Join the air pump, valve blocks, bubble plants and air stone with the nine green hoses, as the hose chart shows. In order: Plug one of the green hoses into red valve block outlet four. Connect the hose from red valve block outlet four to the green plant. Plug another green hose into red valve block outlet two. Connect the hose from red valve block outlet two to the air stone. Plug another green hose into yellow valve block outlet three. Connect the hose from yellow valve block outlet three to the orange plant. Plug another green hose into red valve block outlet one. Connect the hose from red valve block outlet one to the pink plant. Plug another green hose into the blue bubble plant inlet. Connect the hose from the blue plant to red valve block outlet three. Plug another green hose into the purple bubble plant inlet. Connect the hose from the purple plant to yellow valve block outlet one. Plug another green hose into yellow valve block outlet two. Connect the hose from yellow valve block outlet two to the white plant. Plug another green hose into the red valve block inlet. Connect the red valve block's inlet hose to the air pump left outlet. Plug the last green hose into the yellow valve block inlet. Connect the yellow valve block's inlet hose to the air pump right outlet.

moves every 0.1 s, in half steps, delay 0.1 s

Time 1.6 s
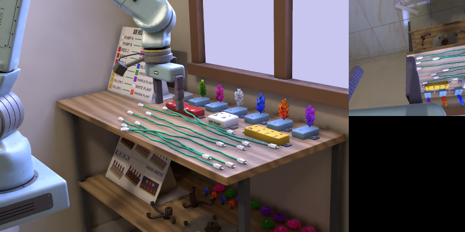C517 R488578533501600500442501581072e418486534

hold
B504500500
B515500500
B530500500
B543500500
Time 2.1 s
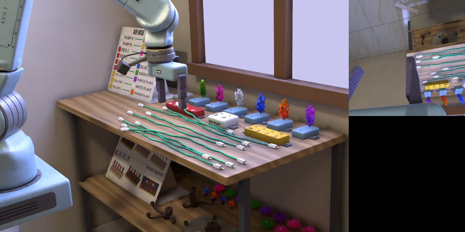C517 R492578536501600500442501581072e423486538

B552500500
B556500500
B557500499
B551500499
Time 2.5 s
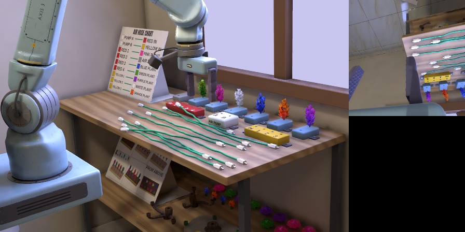C517 R512578550501600500442500581072e442486551

B543501500
B530501500
B515500500
hold
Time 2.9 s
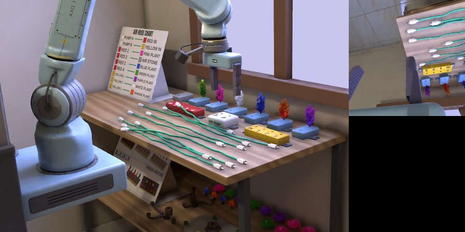C517 R524578558501600500442500581072e453486560

hold
hold
hold
R500500502e498506500
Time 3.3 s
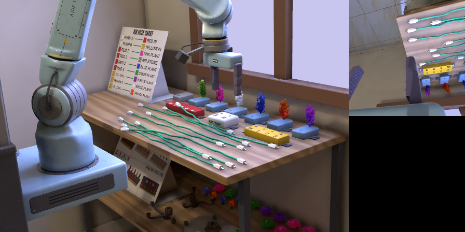C517 R523578558501600500442501581072e453486559

Re496510501
R502498502e492514501
Re492516503
Re491518504
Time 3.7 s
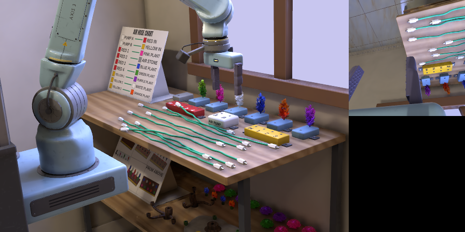C517 R523578558501600500442500582072e451488560

Re488522502
Re486526502
Re486528502
Re486530502
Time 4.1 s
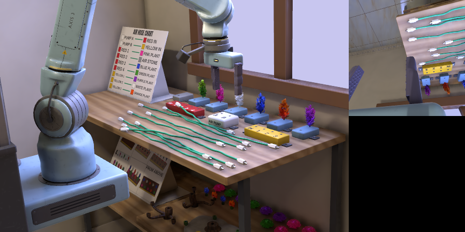C517 R523578558501600500442501581072e449494560

Re486534502
Re486538502
Re488538502
R502500500e490538502
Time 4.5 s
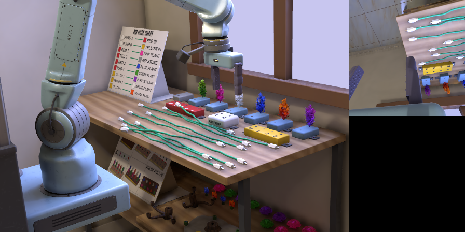C517 R523578558501600500442501581072e446501561

Re490538502
Re490540502
Re490540502
Re492540503
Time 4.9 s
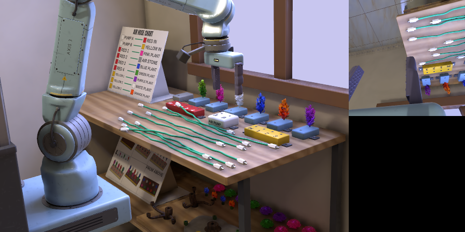C517 R523578558501600500442501581072e443510561

Re494538503
Re496538501
Re496540501
Re496540501
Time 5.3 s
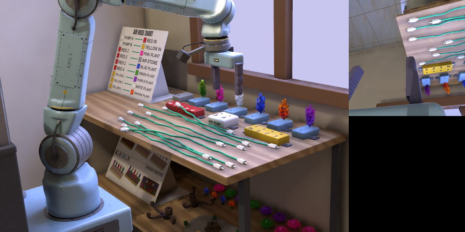C517 R523578558501600500442500581072e442518562

Re498540500
Re500540500
Re500542500
Re502542500
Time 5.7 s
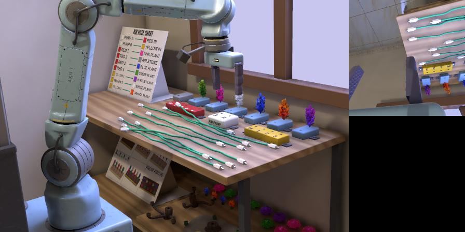C517 R523578558501600500442501581072e442527562

R502502500e502540500
R502502500e504534499
Re502524500
Re502518500
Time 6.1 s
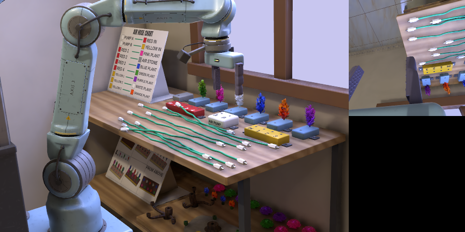C517 R523578558501600500442501581072e442534562

Re502516500
R500502500
hold
hold
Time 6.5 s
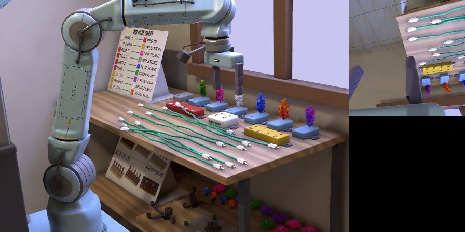C517 R523578558501600500442500581072e442536562

hold
R494508536497512505460
R488514571494526509460
R484518592492532514460
R482518595493534516461
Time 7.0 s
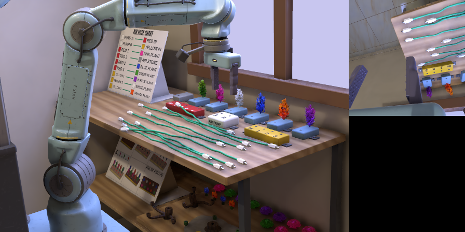C517 R521580568496600498452500588053e443537564

R483520600493536516500
R481520601495536515500
R481518601497536515500
R482518603497536515500
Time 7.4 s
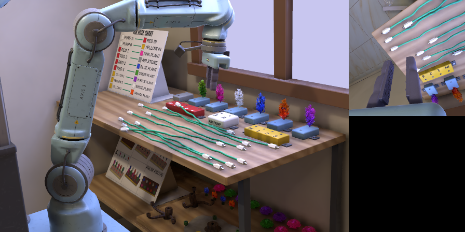C517 R517584589484599496477500597020e449538569

R484520602499536516500
R483520599499536516500
R482518603501536516500
R482518603503534516500
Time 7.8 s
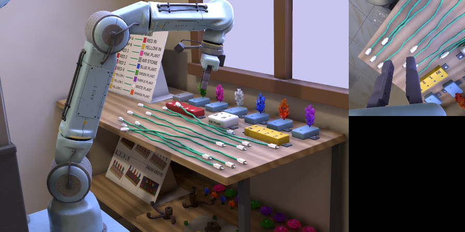C517 R514588612472596500504501600020e457541576

R484518602503534516500e534524531
R484520604505536515500
R483518600505536515500
R483516600507536515500
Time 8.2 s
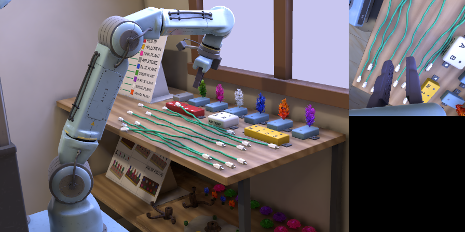C517 R510592634462592511530501595020e464546583

R486518604509536515500
R486518604508536513500
R486518606508536513500
R486518604510538512500
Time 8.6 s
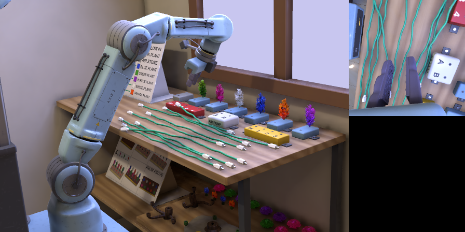C517 R507596657457587526554501584020e467550592

R488520604512538512500
R487522600514536510500
R490532591514536508500
R488542583514538508500
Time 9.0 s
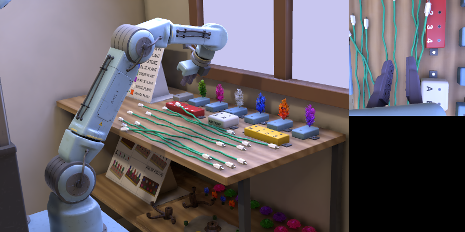C517 R504600679459580544574501567020e467553600

R489556575516538507500
R489562563516536507500
R492560544513530506500
R495554529511524502500
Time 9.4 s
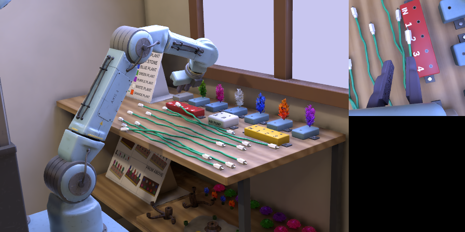C517 R501612694468572562589501545020e466554604

R498530513506514501500
R501512504502506500500
hold
hold
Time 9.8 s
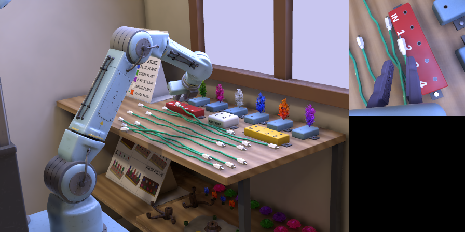C517 R500618697473569567593501537020e466554605

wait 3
R502498500
hold
R502500500
hold
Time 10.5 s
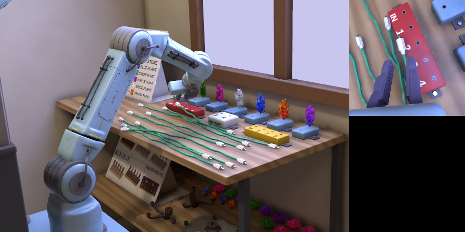C517 R501618697473569567593500537020e466554605

hold
R493508516507494503500
R483518531511488504500
R483526540513486506500
R482526536511488506500
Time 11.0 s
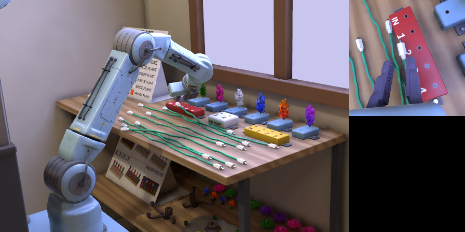C517 R498620701468565568590500543020e470558607

R490526522507494505500
R496524509
hold
R500506500
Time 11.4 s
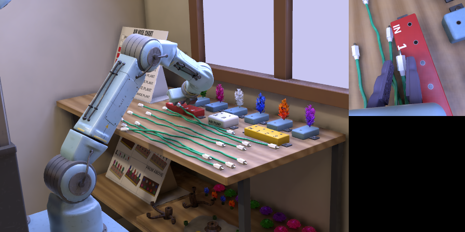C517 R497626705463561570589500546020e473561609

hold
R500500500500498500479
hold
hold
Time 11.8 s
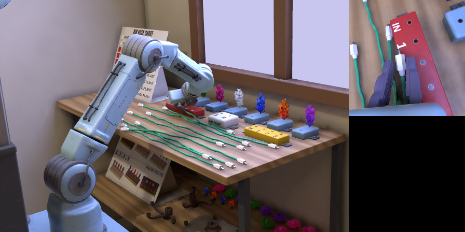C517 R497626705463561570588500547014e473561609

hold
hold
hold
hold
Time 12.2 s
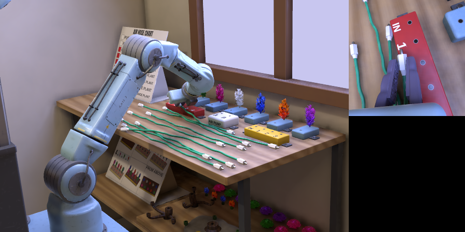C517 R497626705463561570588500547012e473561609

hold
R503476493493498495500
R504450487484492491500
R499438482477486486500
R495442481475482484500
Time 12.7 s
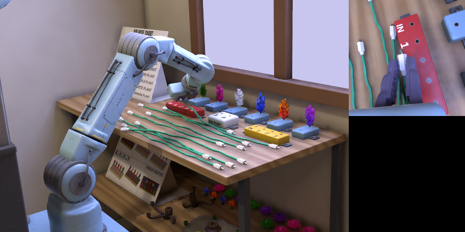C517 R497617703463570561586500552012e469559610

R486452478474478482500
R480470477477476484500
R471484477479472483500
R467492475481470483500
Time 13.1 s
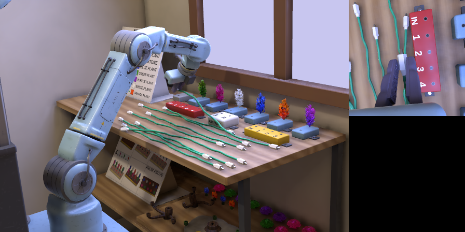C517 R493610698464584542575500566012e464557612

R468496477483470483500
R468496477483472483500
R468496477484472480500
R469496477484472480500
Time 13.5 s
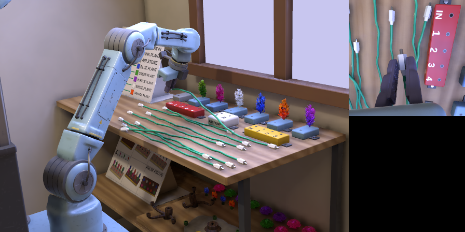C517 R486609693469592523559499581012e458555612

R469496477486470480500
R470496479488470480500
R468494477488470478500
R472496479488472478500
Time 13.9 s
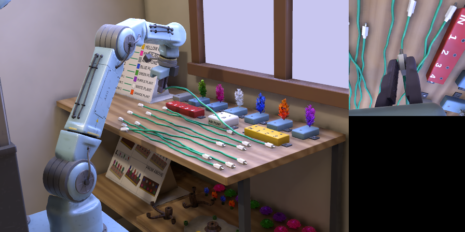C517 R479608688481598509540500592012e452552612

R476496482492472477500
R483498485494472477500
R494498487494472477500
R502500489494472477500
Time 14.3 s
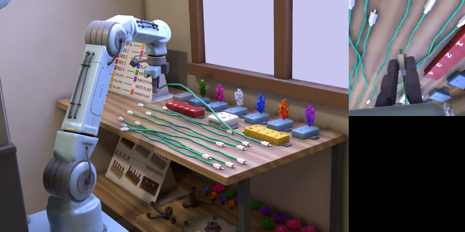C517 R476608684497600501520500598012e446549610

R513502494496472476500
R522502498498472476500
R535506502500472476500
R541506505502472475500
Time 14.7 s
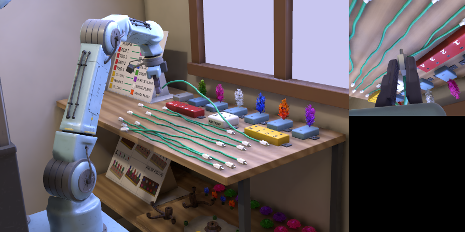C517 R480608684515599500499500600012e444547609

R543506504502470475500e506498491
R544506506504472475500
R544506506506472475500
R544506508506472477500
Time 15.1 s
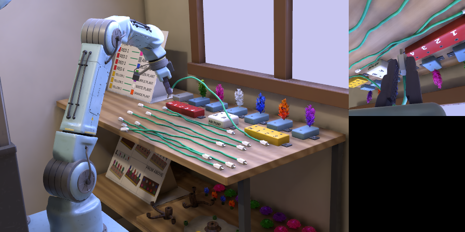C517 R490610685532594507477500597012e445547607

R544506506508472476500
R544506508510472476500
R543508511510472478500
R545512514512474477500
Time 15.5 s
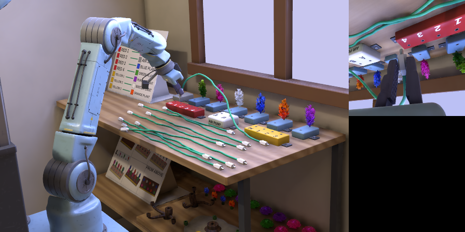C517 R499611687545587521457500590012e445546604

R548520520514476475500
R547526526516480475500
R543530527514486477500
R532524523513490481500
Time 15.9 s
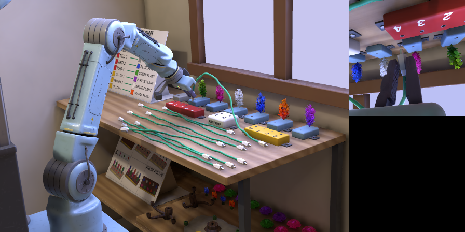C517 R510616692555575537444500583012e447547606

R519516513
R505506503504498497500
R500500500
hold
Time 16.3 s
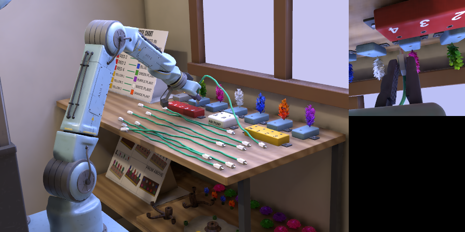C517 R512618694557571541442500581012e447548608

hold
hold
hold
hold
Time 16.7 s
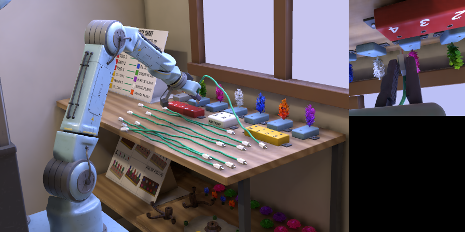C517 R512618694557571541442500581012e447548608

hold
hold
hold
hold
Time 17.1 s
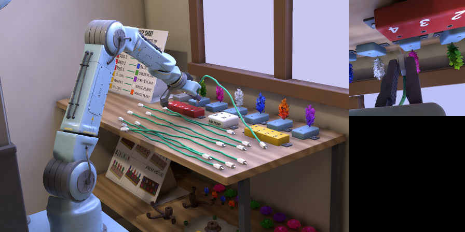C517 R512618694557571541442500581012e447548608

hold
R498514500
R496526501
R498530500
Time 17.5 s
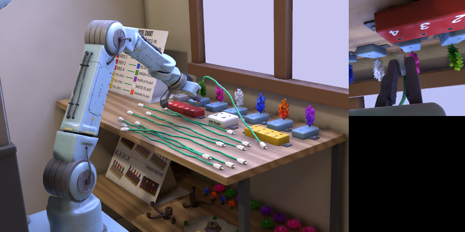C517 R512621694557571541442500581012e447549609

R500524498
R500524498
R498528500498500500500
R498524500
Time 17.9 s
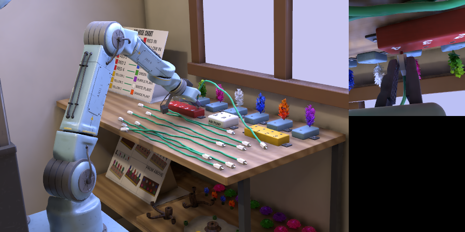C517 R512624693558570542442500581012e446549611

hold
hold
R500504500
R500498500
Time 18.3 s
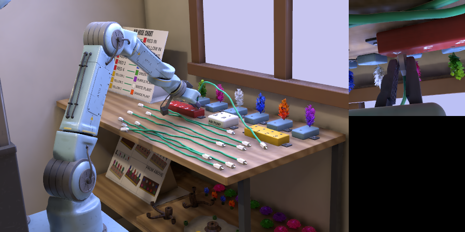C517 R512625694558570541442500581012e446550612

R500496500
hold
hold
R498496500500500500510
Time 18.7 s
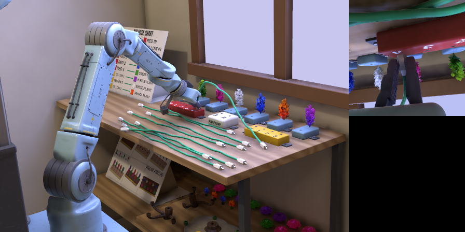C517 R512625694557571541442500581012e447550611

R498496500500500500506
hold
hold
hold
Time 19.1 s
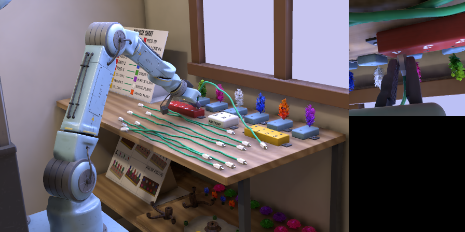C517 R512625694557571541442500581013e447550611

hold
hold
hold
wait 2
R482486489497500505500
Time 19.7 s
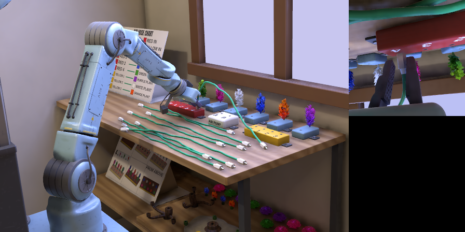C517 R511625694557571541442500581019e447550611

R463470476490500512500
R453456462485500521500
R451456454479498528500
R462450444477490529500
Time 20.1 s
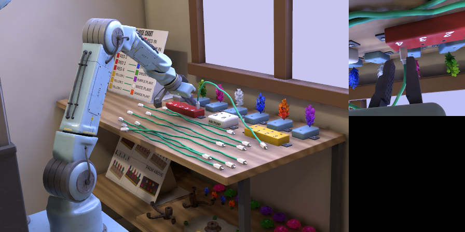C517 R504618688549580535442500581019e446545601

R477444439479482528500
R496440434480478526500
R508444433480476524500
R516450432478474522500
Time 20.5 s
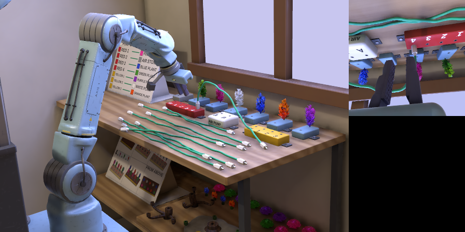C517 R500606674529592526432501573019e447542591

R525458433477474520503
R531468436477474520500
R539478436477474518500
R546492439475474517500
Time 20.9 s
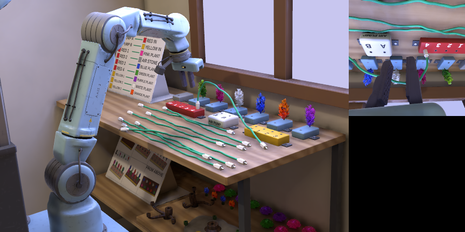C517 R505598660511599514419501558022e452543588

R552500440474474515500
R559506441474474515500
R559510441474474513500
R560512440472474511500
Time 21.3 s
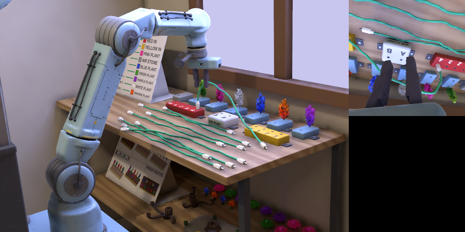C517 R516598647499600496409501541022e463548590

R561512442472476511500
R563512442471474509500
R563512442473474507500
R559510443472474505500
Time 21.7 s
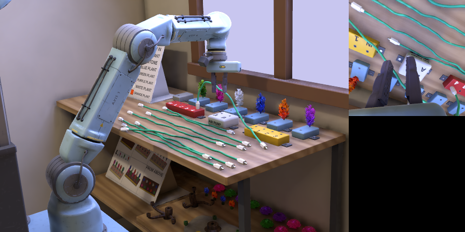C517 R529600634494597475403500523022e473554594

R563512442470474503500
R563514442470474503500
R559518443470474501500
R551530444471474499500e522516498
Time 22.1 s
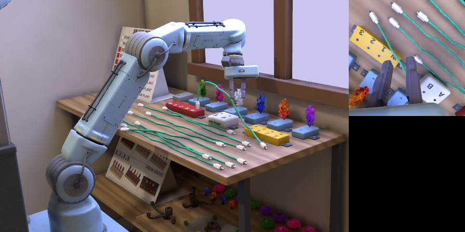C517 R543603622498589454400500504022e479560597

R545544447471472499500
R538560449471474497500
R528572454473474495500
R519572460479478496500
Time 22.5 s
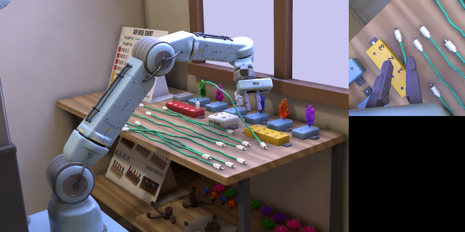C517 R552614610510576436401500485022e482562596

R511560472483484497500
R503534485491490497500
R499510496498496498500
R500500500
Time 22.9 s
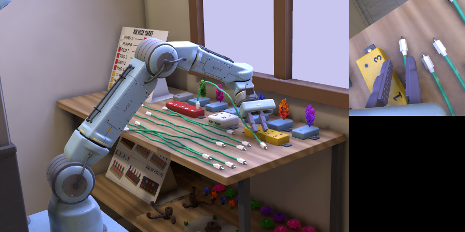C517 R554624605518569430403500475022e483562595

hold
hold
hold
R503508481500498500500
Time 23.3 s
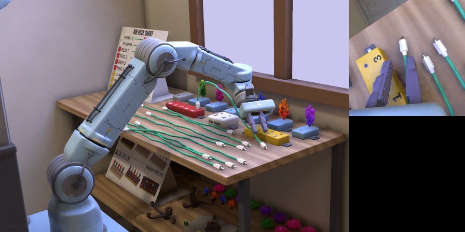C517 R554624605518569430403500475022e483562595

R506518464500496500500
R507526458500496500500
R505530469
R502528479500498500500
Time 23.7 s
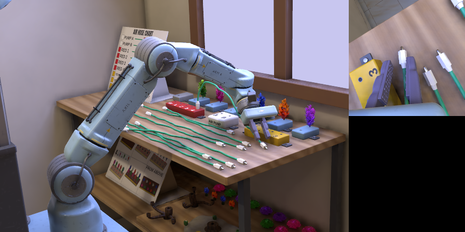C517 R555629598520569431404500472022e484562591

R501522494
R500512500
hold
hold
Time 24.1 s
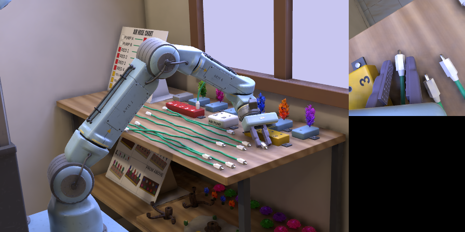C517 R555632597521569431404500472022e485562591

R500500500502500500478
hold
R500500500500500500500
R500500500
hold
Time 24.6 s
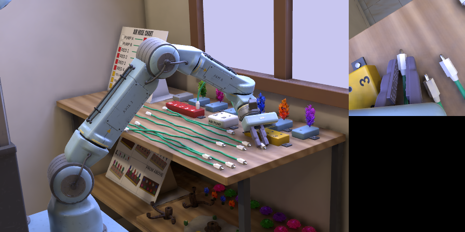C517 R555632597521569431404500472012e485562591

hold
hold
hold
R497474507509504503500e498492486
R495450515519508507500
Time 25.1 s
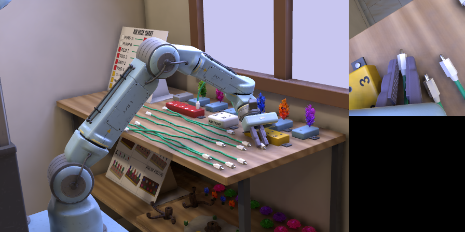C517 R555632597520570431404500472012e484561590

R485434529528512507500
R474442547532516507500
R461452566532522507500
R453472577530524507500
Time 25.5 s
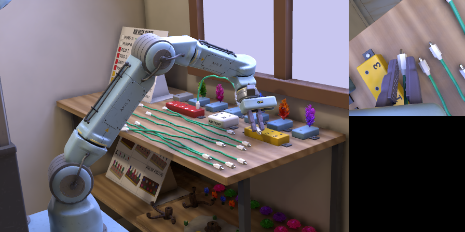C517 R551619605511584446402501482012e481558588

R445484591529526503500
R440492596529528501500
R439496600529528501500
R440496598528528499500
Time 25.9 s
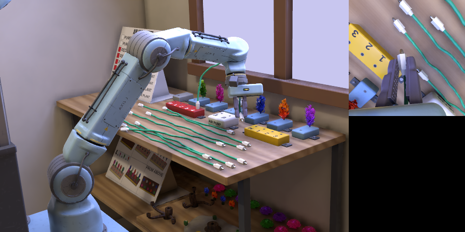C517 R539616625500593464400501501012e478557591

R439496600528528497500e488494510
R440496598526528497500
R442496598526528495500
R441494600527528493500
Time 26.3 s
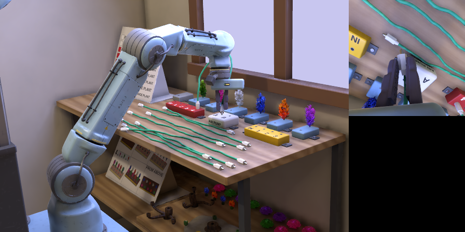C517 R526615646496599484403500522012e474555594

R443492600527528491500
R445492599527528491500
R445494599527528489500
R444494597526528487500
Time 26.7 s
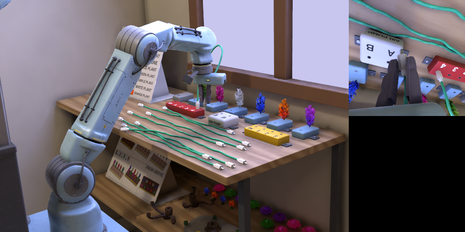C517 R514613668502600504409500542012e468553599

R443492600524528486500
R446494597523528484500
R446494597523526484500
R448492595521526482500e467506542
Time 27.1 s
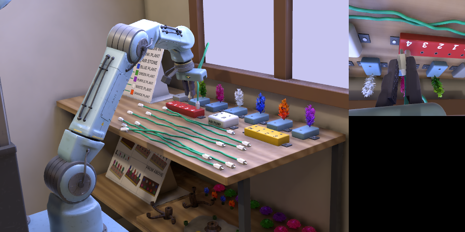C517 R502612689515597520420500560012e460552606

R451494598521528480500
R462500596521526480500
R490508593521524480500
R524520587519520480500
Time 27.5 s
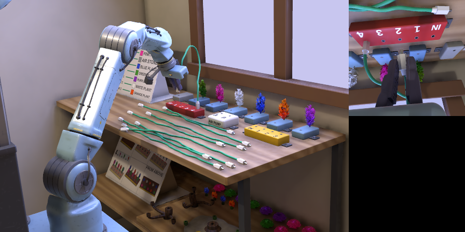C517 R493611710533589530433500574012e454557619

R551530570515514481500
R565534557511510484500
R567530545510506486500
R557526536508504488500
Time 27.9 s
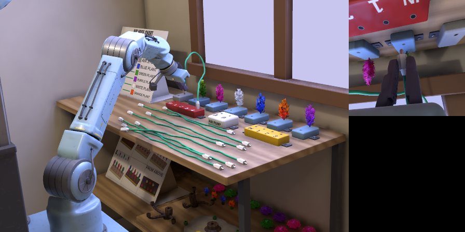C517 R504617725547581535441500581012e456568631

R534514520505502493500
hold
R504498497
hold
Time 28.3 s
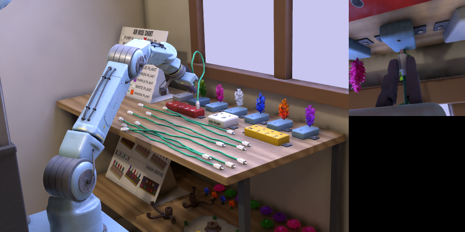C517 R509619728551578537442500581012e457571633

hold
hold
R500512500
R502524498
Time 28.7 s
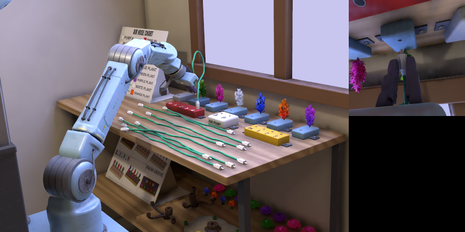C517 R510620728551578536442500581012e457571634

R500528498
R500522498
R500522498
R498526500
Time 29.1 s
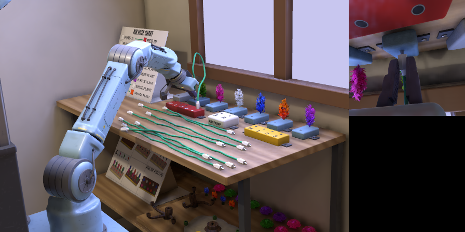C517 R510624728552577537442500581011e457571634

R498524500
hold
hold
R500506500
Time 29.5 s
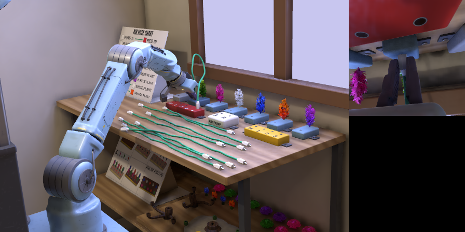C517 R510625728552577537442500581011e457571634

R500498500
hold
hold
hold
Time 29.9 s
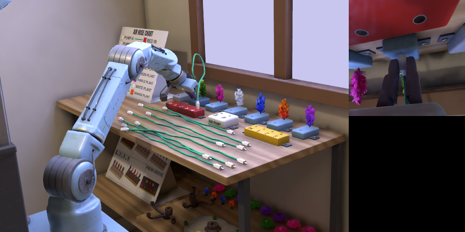C517 R510625728551578536442500581011e457571634

hold
R498496500500500500510
R498496500500500500507
hold
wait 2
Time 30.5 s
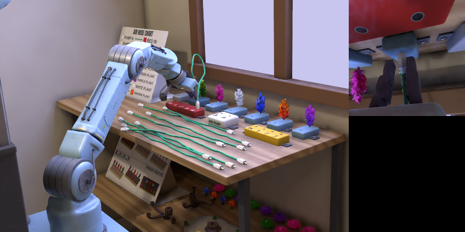C517 R509625728551578536442500581018e457571634

hold
R479488487497500505500
R457472473494500509500
R436460459490500514500
R426462448485502519503e482454458
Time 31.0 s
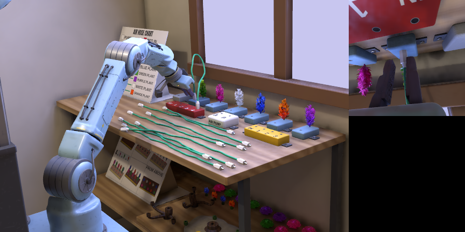C517 R501620723546582533442500581018e454565629

R425462442484506523500
R437466442482512526500
R459478454484520525500
R482488469486526523500
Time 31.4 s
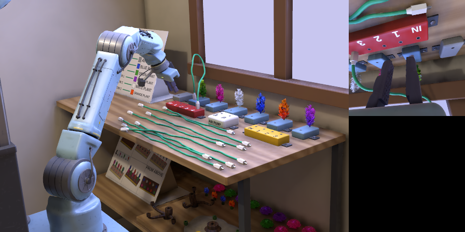C517 R488613711533592520449499586021e451558623

R498498476487530521500
R504500479489532520500
R507498481493532519500
R505498483493532519500
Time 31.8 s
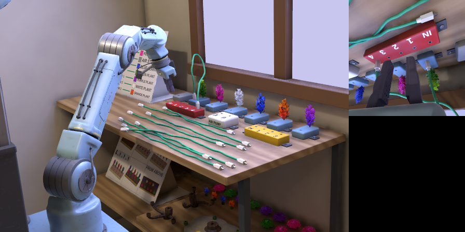C517 R488612707522597507470500595021e453561626

R505498483494532521500
R505498483496532521500
R505498481498532521500
R503498483500532520500
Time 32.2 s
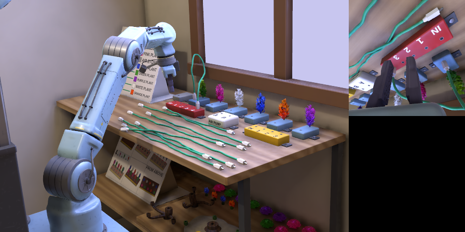C517 R489612703507600501494500600021e456564627

R503498485500532520500
R503496485500532520500
R503496485502530520500
R505496485504530520500
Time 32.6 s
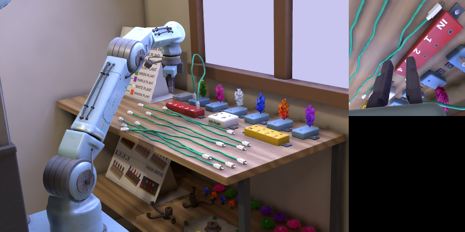C517 R490611700492600501517500598021e460564626

R503496485505532519500
R502496487505532519500
R503496485508532521500
R506498487509530519500
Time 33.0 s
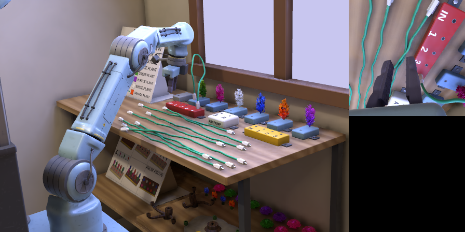C517 R490610697478597509540500592021e463562621

R506496487509530519500
R504494489509532519500
R506496487511532516500
R506494487513530516500
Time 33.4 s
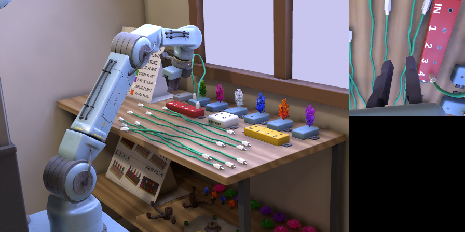C517 R491609694469592523561500579021e464558614

R508494488515532516500
R508494488515532516500
R504498491515530514500
R505504495517532513500
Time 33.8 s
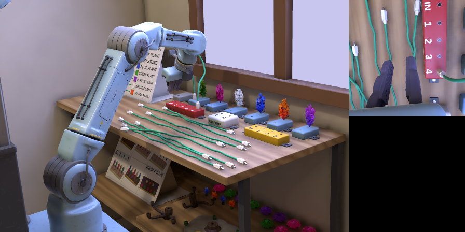C517 R493608692467585540578500563021e463553606

R502516502516532511500
R501528508516530509500
R498544521518530509500e503496485
R497554527520530509500
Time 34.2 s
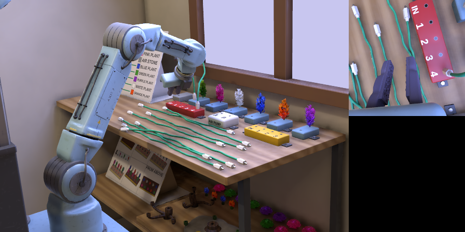C517 R493614694472576558590500543021e462551602

R495556529516526507500
R492550526513520504500
R497528515506510501500
R499508504502504500500
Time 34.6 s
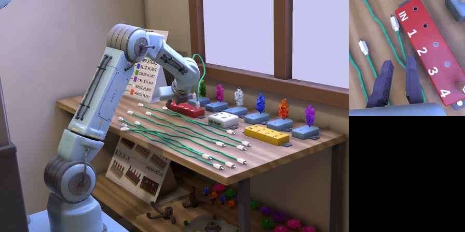C517 R492624699479570569596500529021e464553603

hold
hold
R487498498500492500500
R473496497500484502500
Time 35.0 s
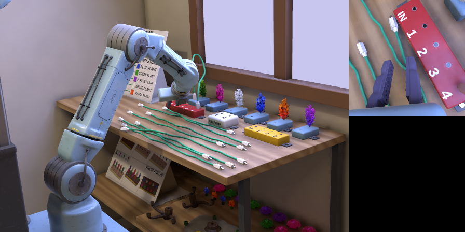C517 R491624699478570568595500531021e464552602

R459494495500476500500
R450496495500472500500
R444498494500470500500
R450502493500470502500
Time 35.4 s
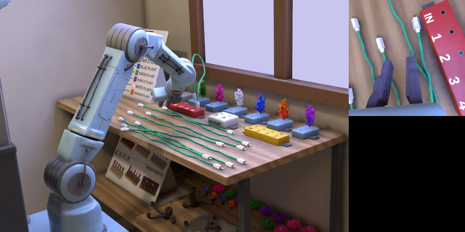C517 R481623698465570563588500548021e463552602

R457504496500474502500
R469504497500482500500
R482502499500490500500
hold
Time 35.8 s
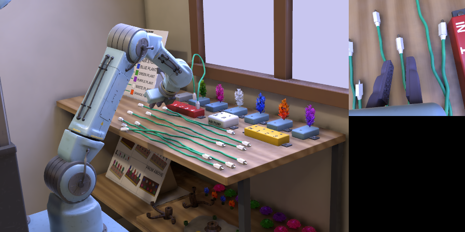C517 R474624697456569557580500560021e464552603

hold
hold
R486510515505502503500
R475522529509504504500
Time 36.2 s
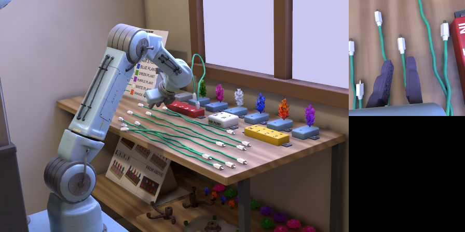C517 R473625698456568558580500560021e464553603

R471530534509504504500
R475532529507504505500
R485530519505502503500
R495522507
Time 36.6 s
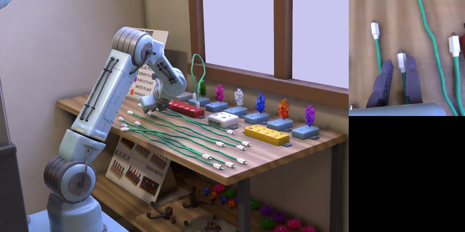C517 R468631704455564563581500558021e467556607

R500512500
hold
hold
R500500500500500500479
hold
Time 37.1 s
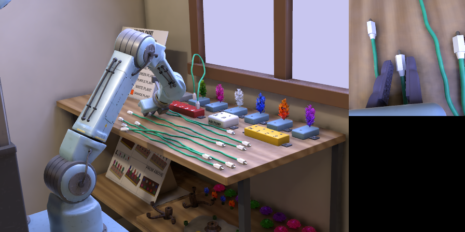C517 R468633704455563563581500558021e468557608

hold
hold
hold
hold
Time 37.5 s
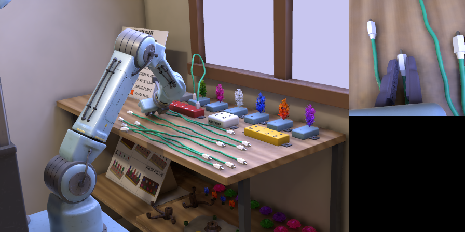C517 R468633704455563563581500558012e468557608

hold
hold
R503476495493496495500
R508452490486492490500
R508438486481486483500
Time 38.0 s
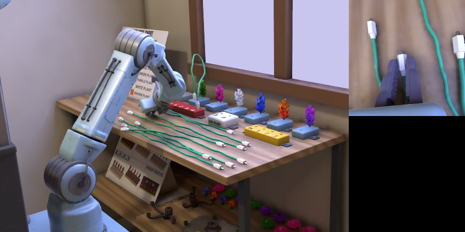C517 R469629704455566560580500560012e464555607

R512442488476482482500
R512452490476480480500
R515470491478476480500
R513486496482474481500
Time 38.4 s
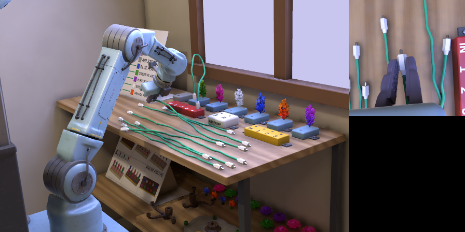C517 R471618701459581543571500570012e459553610

R516496497484472480500
R514500498484472480500
R514500500484472480500
R514498500486472480500
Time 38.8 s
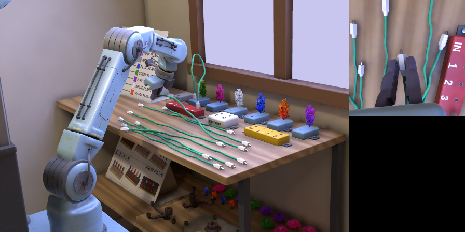C517 R474617700464590524555500583012e459557616

R516498499488472478500
R516498497490472477500
R516498499492472477500
R516498499492472477500
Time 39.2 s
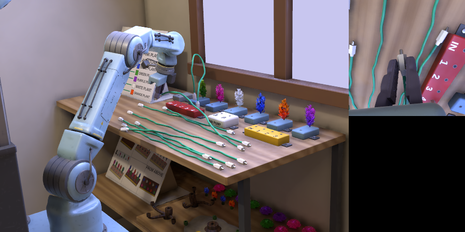C517 R478616699476597510537500593012e458560621

R516496501494472477500
R516498501494472477500
R516496501496472476500
R516496501498472476500
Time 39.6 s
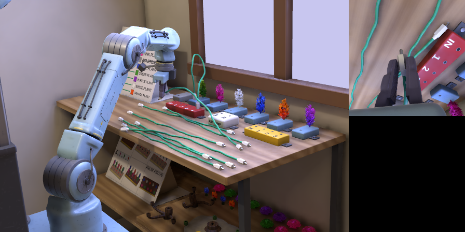C517 R481616700492600501516500599012e455561624

R516496501498472476500
R517496503499472474500
R517494503502472475500
R517494503502472475500
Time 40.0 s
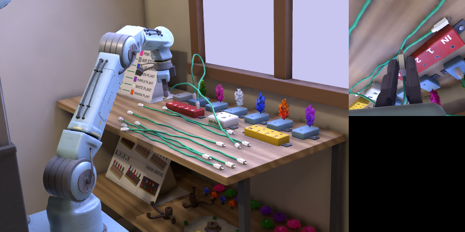C517 R485615700510599501495500600012e452559623

R517496503504472475500
R517496503504472477500
R515492503506472477500e496484478
R515494505508472476500e496484476
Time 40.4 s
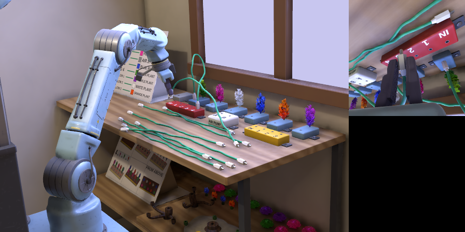C517 R489614701527596507474500597012e450556620

R517494505510472476500e493482475
R520498509510472478500e492482479
R523504512512474477500e495486483
R530514519514478475500
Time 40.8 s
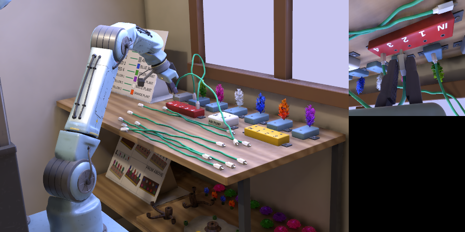C517 R493613702540589521454500589012e449552615

R537524524516480475500
R537528526514484477500
R532528521511490482500
R517518513506494491500
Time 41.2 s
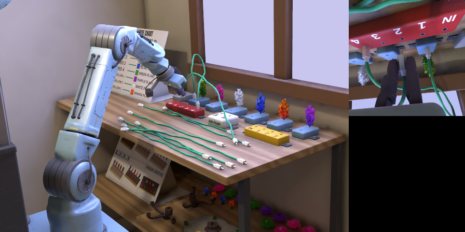C517 R500618707551578535443500582012e449554617

hold
hold
hold
R498512500
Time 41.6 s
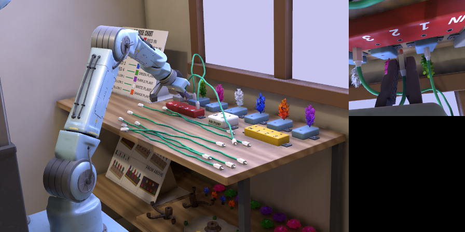C517 R501619708553576538441500581012e449554617

R498524500
R498526500
R500522498
R500524498
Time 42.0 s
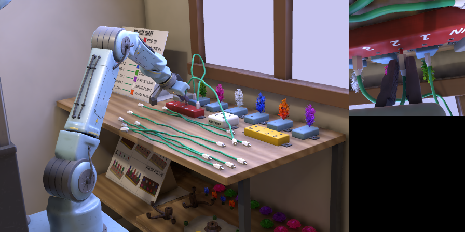C517 R501623708553576538441500581012e449554618

R500528498
hold
R500520500
hold
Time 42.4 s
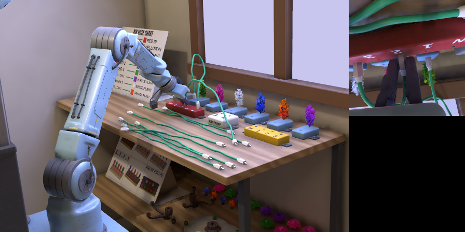C517 R501625708553575539441500581012e449555619

hold
R500506500
R500498500
hold
R500496498
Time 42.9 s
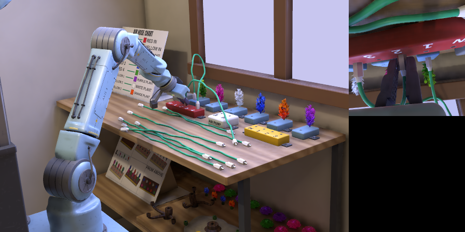C517 R501625708553576538441500581012e449555619

hold
hold
R498496498500500500510
R498496498500500500506
hold
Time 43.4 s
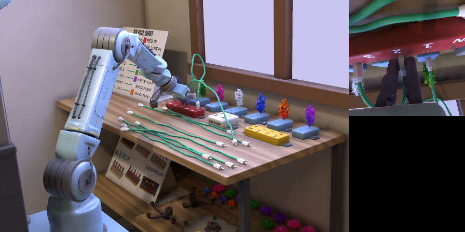C517 R501625708552576538441500581015e449555618

R502500500
hold
hold
hold
R482486491497500505500
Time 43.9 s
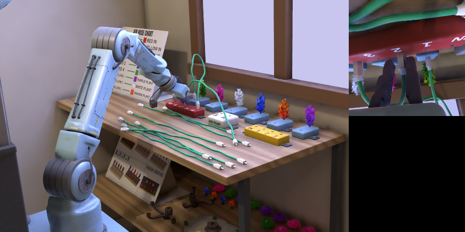C517 R501625708552576538441500581019e449555618

R464472478492500512500
R453460464485500519500
R451456456480498526500
R460448446479494528500
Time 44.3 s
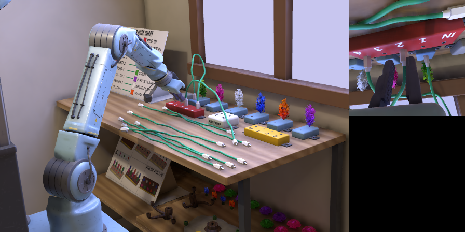C517 R493619703544584532441500581019e448550611

R475444437477488529500
R494440430478482526500
R507438426478478526500
R519446425478478524500
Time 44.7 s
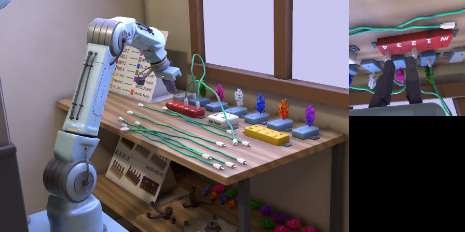C517 R489606689524595521433500575019e450546601

R528458428478478522503
R534472429477478520500
R542482429477478520500
R549492430475476519500
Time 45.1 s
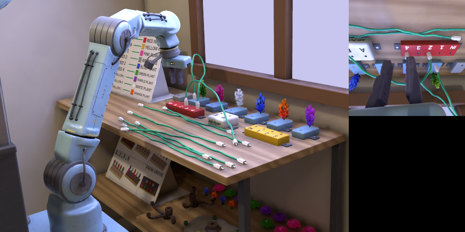C517 R495598673507599508422500563022e455546597

R554500429473476517500
R557506431473478517500
R561510430474478515500
R563512430474478513500
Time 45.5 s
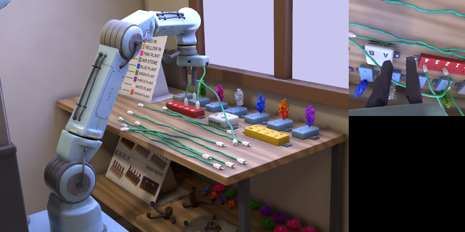C517 R507598658494599489412500548022e463551598

R563512430472478513500
R563512432470478512500e545530510
R561510432471478509500
R561514430471478509500
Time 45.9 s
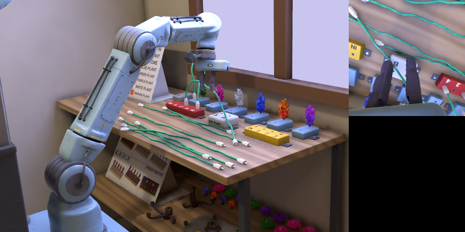C517 R520600643489594467406501533022e472556600

R557520433471478509500
R548534439471476507500
R538546440470476505500
R528562442468476504500
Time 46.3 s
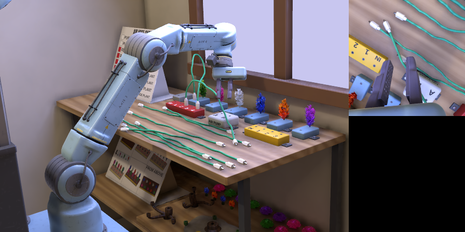C517 R531606629491584447401500517022e477560602

R519570448470478501500
R509568460476482500500
R505556471484486501500
R501532486492492499500
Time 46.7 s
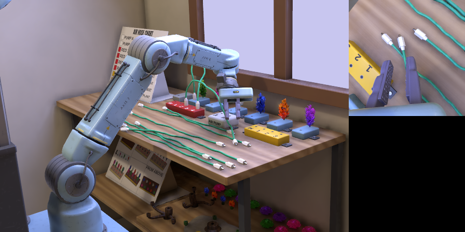C517 R535620619498572430400500503022e479562602

hold
hold
R500500500500500500500
R500502498
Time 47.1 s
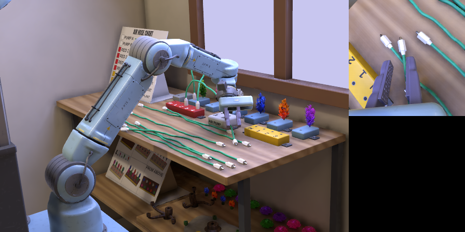C517 R535623618500570428400500500022e479562602

R500510480498498500500
R501518459498494500500e503488469
R501524447498492500500
R501528449500494500500
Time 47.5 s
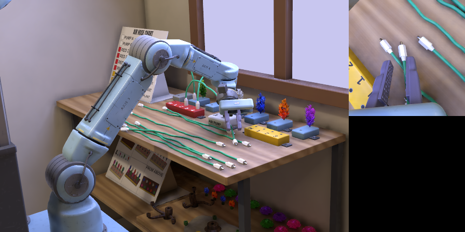C517 R535626612502569428400500497022e479560597

R502532465500496500500
R501530484
R499520508
R500510520
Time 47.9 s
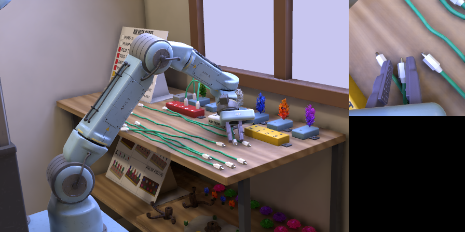C517 R535632606504569427400500495022e481560595

R499502518
hold
hold
hold
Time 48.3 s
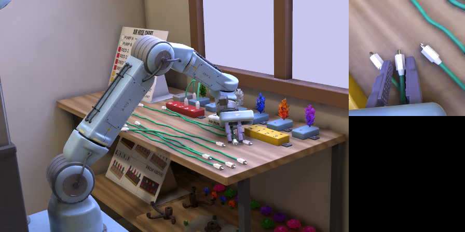C517 R535632609504569427400500495022e481561596

R500500500500500500478
hold
hold
hold
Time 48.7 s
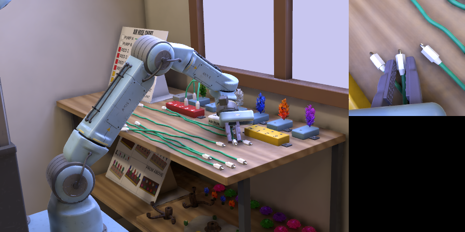C517 R535632609504569427400500495013e481561596

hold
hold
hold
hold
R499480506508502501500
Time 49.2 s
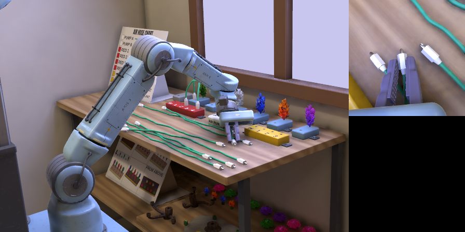C517 R535632609504569427400500495012e481561596

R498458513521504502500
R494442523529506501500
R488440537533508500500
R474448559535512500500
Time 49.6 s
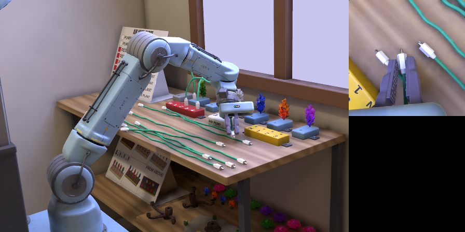C517 R534623613501579439400500498014e476556592

R463464578535514500500
R455482589530514499500e491496504
R450490594526516497500e494498509
R450494596526516497500
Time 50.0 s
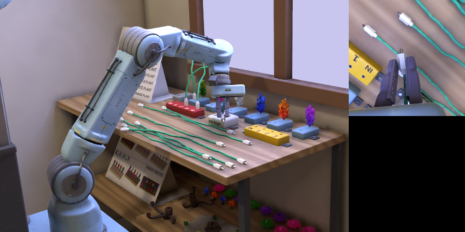C517 R526616630497592460400501508013e473554592

R450496596526516497500
R450496596526516497500
R450496596526516495500
R452496594525516493500
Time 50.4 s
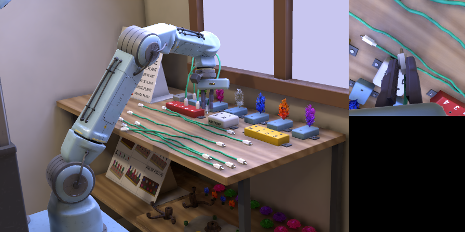C517 R515615651496597478402500520012e471554597

R450496596525516493500
R451494598525514493500
R452494596525514491500
R452494596525516491500
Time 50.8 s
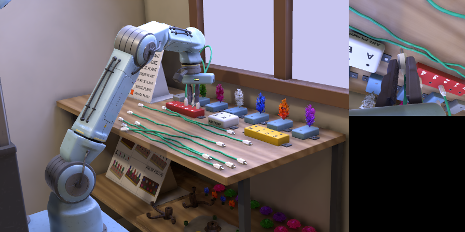C517 R504614672499600497405500531012e468554602

R451494598525516491500e487508529
R454494596525516490500
R454492596525516490500
R452492594522514488500
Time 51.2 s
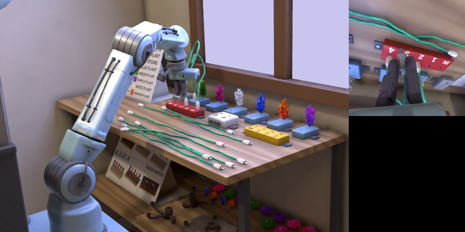C517 R494612693507599514410500543012e464556610

R452494596522514488500
R454494596522516486500
R456494595522516486500
R463498598524514486500
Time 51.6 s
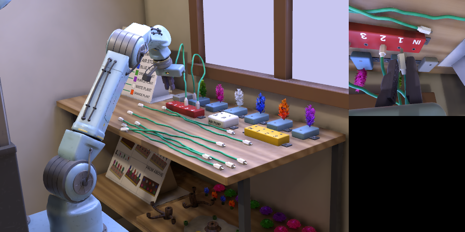C517 R484611714518594529415500553012e457560621

R480502595522514484500
R504514593520512484500
R526524587518508487500
R546530575516506489500
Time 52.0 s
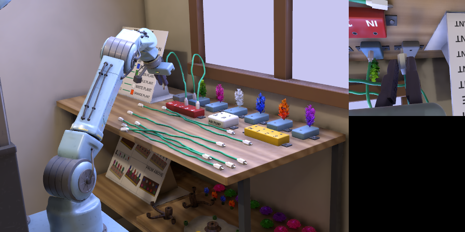C517 R481612734531586540420500560012e453570635

R552532566514506489500
R549530556512504490500
R543524545510502490500
R527514526
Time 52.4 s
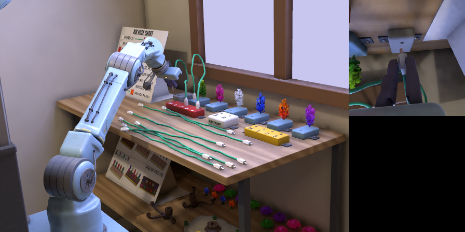C517 R491618747538580547422499563012e454583645

hold
hold
R502500500
hold
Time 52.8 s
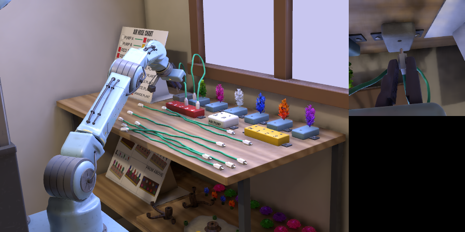C517 R493619750539578549423500563012e454585646

R500500500
hold
R500508500
R500520500
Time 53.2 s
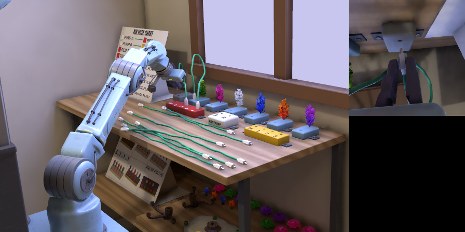C517 R493619750539578548423500563012e454585646

R502524498
R500522498
R500520498e509502496
R500526498
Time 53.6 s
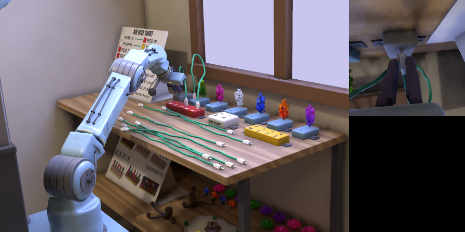C517 R493623750540577549422500563012e455584645

R500526498
hold
hold
R500504500
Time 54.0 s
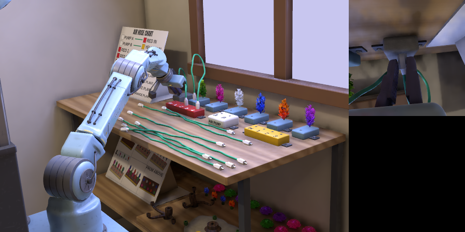C517 R493625749540577550422500563012e456584645

R500498500
R500496500
hold
hold
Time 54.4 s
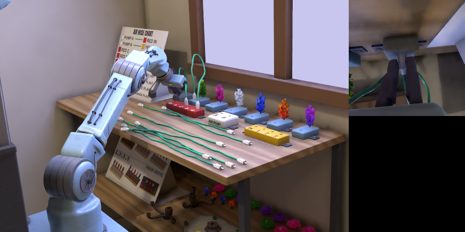C517 R493625749539578548423500563012e456585645

R500496498500502500510
R500496498500500500506
hold
hold
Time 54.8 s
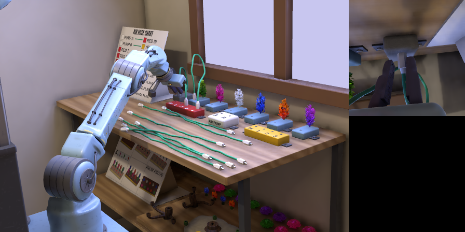C517 R493624749539578548423500563020e456585645

hold
hold
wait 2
R485486484496502503500
R465472464493502505500
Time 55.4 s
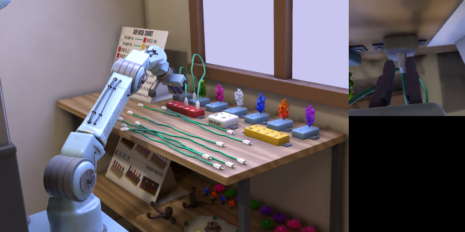C517 R492624748539579547423500564018e455583644

R447460442488500510500
R443462429480498516503
R448460416477496518500
R461466409475492519500
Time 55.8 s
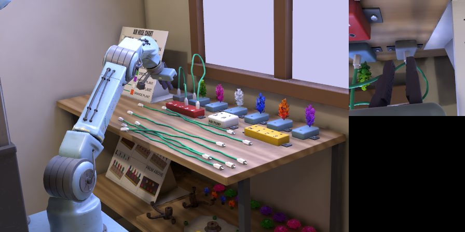C517 R481615733530588538422500563021e453569634

R489476404475484517500
R517486403475476517500
R538494404475474517500
R545496409476472514500e546484449
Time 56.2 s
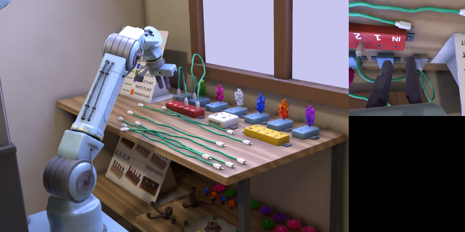C517 R482612713515596524414501551021e458561621

R547498408476470512500
R549498408476472512500
R547496410475472510500
R549496408475472509500
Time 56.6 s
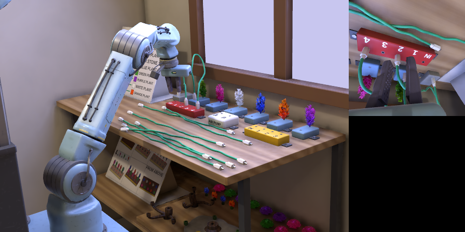C517 R492611693503600509405501531021e465558612

R549498408475472507500
R551496408474472505500
R551496408472472505500
R551496408472472503500
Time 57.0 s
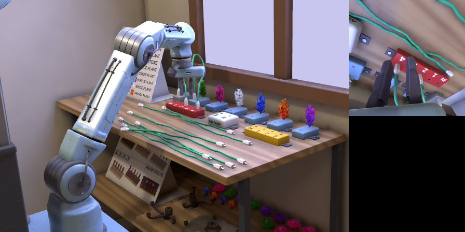C517 R503610673499600490401501511021e468556605

R551496410474472501500
R553494407474470501500
R553494409473472499500e507492472
R551494412475472496500
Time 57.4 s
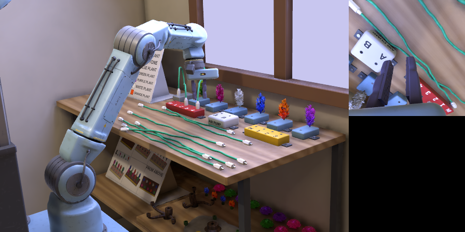C517 R514609654503596471401501490021e469554600

R553494409475472494500
R551496412475472494500
R552498414475472494500
R552502416474472492500
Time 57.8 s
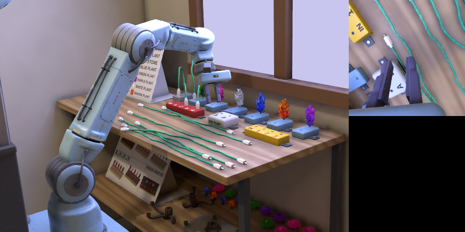C517 R525609634515589456405500469021e468551594

R549514422476472490500
R545528431477472488500
R540542442477472488500
R536554453479474487500e512502486
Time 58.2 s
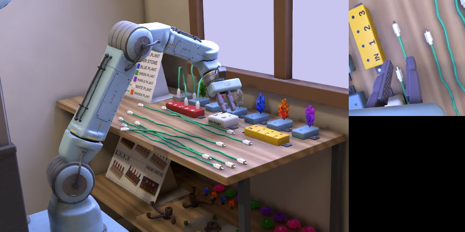C517 R535614619532578446413500450021e467549590

R530558464484476489500
R520548474488482490500
R508528490493490493500
R504510497
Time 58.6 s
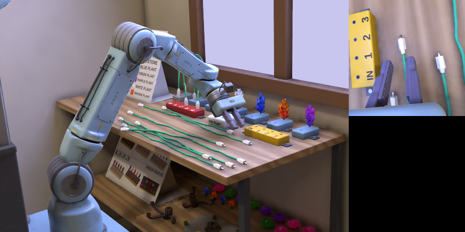C517 R539624613544570443421500439021e470550589

hold
hold
R512510486496502499500
R523522469493502495500
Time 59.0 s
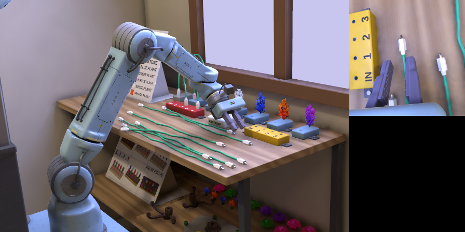C517 R540625612544568442421500439021e470551589

R526532465493502493500
R521530472493502495500
R513528483
R505522493498500498500
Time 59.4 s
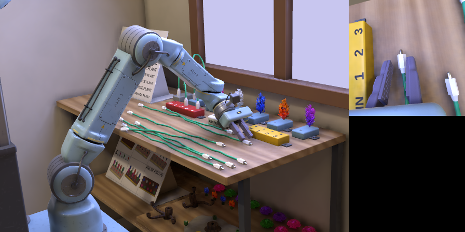C517 R545631606545564438420500441021e475554589

R500512500
hold
hold
R500500500500500500478
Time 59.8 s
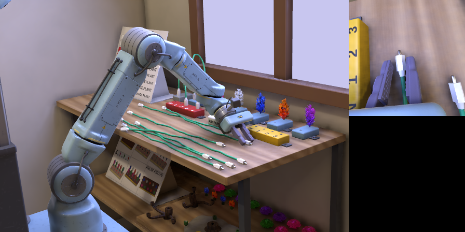C517 R545633606546564438420500440021e475554590

hold
hold
hold
hold
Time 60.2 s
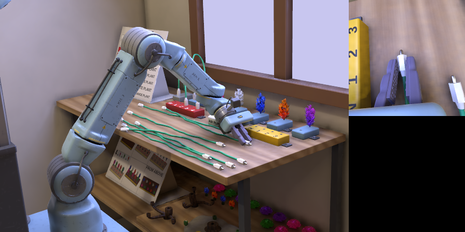C517 R545633606546564438420500440013e475554590

hold
hold
hold
R494474503507504507500
R487450506516508511500
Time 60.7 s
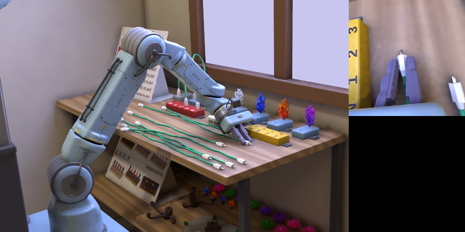C517 R545631606544566439419500441012e474554589

R476432500523512514500
R466432490525516516500
R449440477527520517500
R438454462525524516500
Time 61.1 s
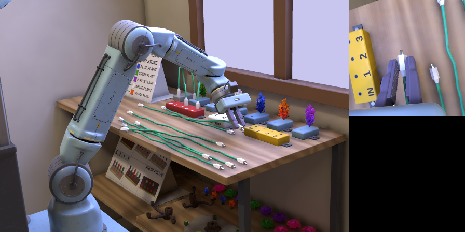C517 R537617604530580448413501450012e465546581

R428464450525526514500
R421470445524526512500
R429476442526526510500
R439480442526526510500
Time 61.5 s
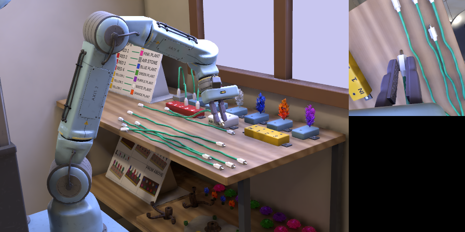C517 R522611593514591461406501467012e449539572

R455482441526528510500
R471486442526528508500
R491492441525526506500
R506494444525526504500
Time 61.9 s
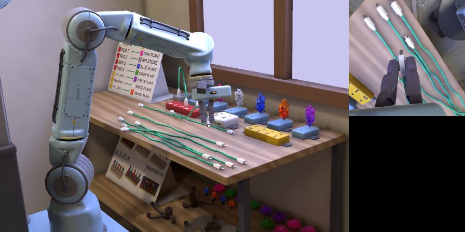C517 R515608581503597478401500487012e439536567

R519498446525528504500
R527500446527528501500
R535502457526528499500
R538502473524528498500
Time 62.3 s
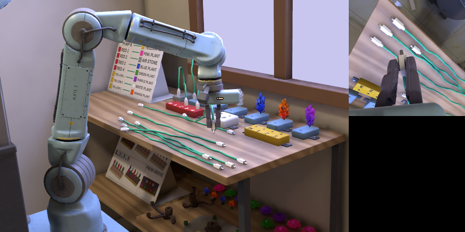C517 R520607570500600497400500507012e442537564

R541504493522528496500
R546504510522530496500
R552506529521530494500
R555508545519530493500e537512489
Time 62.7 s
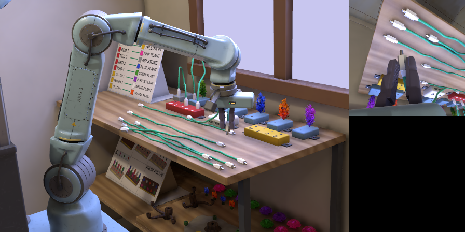C517 R530608571504599513404500529012e450539561

R557508559519530493500
R560508560519530491500
R561508566519532491500
R560508564518532489500
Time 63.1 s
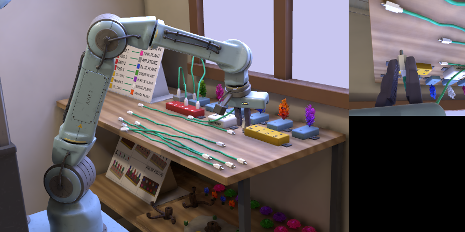C517 R543610584514596524413500550012e458542561

R562508564516532487500
R562508564516532487500
R562510562516530485500
R562514562517530483500
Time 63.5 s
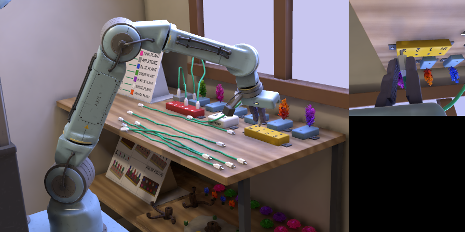C517 R557612597529591531427500569012e465545565

R561524558519526480500
R560530552518522478500
R552532540517516479500
R536528528513512481500
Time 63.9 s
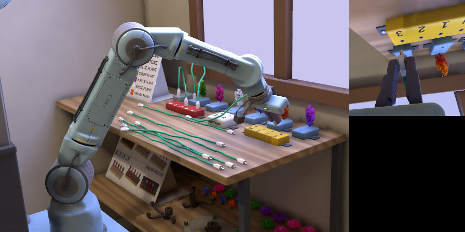C517 R570617608547581536440499580012e473549568

R519516513
R505506505501502496500
R500500500
hold
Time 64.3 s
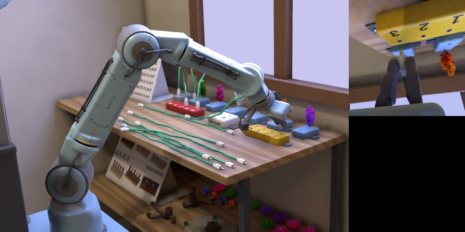C517 R572619610552577537442500582012e474550568

hold
hold
R498510498
R496522499
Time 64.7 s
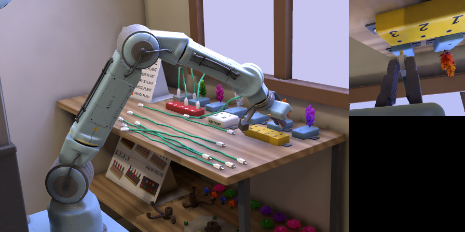C517 R572620610552577537442500581012e474550568

R498526498
R500522498
R498522500
R498526500
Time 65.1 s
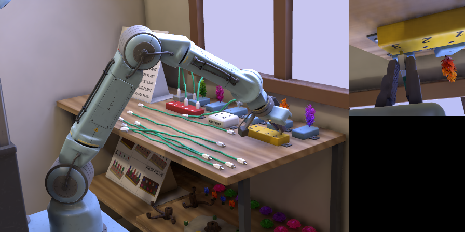C517 R572624610553576537442501582012e475551567

R498524500
hold
hold
R498504500
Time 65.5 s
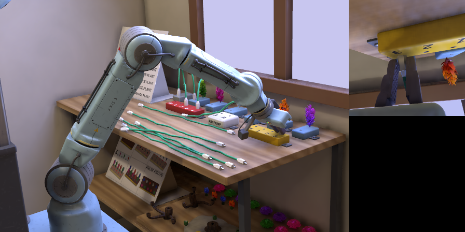C517 R572625610553576537442501582012e476551567

R498498500
R498496500
hold
hold
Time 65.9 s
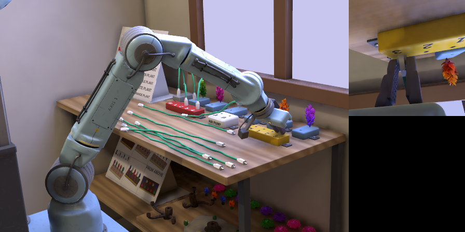C517 R572625610552577537442500582012e476551567

R498496498500500500510
R498496498500500500506
hold
R500500500
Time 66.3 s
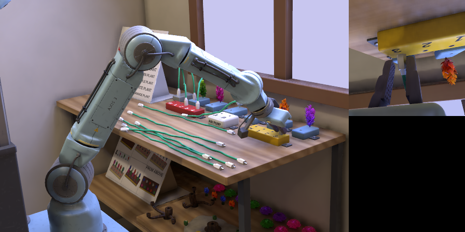C517 R571625610552577537442500581019e475551567

hold
hold
R482486489497500507500
R462470478490500514500
R446456469483502521500
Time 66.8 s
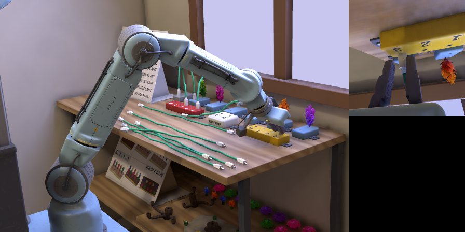C517 R567622607548581534442500582019e472549568

R439456466481504528500
R437450477481512528500
R438448495483520527500
R441446513484526525500
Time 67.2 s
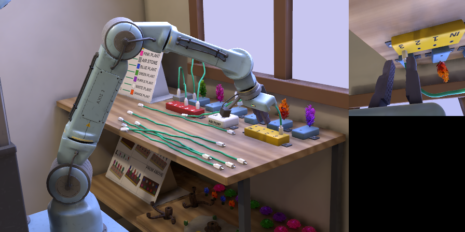C517 R554611603533592520449500586019e462544573

R449450521488530523500
R451456531490532522500
R452460537490532522503
R455470545492532522500
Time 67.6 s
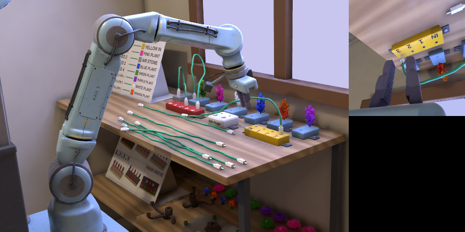C517 R543602609521598507470500596019e457542578

R460480550494532521500
R464488557496532523500
R467496565496530523500
R470506568498530525500
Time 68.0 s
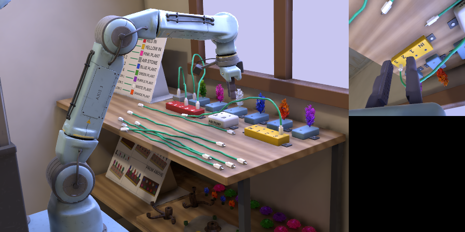C517 R535598621505600500494500600022e460545585

R471510574500532524500
R473512576502532522500
R473514578502530522500
R475514578504530524500
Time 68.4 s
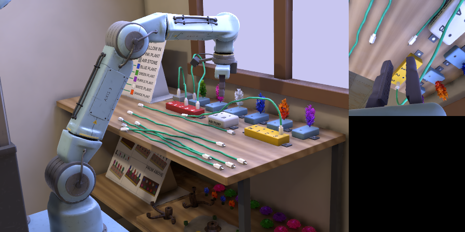C517 R529601637488599502517500598022e466550594

R475514578506530523500
R475512576508530521500
R473516578508532521500
R475524574510532521500
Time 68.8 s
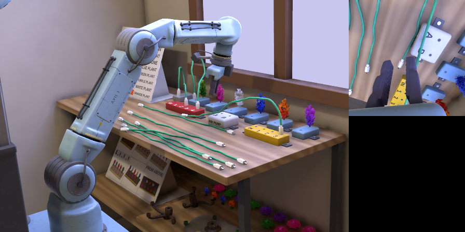C517 R524604654474596511540500592022e471556602

R477536567512530520500
R480550560511532518500
R483560552513532516500
R487560539513528514500
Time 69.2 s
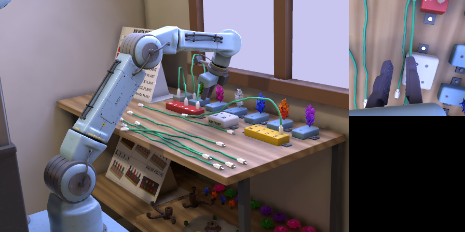C517 R519614668465590526560500580022e472559606

R493550528510520510500
R497530515505510505500
R498508502502504502500
R500500498
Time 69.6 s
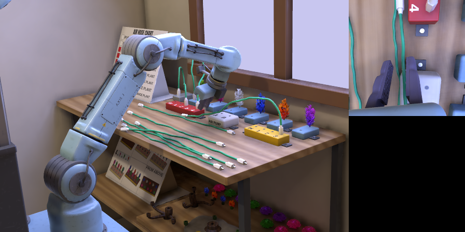C517 R518621671463587534568500574022e473560607

hold
R500504502
R493518507e504504499
R486534513
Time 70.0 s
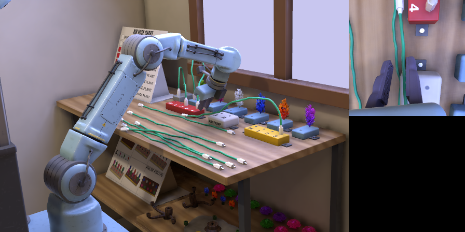C517 R517622672463587534568500574022e473560607

R482542515
R482538515
R490526510
hold
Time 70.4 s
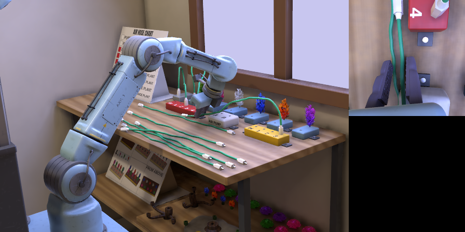C517 R514630675463587534568500574022e473561609

hold
R500500498500498500478
hold
hold
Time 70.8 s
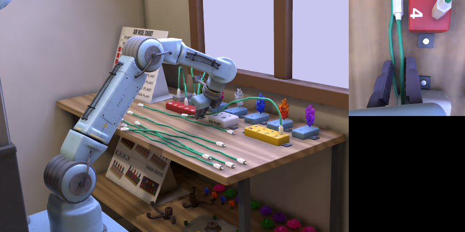C517 R514630675463587534567500574011e473562609

hold
hold
hold
hold
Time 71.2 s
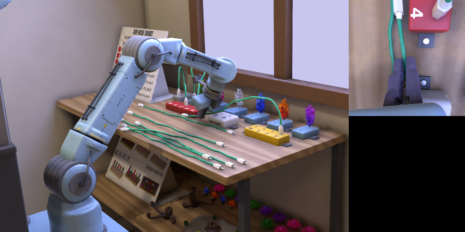C517 R514630675463587534567500574005e473562609

hold
hold
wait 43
R498476498503500504500
R491456494505498505500
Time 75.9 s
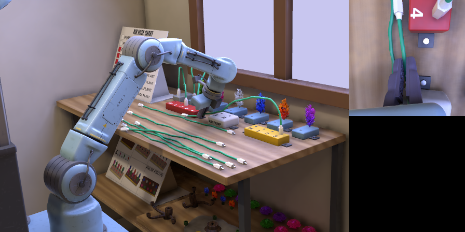C517 R514628675462586534567500574005e473561608

R474460478505490505500
R459480467503482504500
R459504465500482500500
R468524469497486496500
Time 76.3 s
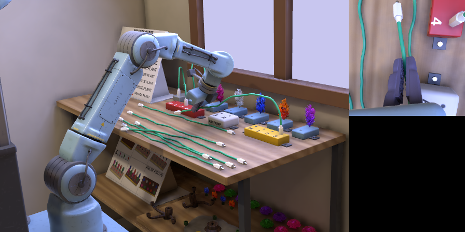C517 R507624669457584532559499580005e469556603

R483538483495492497500
R493538493495496495500
R500528498
hold
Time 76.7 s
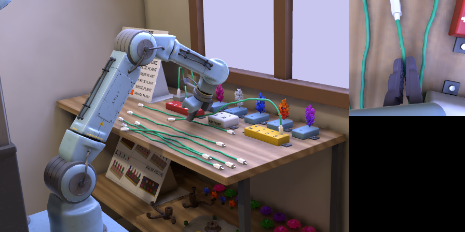C517 R505631666459587528556500583005e468556604

hold
hold
R500498500500500500513
hold
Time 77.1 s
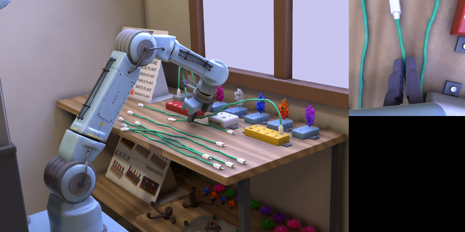C517 R505631666459587528556500583005e468556604

R500500500
hold
hold
hold
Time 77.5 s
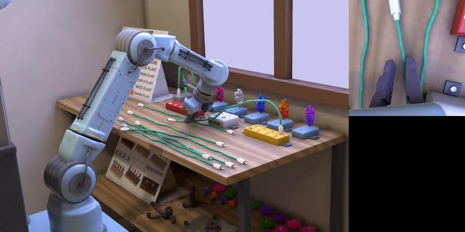C517 R505631666459587528556500583018e468556604

hold
hold
R499484504503500504503
R497470509505500507500
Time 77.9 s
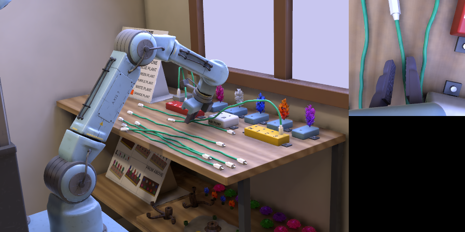C517 R505630667458586529556500583020e469556604

R492470510509502515500
R484480513514502520500
R477486518516502523500
R473488521516502523500
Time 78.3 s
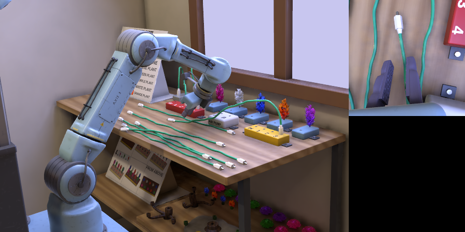C517 R501625670447577537557500582021e471556602

R472494523511504516500
R470502526508504509500
R479504518
R493502505500500502500
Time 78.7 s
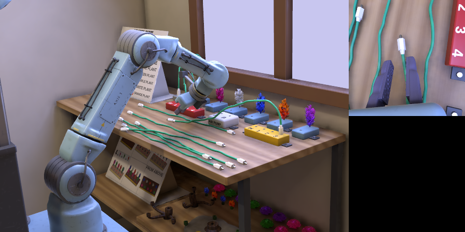C517 R496624674442570542559499581021e471556603

hold
hold
R488510510503502504500
R473520519505504507500
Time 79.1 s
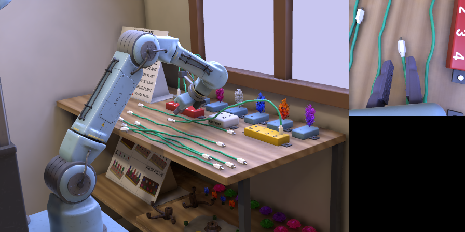C517 R495625675441569543559500581021e471557603

R469528522505502507500
R475528517505502507500
R486526511
R494520503
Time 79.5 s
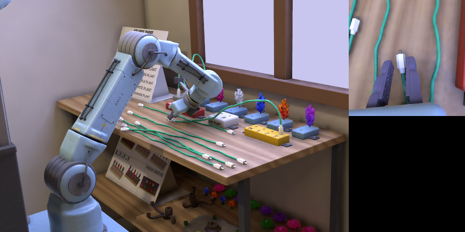C517 R490631679439564546560500580021e471558605

R498512500
hold
hold
R500500500500500500479
hold
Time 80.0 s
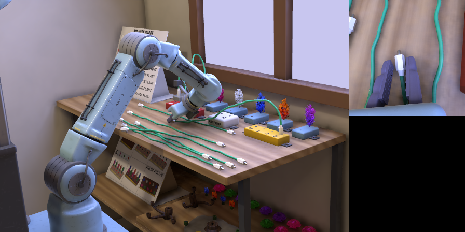C517 R489632679439564546560500580021e472559605

hold
hold
hold
hold
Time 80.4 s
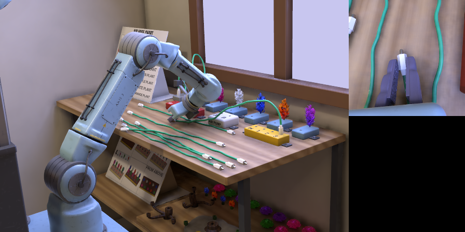C517 R489632679439564546560500580012e472559605

hold
hold
R505476495495498493500
R511452492489494484500
R518438485486488476500
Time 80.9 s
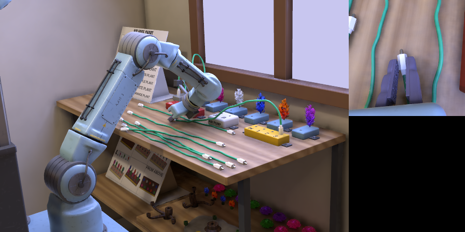C517 R490629678441568544559500580012e469556605

R526444477483484473500
R533454470483480473500
R538468465483478475500
R546482459485476474500
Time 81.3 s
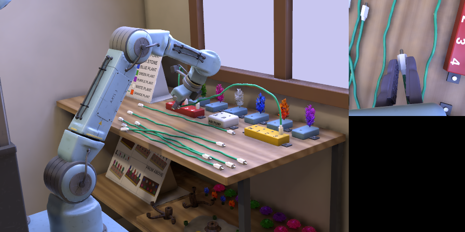C517 R496618673451583528549499587012e465554604

R547492455489474473500
R547498455490474475500
R549498455491474475500
R548496459493474473500
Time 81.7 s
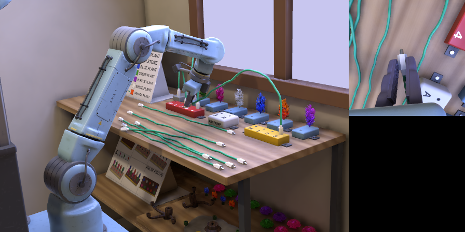C517 R506616663464593512532500595012e466554602

R549494457493472473500
R548496459493474473500
R549496457495474472500
R547494457499474472500
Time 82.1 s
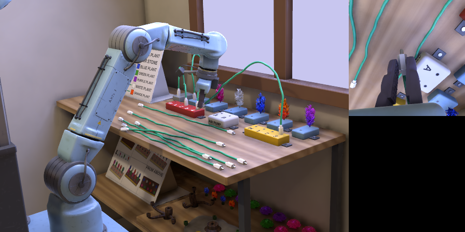C517 R516615654482598502512500599012e465552600

R550494459499474474500
R548494461501474473500
R548494461501474473500
R550492461503474471500
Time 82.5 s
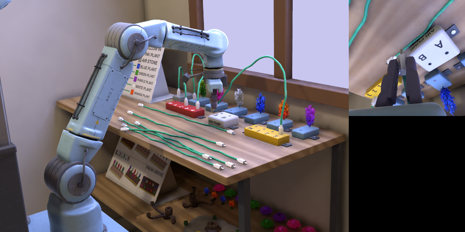C517 R527614645502600501492499600012e462549595

R550494463505474473500
R546492461508474474500
R548492461507474472500
R546492463510474474500
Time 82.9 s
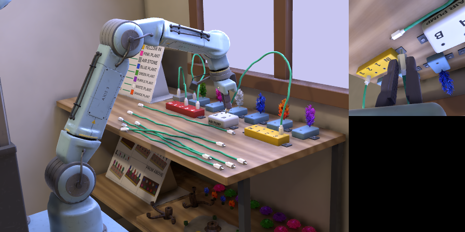C517 R538612636522597507472499596012e460546588

R549494465510474474500
R551494468512476474500
R555500478514476475500
R566510496514478477500
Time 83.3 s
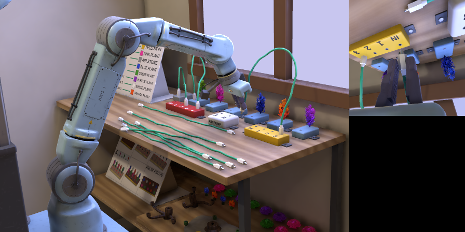C517 R549611629538590520454500589012e461545581

R575522521514482477500
R576530539513488481500
R569530545511494484500
R563532546510496486500
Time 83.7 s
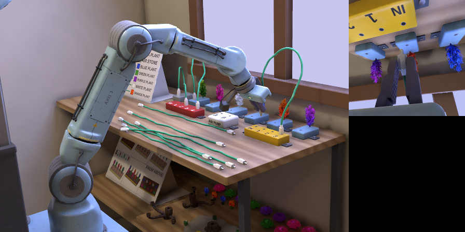C517 R564615634548582533444500583012e473551582

R550526540508496490500
R529514523
R510504508502498498500
hold
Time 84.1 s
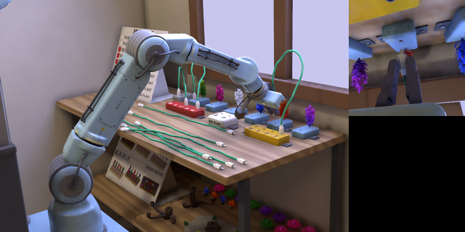C517 R573620640552577537442500581012e479556584

hold
hold
hold
hold
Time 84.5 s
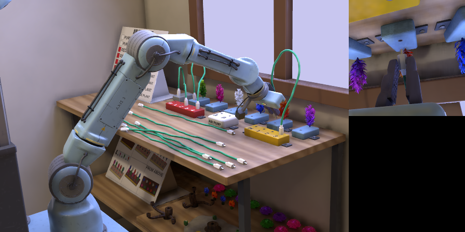C517 R573620640552577538441500581012e479556584

R498500502
hold
hold
hold
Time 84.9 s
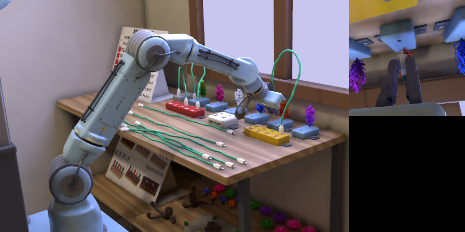C517 R573620641552577538441500581012e479556584

R500512498
R499522496
R501524496
R500522498
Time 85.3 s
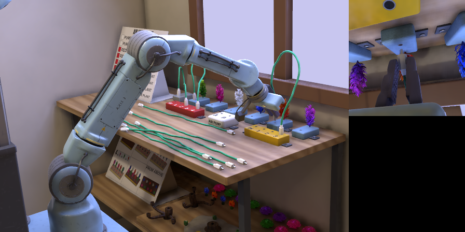C517 R573623640552577538441500581012e480556584

R500524498
R500526498
R500524498
hold
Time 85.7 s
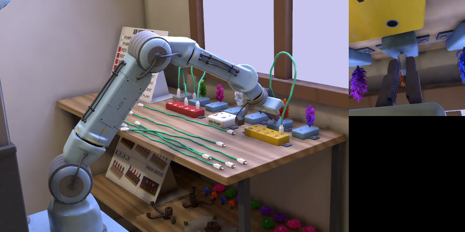C517 R572625640553576538441500581012e480557584

hold
R502504498
R502498498
R502496498
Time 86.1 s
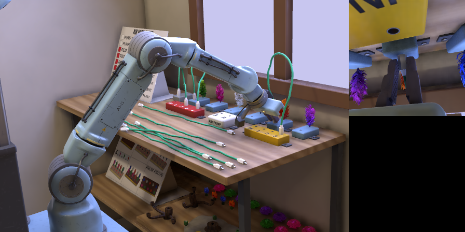C517 R572626640552576538441500581012e480557584

hold
hold
R502496498500502500510
R502496498500502500506
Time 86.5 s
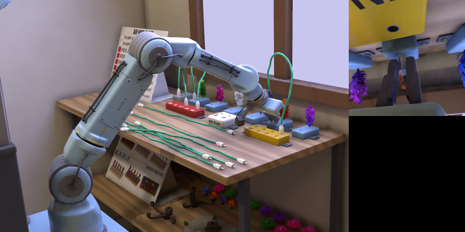C517 R572625640551577538441499581012e480557584

hold
hold
hold
hold
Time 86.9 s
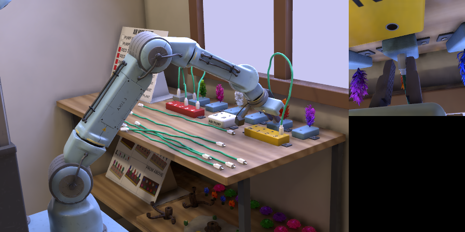C517 R572625640551577538442499581018e480557584

R479486485496500503500
R454472470495500505500
R430464451492500510500
R416470442489500516500
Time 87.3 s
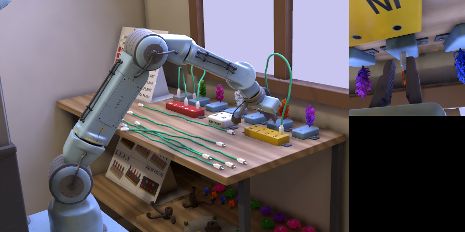C517 R566621636549579536442500581018e472551580

R412468439487500519500
R409468443487502519503
R407472466485508521500
R408480498484516523500
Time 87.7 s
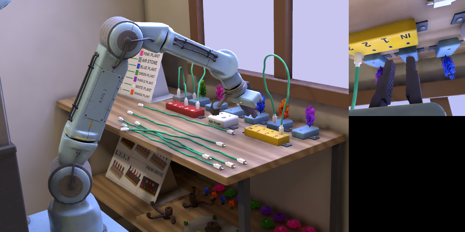C517 R547615624539588527443500582018e456542576

R417488535484522525500
R425492560484528525500
R434498573486530525500
R433498577488530524500
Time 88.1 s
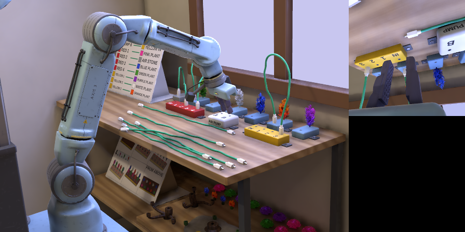C517 R529612632526596512459500591021e452542583

R434498577490530524500
R433496579492530524500
R435498579494530525500e520518543
R435498579494530525500
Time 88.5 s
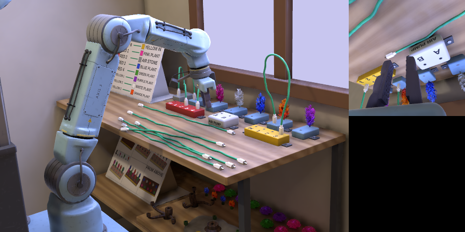C517 R515612648510599502480500598021e454545593

R433498579496530525500
R433498579498530525500
R434496577500530524500
R435496579503530526500
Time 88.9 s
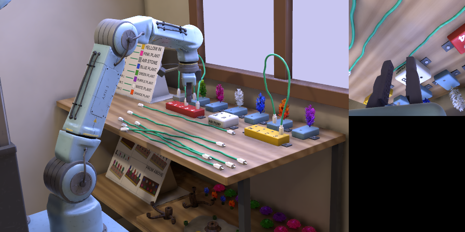C517 R501611665491600500503501600021e457549603

R433496581505530526500
R435496581505530526500
R433496581507528525500
R435496581509528525500
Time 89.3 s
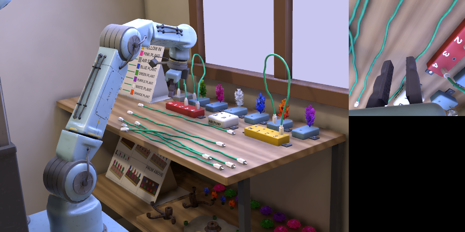C517 R486610683473596506525501597021e458554612

R435496581509530525500
R437496580510530523500
R439496582512530520500
R443502581514530522500
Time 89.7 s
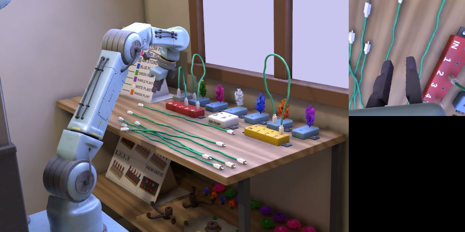C517 R472609700460589520545501589021e456558619

R454512581516530522500
R465526577516530520500
R477544577518532519500
R490556571517530517500
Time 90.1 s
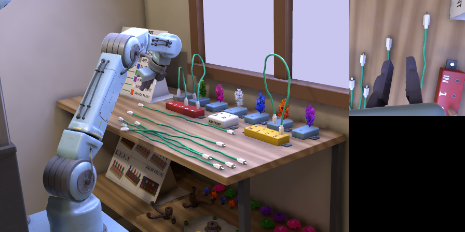C517 R462613718453579538564501577021e456562625

R502558559517526513500
R506554548514520512500
R509530525509512506500
R507512507
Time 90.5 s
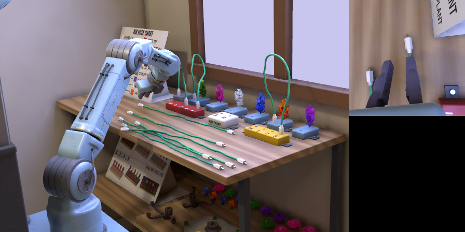C517 R462624730453570554576501565021e459567629

hold
hold
R500500500
hold
R493506507502500502500
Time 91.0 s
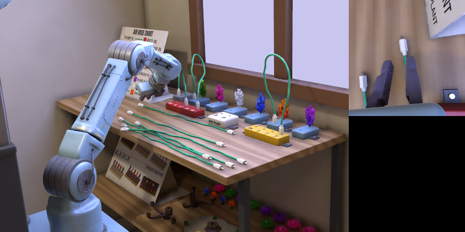C517 R463624730453569555577501564021e459567629

R484514523507498503500
R479522530507498505500
R479526530507498505500
R485526521505500503500
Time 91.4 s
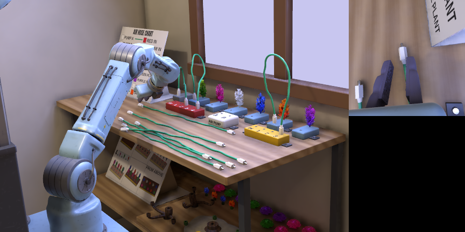C517 R459628735451566557576500565021e460571633

R492526510502500502500e513514506
R496516501
R502508500
hold
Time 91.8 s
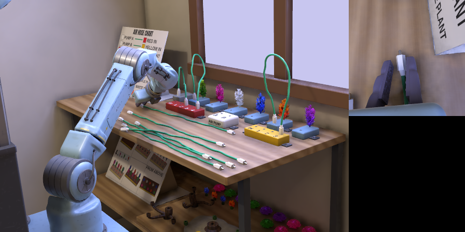C517 R458632737450564558576500565021e461573633

R500500500500500500479
hold
hold
hold
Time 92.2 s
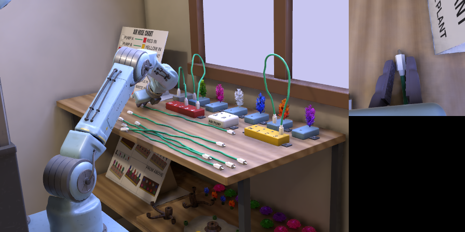C517 R458632737450564558576500565014e461573633

hold
hold
hold
hold
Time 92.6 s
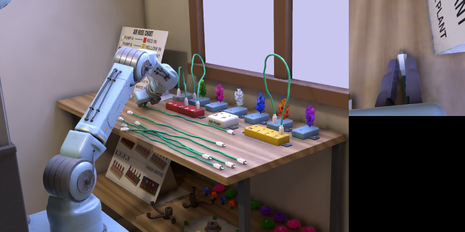C517 R458632737450564558576500565012e461573633

R499476492493498495500
R497452482485494486500
R495438474480490479500
R499442472476486478500
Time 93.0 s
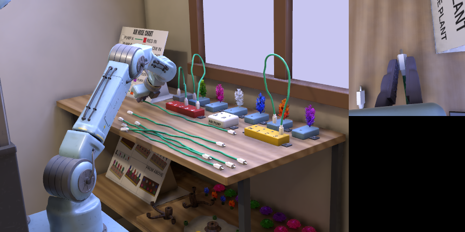C517 R457624733454573550573499569012e456569633

R505454471478482478500
R512468474477478476500
R516486477479476475500
R517498479482476477500
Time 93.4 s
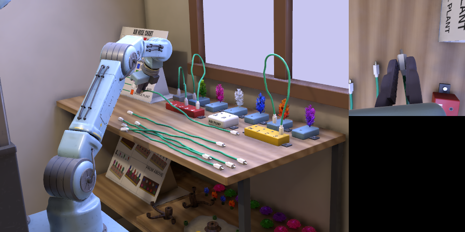C517 R459616728462587531561499579012e451570635

R520500478484474477500
R521500480484474477500
R521498480485474474500
R521498480485474474500
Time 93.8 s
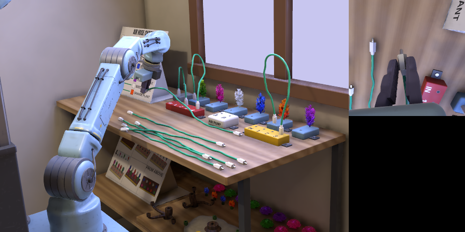C517 R464616723474596514545499589012e450573639

R521498482487474474500
R523500482489474473500
R523496480491474471500
R521496482493474471500
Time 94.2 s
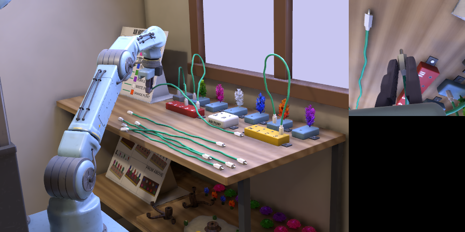C517 R468615719492600503527499596012e446574641

R523496484493474473500
R523496484495474472500
R523496484497474470500
R521492482497476470500
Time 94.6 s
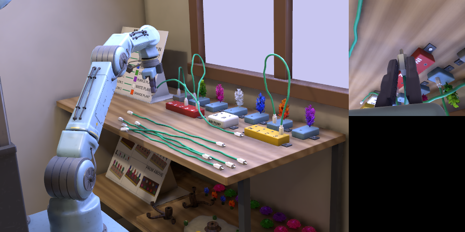C517 R473614715513599500508499600012e442569638

R520494484499476472500
R522494486501474471500
R522492486503474471500
R522494488503474471500
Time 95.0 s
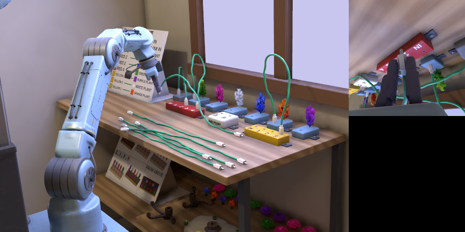C517 R478613712534594504488499599012e438562632

R527496489505476473500
R534502496505478471500
R546514508507480470500
R558526520509482470500
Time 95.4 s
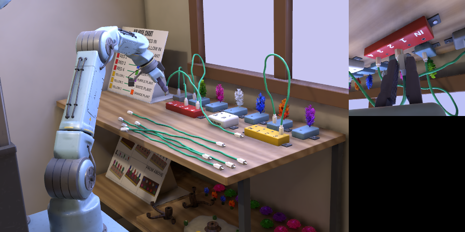C517 R485614711552584515472500596012e436557627

R561530524510486474500
R551526523509490480500
R531516513504496489500
hold
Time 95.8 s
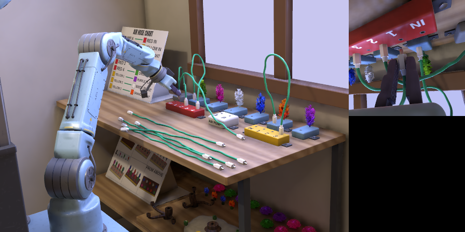C517 R496619716562575523465500594012e437560630

R500498500
hold
hold
R500510500
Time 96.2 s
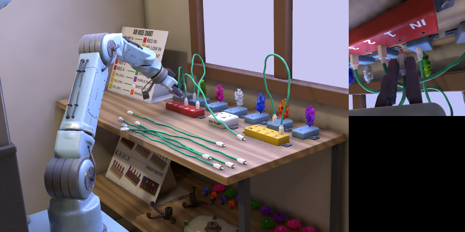C517 R496619716562575523465500594012e437560630

R500522500
R500526500500500498500
R498522500
R498522500
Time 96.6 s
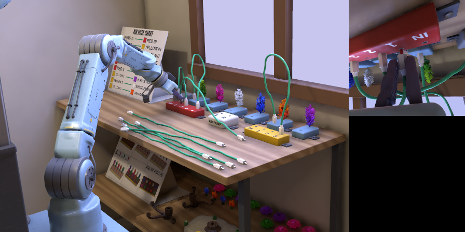C517 R496623716563574524465500594012e436561632

R500526500
R500524500
hold
hold
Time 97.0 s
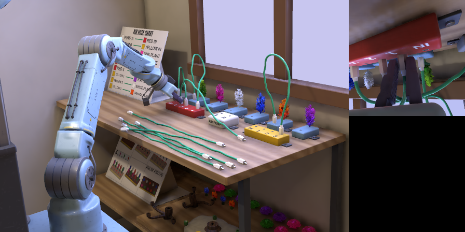C517 R496625716564573524465500594012e436561632

R500506498
R500498500
R500496500
hold
hold
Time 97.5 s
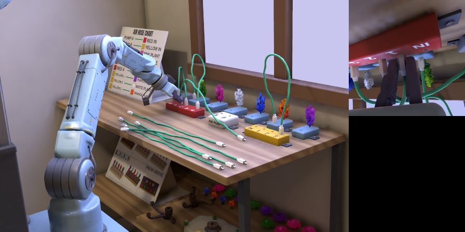C517 R496625716563574523465500594012e437562632

R500496498500500500510
R498496498500500500506
hold
R500502500500500500500
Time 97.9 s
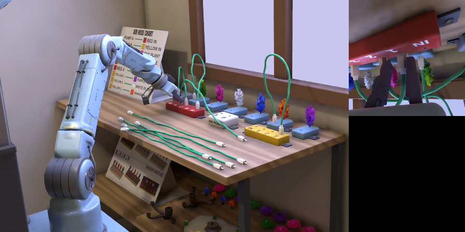C517 R496624716563574523465500594019e436561632

hold
hold
hold
R479486496497500507500
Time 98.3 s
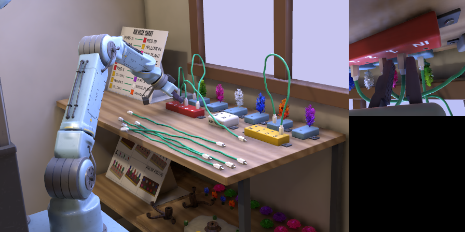C517 R496625716563574524465500594019e437561632

R457470487495500515500
R443456478490498524500
R442454470487494531500
R456450457486488533500
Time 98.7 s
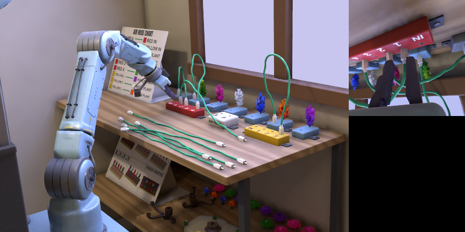C517 R485617711549585520463500593019e437556626

R476448447485480531500
R496448442487474527500
R508450440488470523500
R514454441487468521500
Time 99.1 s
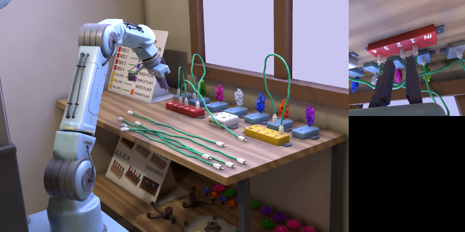C517 R483606699529594517447500585019e441550614

R518458440485468521503
R522466439483470521500
R526474441483470519500
R533484443483470517500
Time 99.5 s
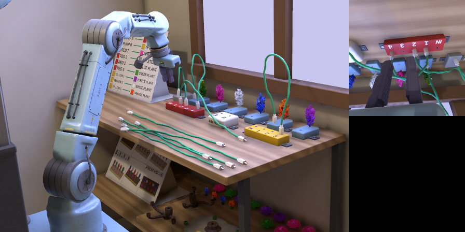C517 R487598686511599511429500570022e447548607

R536492443482470515500
R539500444480468514500
R543504446480468514500
R547508445480470512500
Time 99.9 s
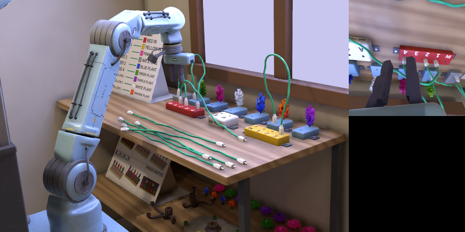C517 R495597674499600498414500551022e453549606

R547510443479470510500
R547510445477468510500
R549510445477468508500
R549510445477470506500
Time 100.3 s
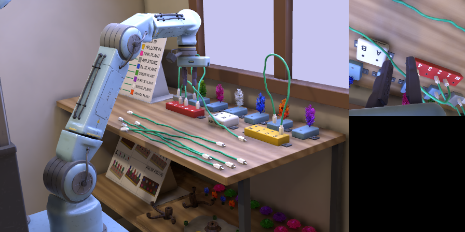C517 R506600662494598481405500530022e460552607

R549508443477470506500
R549508445477468506500
R551508444476468502500
R549508445476470500500
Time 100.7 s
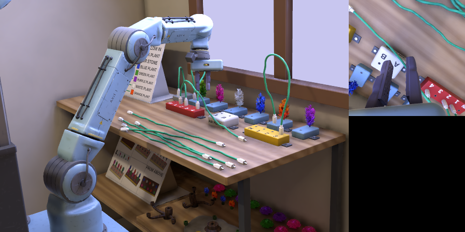C517 R516601650497593464400500508022e464555607

R551510444476468500500
R549510446477468498500
R549516446477468498500
R546528449477470496500
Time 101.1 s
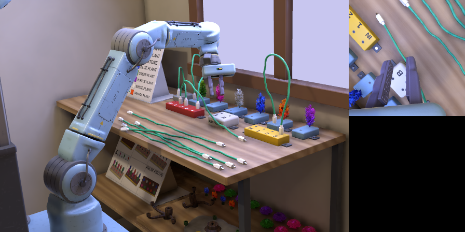C517 R527604638508585449401500484022e466556606

R544542450477470494500e509498484
R538560453476468492500
R533574456478468492500
R523572468482474493500
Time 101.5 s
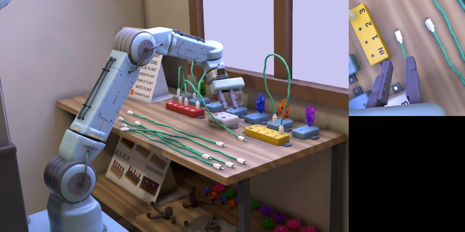C517 R536616627525574438408500462022e468555604

R516558475489482494500
R508534486495490495500
R501512496
hold
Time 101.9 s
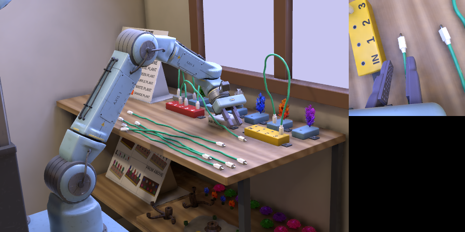C517 R538625624533570437411500454022e469556603

R500500502500500500500
R502500498
R509508482496496499500
R516516465493494497500
R519524460493494497500
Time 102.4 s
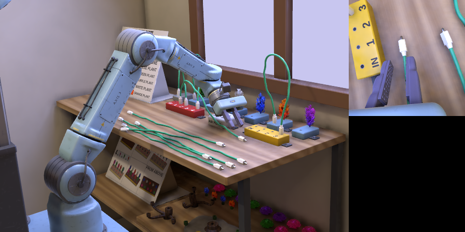C517 R540626620535568435412500452022e470556602

R516528465493496497500
R511526480
R504522491
R502512498
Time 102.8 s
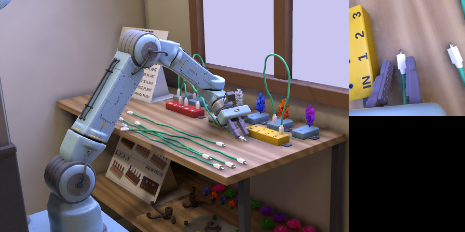C517 R542632615537565434413499450022e472557602

hold
hold
R500502500500498500478
hold
R500500498500500500500
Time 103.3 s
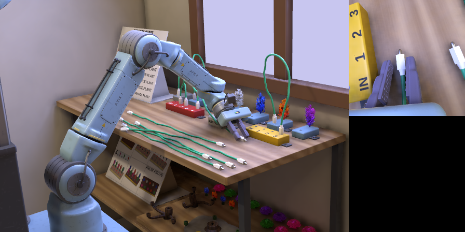C517 R542632615538565434414500450018e472557602

hold
R500500500
hold
hold
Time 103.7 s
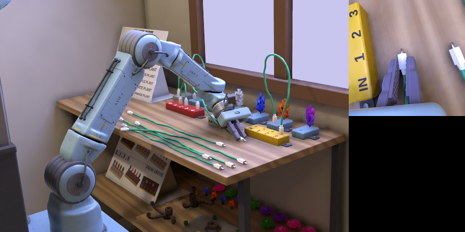C517 R542632615538565434413500450011e472557602

hold
R497480505509502504500
R494458509518504509500
R491442516527506513500
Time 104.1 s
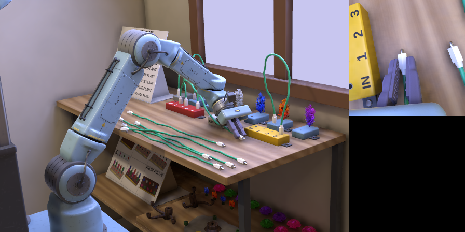C517 R542628616535571438413500451011e470555599

R488442524529506517500
R485448529531510517500
R482464536533512516500
R483478540533514516500
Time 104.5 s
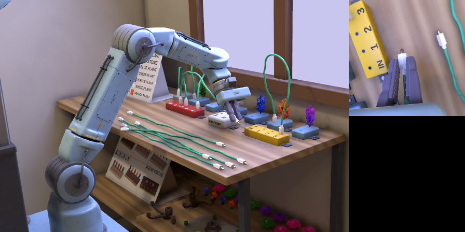C517 R538617622522587455410500457011e468552594

R481486544531516515500
R480490546531516515500
R478490547533516512500
R480490546534516510500
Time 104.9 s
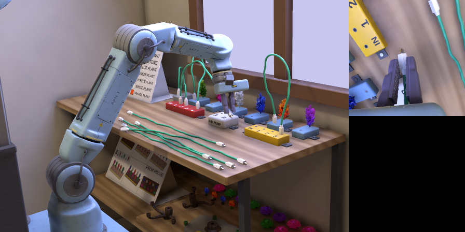C517 R534615632508597475405500468011e470552592

R480492548534516510500
R482492548534516510500
R482490548534516508500
R480488548534516506500
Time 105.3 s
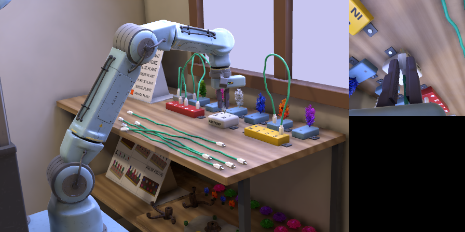C517 R530612643500600500402500479011e470551589

R480488548534516506500
R482488550536516506500e496492478
R484488548535516504500e496492478
R484488548535516502500
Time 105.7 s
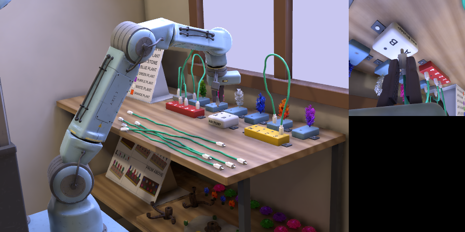C517 R526610653498597526400500490011e469549585

R483490552535516502500
R487496565533514502500
R490504581531512501500
R495516588522508500500
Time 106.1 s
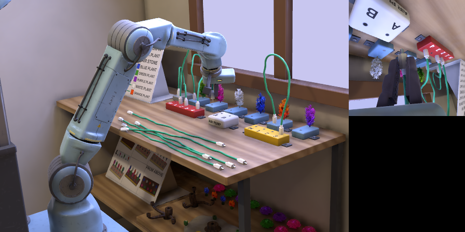C517 R523609667500587549400500501011e468549585

R500522589516506499500
R504526591514504500500
R506526590512502498500
R505528586510502498500
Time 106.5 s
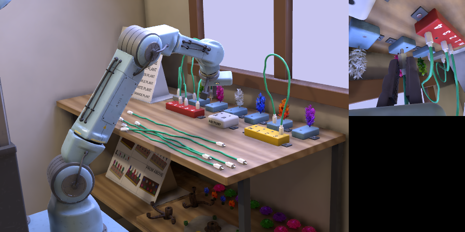C517 R524614687502582558400500504011e475555594

R503528585510502498500
R506524578510502498500
R504522568508502499500
R503514540506502499500
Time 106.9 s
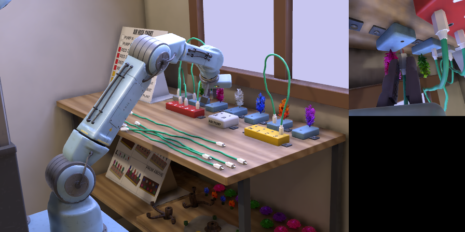C517 R525619703503578563400500505011e479564605

hold
hold
hold
R500512498
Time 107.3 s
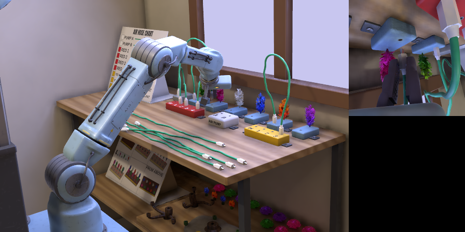C517 R525619705504577564400500506011e479564606

R500522498
R500524498
R500522498
R500522498
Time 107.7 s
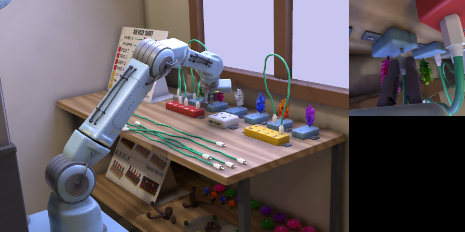C517 R525623705504576564400501506011e480565605

R500526498
R500524498
hold
hold
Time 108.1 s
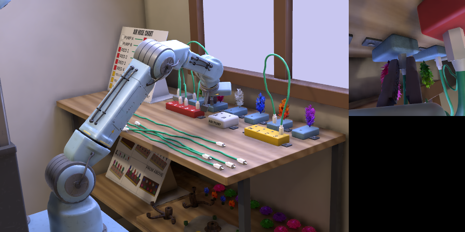C517 R525625705505576565400501506011e481565605

R500504500
R500498500
R500496498
hold
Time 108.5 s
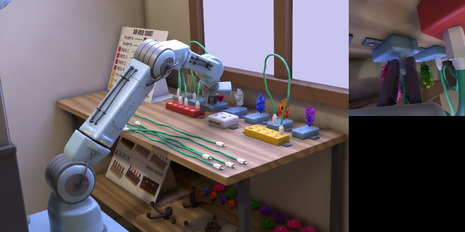C517 R525625705504577564400500506011e481566606

R500496498
hold
R500496498500500500510
R500496498500500500507
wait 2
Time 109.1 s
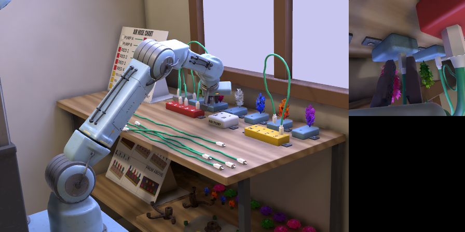C517 R525625704504577564400500506018e481565605

hold
hold
R498488478496500501500
R493474450492500501500
R493466424490500500500
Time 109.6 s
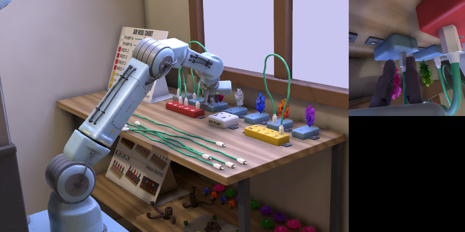C517 R524622699503579562400500506018e479562602

R494468410486500500500
R494466399482500501500
R494466399482500501500
R494468399482498503500
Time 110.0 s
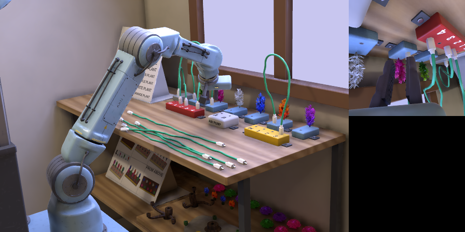C517 R523615679504585553400501506018e471552591

R494470397480496504503
R491474406474492501500
R487482417470488501500
R488490433467484500500
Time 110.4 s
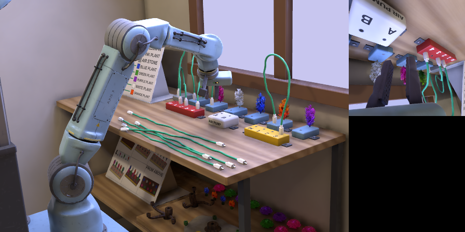C517 R520610659500593537400500501021e464547584

R490498445465482500500
R490500455465480498500
R490500455467480498500
R488500455467480496500
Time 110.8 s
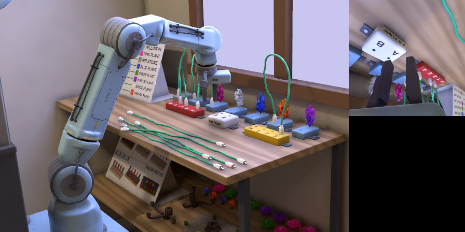C517 R518609648498599513401500487021e462546585

R490500455466480494500
R490498457468480493500
R492498455468482493500
R492498455468482491500
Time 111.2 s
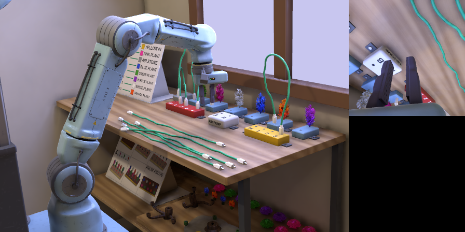C517 R516609638503599489403500474021e459545586

R492498457470480489500
R492498457470480489500
R492496457470480489500
R494500456469482487500
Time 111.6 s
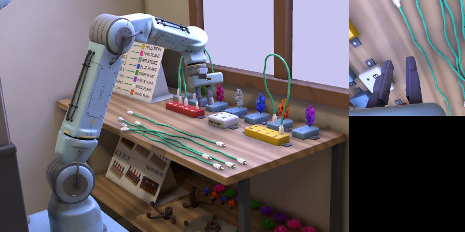C517 R515608628513594468408500460021e454543586

R497506458471482485500
R503518459473480485500
R507530460473480485500
R513544461473482483500
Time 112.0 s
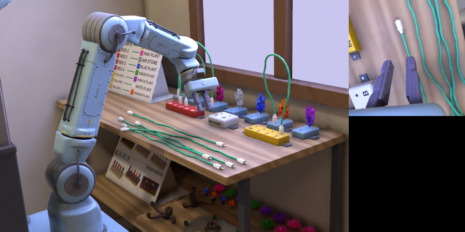C517 R515612619529583453415500448021e450541586

R520554464474482482500
R521554472479484485500
R517546479484488489500
R508526488491494494500
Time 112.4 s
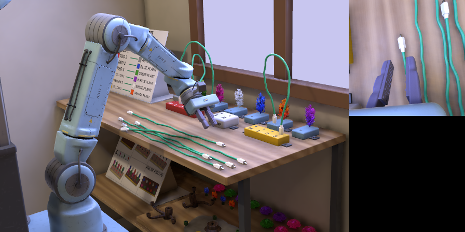C517 R519623612543571444421500439021e453543588

hold
R500500500
hold
R502502498
R512512486497500496500
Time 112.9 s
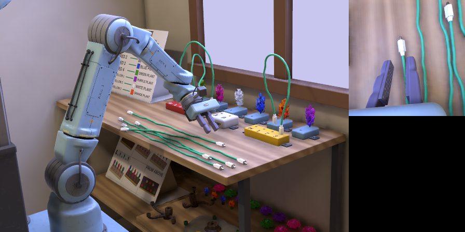C517 R519624612545569443422500438021e454543589

R524522473495500495500
R525528471493500495500
R522530474495500495500
R514528485497500496500
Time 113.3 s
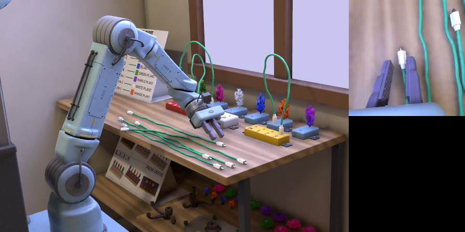C517 R524630606547565441422500438021e458545590

R505522493
R500512500
hold
hold
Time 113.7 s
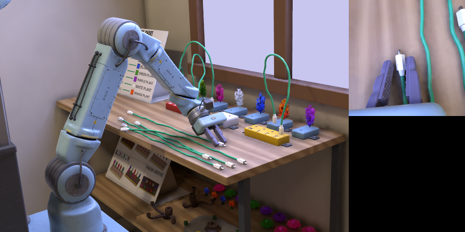C517 R525633605547565440422500438021e460546591

R500500500500500500479
hold
hold
hold
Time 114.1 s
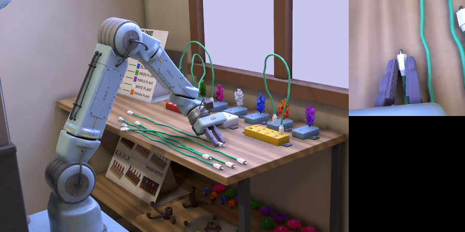C517 R525633605547565440422500438013e460546591

hold
hold
hold
hold
R497478505507502505500
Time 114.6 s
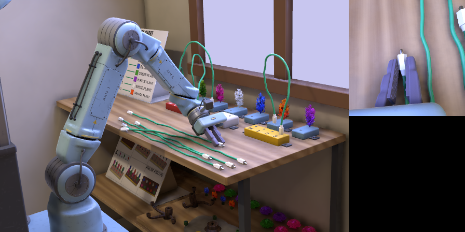C517 R525633605547565440421500438012e460546591

R494454509514506512500
R492440512523510516500
R495442515526514520500
R499452518528516519500
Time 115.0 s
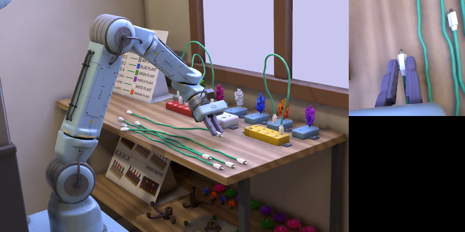C517 R523622608536578448417500444012e454543585

R505466519527520517500
R509480519525522516500
R514492520525524514500
R516496522526524512500
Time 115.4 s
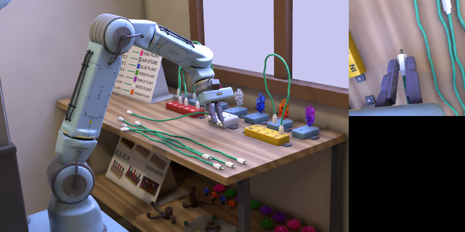C517 R525617612519590461410500457012e457543583

R516496522526524512500
R516496522526524510500
R516494522528524509500
R518494521530524507500e523508484
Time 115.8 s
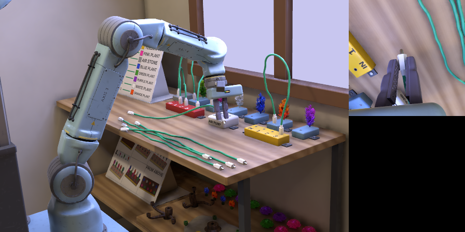C517 R529615617506597478403500474012e462545582

R518494521527524505500
R516494522527524505500
R516494523529524505500
R520494523531524503500
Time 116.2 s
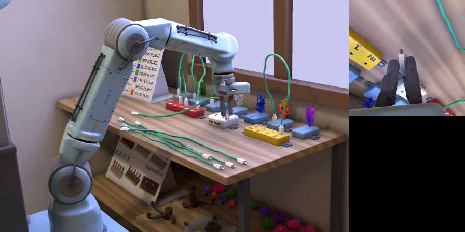C517 R533614622500600498400500492012e466547579

R521492525529524501500
R520492523528524499500
R520492523530524497500
R520490521530524497500
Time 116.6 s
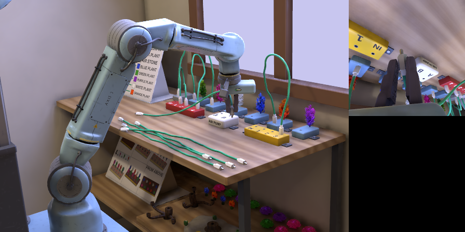C517 R537612627502598519400500509012e468547576

R520490523530524497500
R520492523528524495500
R523494526527524493500
R529498537529522491500
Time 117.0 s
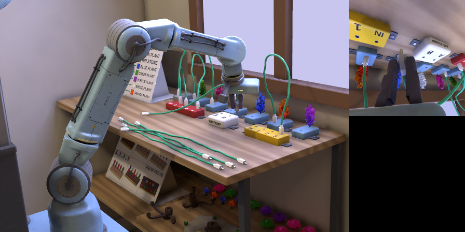C517 R542611632511592538404500527012e467547574

R534506553529520491500
R536518567523516492500
R536526575519510493500
R534530579515506493500
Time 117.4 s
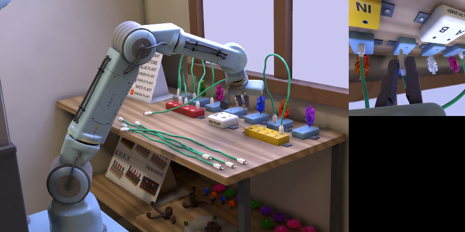C517 R550614646521583552408500538012e473550576

R534530577513506494500
R531528572511504494500
R524522557509504494500
R514514534506502497500
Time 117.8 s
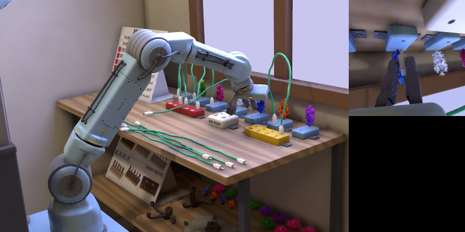C517 R556619660527577558409500542012e481557583

R504506511
hold
hold
R498510500
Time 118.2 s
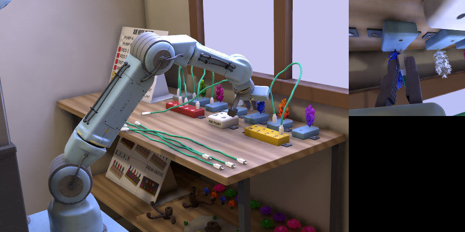C517 R557620662527576559409500542012e482558584

R496522503
R496526503
R498524500
R500522498
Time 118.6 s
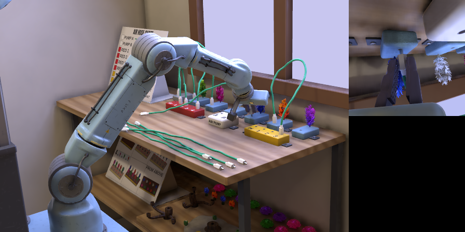C517 R556624662528576559409501542012e483558584

R500526498
R500522498
hold
hold
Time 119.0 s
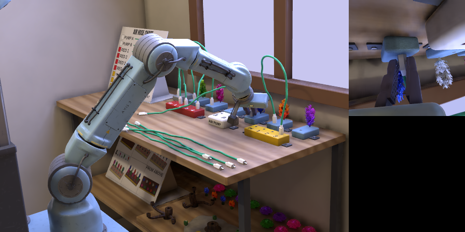C517 R556626662528575560409501542012e483559583

R500504500
R500498500
R500496500
hold
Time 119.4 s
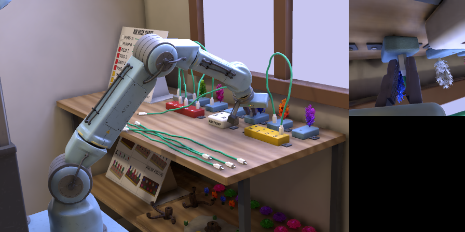C517 R556626662527576559409500542012e483559584

hold
hold
hold
hold
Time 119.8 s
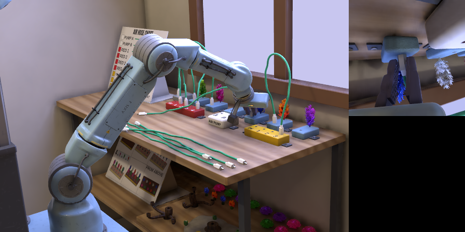C517 R556626662527576559409500542012e483559584

hold
R500496498502500500510
R500496498502500500506
R500498498
hold
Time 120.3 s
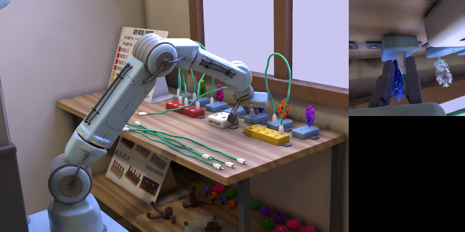C517 R556625662527576559409500542019e483559584

hold
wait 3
R502502498
hold
hold
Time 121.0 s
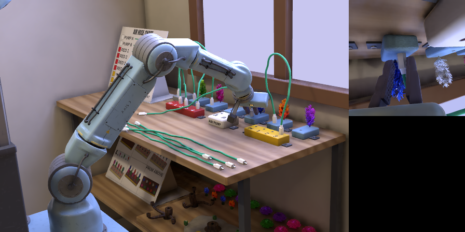C517 R556625662527576559409500542019e483559583

hold
R490488477496500501500
R475474454491500504500
R465460429485500507500
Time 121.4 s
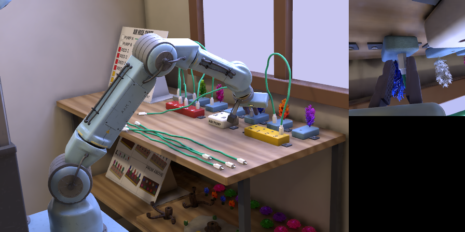C517 R555624658526577558409500542019e480556581

R459462418479500510500
R454458413477502510500
R449454418474504513500
R443450451472510515500
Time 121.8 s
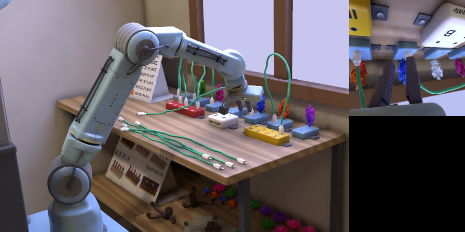C517 R546615641522586546410500543019e467547577

R436446485472518515500
R436448516474524515500
R437452532474526515500
R439460543476526514500
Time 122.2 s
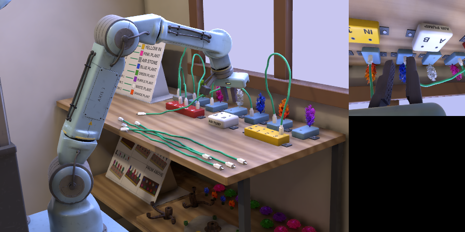C517 R532604639517595526417499556019e457543582

R437466548477528516503
R438476554479528518500
R441486557479528520500
R442496561482526522500
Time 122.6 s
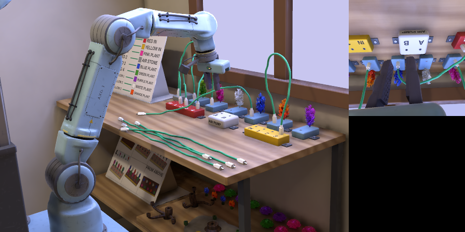C517 R520598649508599508430500572022e457545591

R443502565482526522500
R445508567483526521500
R445512569484528523500
R445512569486528523500
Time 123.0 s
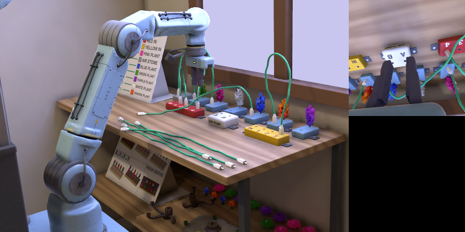C517 R508598662492600495446500584022e461552605

R445512569488526523500
R445510569490526524500
R447512568490526526500
R447512568490526526500
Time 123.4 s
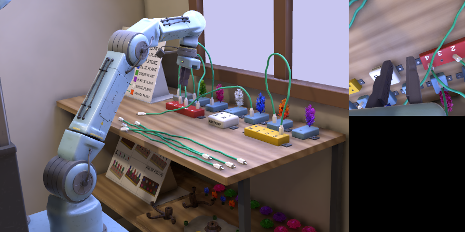C517 R496600677473596490464500593022e464561618

R447512568492526526500
R447514568495528527500
R446518564497528527500
R447532556497526527500
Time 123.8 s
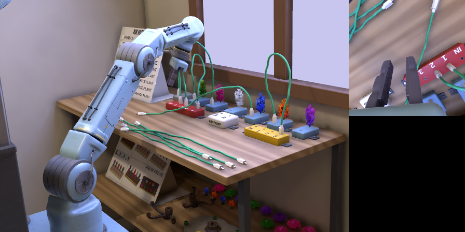C517 R484603692453588492484500599022e466572629

R448544548499526527500
R450562537501528526500
R452572527503528526500
R460570517502524522500
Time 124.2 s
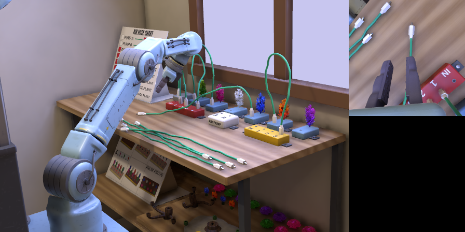C517 R473614702436577502504500600022e465572631

R473560509503518516500
R486536502502510510500e506496491
hold
hold
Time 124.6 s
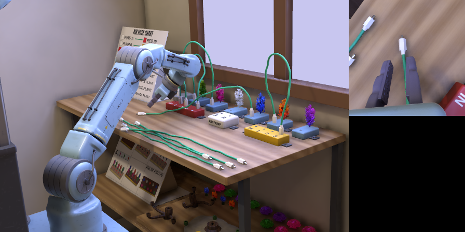C517 R468624704429569510514500599022e465572630

hold
hold
R480510502500504502500
R462520505501508504500
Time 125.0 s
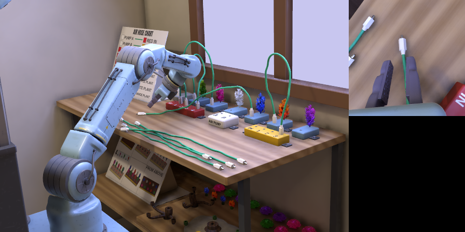C517 R468625704429569511515500599022e464571629

R459526507501510506500
R468528506501508506500
R480526504
R492522501
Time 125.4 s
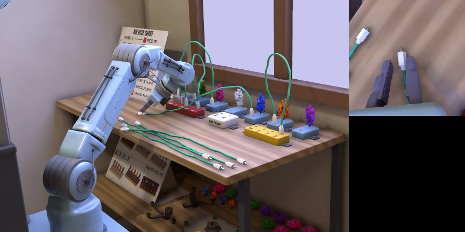C517 R460630705427566515521500598022e462570630

R498512500
hold
hold
R500500500500500500478
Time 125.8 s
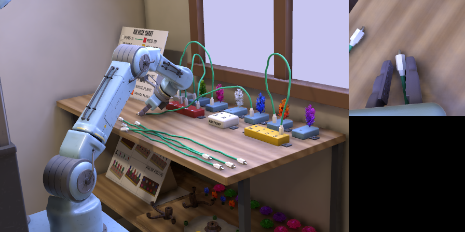C517 R459632705427566516521500598022e462570630

hold
hold
hold
hold
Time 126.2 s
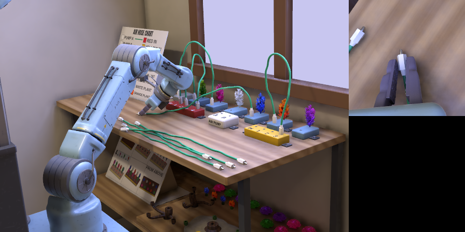C517 R459632705427566516521500598013e462570630

hold
hold
hold
R506482499498500490500
R512462498496498480500
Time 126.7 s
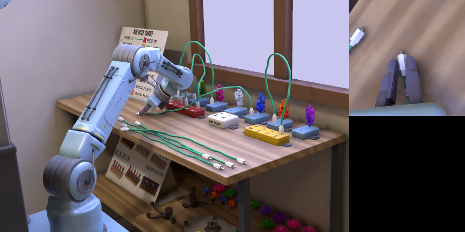C517 R460632705427567515521500598012e461569630

R515444495495494472500
R522442496494492467500
R525450493494492465500
R527466493494490465500
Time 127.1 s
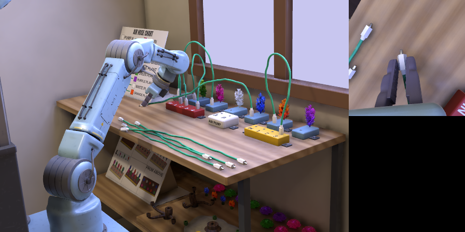C517 R463621704443581510516499599012e455565628

R531478492496488466500
R533488492496486466500
R535494492498486466500
R533498492498486466500
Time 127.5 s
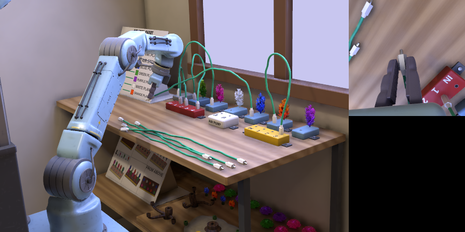C517 R470617702465594503507500600012e451563629

R533496490500486465500
R533496492500484465500
R535494494500484465500
R535496494502486465500
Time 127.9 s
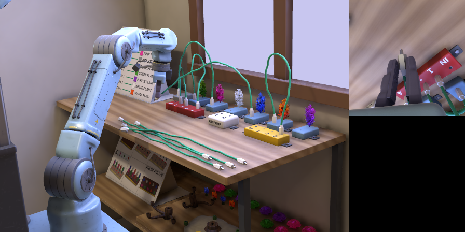C517 R478616700490599500496500600012e447561628

R533494494504486465500
R533492492504486467500
R533494494504486467500
R535492494506486466500
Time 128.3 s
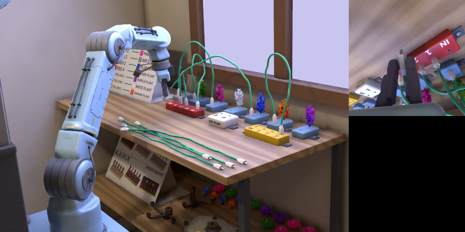C517 R485615699514599502485500599012e442557624

R533492494506484466500
R534492496508486466500
R536496498508486466500
R538500499510486466500
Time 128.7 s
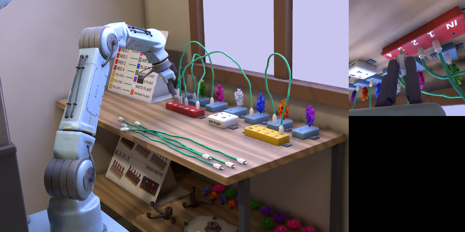C517 R493613698538592511475500597012e438553620

R544512506510488468500
R549522512510490468500
R547530514509492472500
R539528513508494478500
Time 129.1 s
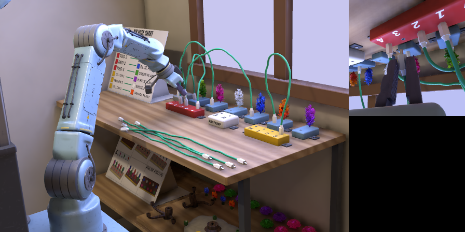C517 R503616700558579521466500594012e436553621

R524518508
R507506503501500496500
hold
hold
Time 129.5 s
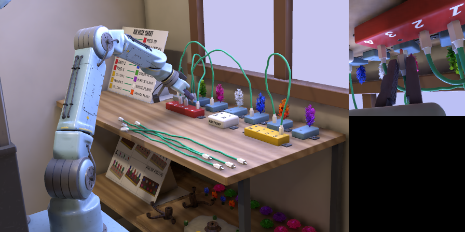C517 R507619701563574524465500594012e436554623

R500512500
R498524500
R496528501
R498524498
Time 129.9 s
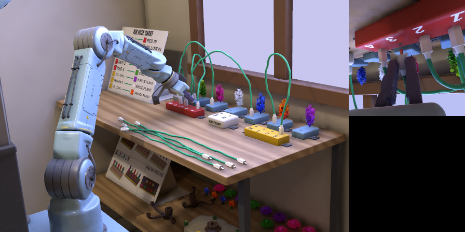C517 R506622701563574524465500594012e435555624

R498522498
R498526498
R500524498
hold
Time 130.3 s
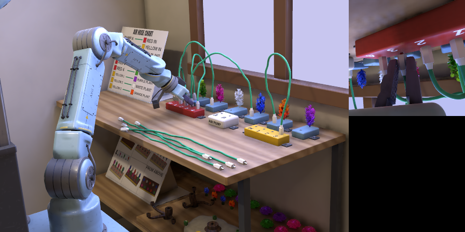C517 R506625701564573524464500593013e434556626

hold
R498506500
R498498500
hold
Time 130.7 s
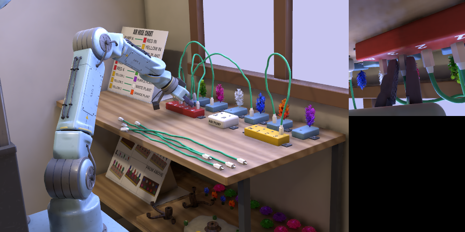C517 R506625701564573524465500594012e435556625

hold
R498496498500500500510
R498496498500500500506
hold
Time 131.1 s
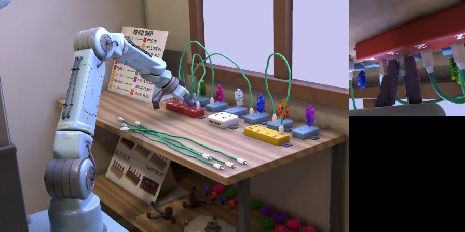C517 R506625701563574524465500594015e435555625

R502500500
hold
hold
hold
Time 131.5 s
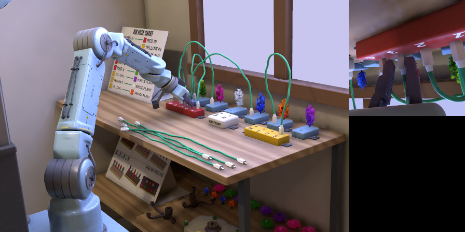C517 R506625701563574524465500594019e435555625

R481486493497500507500
R459472487495500515500
R446462479492498524500
R444464469487496531503
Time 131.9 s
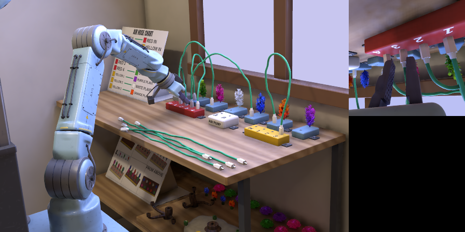C517 R499620698555581521464500593019e435552620

R457470455487490531500
R478480443487480531500
R500488433487474527500
R514494428488472523500
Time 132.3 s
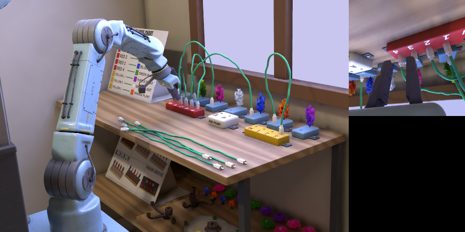C517 R494615687535592519453500588022e439546608

R520498427487470521500
R523496423487468521500
R521496425485468519500
R521496425485470517500
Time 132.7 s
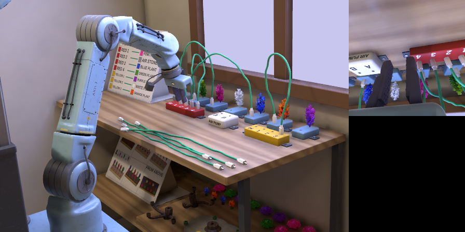C517 R498614671517597515434500575022e444543599

R521496425484470515500
R523494423482470515500
R521494425482470515500
R523496425482470513500
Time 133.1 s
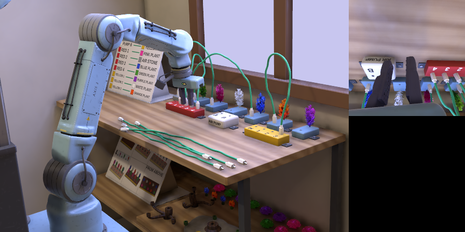C517 R502613654503600506419500558022e448542593

R523496425480470512500
R523496425479470510500
R525494422479470510500
R525494422479470510500
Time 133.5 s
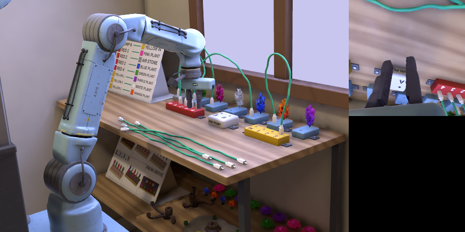C517 R507612637496599491408500538022e450542590

R525496424477470508500
R525494422477468506500
R525492422478468504500
R527494422478470502500
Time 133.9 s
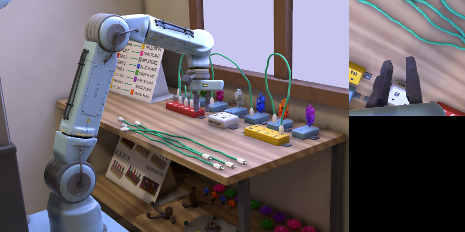C517 R513611621496596474401500516022e452542587

R527494422476470502500
R529492424476470502500
R527492424478468500500
R527494426477468498500
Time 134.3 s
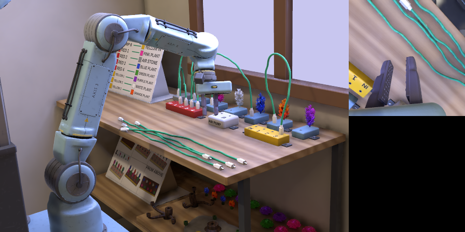C517 R518609604502590457400499493022e451541585

R529496426479470496500
R530502428479470494500
R528514432479470494500
R528526440479470494500
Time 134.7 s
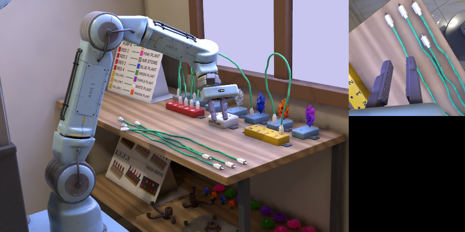C517 R525610588517582445404500471022e449540581

R529542446478470492500
R526554453480470489500
R524558463484474491500
R518550474488480492500
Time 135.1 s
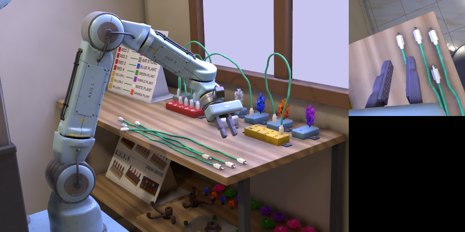C517 R531621578534572439413500452022e451541581

R508530488493488495500
R502510498
hold
hold
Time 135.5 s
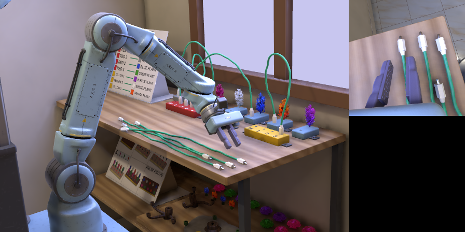C517 R532624576538569439415500447022e452541582

hold
hold
hold
R500498500
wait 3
R509512484498500498500
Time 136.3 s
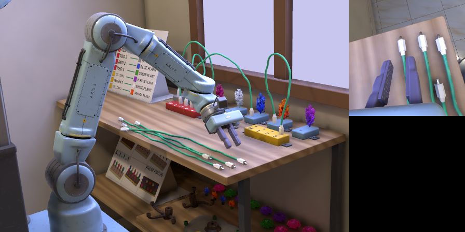C517 R532624576538569439415500447022e452541582

R519522470493498497500
R522530466493498495500
R517530473493498495500
R511530482
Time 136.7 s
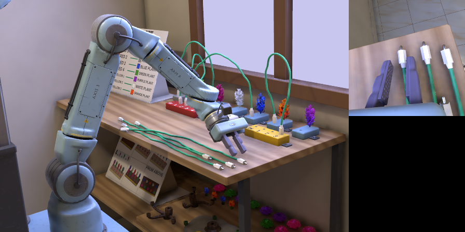C517 R536630570541565436416500446022e457543583

R505522493
R500512498
R500504500
hold
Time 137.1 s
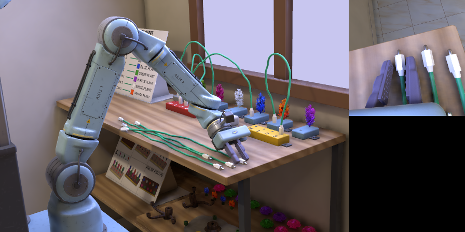C517 R536633569541565436416500446022e459544584

R500500500500500500478
hold
hold
hold
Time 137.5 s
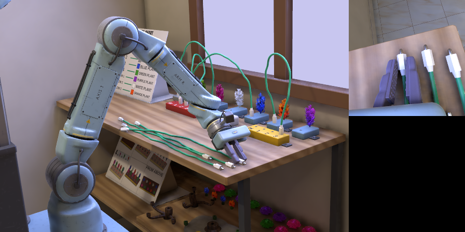C517 R536633569541565436416500446013e459544584

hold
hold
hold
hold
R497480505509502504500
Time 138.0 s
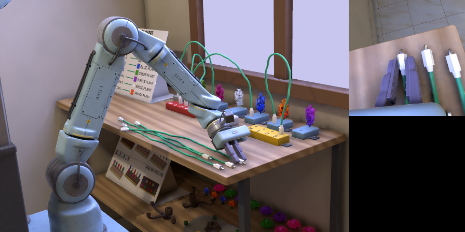C517 R536633569541565436416500446012e459544584

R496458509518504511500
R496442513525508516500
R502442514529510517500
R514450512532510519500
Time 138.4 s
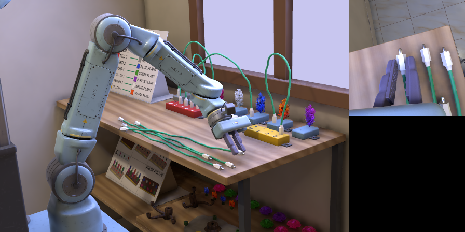C517 R536624571533576444414500449014e453541578

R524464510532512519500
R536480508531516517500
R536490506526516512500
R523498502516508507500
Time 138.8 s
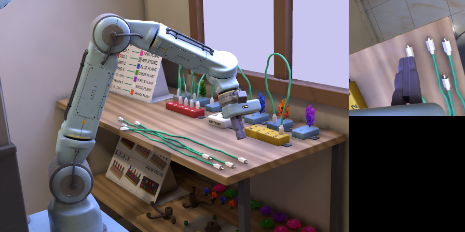C517 R541617573518591461409500458000e459543575

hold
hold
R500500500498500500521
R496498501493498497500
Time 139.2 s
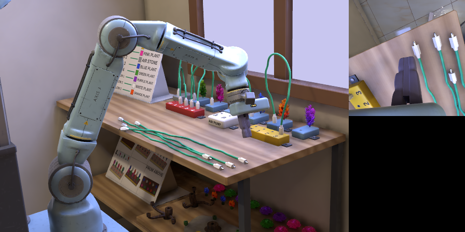C517 R543616573515592465409500460000e460543575

R494496501484496493500
R491494504477496488500
R489492506473496487500
R485492507471494485500
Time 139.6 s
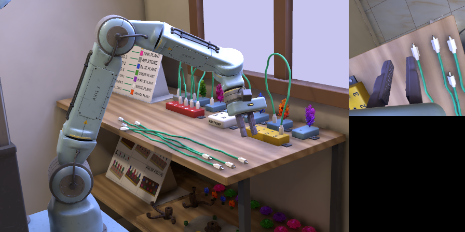C517 R542616574522586454409500458021e457542578

R485498505471494485500
R475516510473492487500
R468536516478488490500
R470544515487488494500
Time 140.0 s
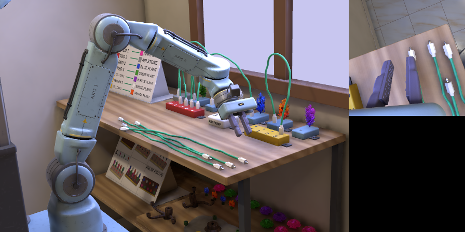C517 R537617576533573440412500453021e454542582

R476542512495492497500
R487524508
R494508503
hold
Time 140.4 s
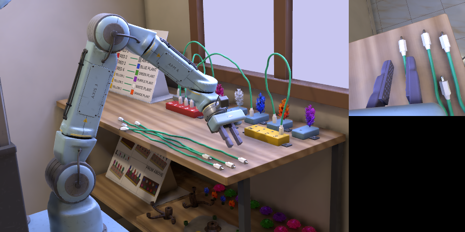C517 R533624578537569438414500449021e453542583

R500500500
R502502498
R509510484496498499500
R519520470493498497500
R520528466493498497500
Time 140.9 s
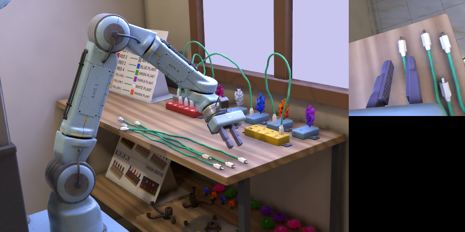C517 R534626576538568437415500448021e456543583

R517530469493498497500
R509528482
R505522493
R502512498
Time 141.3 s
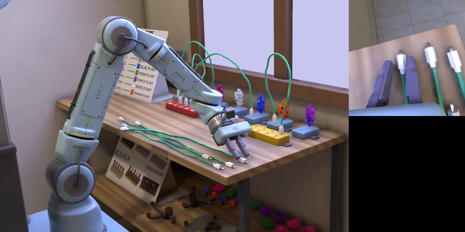C517 R537632571540565435415499447021e460545585

hold
hold
R498500500500500500479
hold
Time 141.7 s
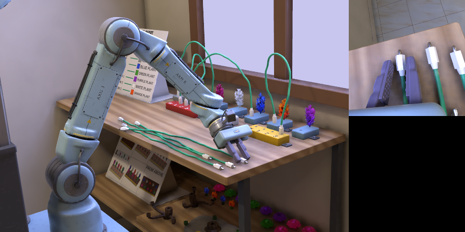C517 R537633570540565435415500447021e460545585

hold
hold
hold
hold
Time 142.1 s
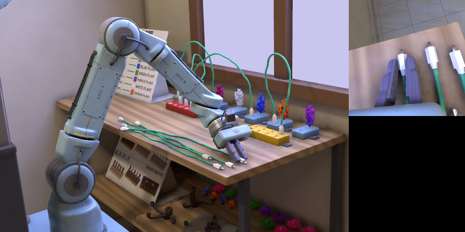C517 R537633570540565435415500447013e460545585

hold
hold
R499480504507502505500
R496458509516504509500
R496442513527506513500
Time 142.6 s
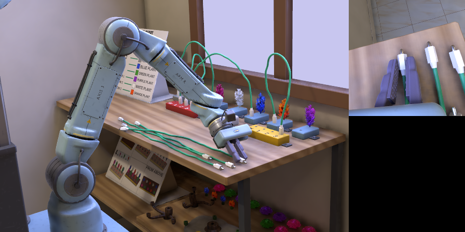C517 R537630571538568437415499448012e457543582

R502442514532508519500
R514450510532512519500
R524462510531514517500
R536478506531516517500
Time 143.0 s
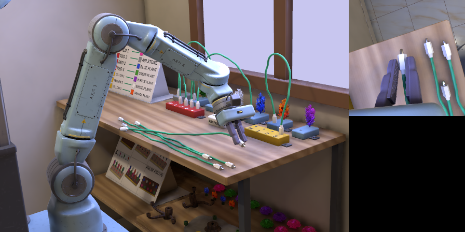C517 R538619574525584452411500454012e456542577

R543486504533516514500
R547494504533518512500
R547492504531518513500
R551492503533518512500
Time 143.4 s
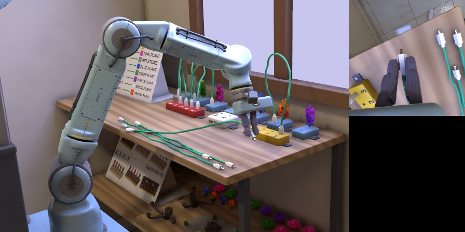C517 R548615575511595472406500465012e467546574

R549492503532518510500
R549492503532518509500
R550492505534518506500
R549492503534518506500
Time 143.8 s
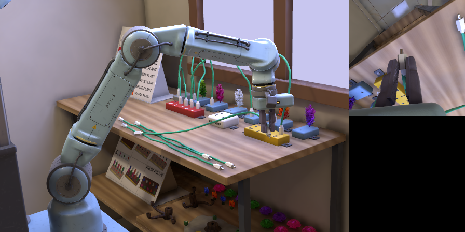C517 R558613576501600495403500477012e479554570

R549492503534518506500
R552490505534518506500
R552488505533518504500
R552490505535518502500
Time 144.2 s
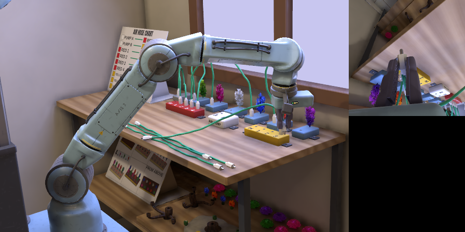C517 R569611577498598520400500490012e491563564

R550490507535518500500
R552494519535518500500
R549500538533516500500
R537512560528512499500
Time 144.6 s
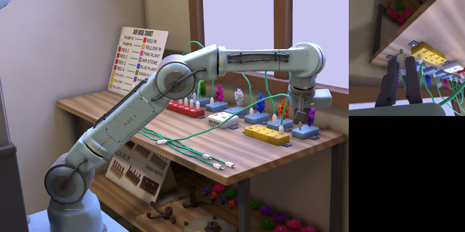C517 R581609580502590544400500503012e500574559

R524520579522508498500
R516526591516506497500
R512528589512504498500
R507526586510502498500
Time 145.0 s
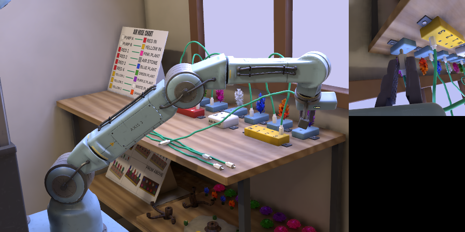C517 R586614597505582557400500509012e502576564

R507526584510502498500
R508524578510504498500
R508520566508504499500
R505512540
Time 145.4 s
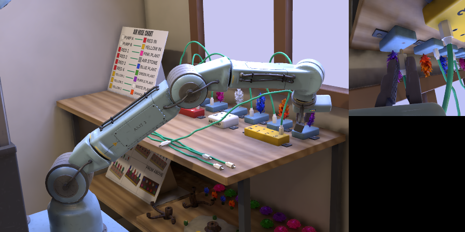C517 R588619614507577563401501511012e504579570

R500502512502500500500
R500498500
hold
hold
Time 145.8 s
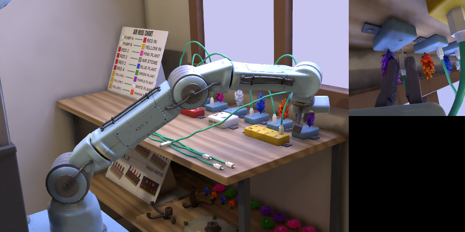C517 R588620618508576564401501511012e504579571

R498512498
R496522499
R498524498
R500522498
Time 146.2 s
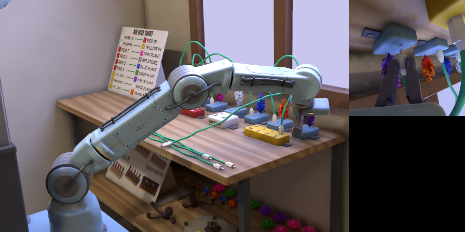C517 R588623617507576564401500511012e504579570

R500524498
R500526498
R500524500
hold
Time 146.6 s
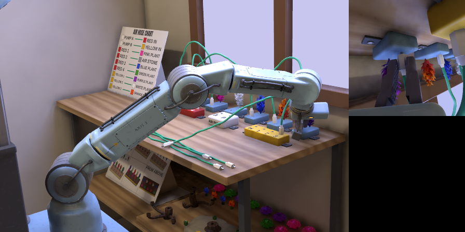C517 R588625617508576565401501511012e504579570

hold
R500506500
R500498500
R500496500
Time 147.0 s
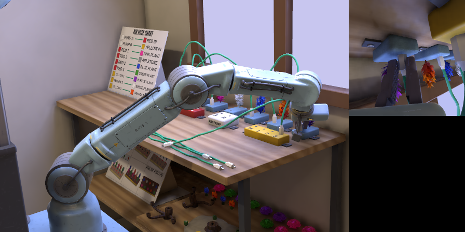C517 R588625617508576564401501511012e504579570

hold
hold
hold
hold
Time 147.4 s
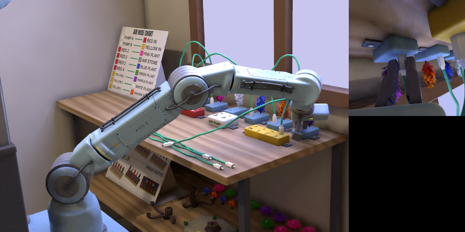C517 R588625617507577564401500511012e504579570

hold
hold
R500496500500500500510
R500496500500500500506
hold
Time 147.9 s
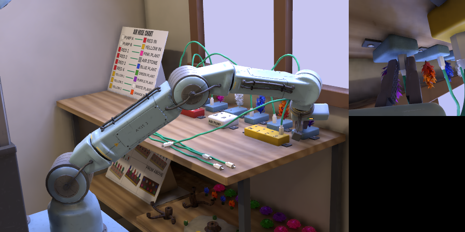C517 R588625617507577564401500511015e504579570

R502502498
hold
hold
R495488474498500500500
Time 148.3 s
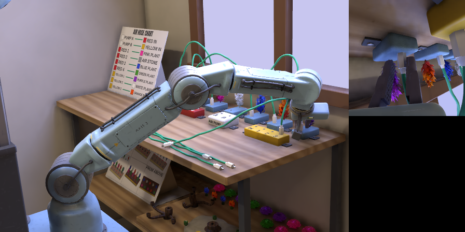C517 R588625617507577564401500511019e504579570

R491474447492500501500
R488464419488500500500
R489466404484500503500
R489464392482500503500
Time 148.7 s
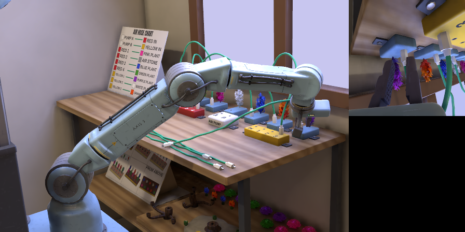C517 R586619604507581559401501511019e501575564

R488466397480500504500
R482460402478504504500
R474456413474510505500
R463454452474518505500
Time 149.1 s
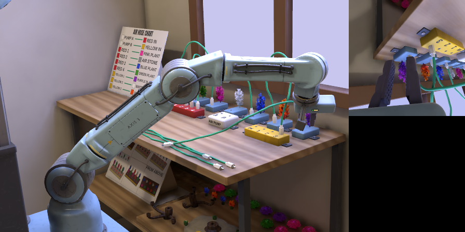C517 R582611582506589546401500514019e497570559

R455456488474524505500
R451460511475528507500
R451464519475530509500
R449470523475530509500
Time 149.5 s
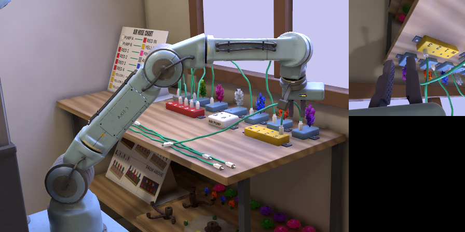C517 R572602579509596528405499532019e486559566

R445474524475530510503
R443482522478530512500
R441488525478530512500
R441496525478530514500
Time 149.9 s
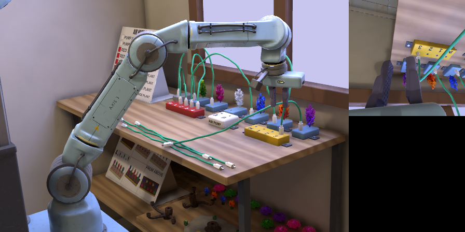C517 R561597584506599510415499553022e476552574

R438500527478530516500
R438506527481530518500
R434508530483530517500
R434512530483530517500
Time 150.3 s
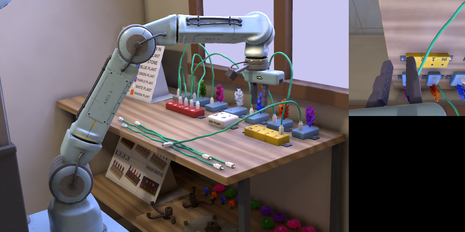C517 R547598590494600495430499571022e469549580

R436510530483530519500
R434510530485530521500
R434510530486530523500
R434510530488530523500
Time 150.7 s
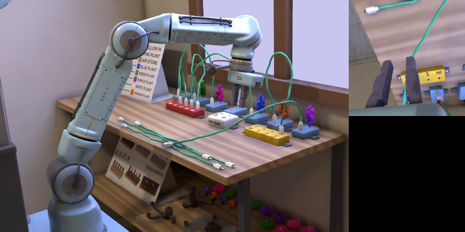C517 R533600596479597487447500585022e465547584

R437510532490530522500
R435508532490530522500
R433510534490530524500
R433512532492530526500
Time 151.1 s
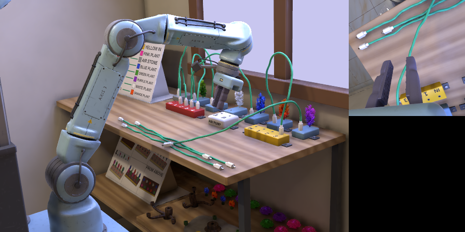C517 R519602602460591486468500595022e462546587

R437516532496530525500
R438528529496530525500
R440544527496532525500
R443562520498530525500
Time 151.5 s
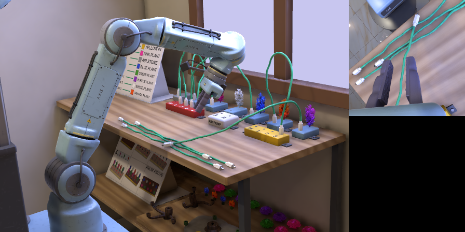C517 R506607609442582494490500600022e460546588

R448572515500528524500e507508519
R460570513502524520500
R471558507500520514500
R484534503501512508500
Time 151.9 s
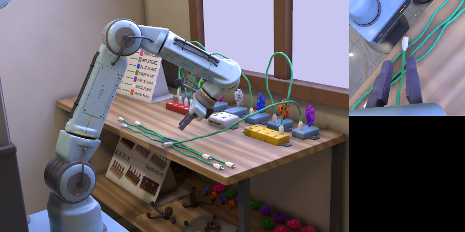C517 R496622612430571507510500599022e462547592

R496512501
hold
hold
R480504504499506494500
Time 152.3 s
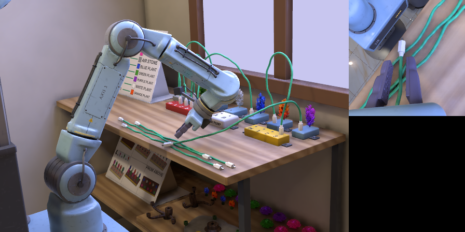C517 R494624612429570510514500599022e463548592

R461508507498514488500
R447512511495518483500
R451518511495518485500
R467522506496512491500
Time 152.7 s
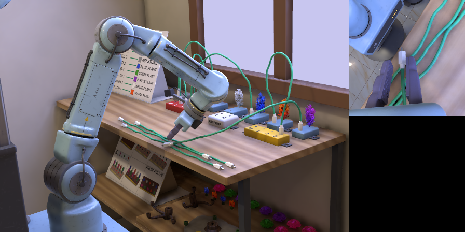C517 R486627614437576515524500597022e452543589

R494524499
R516516497500500498500
R523506494
R519500495
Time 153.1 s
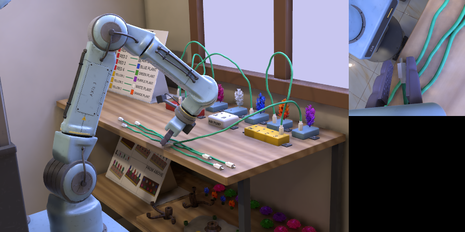C517 R485631614440578517527500596022e453543590

hold
R500500500
hold
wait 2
R500500500500500500478
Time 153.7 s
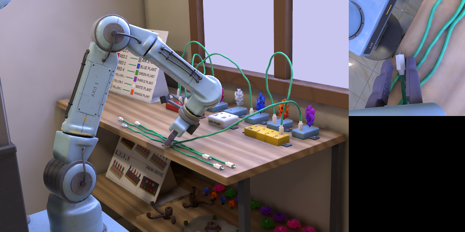C517 R487631613440578517527500596022e454544590

hold
hold
hold
hold
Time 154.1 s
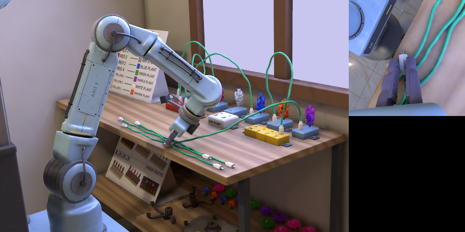C517 R487631613440578517527500596011e454544590

hold
hold
hold
R506476497498498490500
R513452496495494481500
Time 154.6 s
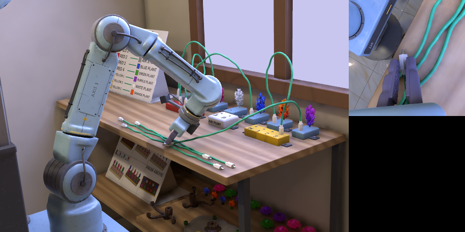C517 R488629613442580516527500596011e452543589

R524440496493490471500
R536444498492486467500
R546452498494482465500
R553470501494480468500
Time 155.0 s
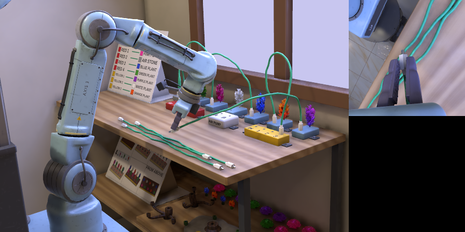C517 R495617612461592507517500599011e444539584

R561484501496478468500
R565494503498476468500
R568498504501476469500
R568498506501476469500
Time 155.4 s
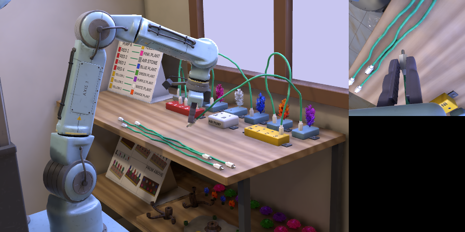C517 R508614613482598500500500600011e445540586

R568498504503476469500
R568498506503474469500
R568498506505476469500
R568498508507476470500
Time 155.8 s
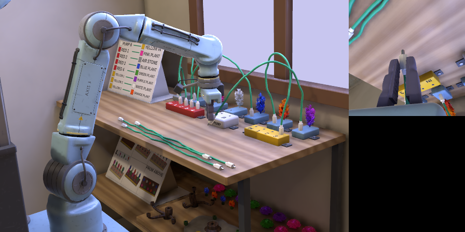C517 R523614614505600500481500598011e447541587

R568496506509476470500
R567496508509476470500
R567496508511476470500
R568498508513474471500
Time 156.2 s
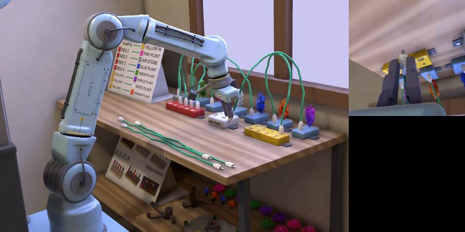C517 R538613616526596509464501593011e450542587

R567498510515476471500
R565504513515478471500
R565516521517478471500
R561526526519480472500
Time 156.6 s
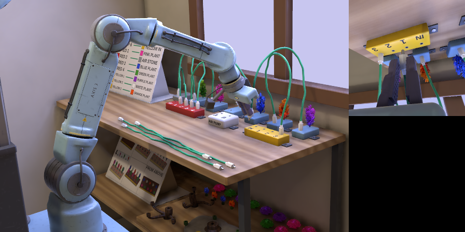C517 R552613619542587525448501585011e456543585

R552532527518486474500
R539532524515492481500
R521520515508496488500
R507508503
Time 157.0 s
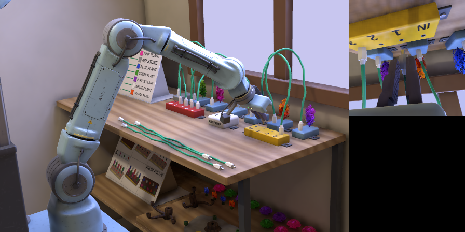C517 R561619624552577537442501581011e464546583

hold
hold
R500502500
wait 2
R500502500
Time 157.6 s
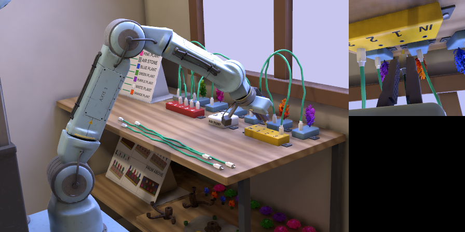C517 R561619623552577537442501581011e464546583

hold
hold
hold
R500510500
R498520500e505504505
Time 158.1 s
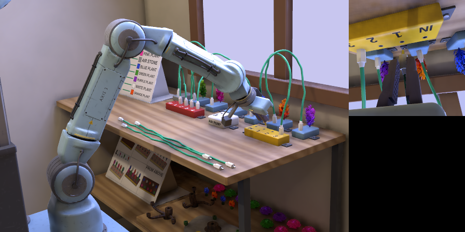C517 R561620623552577537442501581011e464546583

R500524498
R500522498
R500524498
R500530498
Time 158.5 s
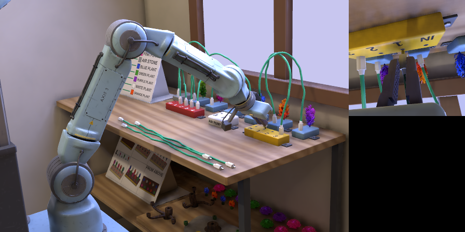C517 R560623623554576537442501581011e465547582

R500530500
R502528502
hold
hold
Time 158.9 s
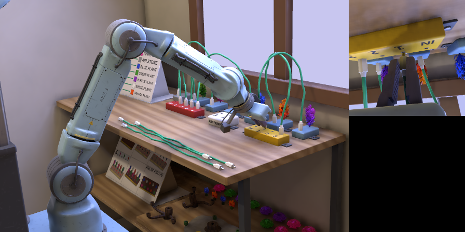C517 R560624623554575537442501581011e465547582

R502526502
R502528500
R502528500
hold
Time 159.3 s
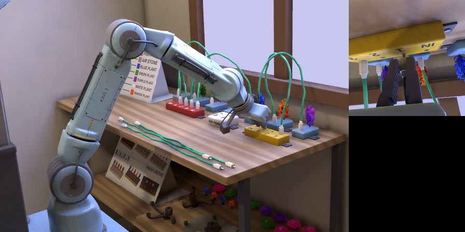C517 R559624623554576537442501581011e465547581

hold
hold
R505516503
R505510503
R505502503
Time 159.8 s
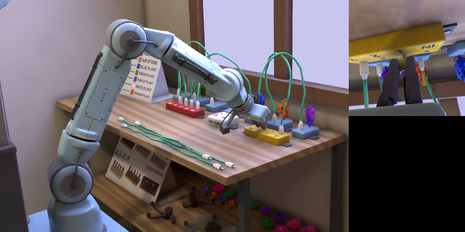C517 R559625623553576537442501581011e465547582

R505498503
R502496502
hold
hold
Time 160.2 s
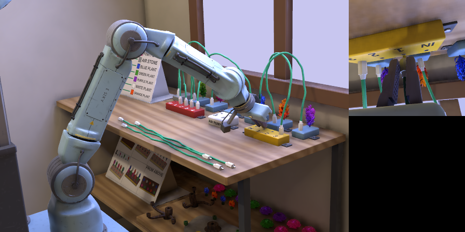C517 R560624623552577537442501581011e465547583

hold
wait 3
R500498500
hold
hold
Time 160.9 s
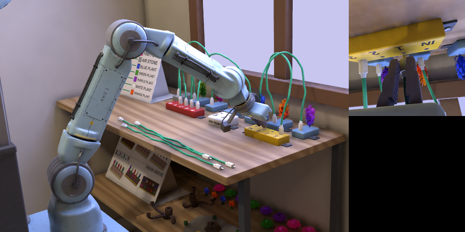C517 R560624623552577537442501581011e465547582

hold
R500490500
R500478500
R500474500
R500478500
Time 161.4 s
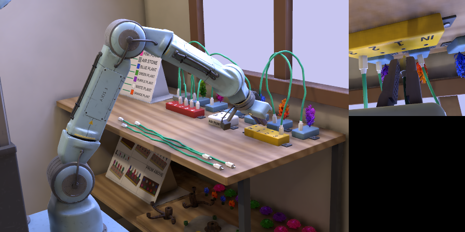C517 R560620623552577537442501581011e463546583

R500486500
R500494500
hold
hold
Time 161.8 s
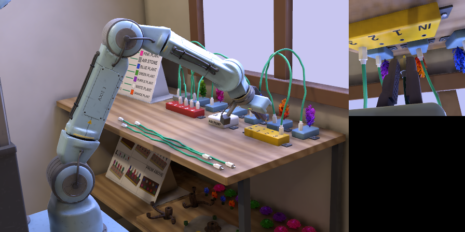C517 R560618623552577537442501581011e463546583

R500502502496504509500
R500504502489506518500
R500506502484508523500
R502506500483510527500
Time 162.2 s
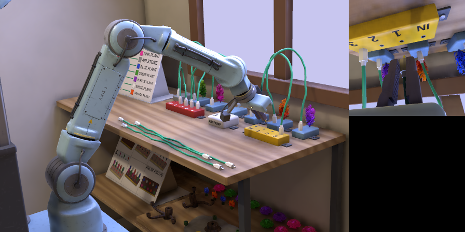C517 R560619623545585530445500583011e464547588

R500506502481510530500
R500506502481510530500
R500504500484508525500
R500502500487506521500
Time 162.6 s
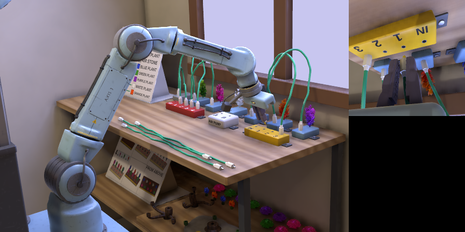C517 R560620623527595515451500587011e470553596

R500502500492504514500
hold
hold
hold
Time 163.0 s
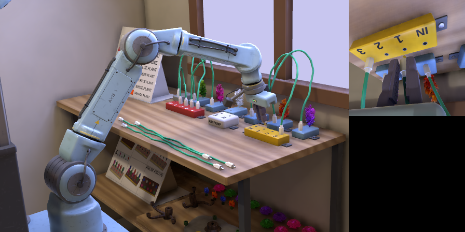C517 R560620623522597512453500588011e472555597

R498512502
R496522503
R496526501
R498522498
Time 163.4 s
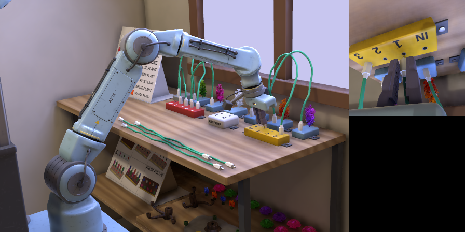C517 R560623623522597512453500588011e472555598

R500522500
R498526500
R498524500
hold
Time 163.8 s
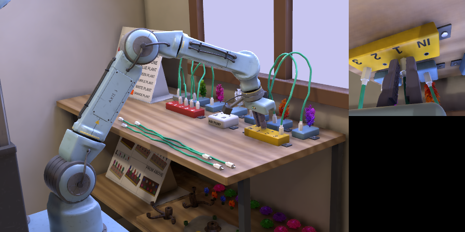C517 R560626624523596512453500588011e472555598

hold
R498506500
R498498500
R498496500
hold
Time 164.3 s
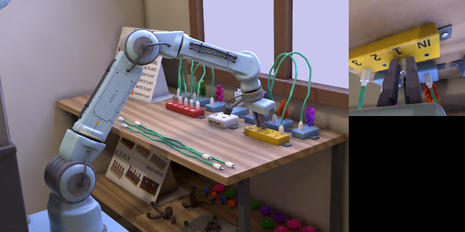C517 R560626624522597512453500588011e472555598

hold
R498496500500500500510
R498496500500500500507
hold
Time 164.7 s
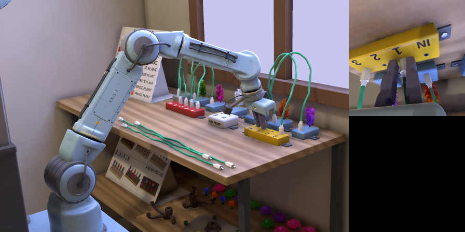C517 R559625624522597512453500588021e472555598

hold
hold
hold
R484484493497500507500
R465466486494500513500
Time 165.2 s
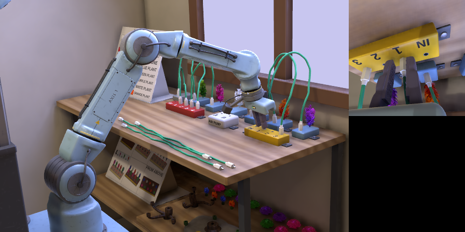C517 R558624623520597511453500588018e471555597

R447458475488498523500
R437462465483496529503
R440468460483488529500
R448476460486478525500
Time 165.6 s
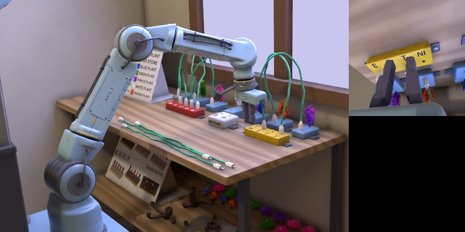C517 R546616616503600502449500586021e467551595

R461486464487470521500
R468492467489466516500
R474496470488466512500
R474494468488468512500
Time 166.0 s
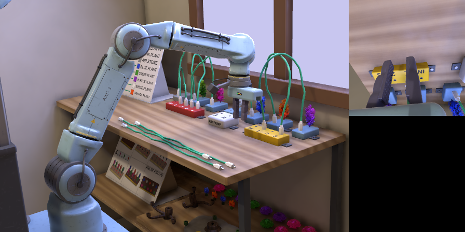C517 R539614609492599492430500572021e466550592

R474494470488468512500
R476494470488466510500
R476494470487466508500
R476494468485466509500
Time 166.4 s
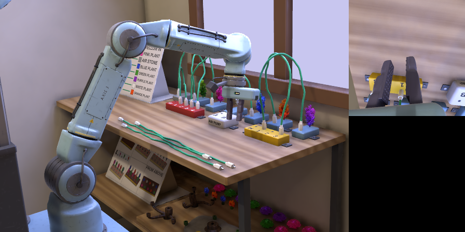C517 R533612602488597480415500552021e463548590

R478494469485468509500
R478492469485468507500
R478492469485466505500
R478494469485466505500
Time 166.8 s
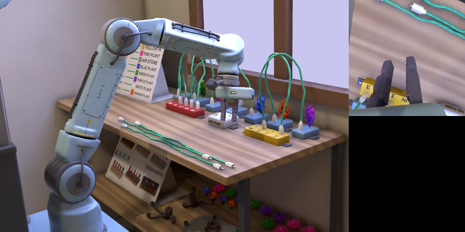C517 R528611596489594466404500529021e459545589

R478494469485466505500
R478494469484466503500
R481492471484466501500
R480492469484466501500
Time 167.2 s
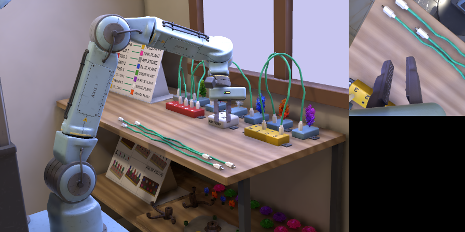C517 R524610589498589454400500504021e452542586

R480492469484466499500
R481494471484466499500
R483498473485468497500
R486504470485468497500
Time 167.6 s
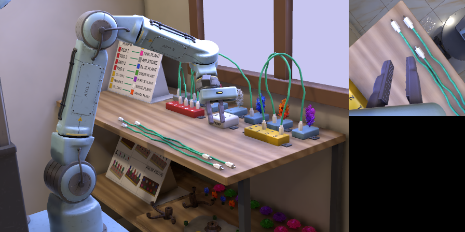C517 R520609583512582445402500479021e444539581

R492514469485468495500
R501528469485466495500
R509544468485466495500
R516556467486468492500
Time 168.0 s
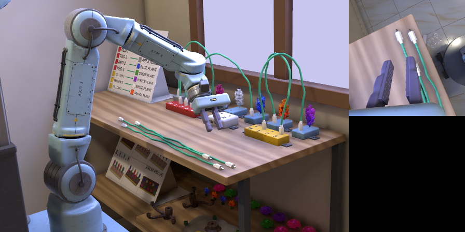C517 R520615576529575440410500456021e440537578

R517554473489472494500
R515546479491478496500
R510528488495488497500
R503510495
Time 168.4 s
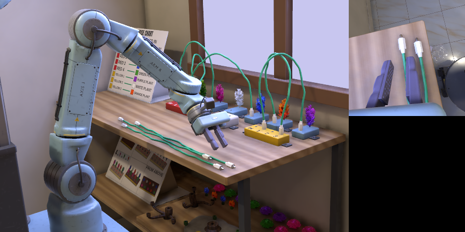C517 R523624571541570441418499442021e442538579

hold
hold
R510510486497500496500
R521522470495502495500
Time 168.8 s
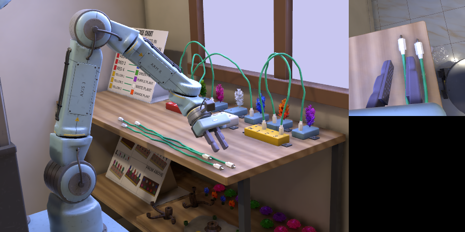C517 R523625570542569441418500442021e443538580

R524530465493502495500
R521530472495502495500
R513528481
R505522493
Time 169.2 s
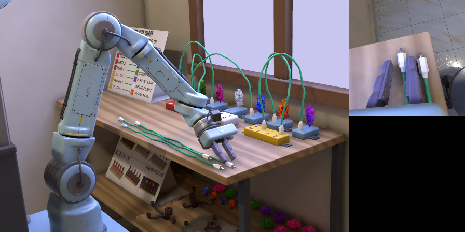C517 R528632564543565438417501444021e450541583

R500512500
hold
hold
R500500500498500500479
hold
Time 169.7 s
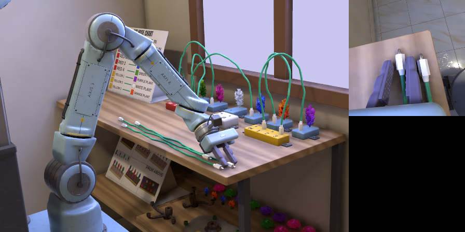C517 R528633564543565438417501444021e451541584

R500500500500500500500
hold
hold
hold
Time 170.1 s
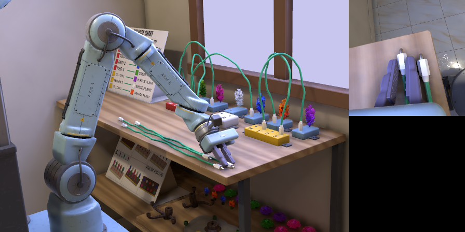C517 R528633564543565437417500444012e451541584

hold
hold
R497474505507504505500
R494448511516508509500
R493436518523516512500
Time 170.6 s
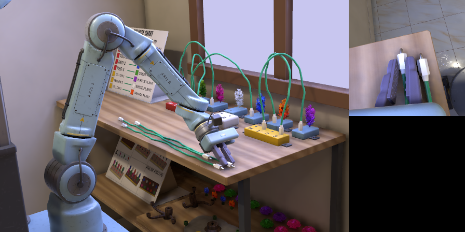C517 R527629564540568439416500445012e447539580

R498440523525520516500
R503456526525524516500
R509472529525528514500
R514488530524530510500
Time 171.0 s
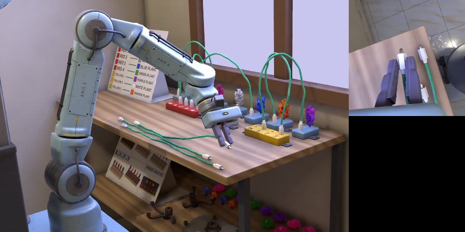C517 R527618569524582448409500459012e447539578

R517496529524530508500
R517498529521530506500
R518500531521530506500
R518498533523530504500
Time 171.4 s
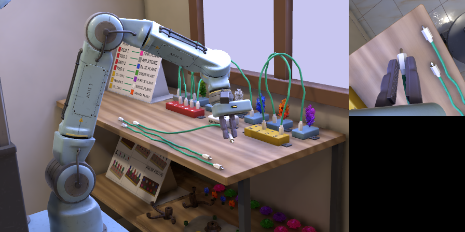C517 R531617576508591459402500480012e454541580

R520498531525530502500
R520498531524530500500
R520498531522530500500
R520498533524530500500
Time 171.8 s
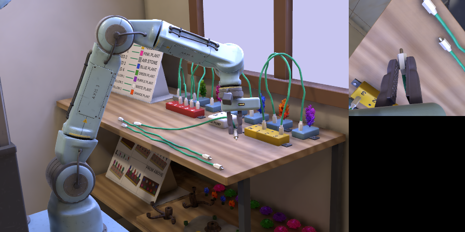C517 R535616583500597475400501502012e460544581

R520498533524530498500e518508507
R520496533524530496500
R522496535523530494500
R524496530523530492500
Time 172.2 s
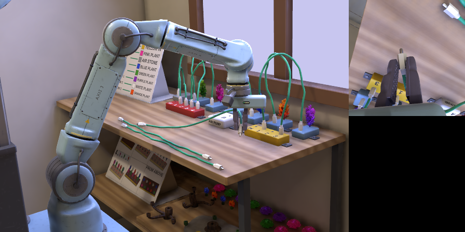C517 R540616591498600493403500525012e463545582

R522496531523530492500
R524496532521532490500
R524494532521530490500
R524494532520530488500
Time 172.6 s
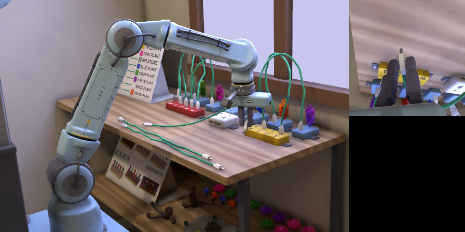C517 R545615597505599509411500547012e464546582

R524496530520530486500
R524496532520530486500
R526494530520530484500
R525494528517530483500
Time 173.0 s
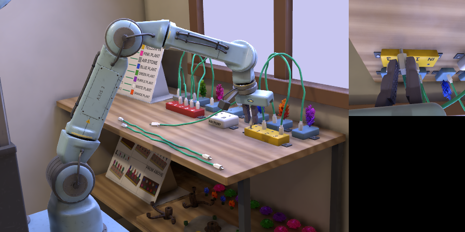C517 R550614604518596521424500565012e463545582

R526494530515530483500
R528498530515528481500
R532502529517528479500
R538514530516526477500
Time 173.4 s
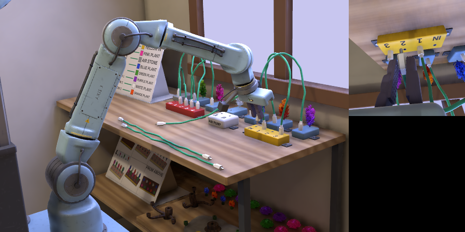C517 R556613610536590526440500580012e461545584

R546524530516522475500
R544530529514516477500
R536528522511512482500
R523518512506506489500
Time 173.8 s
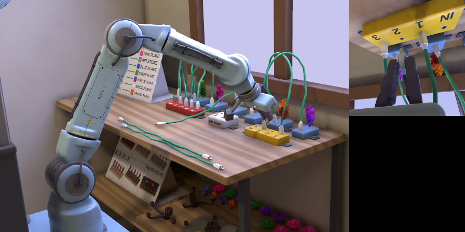C517 R565618616554579529453500588012e465547587

hold
hold
R498502500
hold
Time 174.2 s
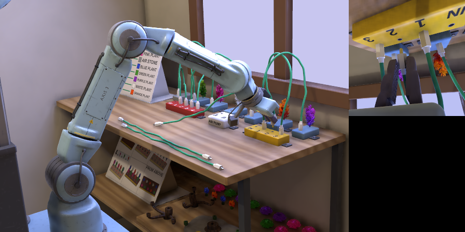C517 R567619617557577530454500589012e465548587

R498508500
R496520499
R498526498
R498524498
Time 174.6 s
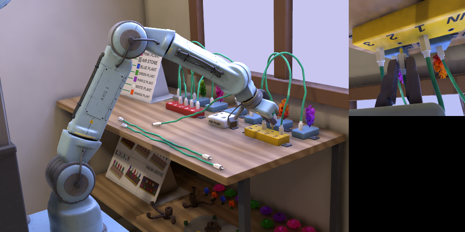C517 R566622617557577529454500589012e466548586

R498522500
R498526500
R498526500
hold
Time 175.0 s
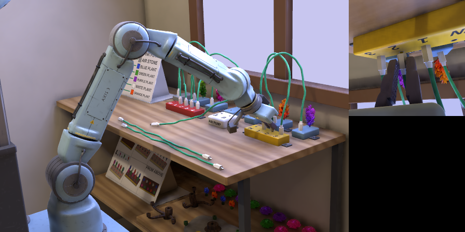C517 R567625617558576530454501589012e467548586

hold
R498506498
R498500498
R498498498
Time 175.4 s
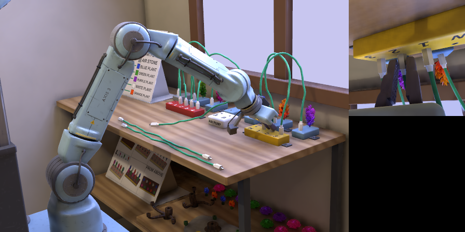C517 R567625617558576530454500589012e467548586

hold
hold
hold
R498498498500500500510
R498498498500500500506
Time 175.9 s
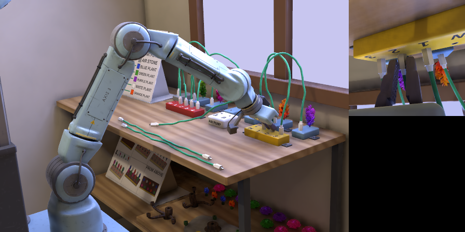C517 R567625617557576530454500589012e467548586

hold
hold
hold
hold
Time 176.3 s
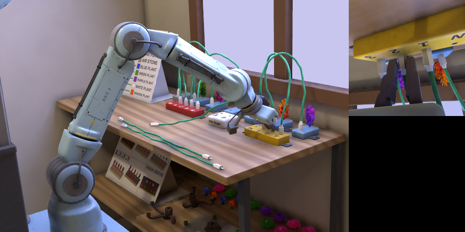C517 R566625617557576530454500589019e467548586

hold
hold
R480484491495500507500
R458468483493500516500
R439456478488502524500
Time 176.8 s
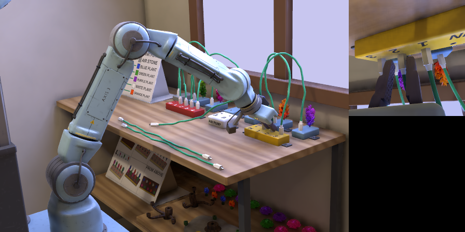C517 R563623616555579528454500589019e463546586

R433454475483504531500
R429444488482510534500
R427438503484516533500
R429438521485518531500
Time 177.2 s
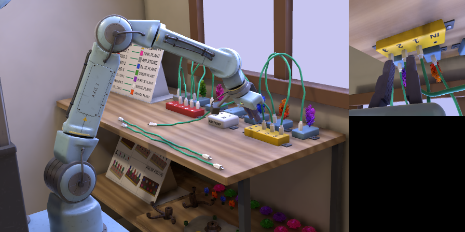C517 R549611613537591517459500591019e453543588

R430440531487520531503
R432450541488522533500
R431464547490524532500
R432480553492524534500
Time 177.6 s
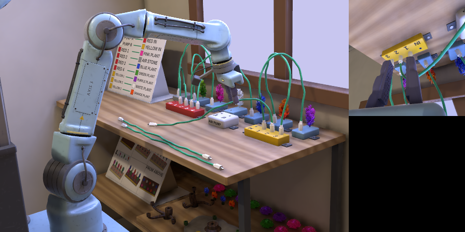C517 R534600619516599505473500596022e449542592

R433490555492522534500
R433502559494522534500
R432510563496524533500e505516540
R434512565498524533500
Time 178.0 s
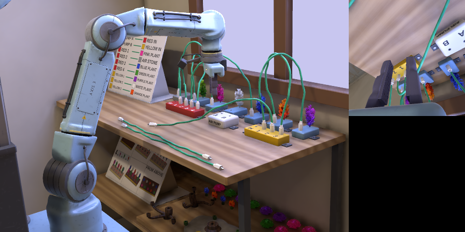C517 R520598631493600499490500600022e450545599

R433514567498522535500
R432514565500522535500
R433516567502522534500
R434516565504522534500
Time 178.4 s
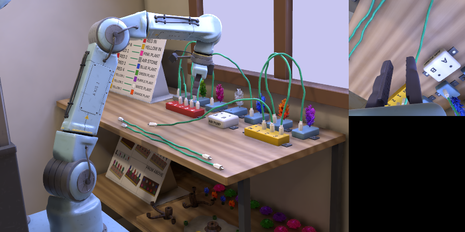C517 R505601645469595502507500600022e451548605

R436522562506524533500
R437532558506524532500
R440546553508522533500
R443564545510522533500
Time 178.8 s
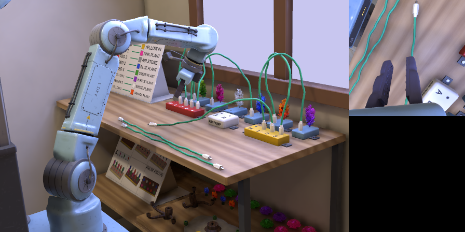C517 R492606658449585512524500597022e451550609

R447576536510522531500e497516529
R458572526509520525500e499516529
R471562517507516519500e504516524
R485536507504508511500
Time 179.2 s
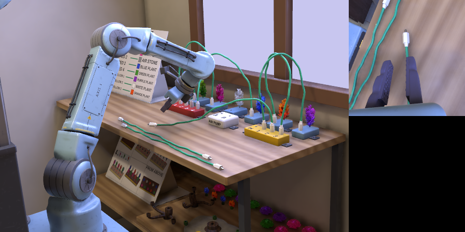C517 R482621665436572527538500592022e451553615

hold
hold
hold
R481510509502504502500
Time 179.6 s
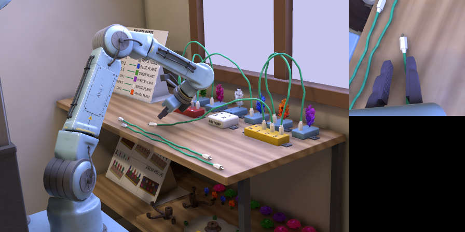C517 R481624665434569529540501592022e451554616

R465520518505506505500
R459528522503506508500
R468530516503506506500
R479528510
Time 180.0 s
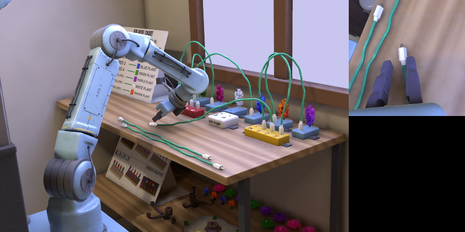C517 R475629669432566533544500590022e448554618

R492522503
hold
hold
R500500500
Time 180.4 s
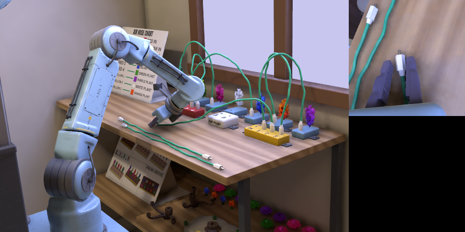C517 R473633670432565534545500589022e448555619

R500500500500500500478
hold
hold
hold
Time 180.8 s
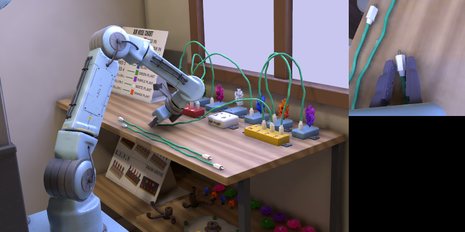C517 R473633670432565534545500589014e448555619

hold
hold
hold
hold
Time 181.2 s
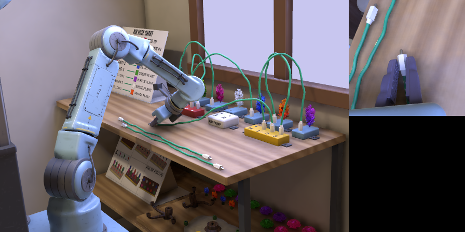C517 R473633670432565534545500589012e448555619

R506478499496498491500
R511456496491496481500
R517442493487492474500
R523442494486488468500
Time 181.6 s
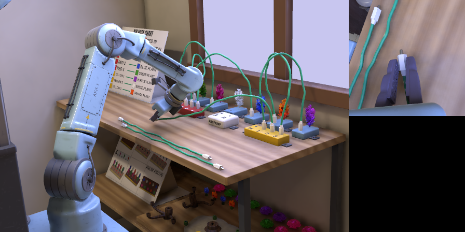C517 R475625669440575528542500591012e444551615

R528450497486486466500
R533466500486484466500
R537482502488482468500
R539490503490480467500
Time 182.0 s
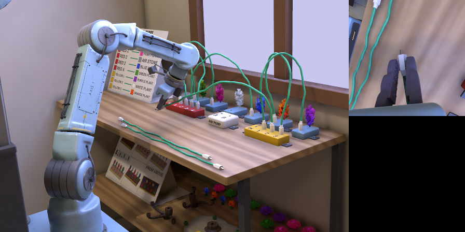C517 R482617668458590514531500595012e441550614

R538494505492480469500
R540494505492478469500
R541494505494478467500e487506517
R540496507496480466500
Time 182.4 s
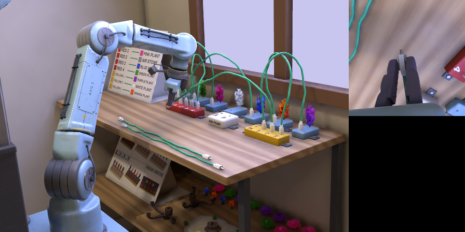C517 R491616669479598504515500599012e439551617

R538494507496480466500
R542492507498480466500
R540492509498480468500
R540492509500478467500
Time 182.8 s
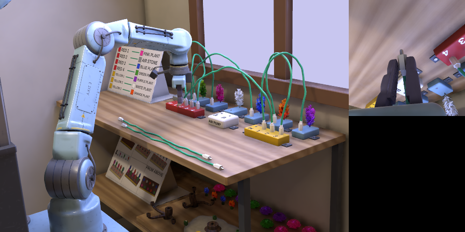C517 R499614671504600500500500600012e436551619

R540492509502478467500
R540490507504480467500
R540490509504480467500
R541490511506480466500
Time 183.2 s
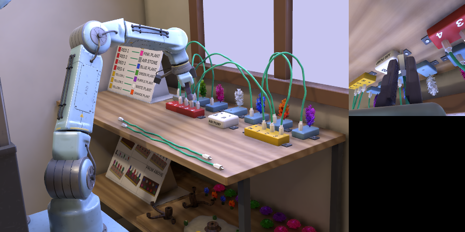C517 R508612673528596505484500599012e434550618

R543494513506480466500
R551498515508480466500
R567510523509484470500
R582522528510488474500
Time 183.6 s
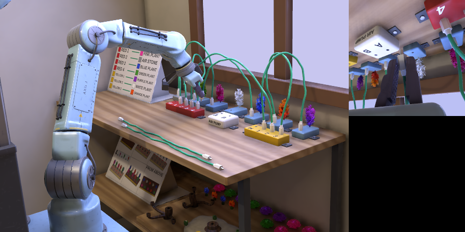C517 R520612676548586515470500595012e434551618

R587530531508492478500
R583532530507494482500
R572532526506496487500
R561528522506496489500
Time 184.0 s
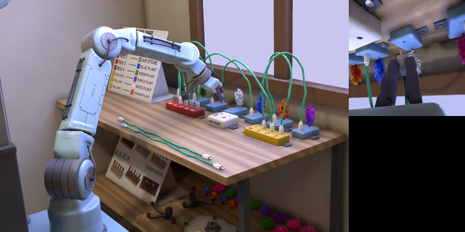C517 R537618683559578521466500594012e443558626

R537514514
R513506504502500498500
R502500500
hold
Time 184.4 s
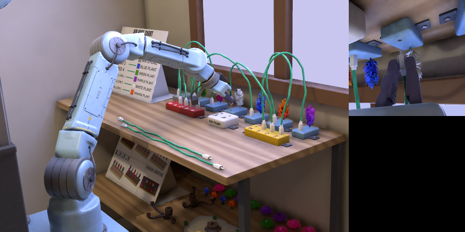C517 R542620685561576523465500594012e446560627

hold
R500510498
R498520498
R498524498
R498522500
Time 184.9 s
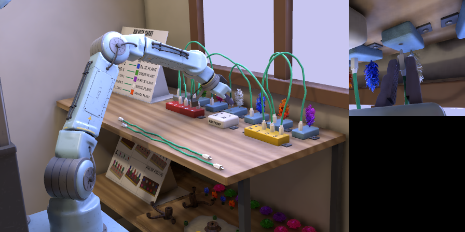C517 R541623684561576523465500594012e446561628

R498522500
R500526498
R500524498
R500522498
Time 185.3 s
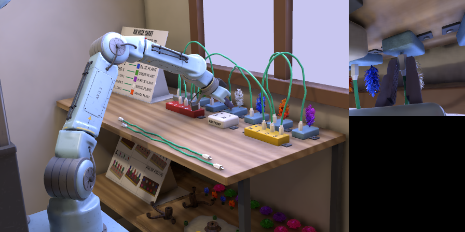C517 R541625684562575524465499594012e446561629

hold
hold
R500506498
R500498498
R500496498498500502500
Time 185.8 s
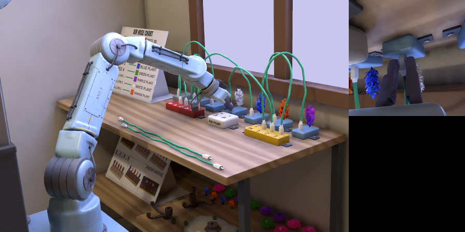C517 R541626684561575524465500594012e446562629

hold
hold
R500496498500500500510
R500496498500500500506
hold
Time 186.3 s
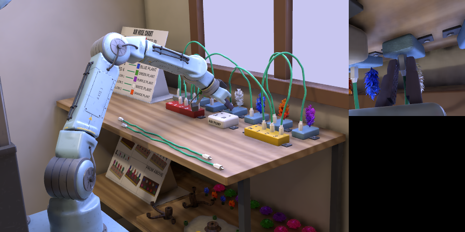C517 R541625685561576524464499593018e447561629

R500500498
hold
hold
R476486492497500505500
R449470485496500509500
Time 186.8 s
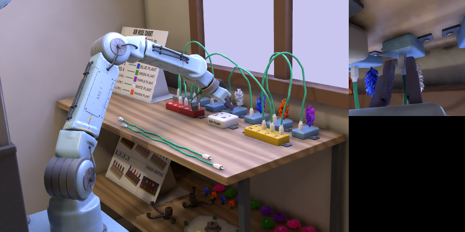C517 R541625684561576523464500593019e446560628

R422460475493500516500
R409462469490502522503
R400460465488504526500
R403466469489508530500
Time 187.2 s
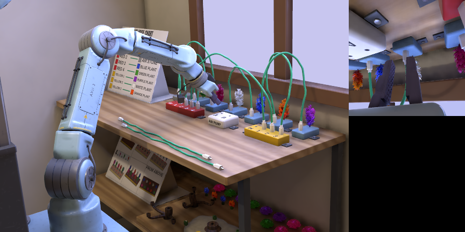C517 R524617678550584519465500594021e436551619

R417476476491516530500
R428488486491524528500e478496500
R438494495493528528500e484504511
R443496498493528528500
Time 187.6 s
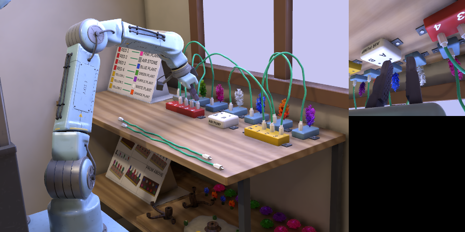C517 R507613674533594508478500598022e431549616

R449498497495528527500
R447498497497528527500
R447498497499530527500
R447496499501530526500
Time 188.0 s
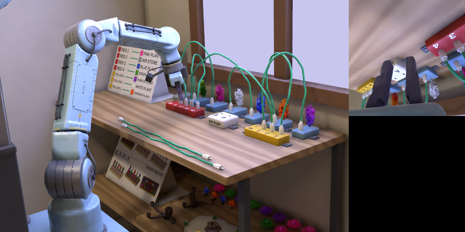C517 R495612673515599500499500600022e430549617

R445496502503528528500
R445496500503528528500
R447496499505528528500
R447496501507528525500
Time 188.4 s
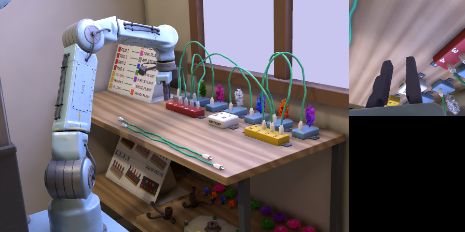C517 R483611673495600501520500598022e430548615

R447496501507528525500
R447496501509528527500
R450494503510528525500
R450494503512528522500
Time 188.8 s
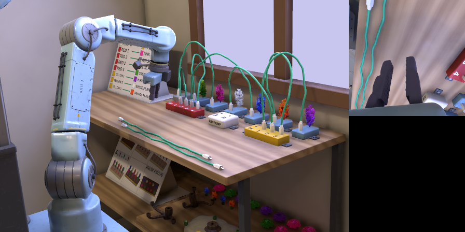C517 R472610673477597510541500591022e428546610

R450494503512528522500
R449494501514528524500
R450496505516528522500
R454500506516528520500
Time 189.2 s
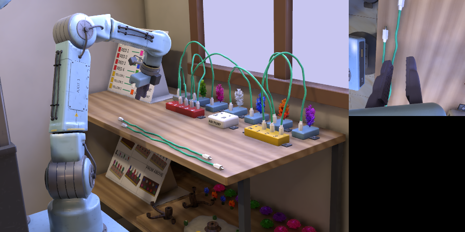C517 R461609674465590526559500581022e425542602

R457514512516528520500
R460526517520528519500
R462542525522528518500e487498498
R468554528519526517500e487506517
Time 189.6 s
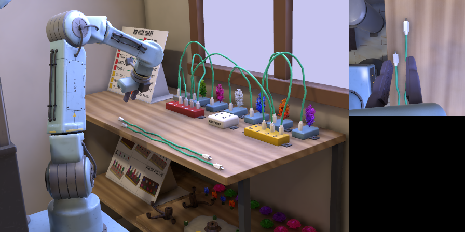C517 R452613677460579546575500566022e423540599

R477558529517524513500
R486550523514518510500
R494530513509510503500
R499512506
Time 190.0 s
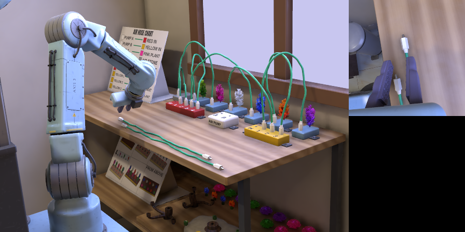C517 R448624683461570560584500554022e422542603

hold
R500500500
R498502502500498502500
R491510516505496505500
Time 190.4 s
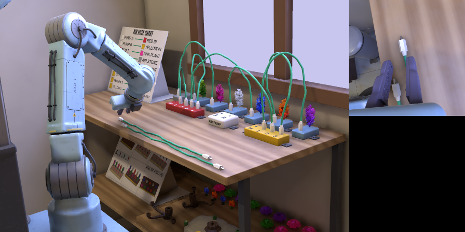C517 R447624683462570561585500553022e422542604

R483518531509494506500
R482526534509492506500
R485530527507494505500
R491528516
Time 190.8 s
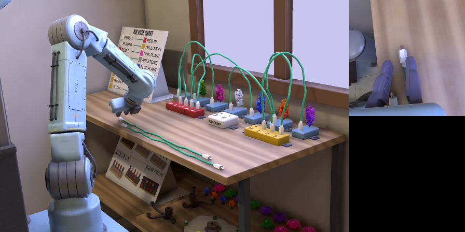C517 R444629689456564563582500557022e422546612

R495522507
hold
R500504500
hold
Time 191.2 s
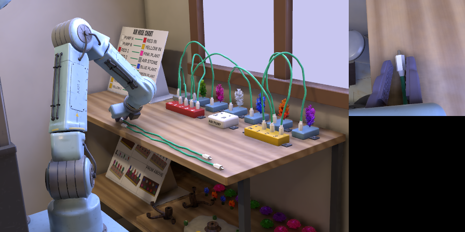C517 R443632691456564563582500557022e423547615

R500500500500498500478
hold
hold
hold
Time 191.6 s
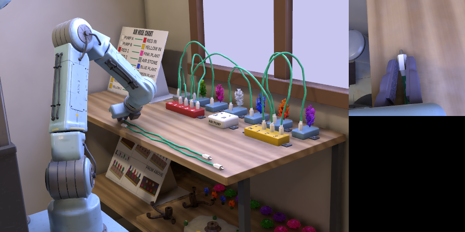C517 R443632691455564563581500558013e423548615

hold
hold
hold
hold
R503476495493498495500
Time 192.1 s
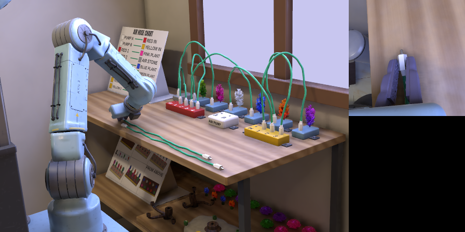C517 R443632691455564563581500558012e423548615

R506450491484494489500
R510438490477488484500
R515442495474484480500
R521454502476480478500
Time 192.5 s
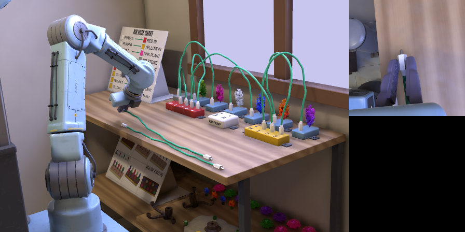C517 R446621689458577549577501564012e421544608

R524470510476476478500
R526490518478474480500
R526496522480474479500e499528553
R527498524482472477500
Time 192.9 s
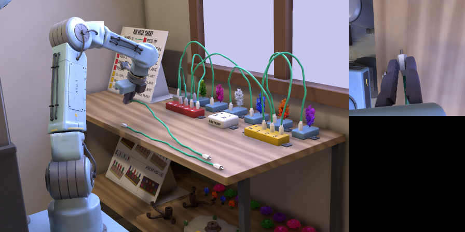C517 R451617692465589528563501577012e421548616

R527498524484472477500
R529498523486474478500
R527498526488474476500
R529498525488472476500
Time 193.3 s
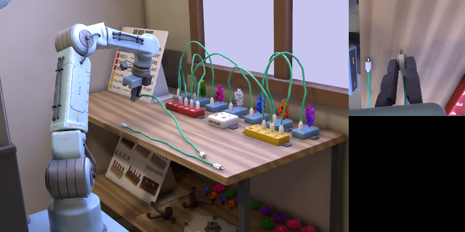C517 R457616697478597511546501589012e422555626

R529498523490472475500
R531498523491472473500
R527496526491472473500
R529496527493474473500
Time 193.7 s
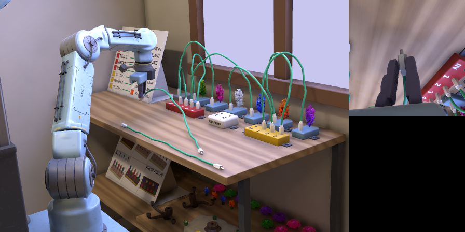C517 R463615702495600501527501596012e423560633

R531496527493474473500
R529494525495472472500
R529496527497472472500
R529494527499474472500
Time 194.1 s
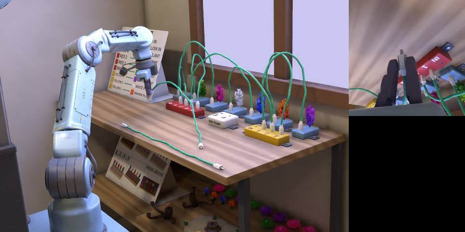C517 R470614708516599498507501600012e423565638

R530494529501474471500
R530494529503472471500
R530496529503472471500
R532496529503474471500
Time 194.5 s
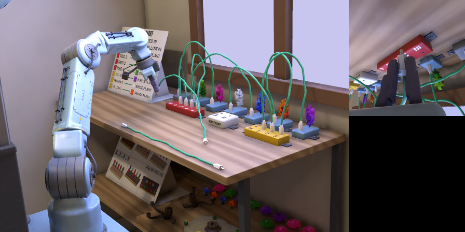C517 R476613714536593504487501599012e421567640

R534500531505474471500
R542512529509476470500
R548524528511480470500
R547530524509484472500
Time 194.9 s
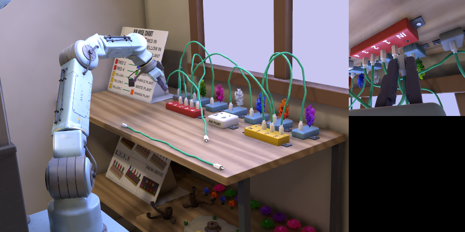C517 R485615721555582517470501595012e419568641

R540528517508490478500
R524518508506494487500
R509508503
hold
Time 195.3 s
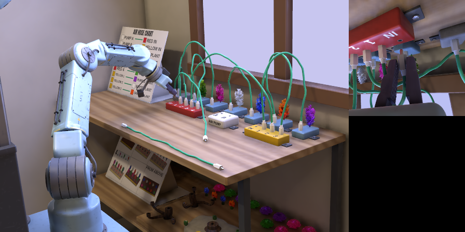C517 R491619723562575523465501594012e418570642

R500500500
hold
R500508498
R498522498
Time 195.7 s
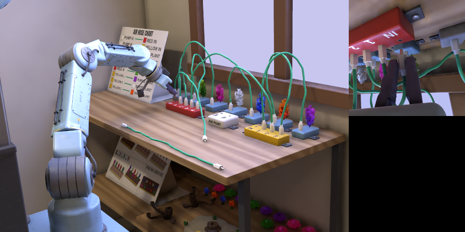C517 R491620723562575523465501594012e418570642

R498526498
R498524500
R500522500
R500526498
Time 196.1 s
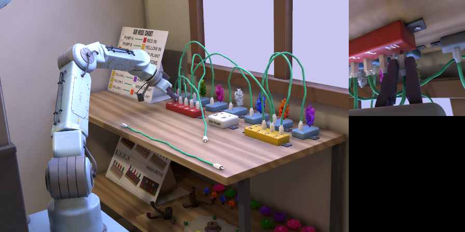C517 R491624723562575523465500594012e417571643

R500524498
hold
hold
R500504498
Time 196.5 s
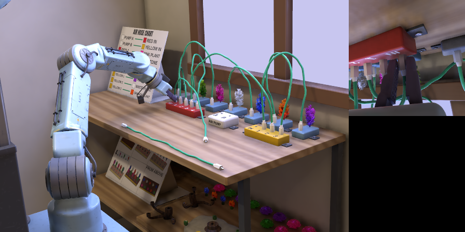C517 R491625723563574523465500594012e417571644

R500498498
R500496498
hold
hold
R498496498500500500510
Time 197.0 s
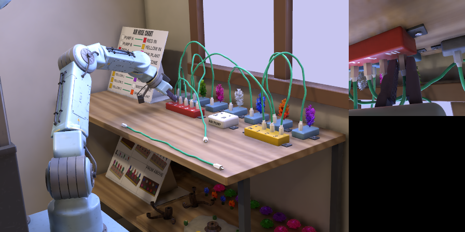C517 R491625723562575523465501594012e417571643

R498496498500500500506
hold
hold
hold
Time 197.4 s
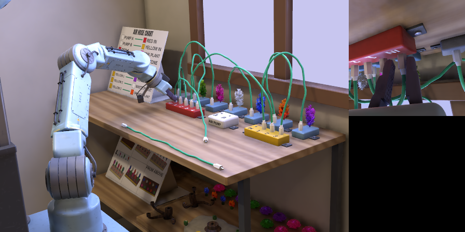C517 R490625723562575523465500594019e417571643

hold
R482486493497502507500
R461470489494502513500e493482485
R444458480492498524500e497472474
R440458472489496530500e510464468
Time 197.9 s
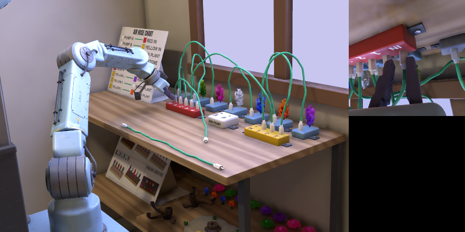C517 R485621721557580520465501594019e416567640

R454450457488492533500
R472446448486486533500
R493442438485480531500
R506442434487476527500
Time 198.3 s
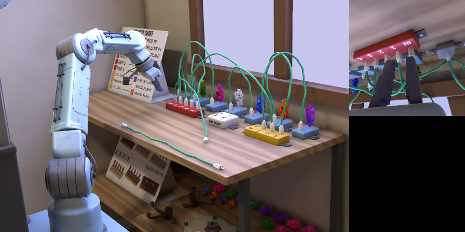C517 R476610711535592516458500591019e423558630

R514448432486476525500
R518456430484474525503
R524468431484474525500
R528478430482476524500
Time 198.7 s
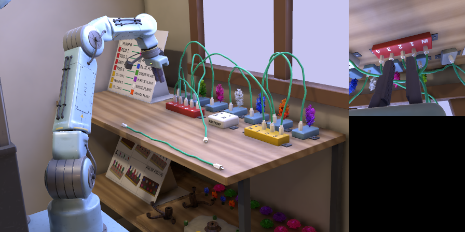C517 R479599697515598510441500581022e431552621

R534490429482476522500
R536498429481474520500
R540504428479474520500
R542510429477474520500
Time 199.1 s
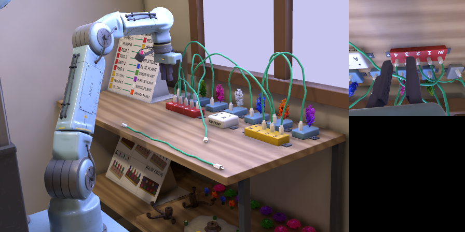C517 R486597681499600498427500569022e439551617

R544512429477476518500
R544510427478476516500
R540510430477474516500
R544512427474474515500
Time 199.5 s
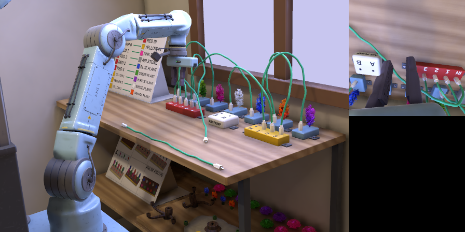C517 R496600666488597481416500554022e448553616

R544512429476474512500e525512504
R544510427475476510500
R542514429473476511500
R541520432473474509500
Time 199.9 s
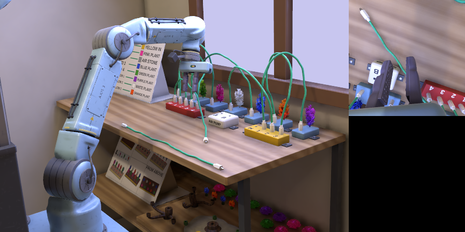C517 R505602650485591460407501537022e453555616

R535532433473474509500
R528544438473474507500
R520562444472474505500
R513572447474476503500
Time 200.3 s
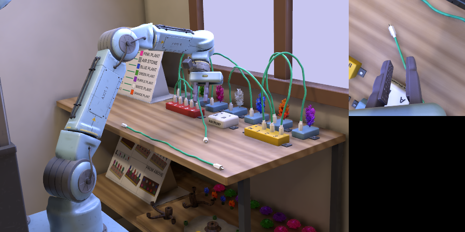C517 R512610636489580440402500518022e455556617

R507568458478480502500
R503554471484484501500
R500532486492490499500
hold
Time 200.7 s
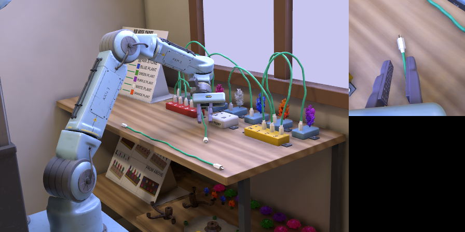C517 R513624628496570428400500505022e455558619

R500500502
hold
hold
hold
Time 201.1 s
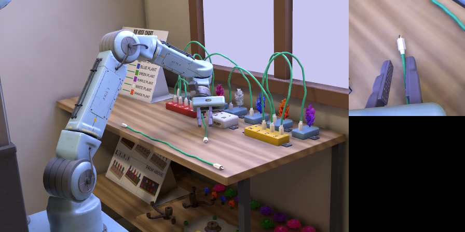C517 R513624628497570428400501504022e455558619

R500510480494498501500
R499520460490498502500
R500528455490498502500
R500530464492498501500
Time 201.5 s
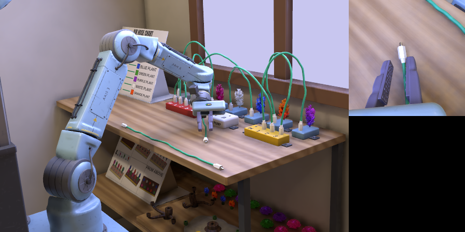C517 R513628621498566425400500503022e456557618

R500530478496498501500
R498524490
R500512498
hold
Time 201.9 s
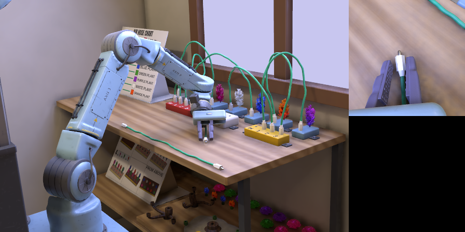C517 R513633618498564423400499502022e457558619

hold
R500500500500500500478
hold
hold
hold
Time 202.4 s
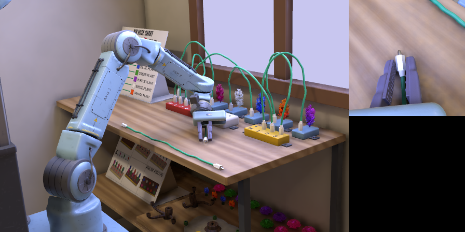C517 R513633618498564423400499502013e457558619

hold
hold
hold
hold
R501480506510500498500
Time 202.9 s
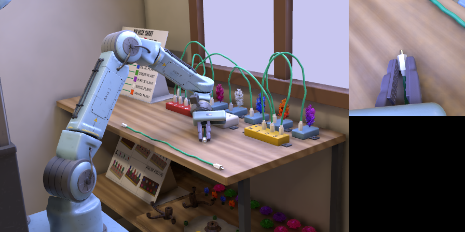C517 R513633618498564423400499502012e457558619

R500460512520502498500
R501446516530502499500
R504446522535502500500
R505450526536504500500
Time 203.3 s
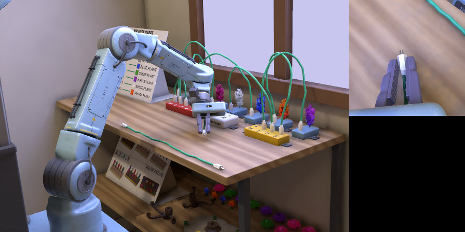C517 R514624621498576435400500503012e454552610

R507464529536506500500
R512476532538506499500
R515486536538506497500
R515492538538508497500
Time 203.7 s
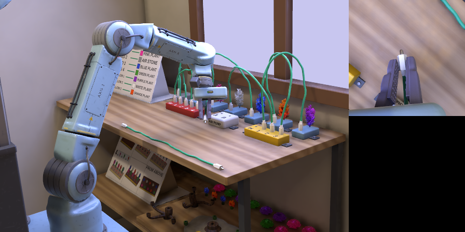C517 R516617628497591459400500507012e454548603

R517494538538508497500
R517494538538506497500
R517492538536506496500
R517490538538508495500
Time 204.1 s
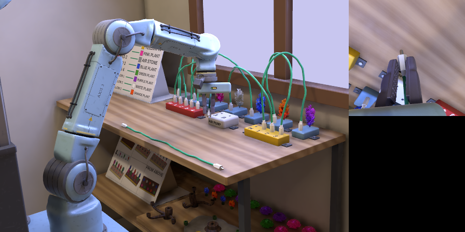C517 R519615636498599485401499511012e455547599

R515490540538508495500
R517492538537508493500
R517492538537506493500
R517490538537506493500
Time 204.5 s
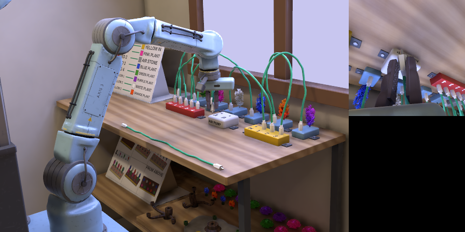C517 R523613644502599513401500517012e455546595

R517490538537508493500
R517494540537508493500
R518498542537506491500
R517512552537504491500
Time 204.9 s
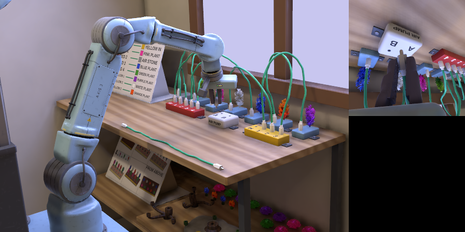C517 R527611653508592539402500522012e455545592

R518522558535504492500e518508507
R516532554529504493500e521510513
R512530545523504494500
R507522525514502498500
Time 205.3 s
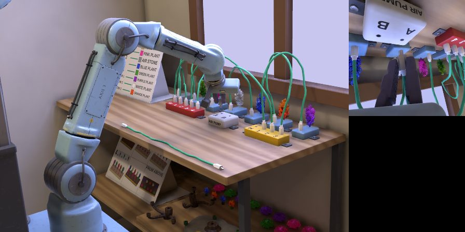C517 R530616664515580559403500524012e460547594

hold
R498502500502500500500
R500500500
R500500500
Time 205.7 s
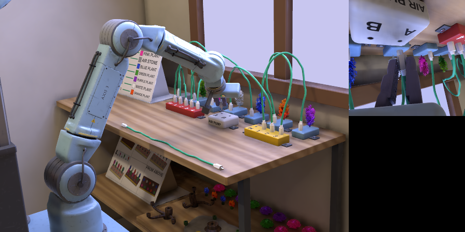C517 R531618666516577562403500525012e460547593

R500502500
R500512500
R500520498
R500524498
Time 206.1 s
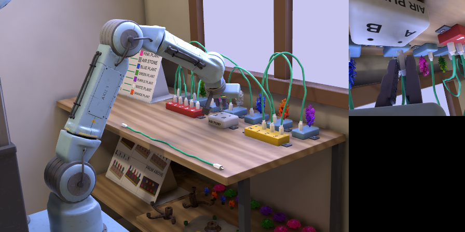C517 R531619666516577562403500525012e461548594

R500522498
R500522500
R500526498
hold
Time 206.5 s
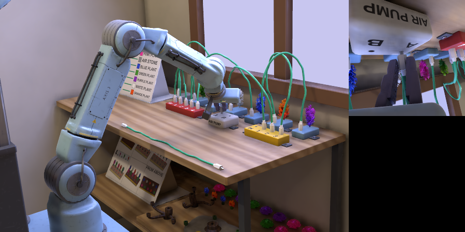C517 R531622666516576563403500525012e462548593

R500518500
hold
hold
R500504498
R500496498
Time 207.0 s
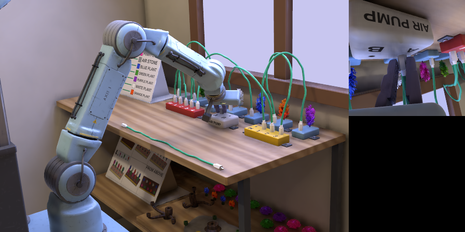C517 R531623666516576563403500525012e463548593

hold
hold
R500496498500500500510
R500496498500500500506
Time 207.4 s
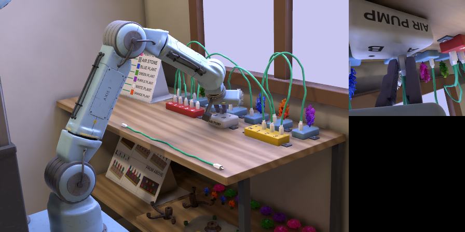C517 R531623666516577562403500525013e462548594

hold
R502498500
hold
hold
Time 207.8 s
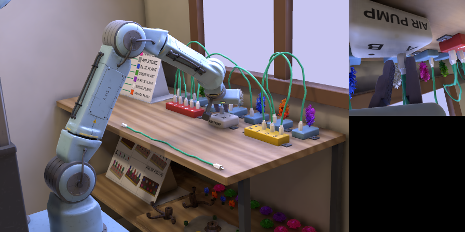C517 R531623666515577562403500525018e462548594

hold
R494486479492500501500
R486470458484500503500
R479460439475500507500
R479464427465496508503
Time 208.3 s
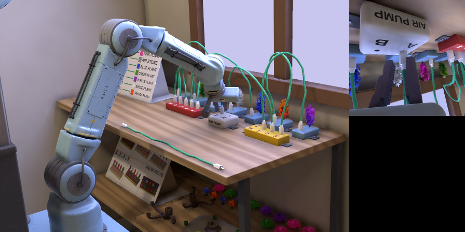C517 R529618660514582556403500525018e457545592

R480470420463490509500
R477480419463486509500
R475488419465482506500
R476494421466478504500
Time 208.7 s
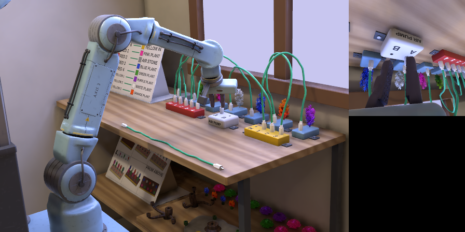C517 R524613643506594534402500518021e452542588

R477496419466476504500
R477498419466476504500
R480496420468476502500
R480496420467476500500
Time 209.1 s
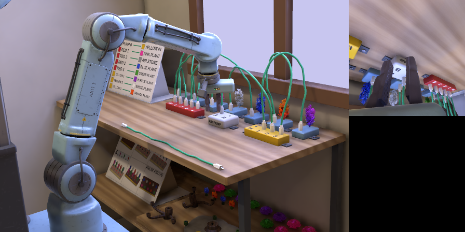C517 R519612626500599511400500501021e448540585

R480496420467478498500
R480494420465476498500
R480494422467476496500
R480494420467476496500
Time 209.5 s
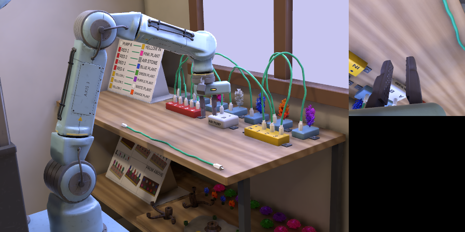C517 R515611608502599487401500484022e443538581

R482492422468476493500
R484492422468476491500
R484494424468476490500
R487500425468478490500
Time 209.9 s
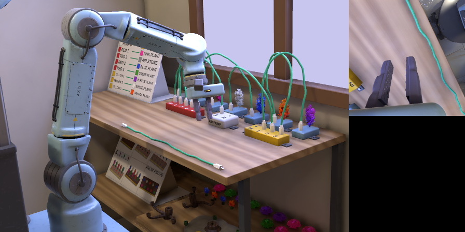C517 R511609592512593466405500468021e435536575

R494512430469478487500
R501526437471476487500
R508542444471476485500
R516554450473478485500
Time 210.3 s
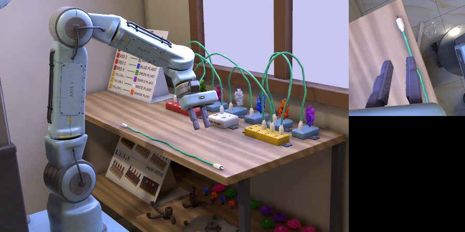C517 R511613577528581449412500452021e431535572

R518556464477480486500
R516550475484484489500
R508530486491492494500
hold
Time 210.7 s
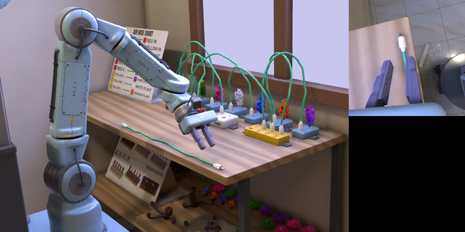C517 R514624570542570442419500441021e436536575

hold
hold
R514510485498500498500
R525520469493498495500
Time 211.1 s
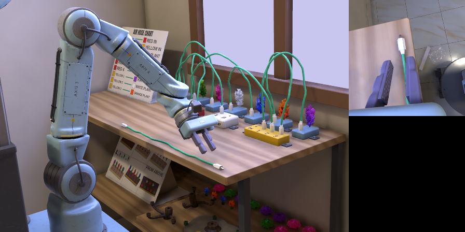C517 R514625569543569442419500441021e437536576

R526530465493498495500
R521532470495500495500
R513528481
R505522493
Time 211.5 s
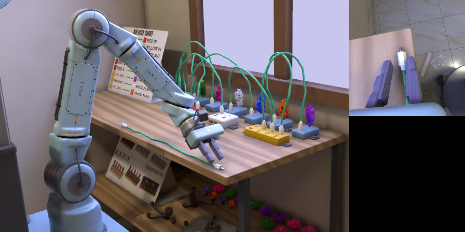C517 R520631562545565438419500441021e444538579

R500512500
hold
hold
R500500500500500500478
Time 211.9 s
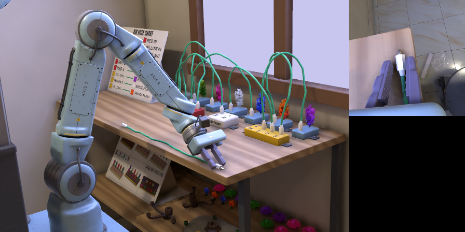C517 R520633562545565439419500441021e445539580

hold
hold
hold
hold
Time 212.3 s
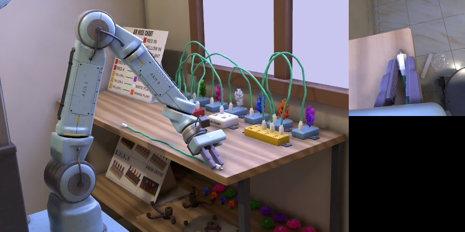C517 R520633562545565439419500441013e445539580

hold
hold
hold
R497474505507504505500
R494448511514508510500
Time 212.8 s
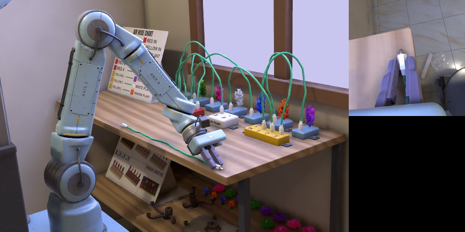C517 R520633562544565439419500441012e444538579

R493436518521516513500
R496440525523522516500
R500454533525526516500
R507474537523528512500
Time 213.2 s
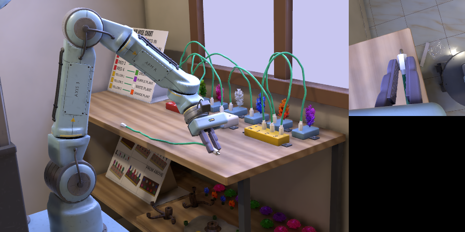C517 R518619566530578445412500452012e438536574

R511488539520530511500
R513496540522530508500
R515498540521532506500
R515498540521532504500
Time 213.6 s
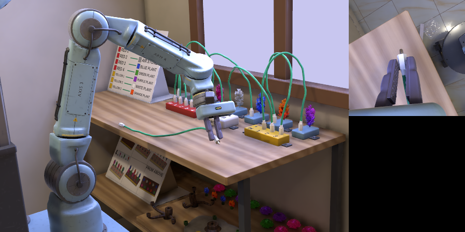C517 R521617575513588454404500472012e445538578

R515498540521530504500
R516498542523530502500
R516498542523530502500
R516498542522530500500
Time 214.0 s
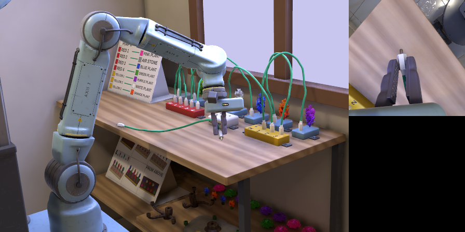C517 R524616584502595467400500495012e451540581

R518498542522532498500
R518498542522532498500
R518498542522530496500
R518496542521530494500
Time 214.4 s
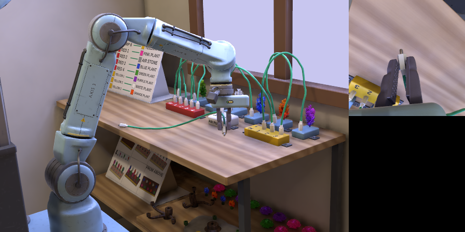C517 R528616593497599484402500518012e455542582

R518496542521532494500
R520496541523532494500
R520496541521530492500
R520496541520530488500
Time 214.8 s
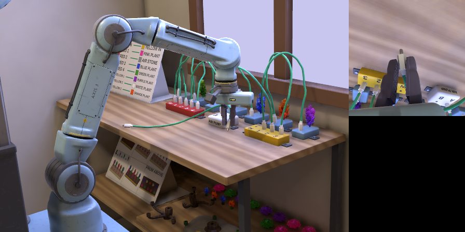C517 R532615602500600500409500540012e456543583

R522496543520530488500e496502511
R522496541518530489500
R522496541518530487500
R521494539518532485500
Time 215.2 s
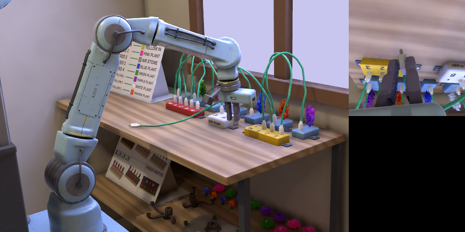C517 R537614611510599513420500560012e456543585

R521494539516530485500
R521496539515530483500
R521496539515530481500
R523494539513530481500
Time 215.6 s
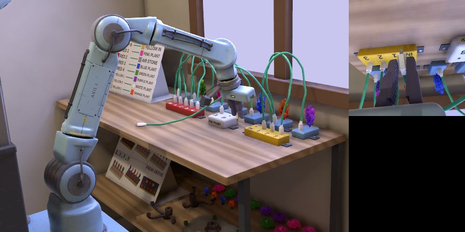C517 R541613619525594521436500577012e453543587

R527496538513530481500
R529504537513528479500
R537516534514526475500
R546526530513522473500
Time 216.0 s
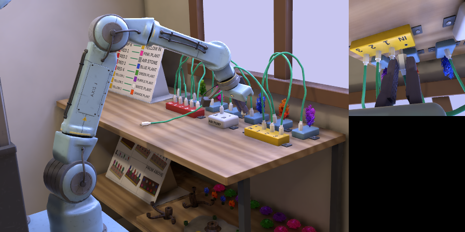C517 R548613628544587522454500589012e453544592

R545528522510518476500
R537528516507512481500
R522518508504506489500
hold
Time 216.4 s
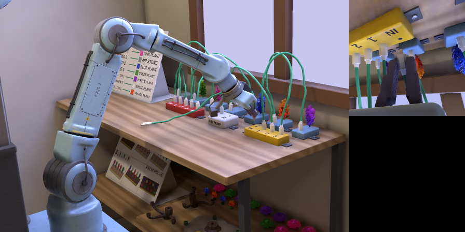C517 R556619632559577522465500594012e456547597

hold
hold
R500512500
R498522498
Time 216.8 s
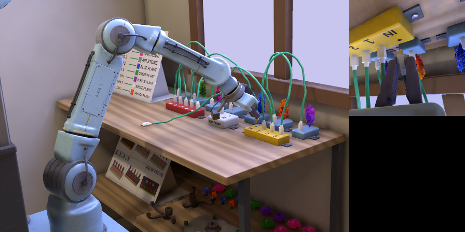C517 R557619632560577522465500594012e456547597

R498526498
R498522500
R500522500
R500526500500500500500
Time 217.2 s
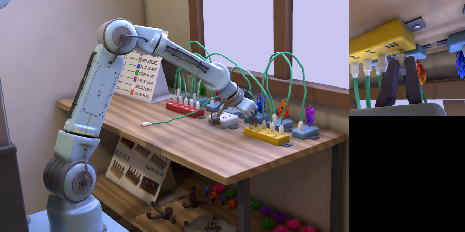C517 R556623632560577522465500594012e457547597

R500524500
hold
hold
R500504500
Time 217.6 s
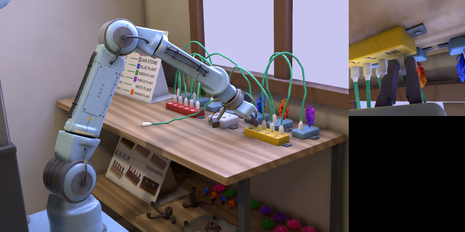C517 R556625632561576523465500594012e458548597

R500498500
R500496500
hold
hold
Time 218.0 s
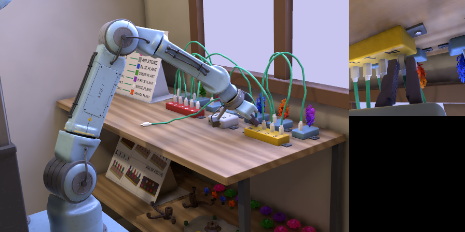C517 R556625632560577522465500594012e458548598

R500496500500500500510
R500496500500500500506
hold
hold
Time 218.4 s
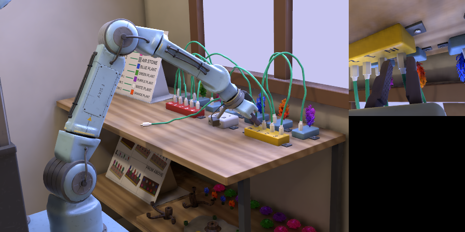C517 R556624632560577522465500594019e458548598

hold
hold
R481486493497500507500
R459472489494500513500
R443460486492500522500
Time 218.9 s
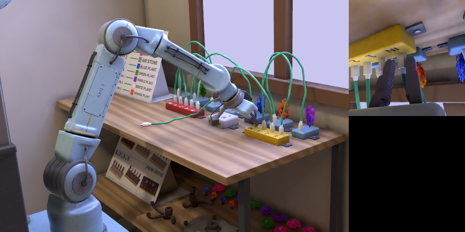C517 R554623631557579521465500594019e454546597

R434456483489500530500
R427444491488502535500
R426438505486504535500
R425434522486506535500
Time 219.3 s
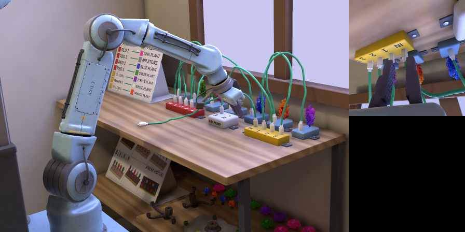C517 R539612629539591515466499594019e446542593

R426434531488508535503
R426448542488508535500
R424464550488508537500
R423482558490508536500
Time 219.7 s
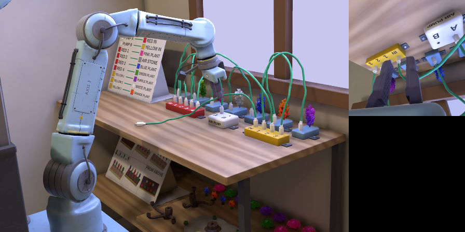C517 R523600636515599505471500596022e444542596

R421494561490508536500
R420506565490506536500
R421512569490506536500
R421516571493508538500
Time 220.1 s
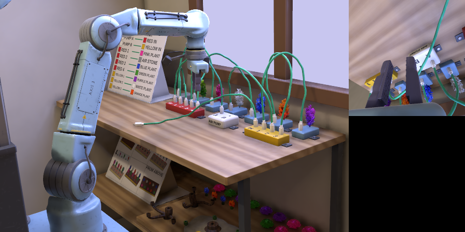C517 R506599649489599498477500597022e446546605

R421518569493508538500
R422522565493508538500e509528549
R422528563495508538500
R430538553495508538500
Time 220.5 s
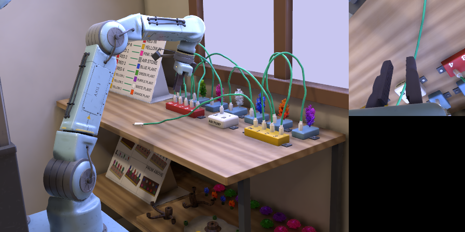C517 R489603664462592494483500599022e448552614

R432548543495508538500
R440564527496508535500
R444574516496508535500
R457572508497506531500
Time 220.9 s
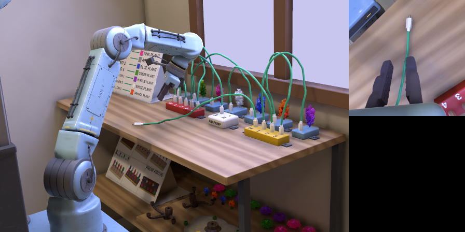C517 R475614671439579494489500599022e450557621

R470556501498504523500
R483530497500502512500
R496510499
hold
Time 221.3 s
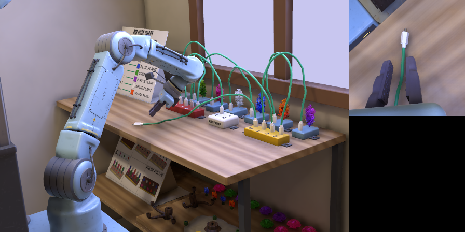C517 R470624672428570495492499600022e451559623

hold
hold
R488506500498508502500
R472510501499518506500
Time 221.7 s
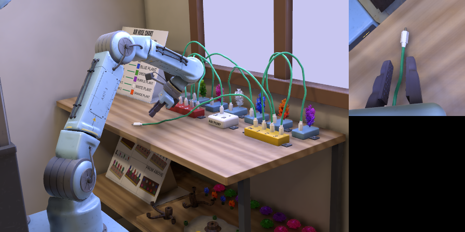C517 R470624672428570495492499600022e451559623

R458514503499524508500
R454518504499528508500e464488500
R460522503499524508500
R468524502499518506500
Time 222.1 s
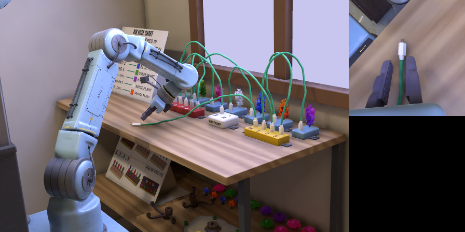C517 R461628673424565508511500599022e444556623

R482522501
R492520499500504500500
hold
R500504500
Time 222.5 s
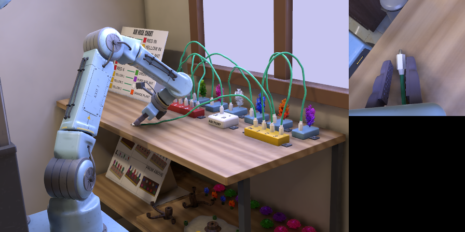C517 R458633673424564513517500599022e443557624

hold
R500500500500500500478
hold
R500500500
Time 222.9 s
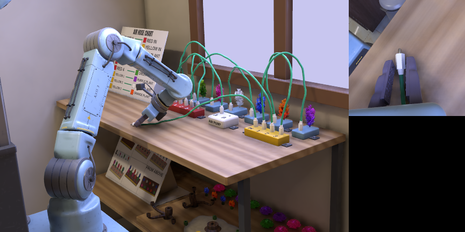C517 R458633673424564513517500599014e443557624

hold
hold
hold
hold
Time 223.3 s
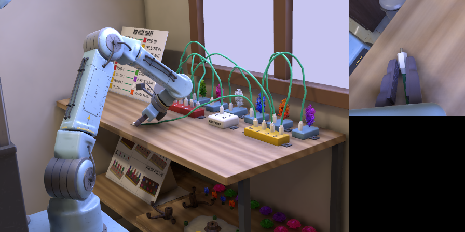C517 R458633673424564513517500599012e443557624

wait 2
R506478499498498490500
R514456498496494480500
R521442494497492470500
R531442492496490466500
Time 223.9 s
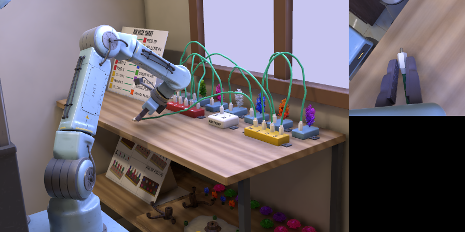C517 R460625672432573509514500599012e439553620

R541450489498486464500
R552464485498484464500
R560480481498482464500
R566490480498482466500
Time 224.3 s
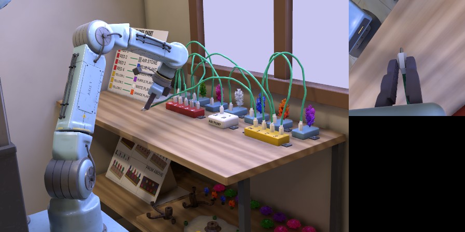C517 R471617669454589501502500600012e437550615

R568494480500482467500
R568494480502480467500
R568492480504480467500e493494493
R568494480504480467500
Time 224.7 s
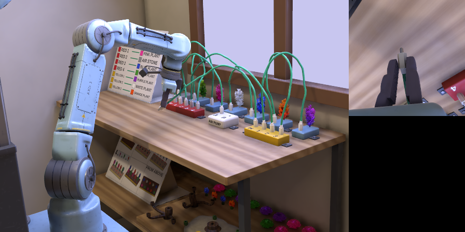C517 R486615664477597497488500599012e437549614

R568494480506480466500
R568492480506480466500
R568490482508480466500
R568492482510480466500
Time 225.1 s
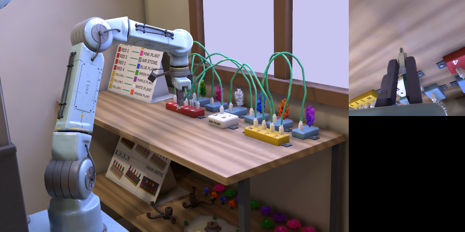C517 R500614660502600500473500596012e437547611

R570492481510480468500
R566490484513482469500
R566490484515482469500
R566490482515480469500
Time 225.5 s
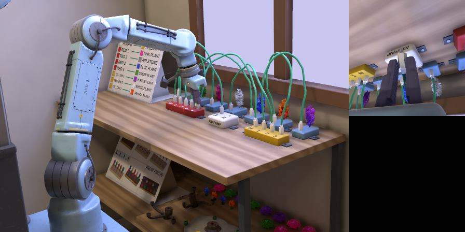C517 R515612656524596511460500591012e437545606

R567492486515480469500
R566498492517482471500
R565512503519484470500
R563522513521486470500
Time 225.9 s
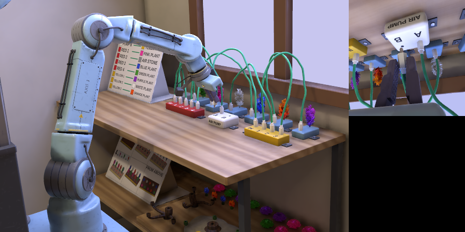C517 R529611655543586526447500585012e441544602

R551530521518488474500
R538530522515492481500
R521520515510496488500
hold
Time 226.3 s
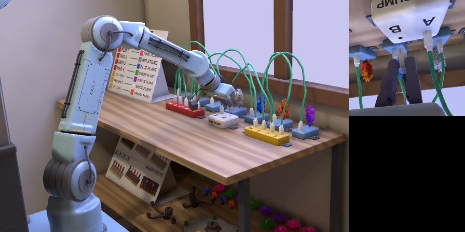C517 R538617659553576538442500581012e447545602

hold
hold
R498512500
R496524499
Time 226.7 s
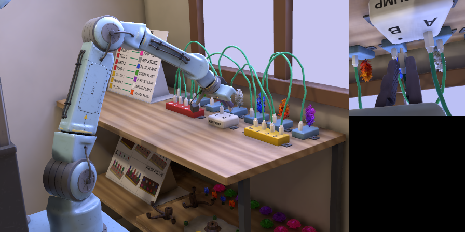C517 R538617659553575538442500581012e447545602

R496528499
R498522498
R500522500
R500526500
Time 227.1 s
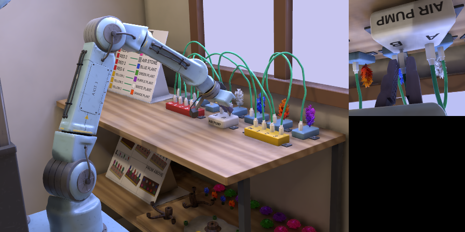C517 R537621658554575539442500581012e449546602

R500524500
R500520500
hold
hold
R498506498
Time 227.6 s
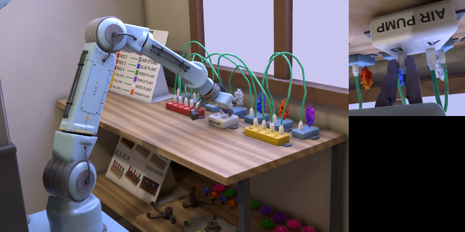C517 R537623658554574539442500581012e449546602

R500498498
hold
hold
R498498498500502502510
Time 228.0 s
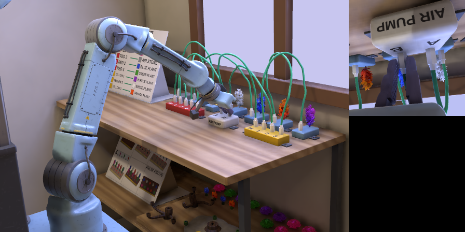C517 R537623658553575538442500581012e449546602

R498498498500502502506
R500498498
hold
hold
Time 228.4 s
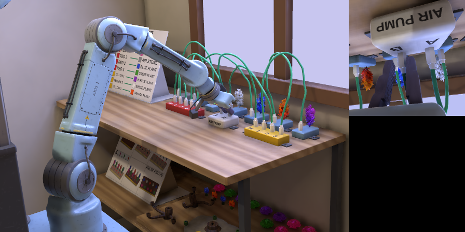C517 R537622658553576538442499582019e449546602

hold
R484486491495500505500
R464470480490500512500
R445460467485498519500
R433464457482498526526
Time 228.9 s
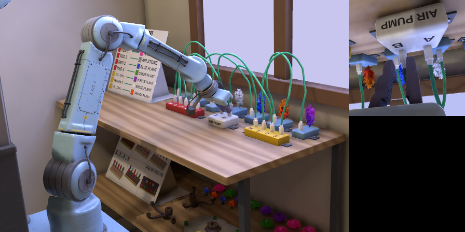C517 R532618655548581535442500582019e443543599

R418470452482494524500
R408478451483490521500
R402488454487488517500
R403494456488486512500
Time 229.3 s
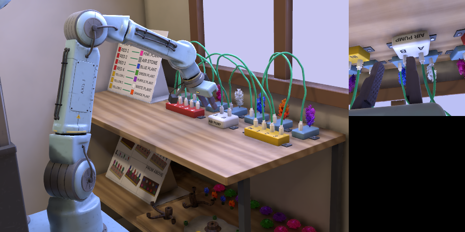C517 R514612645533591526438500578045e433538587

R416498464492486510500
R434498471494490509500
R463500484495494505500
hold
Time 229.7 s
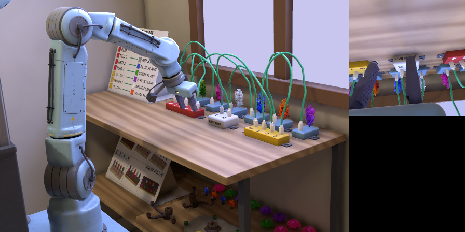C517 R498612638525594524432500573045e428535576

hold
hold
hold
hold
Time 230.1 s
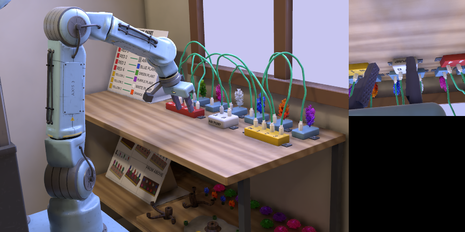C517 R498612638524594523431500573045e428535576

hold
hold
hold
hold
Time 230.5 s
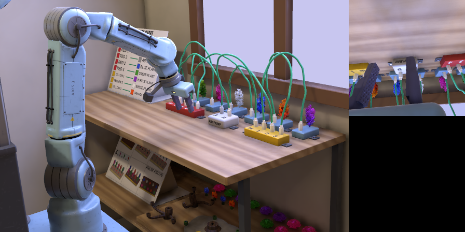C517 R498612638524594523431500573045e428535576

hold
hold
hold
hold
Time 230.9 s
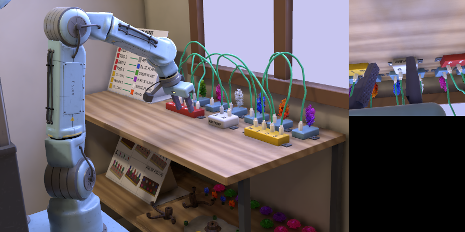C517 R498612638524594523431500573045e428535576

done
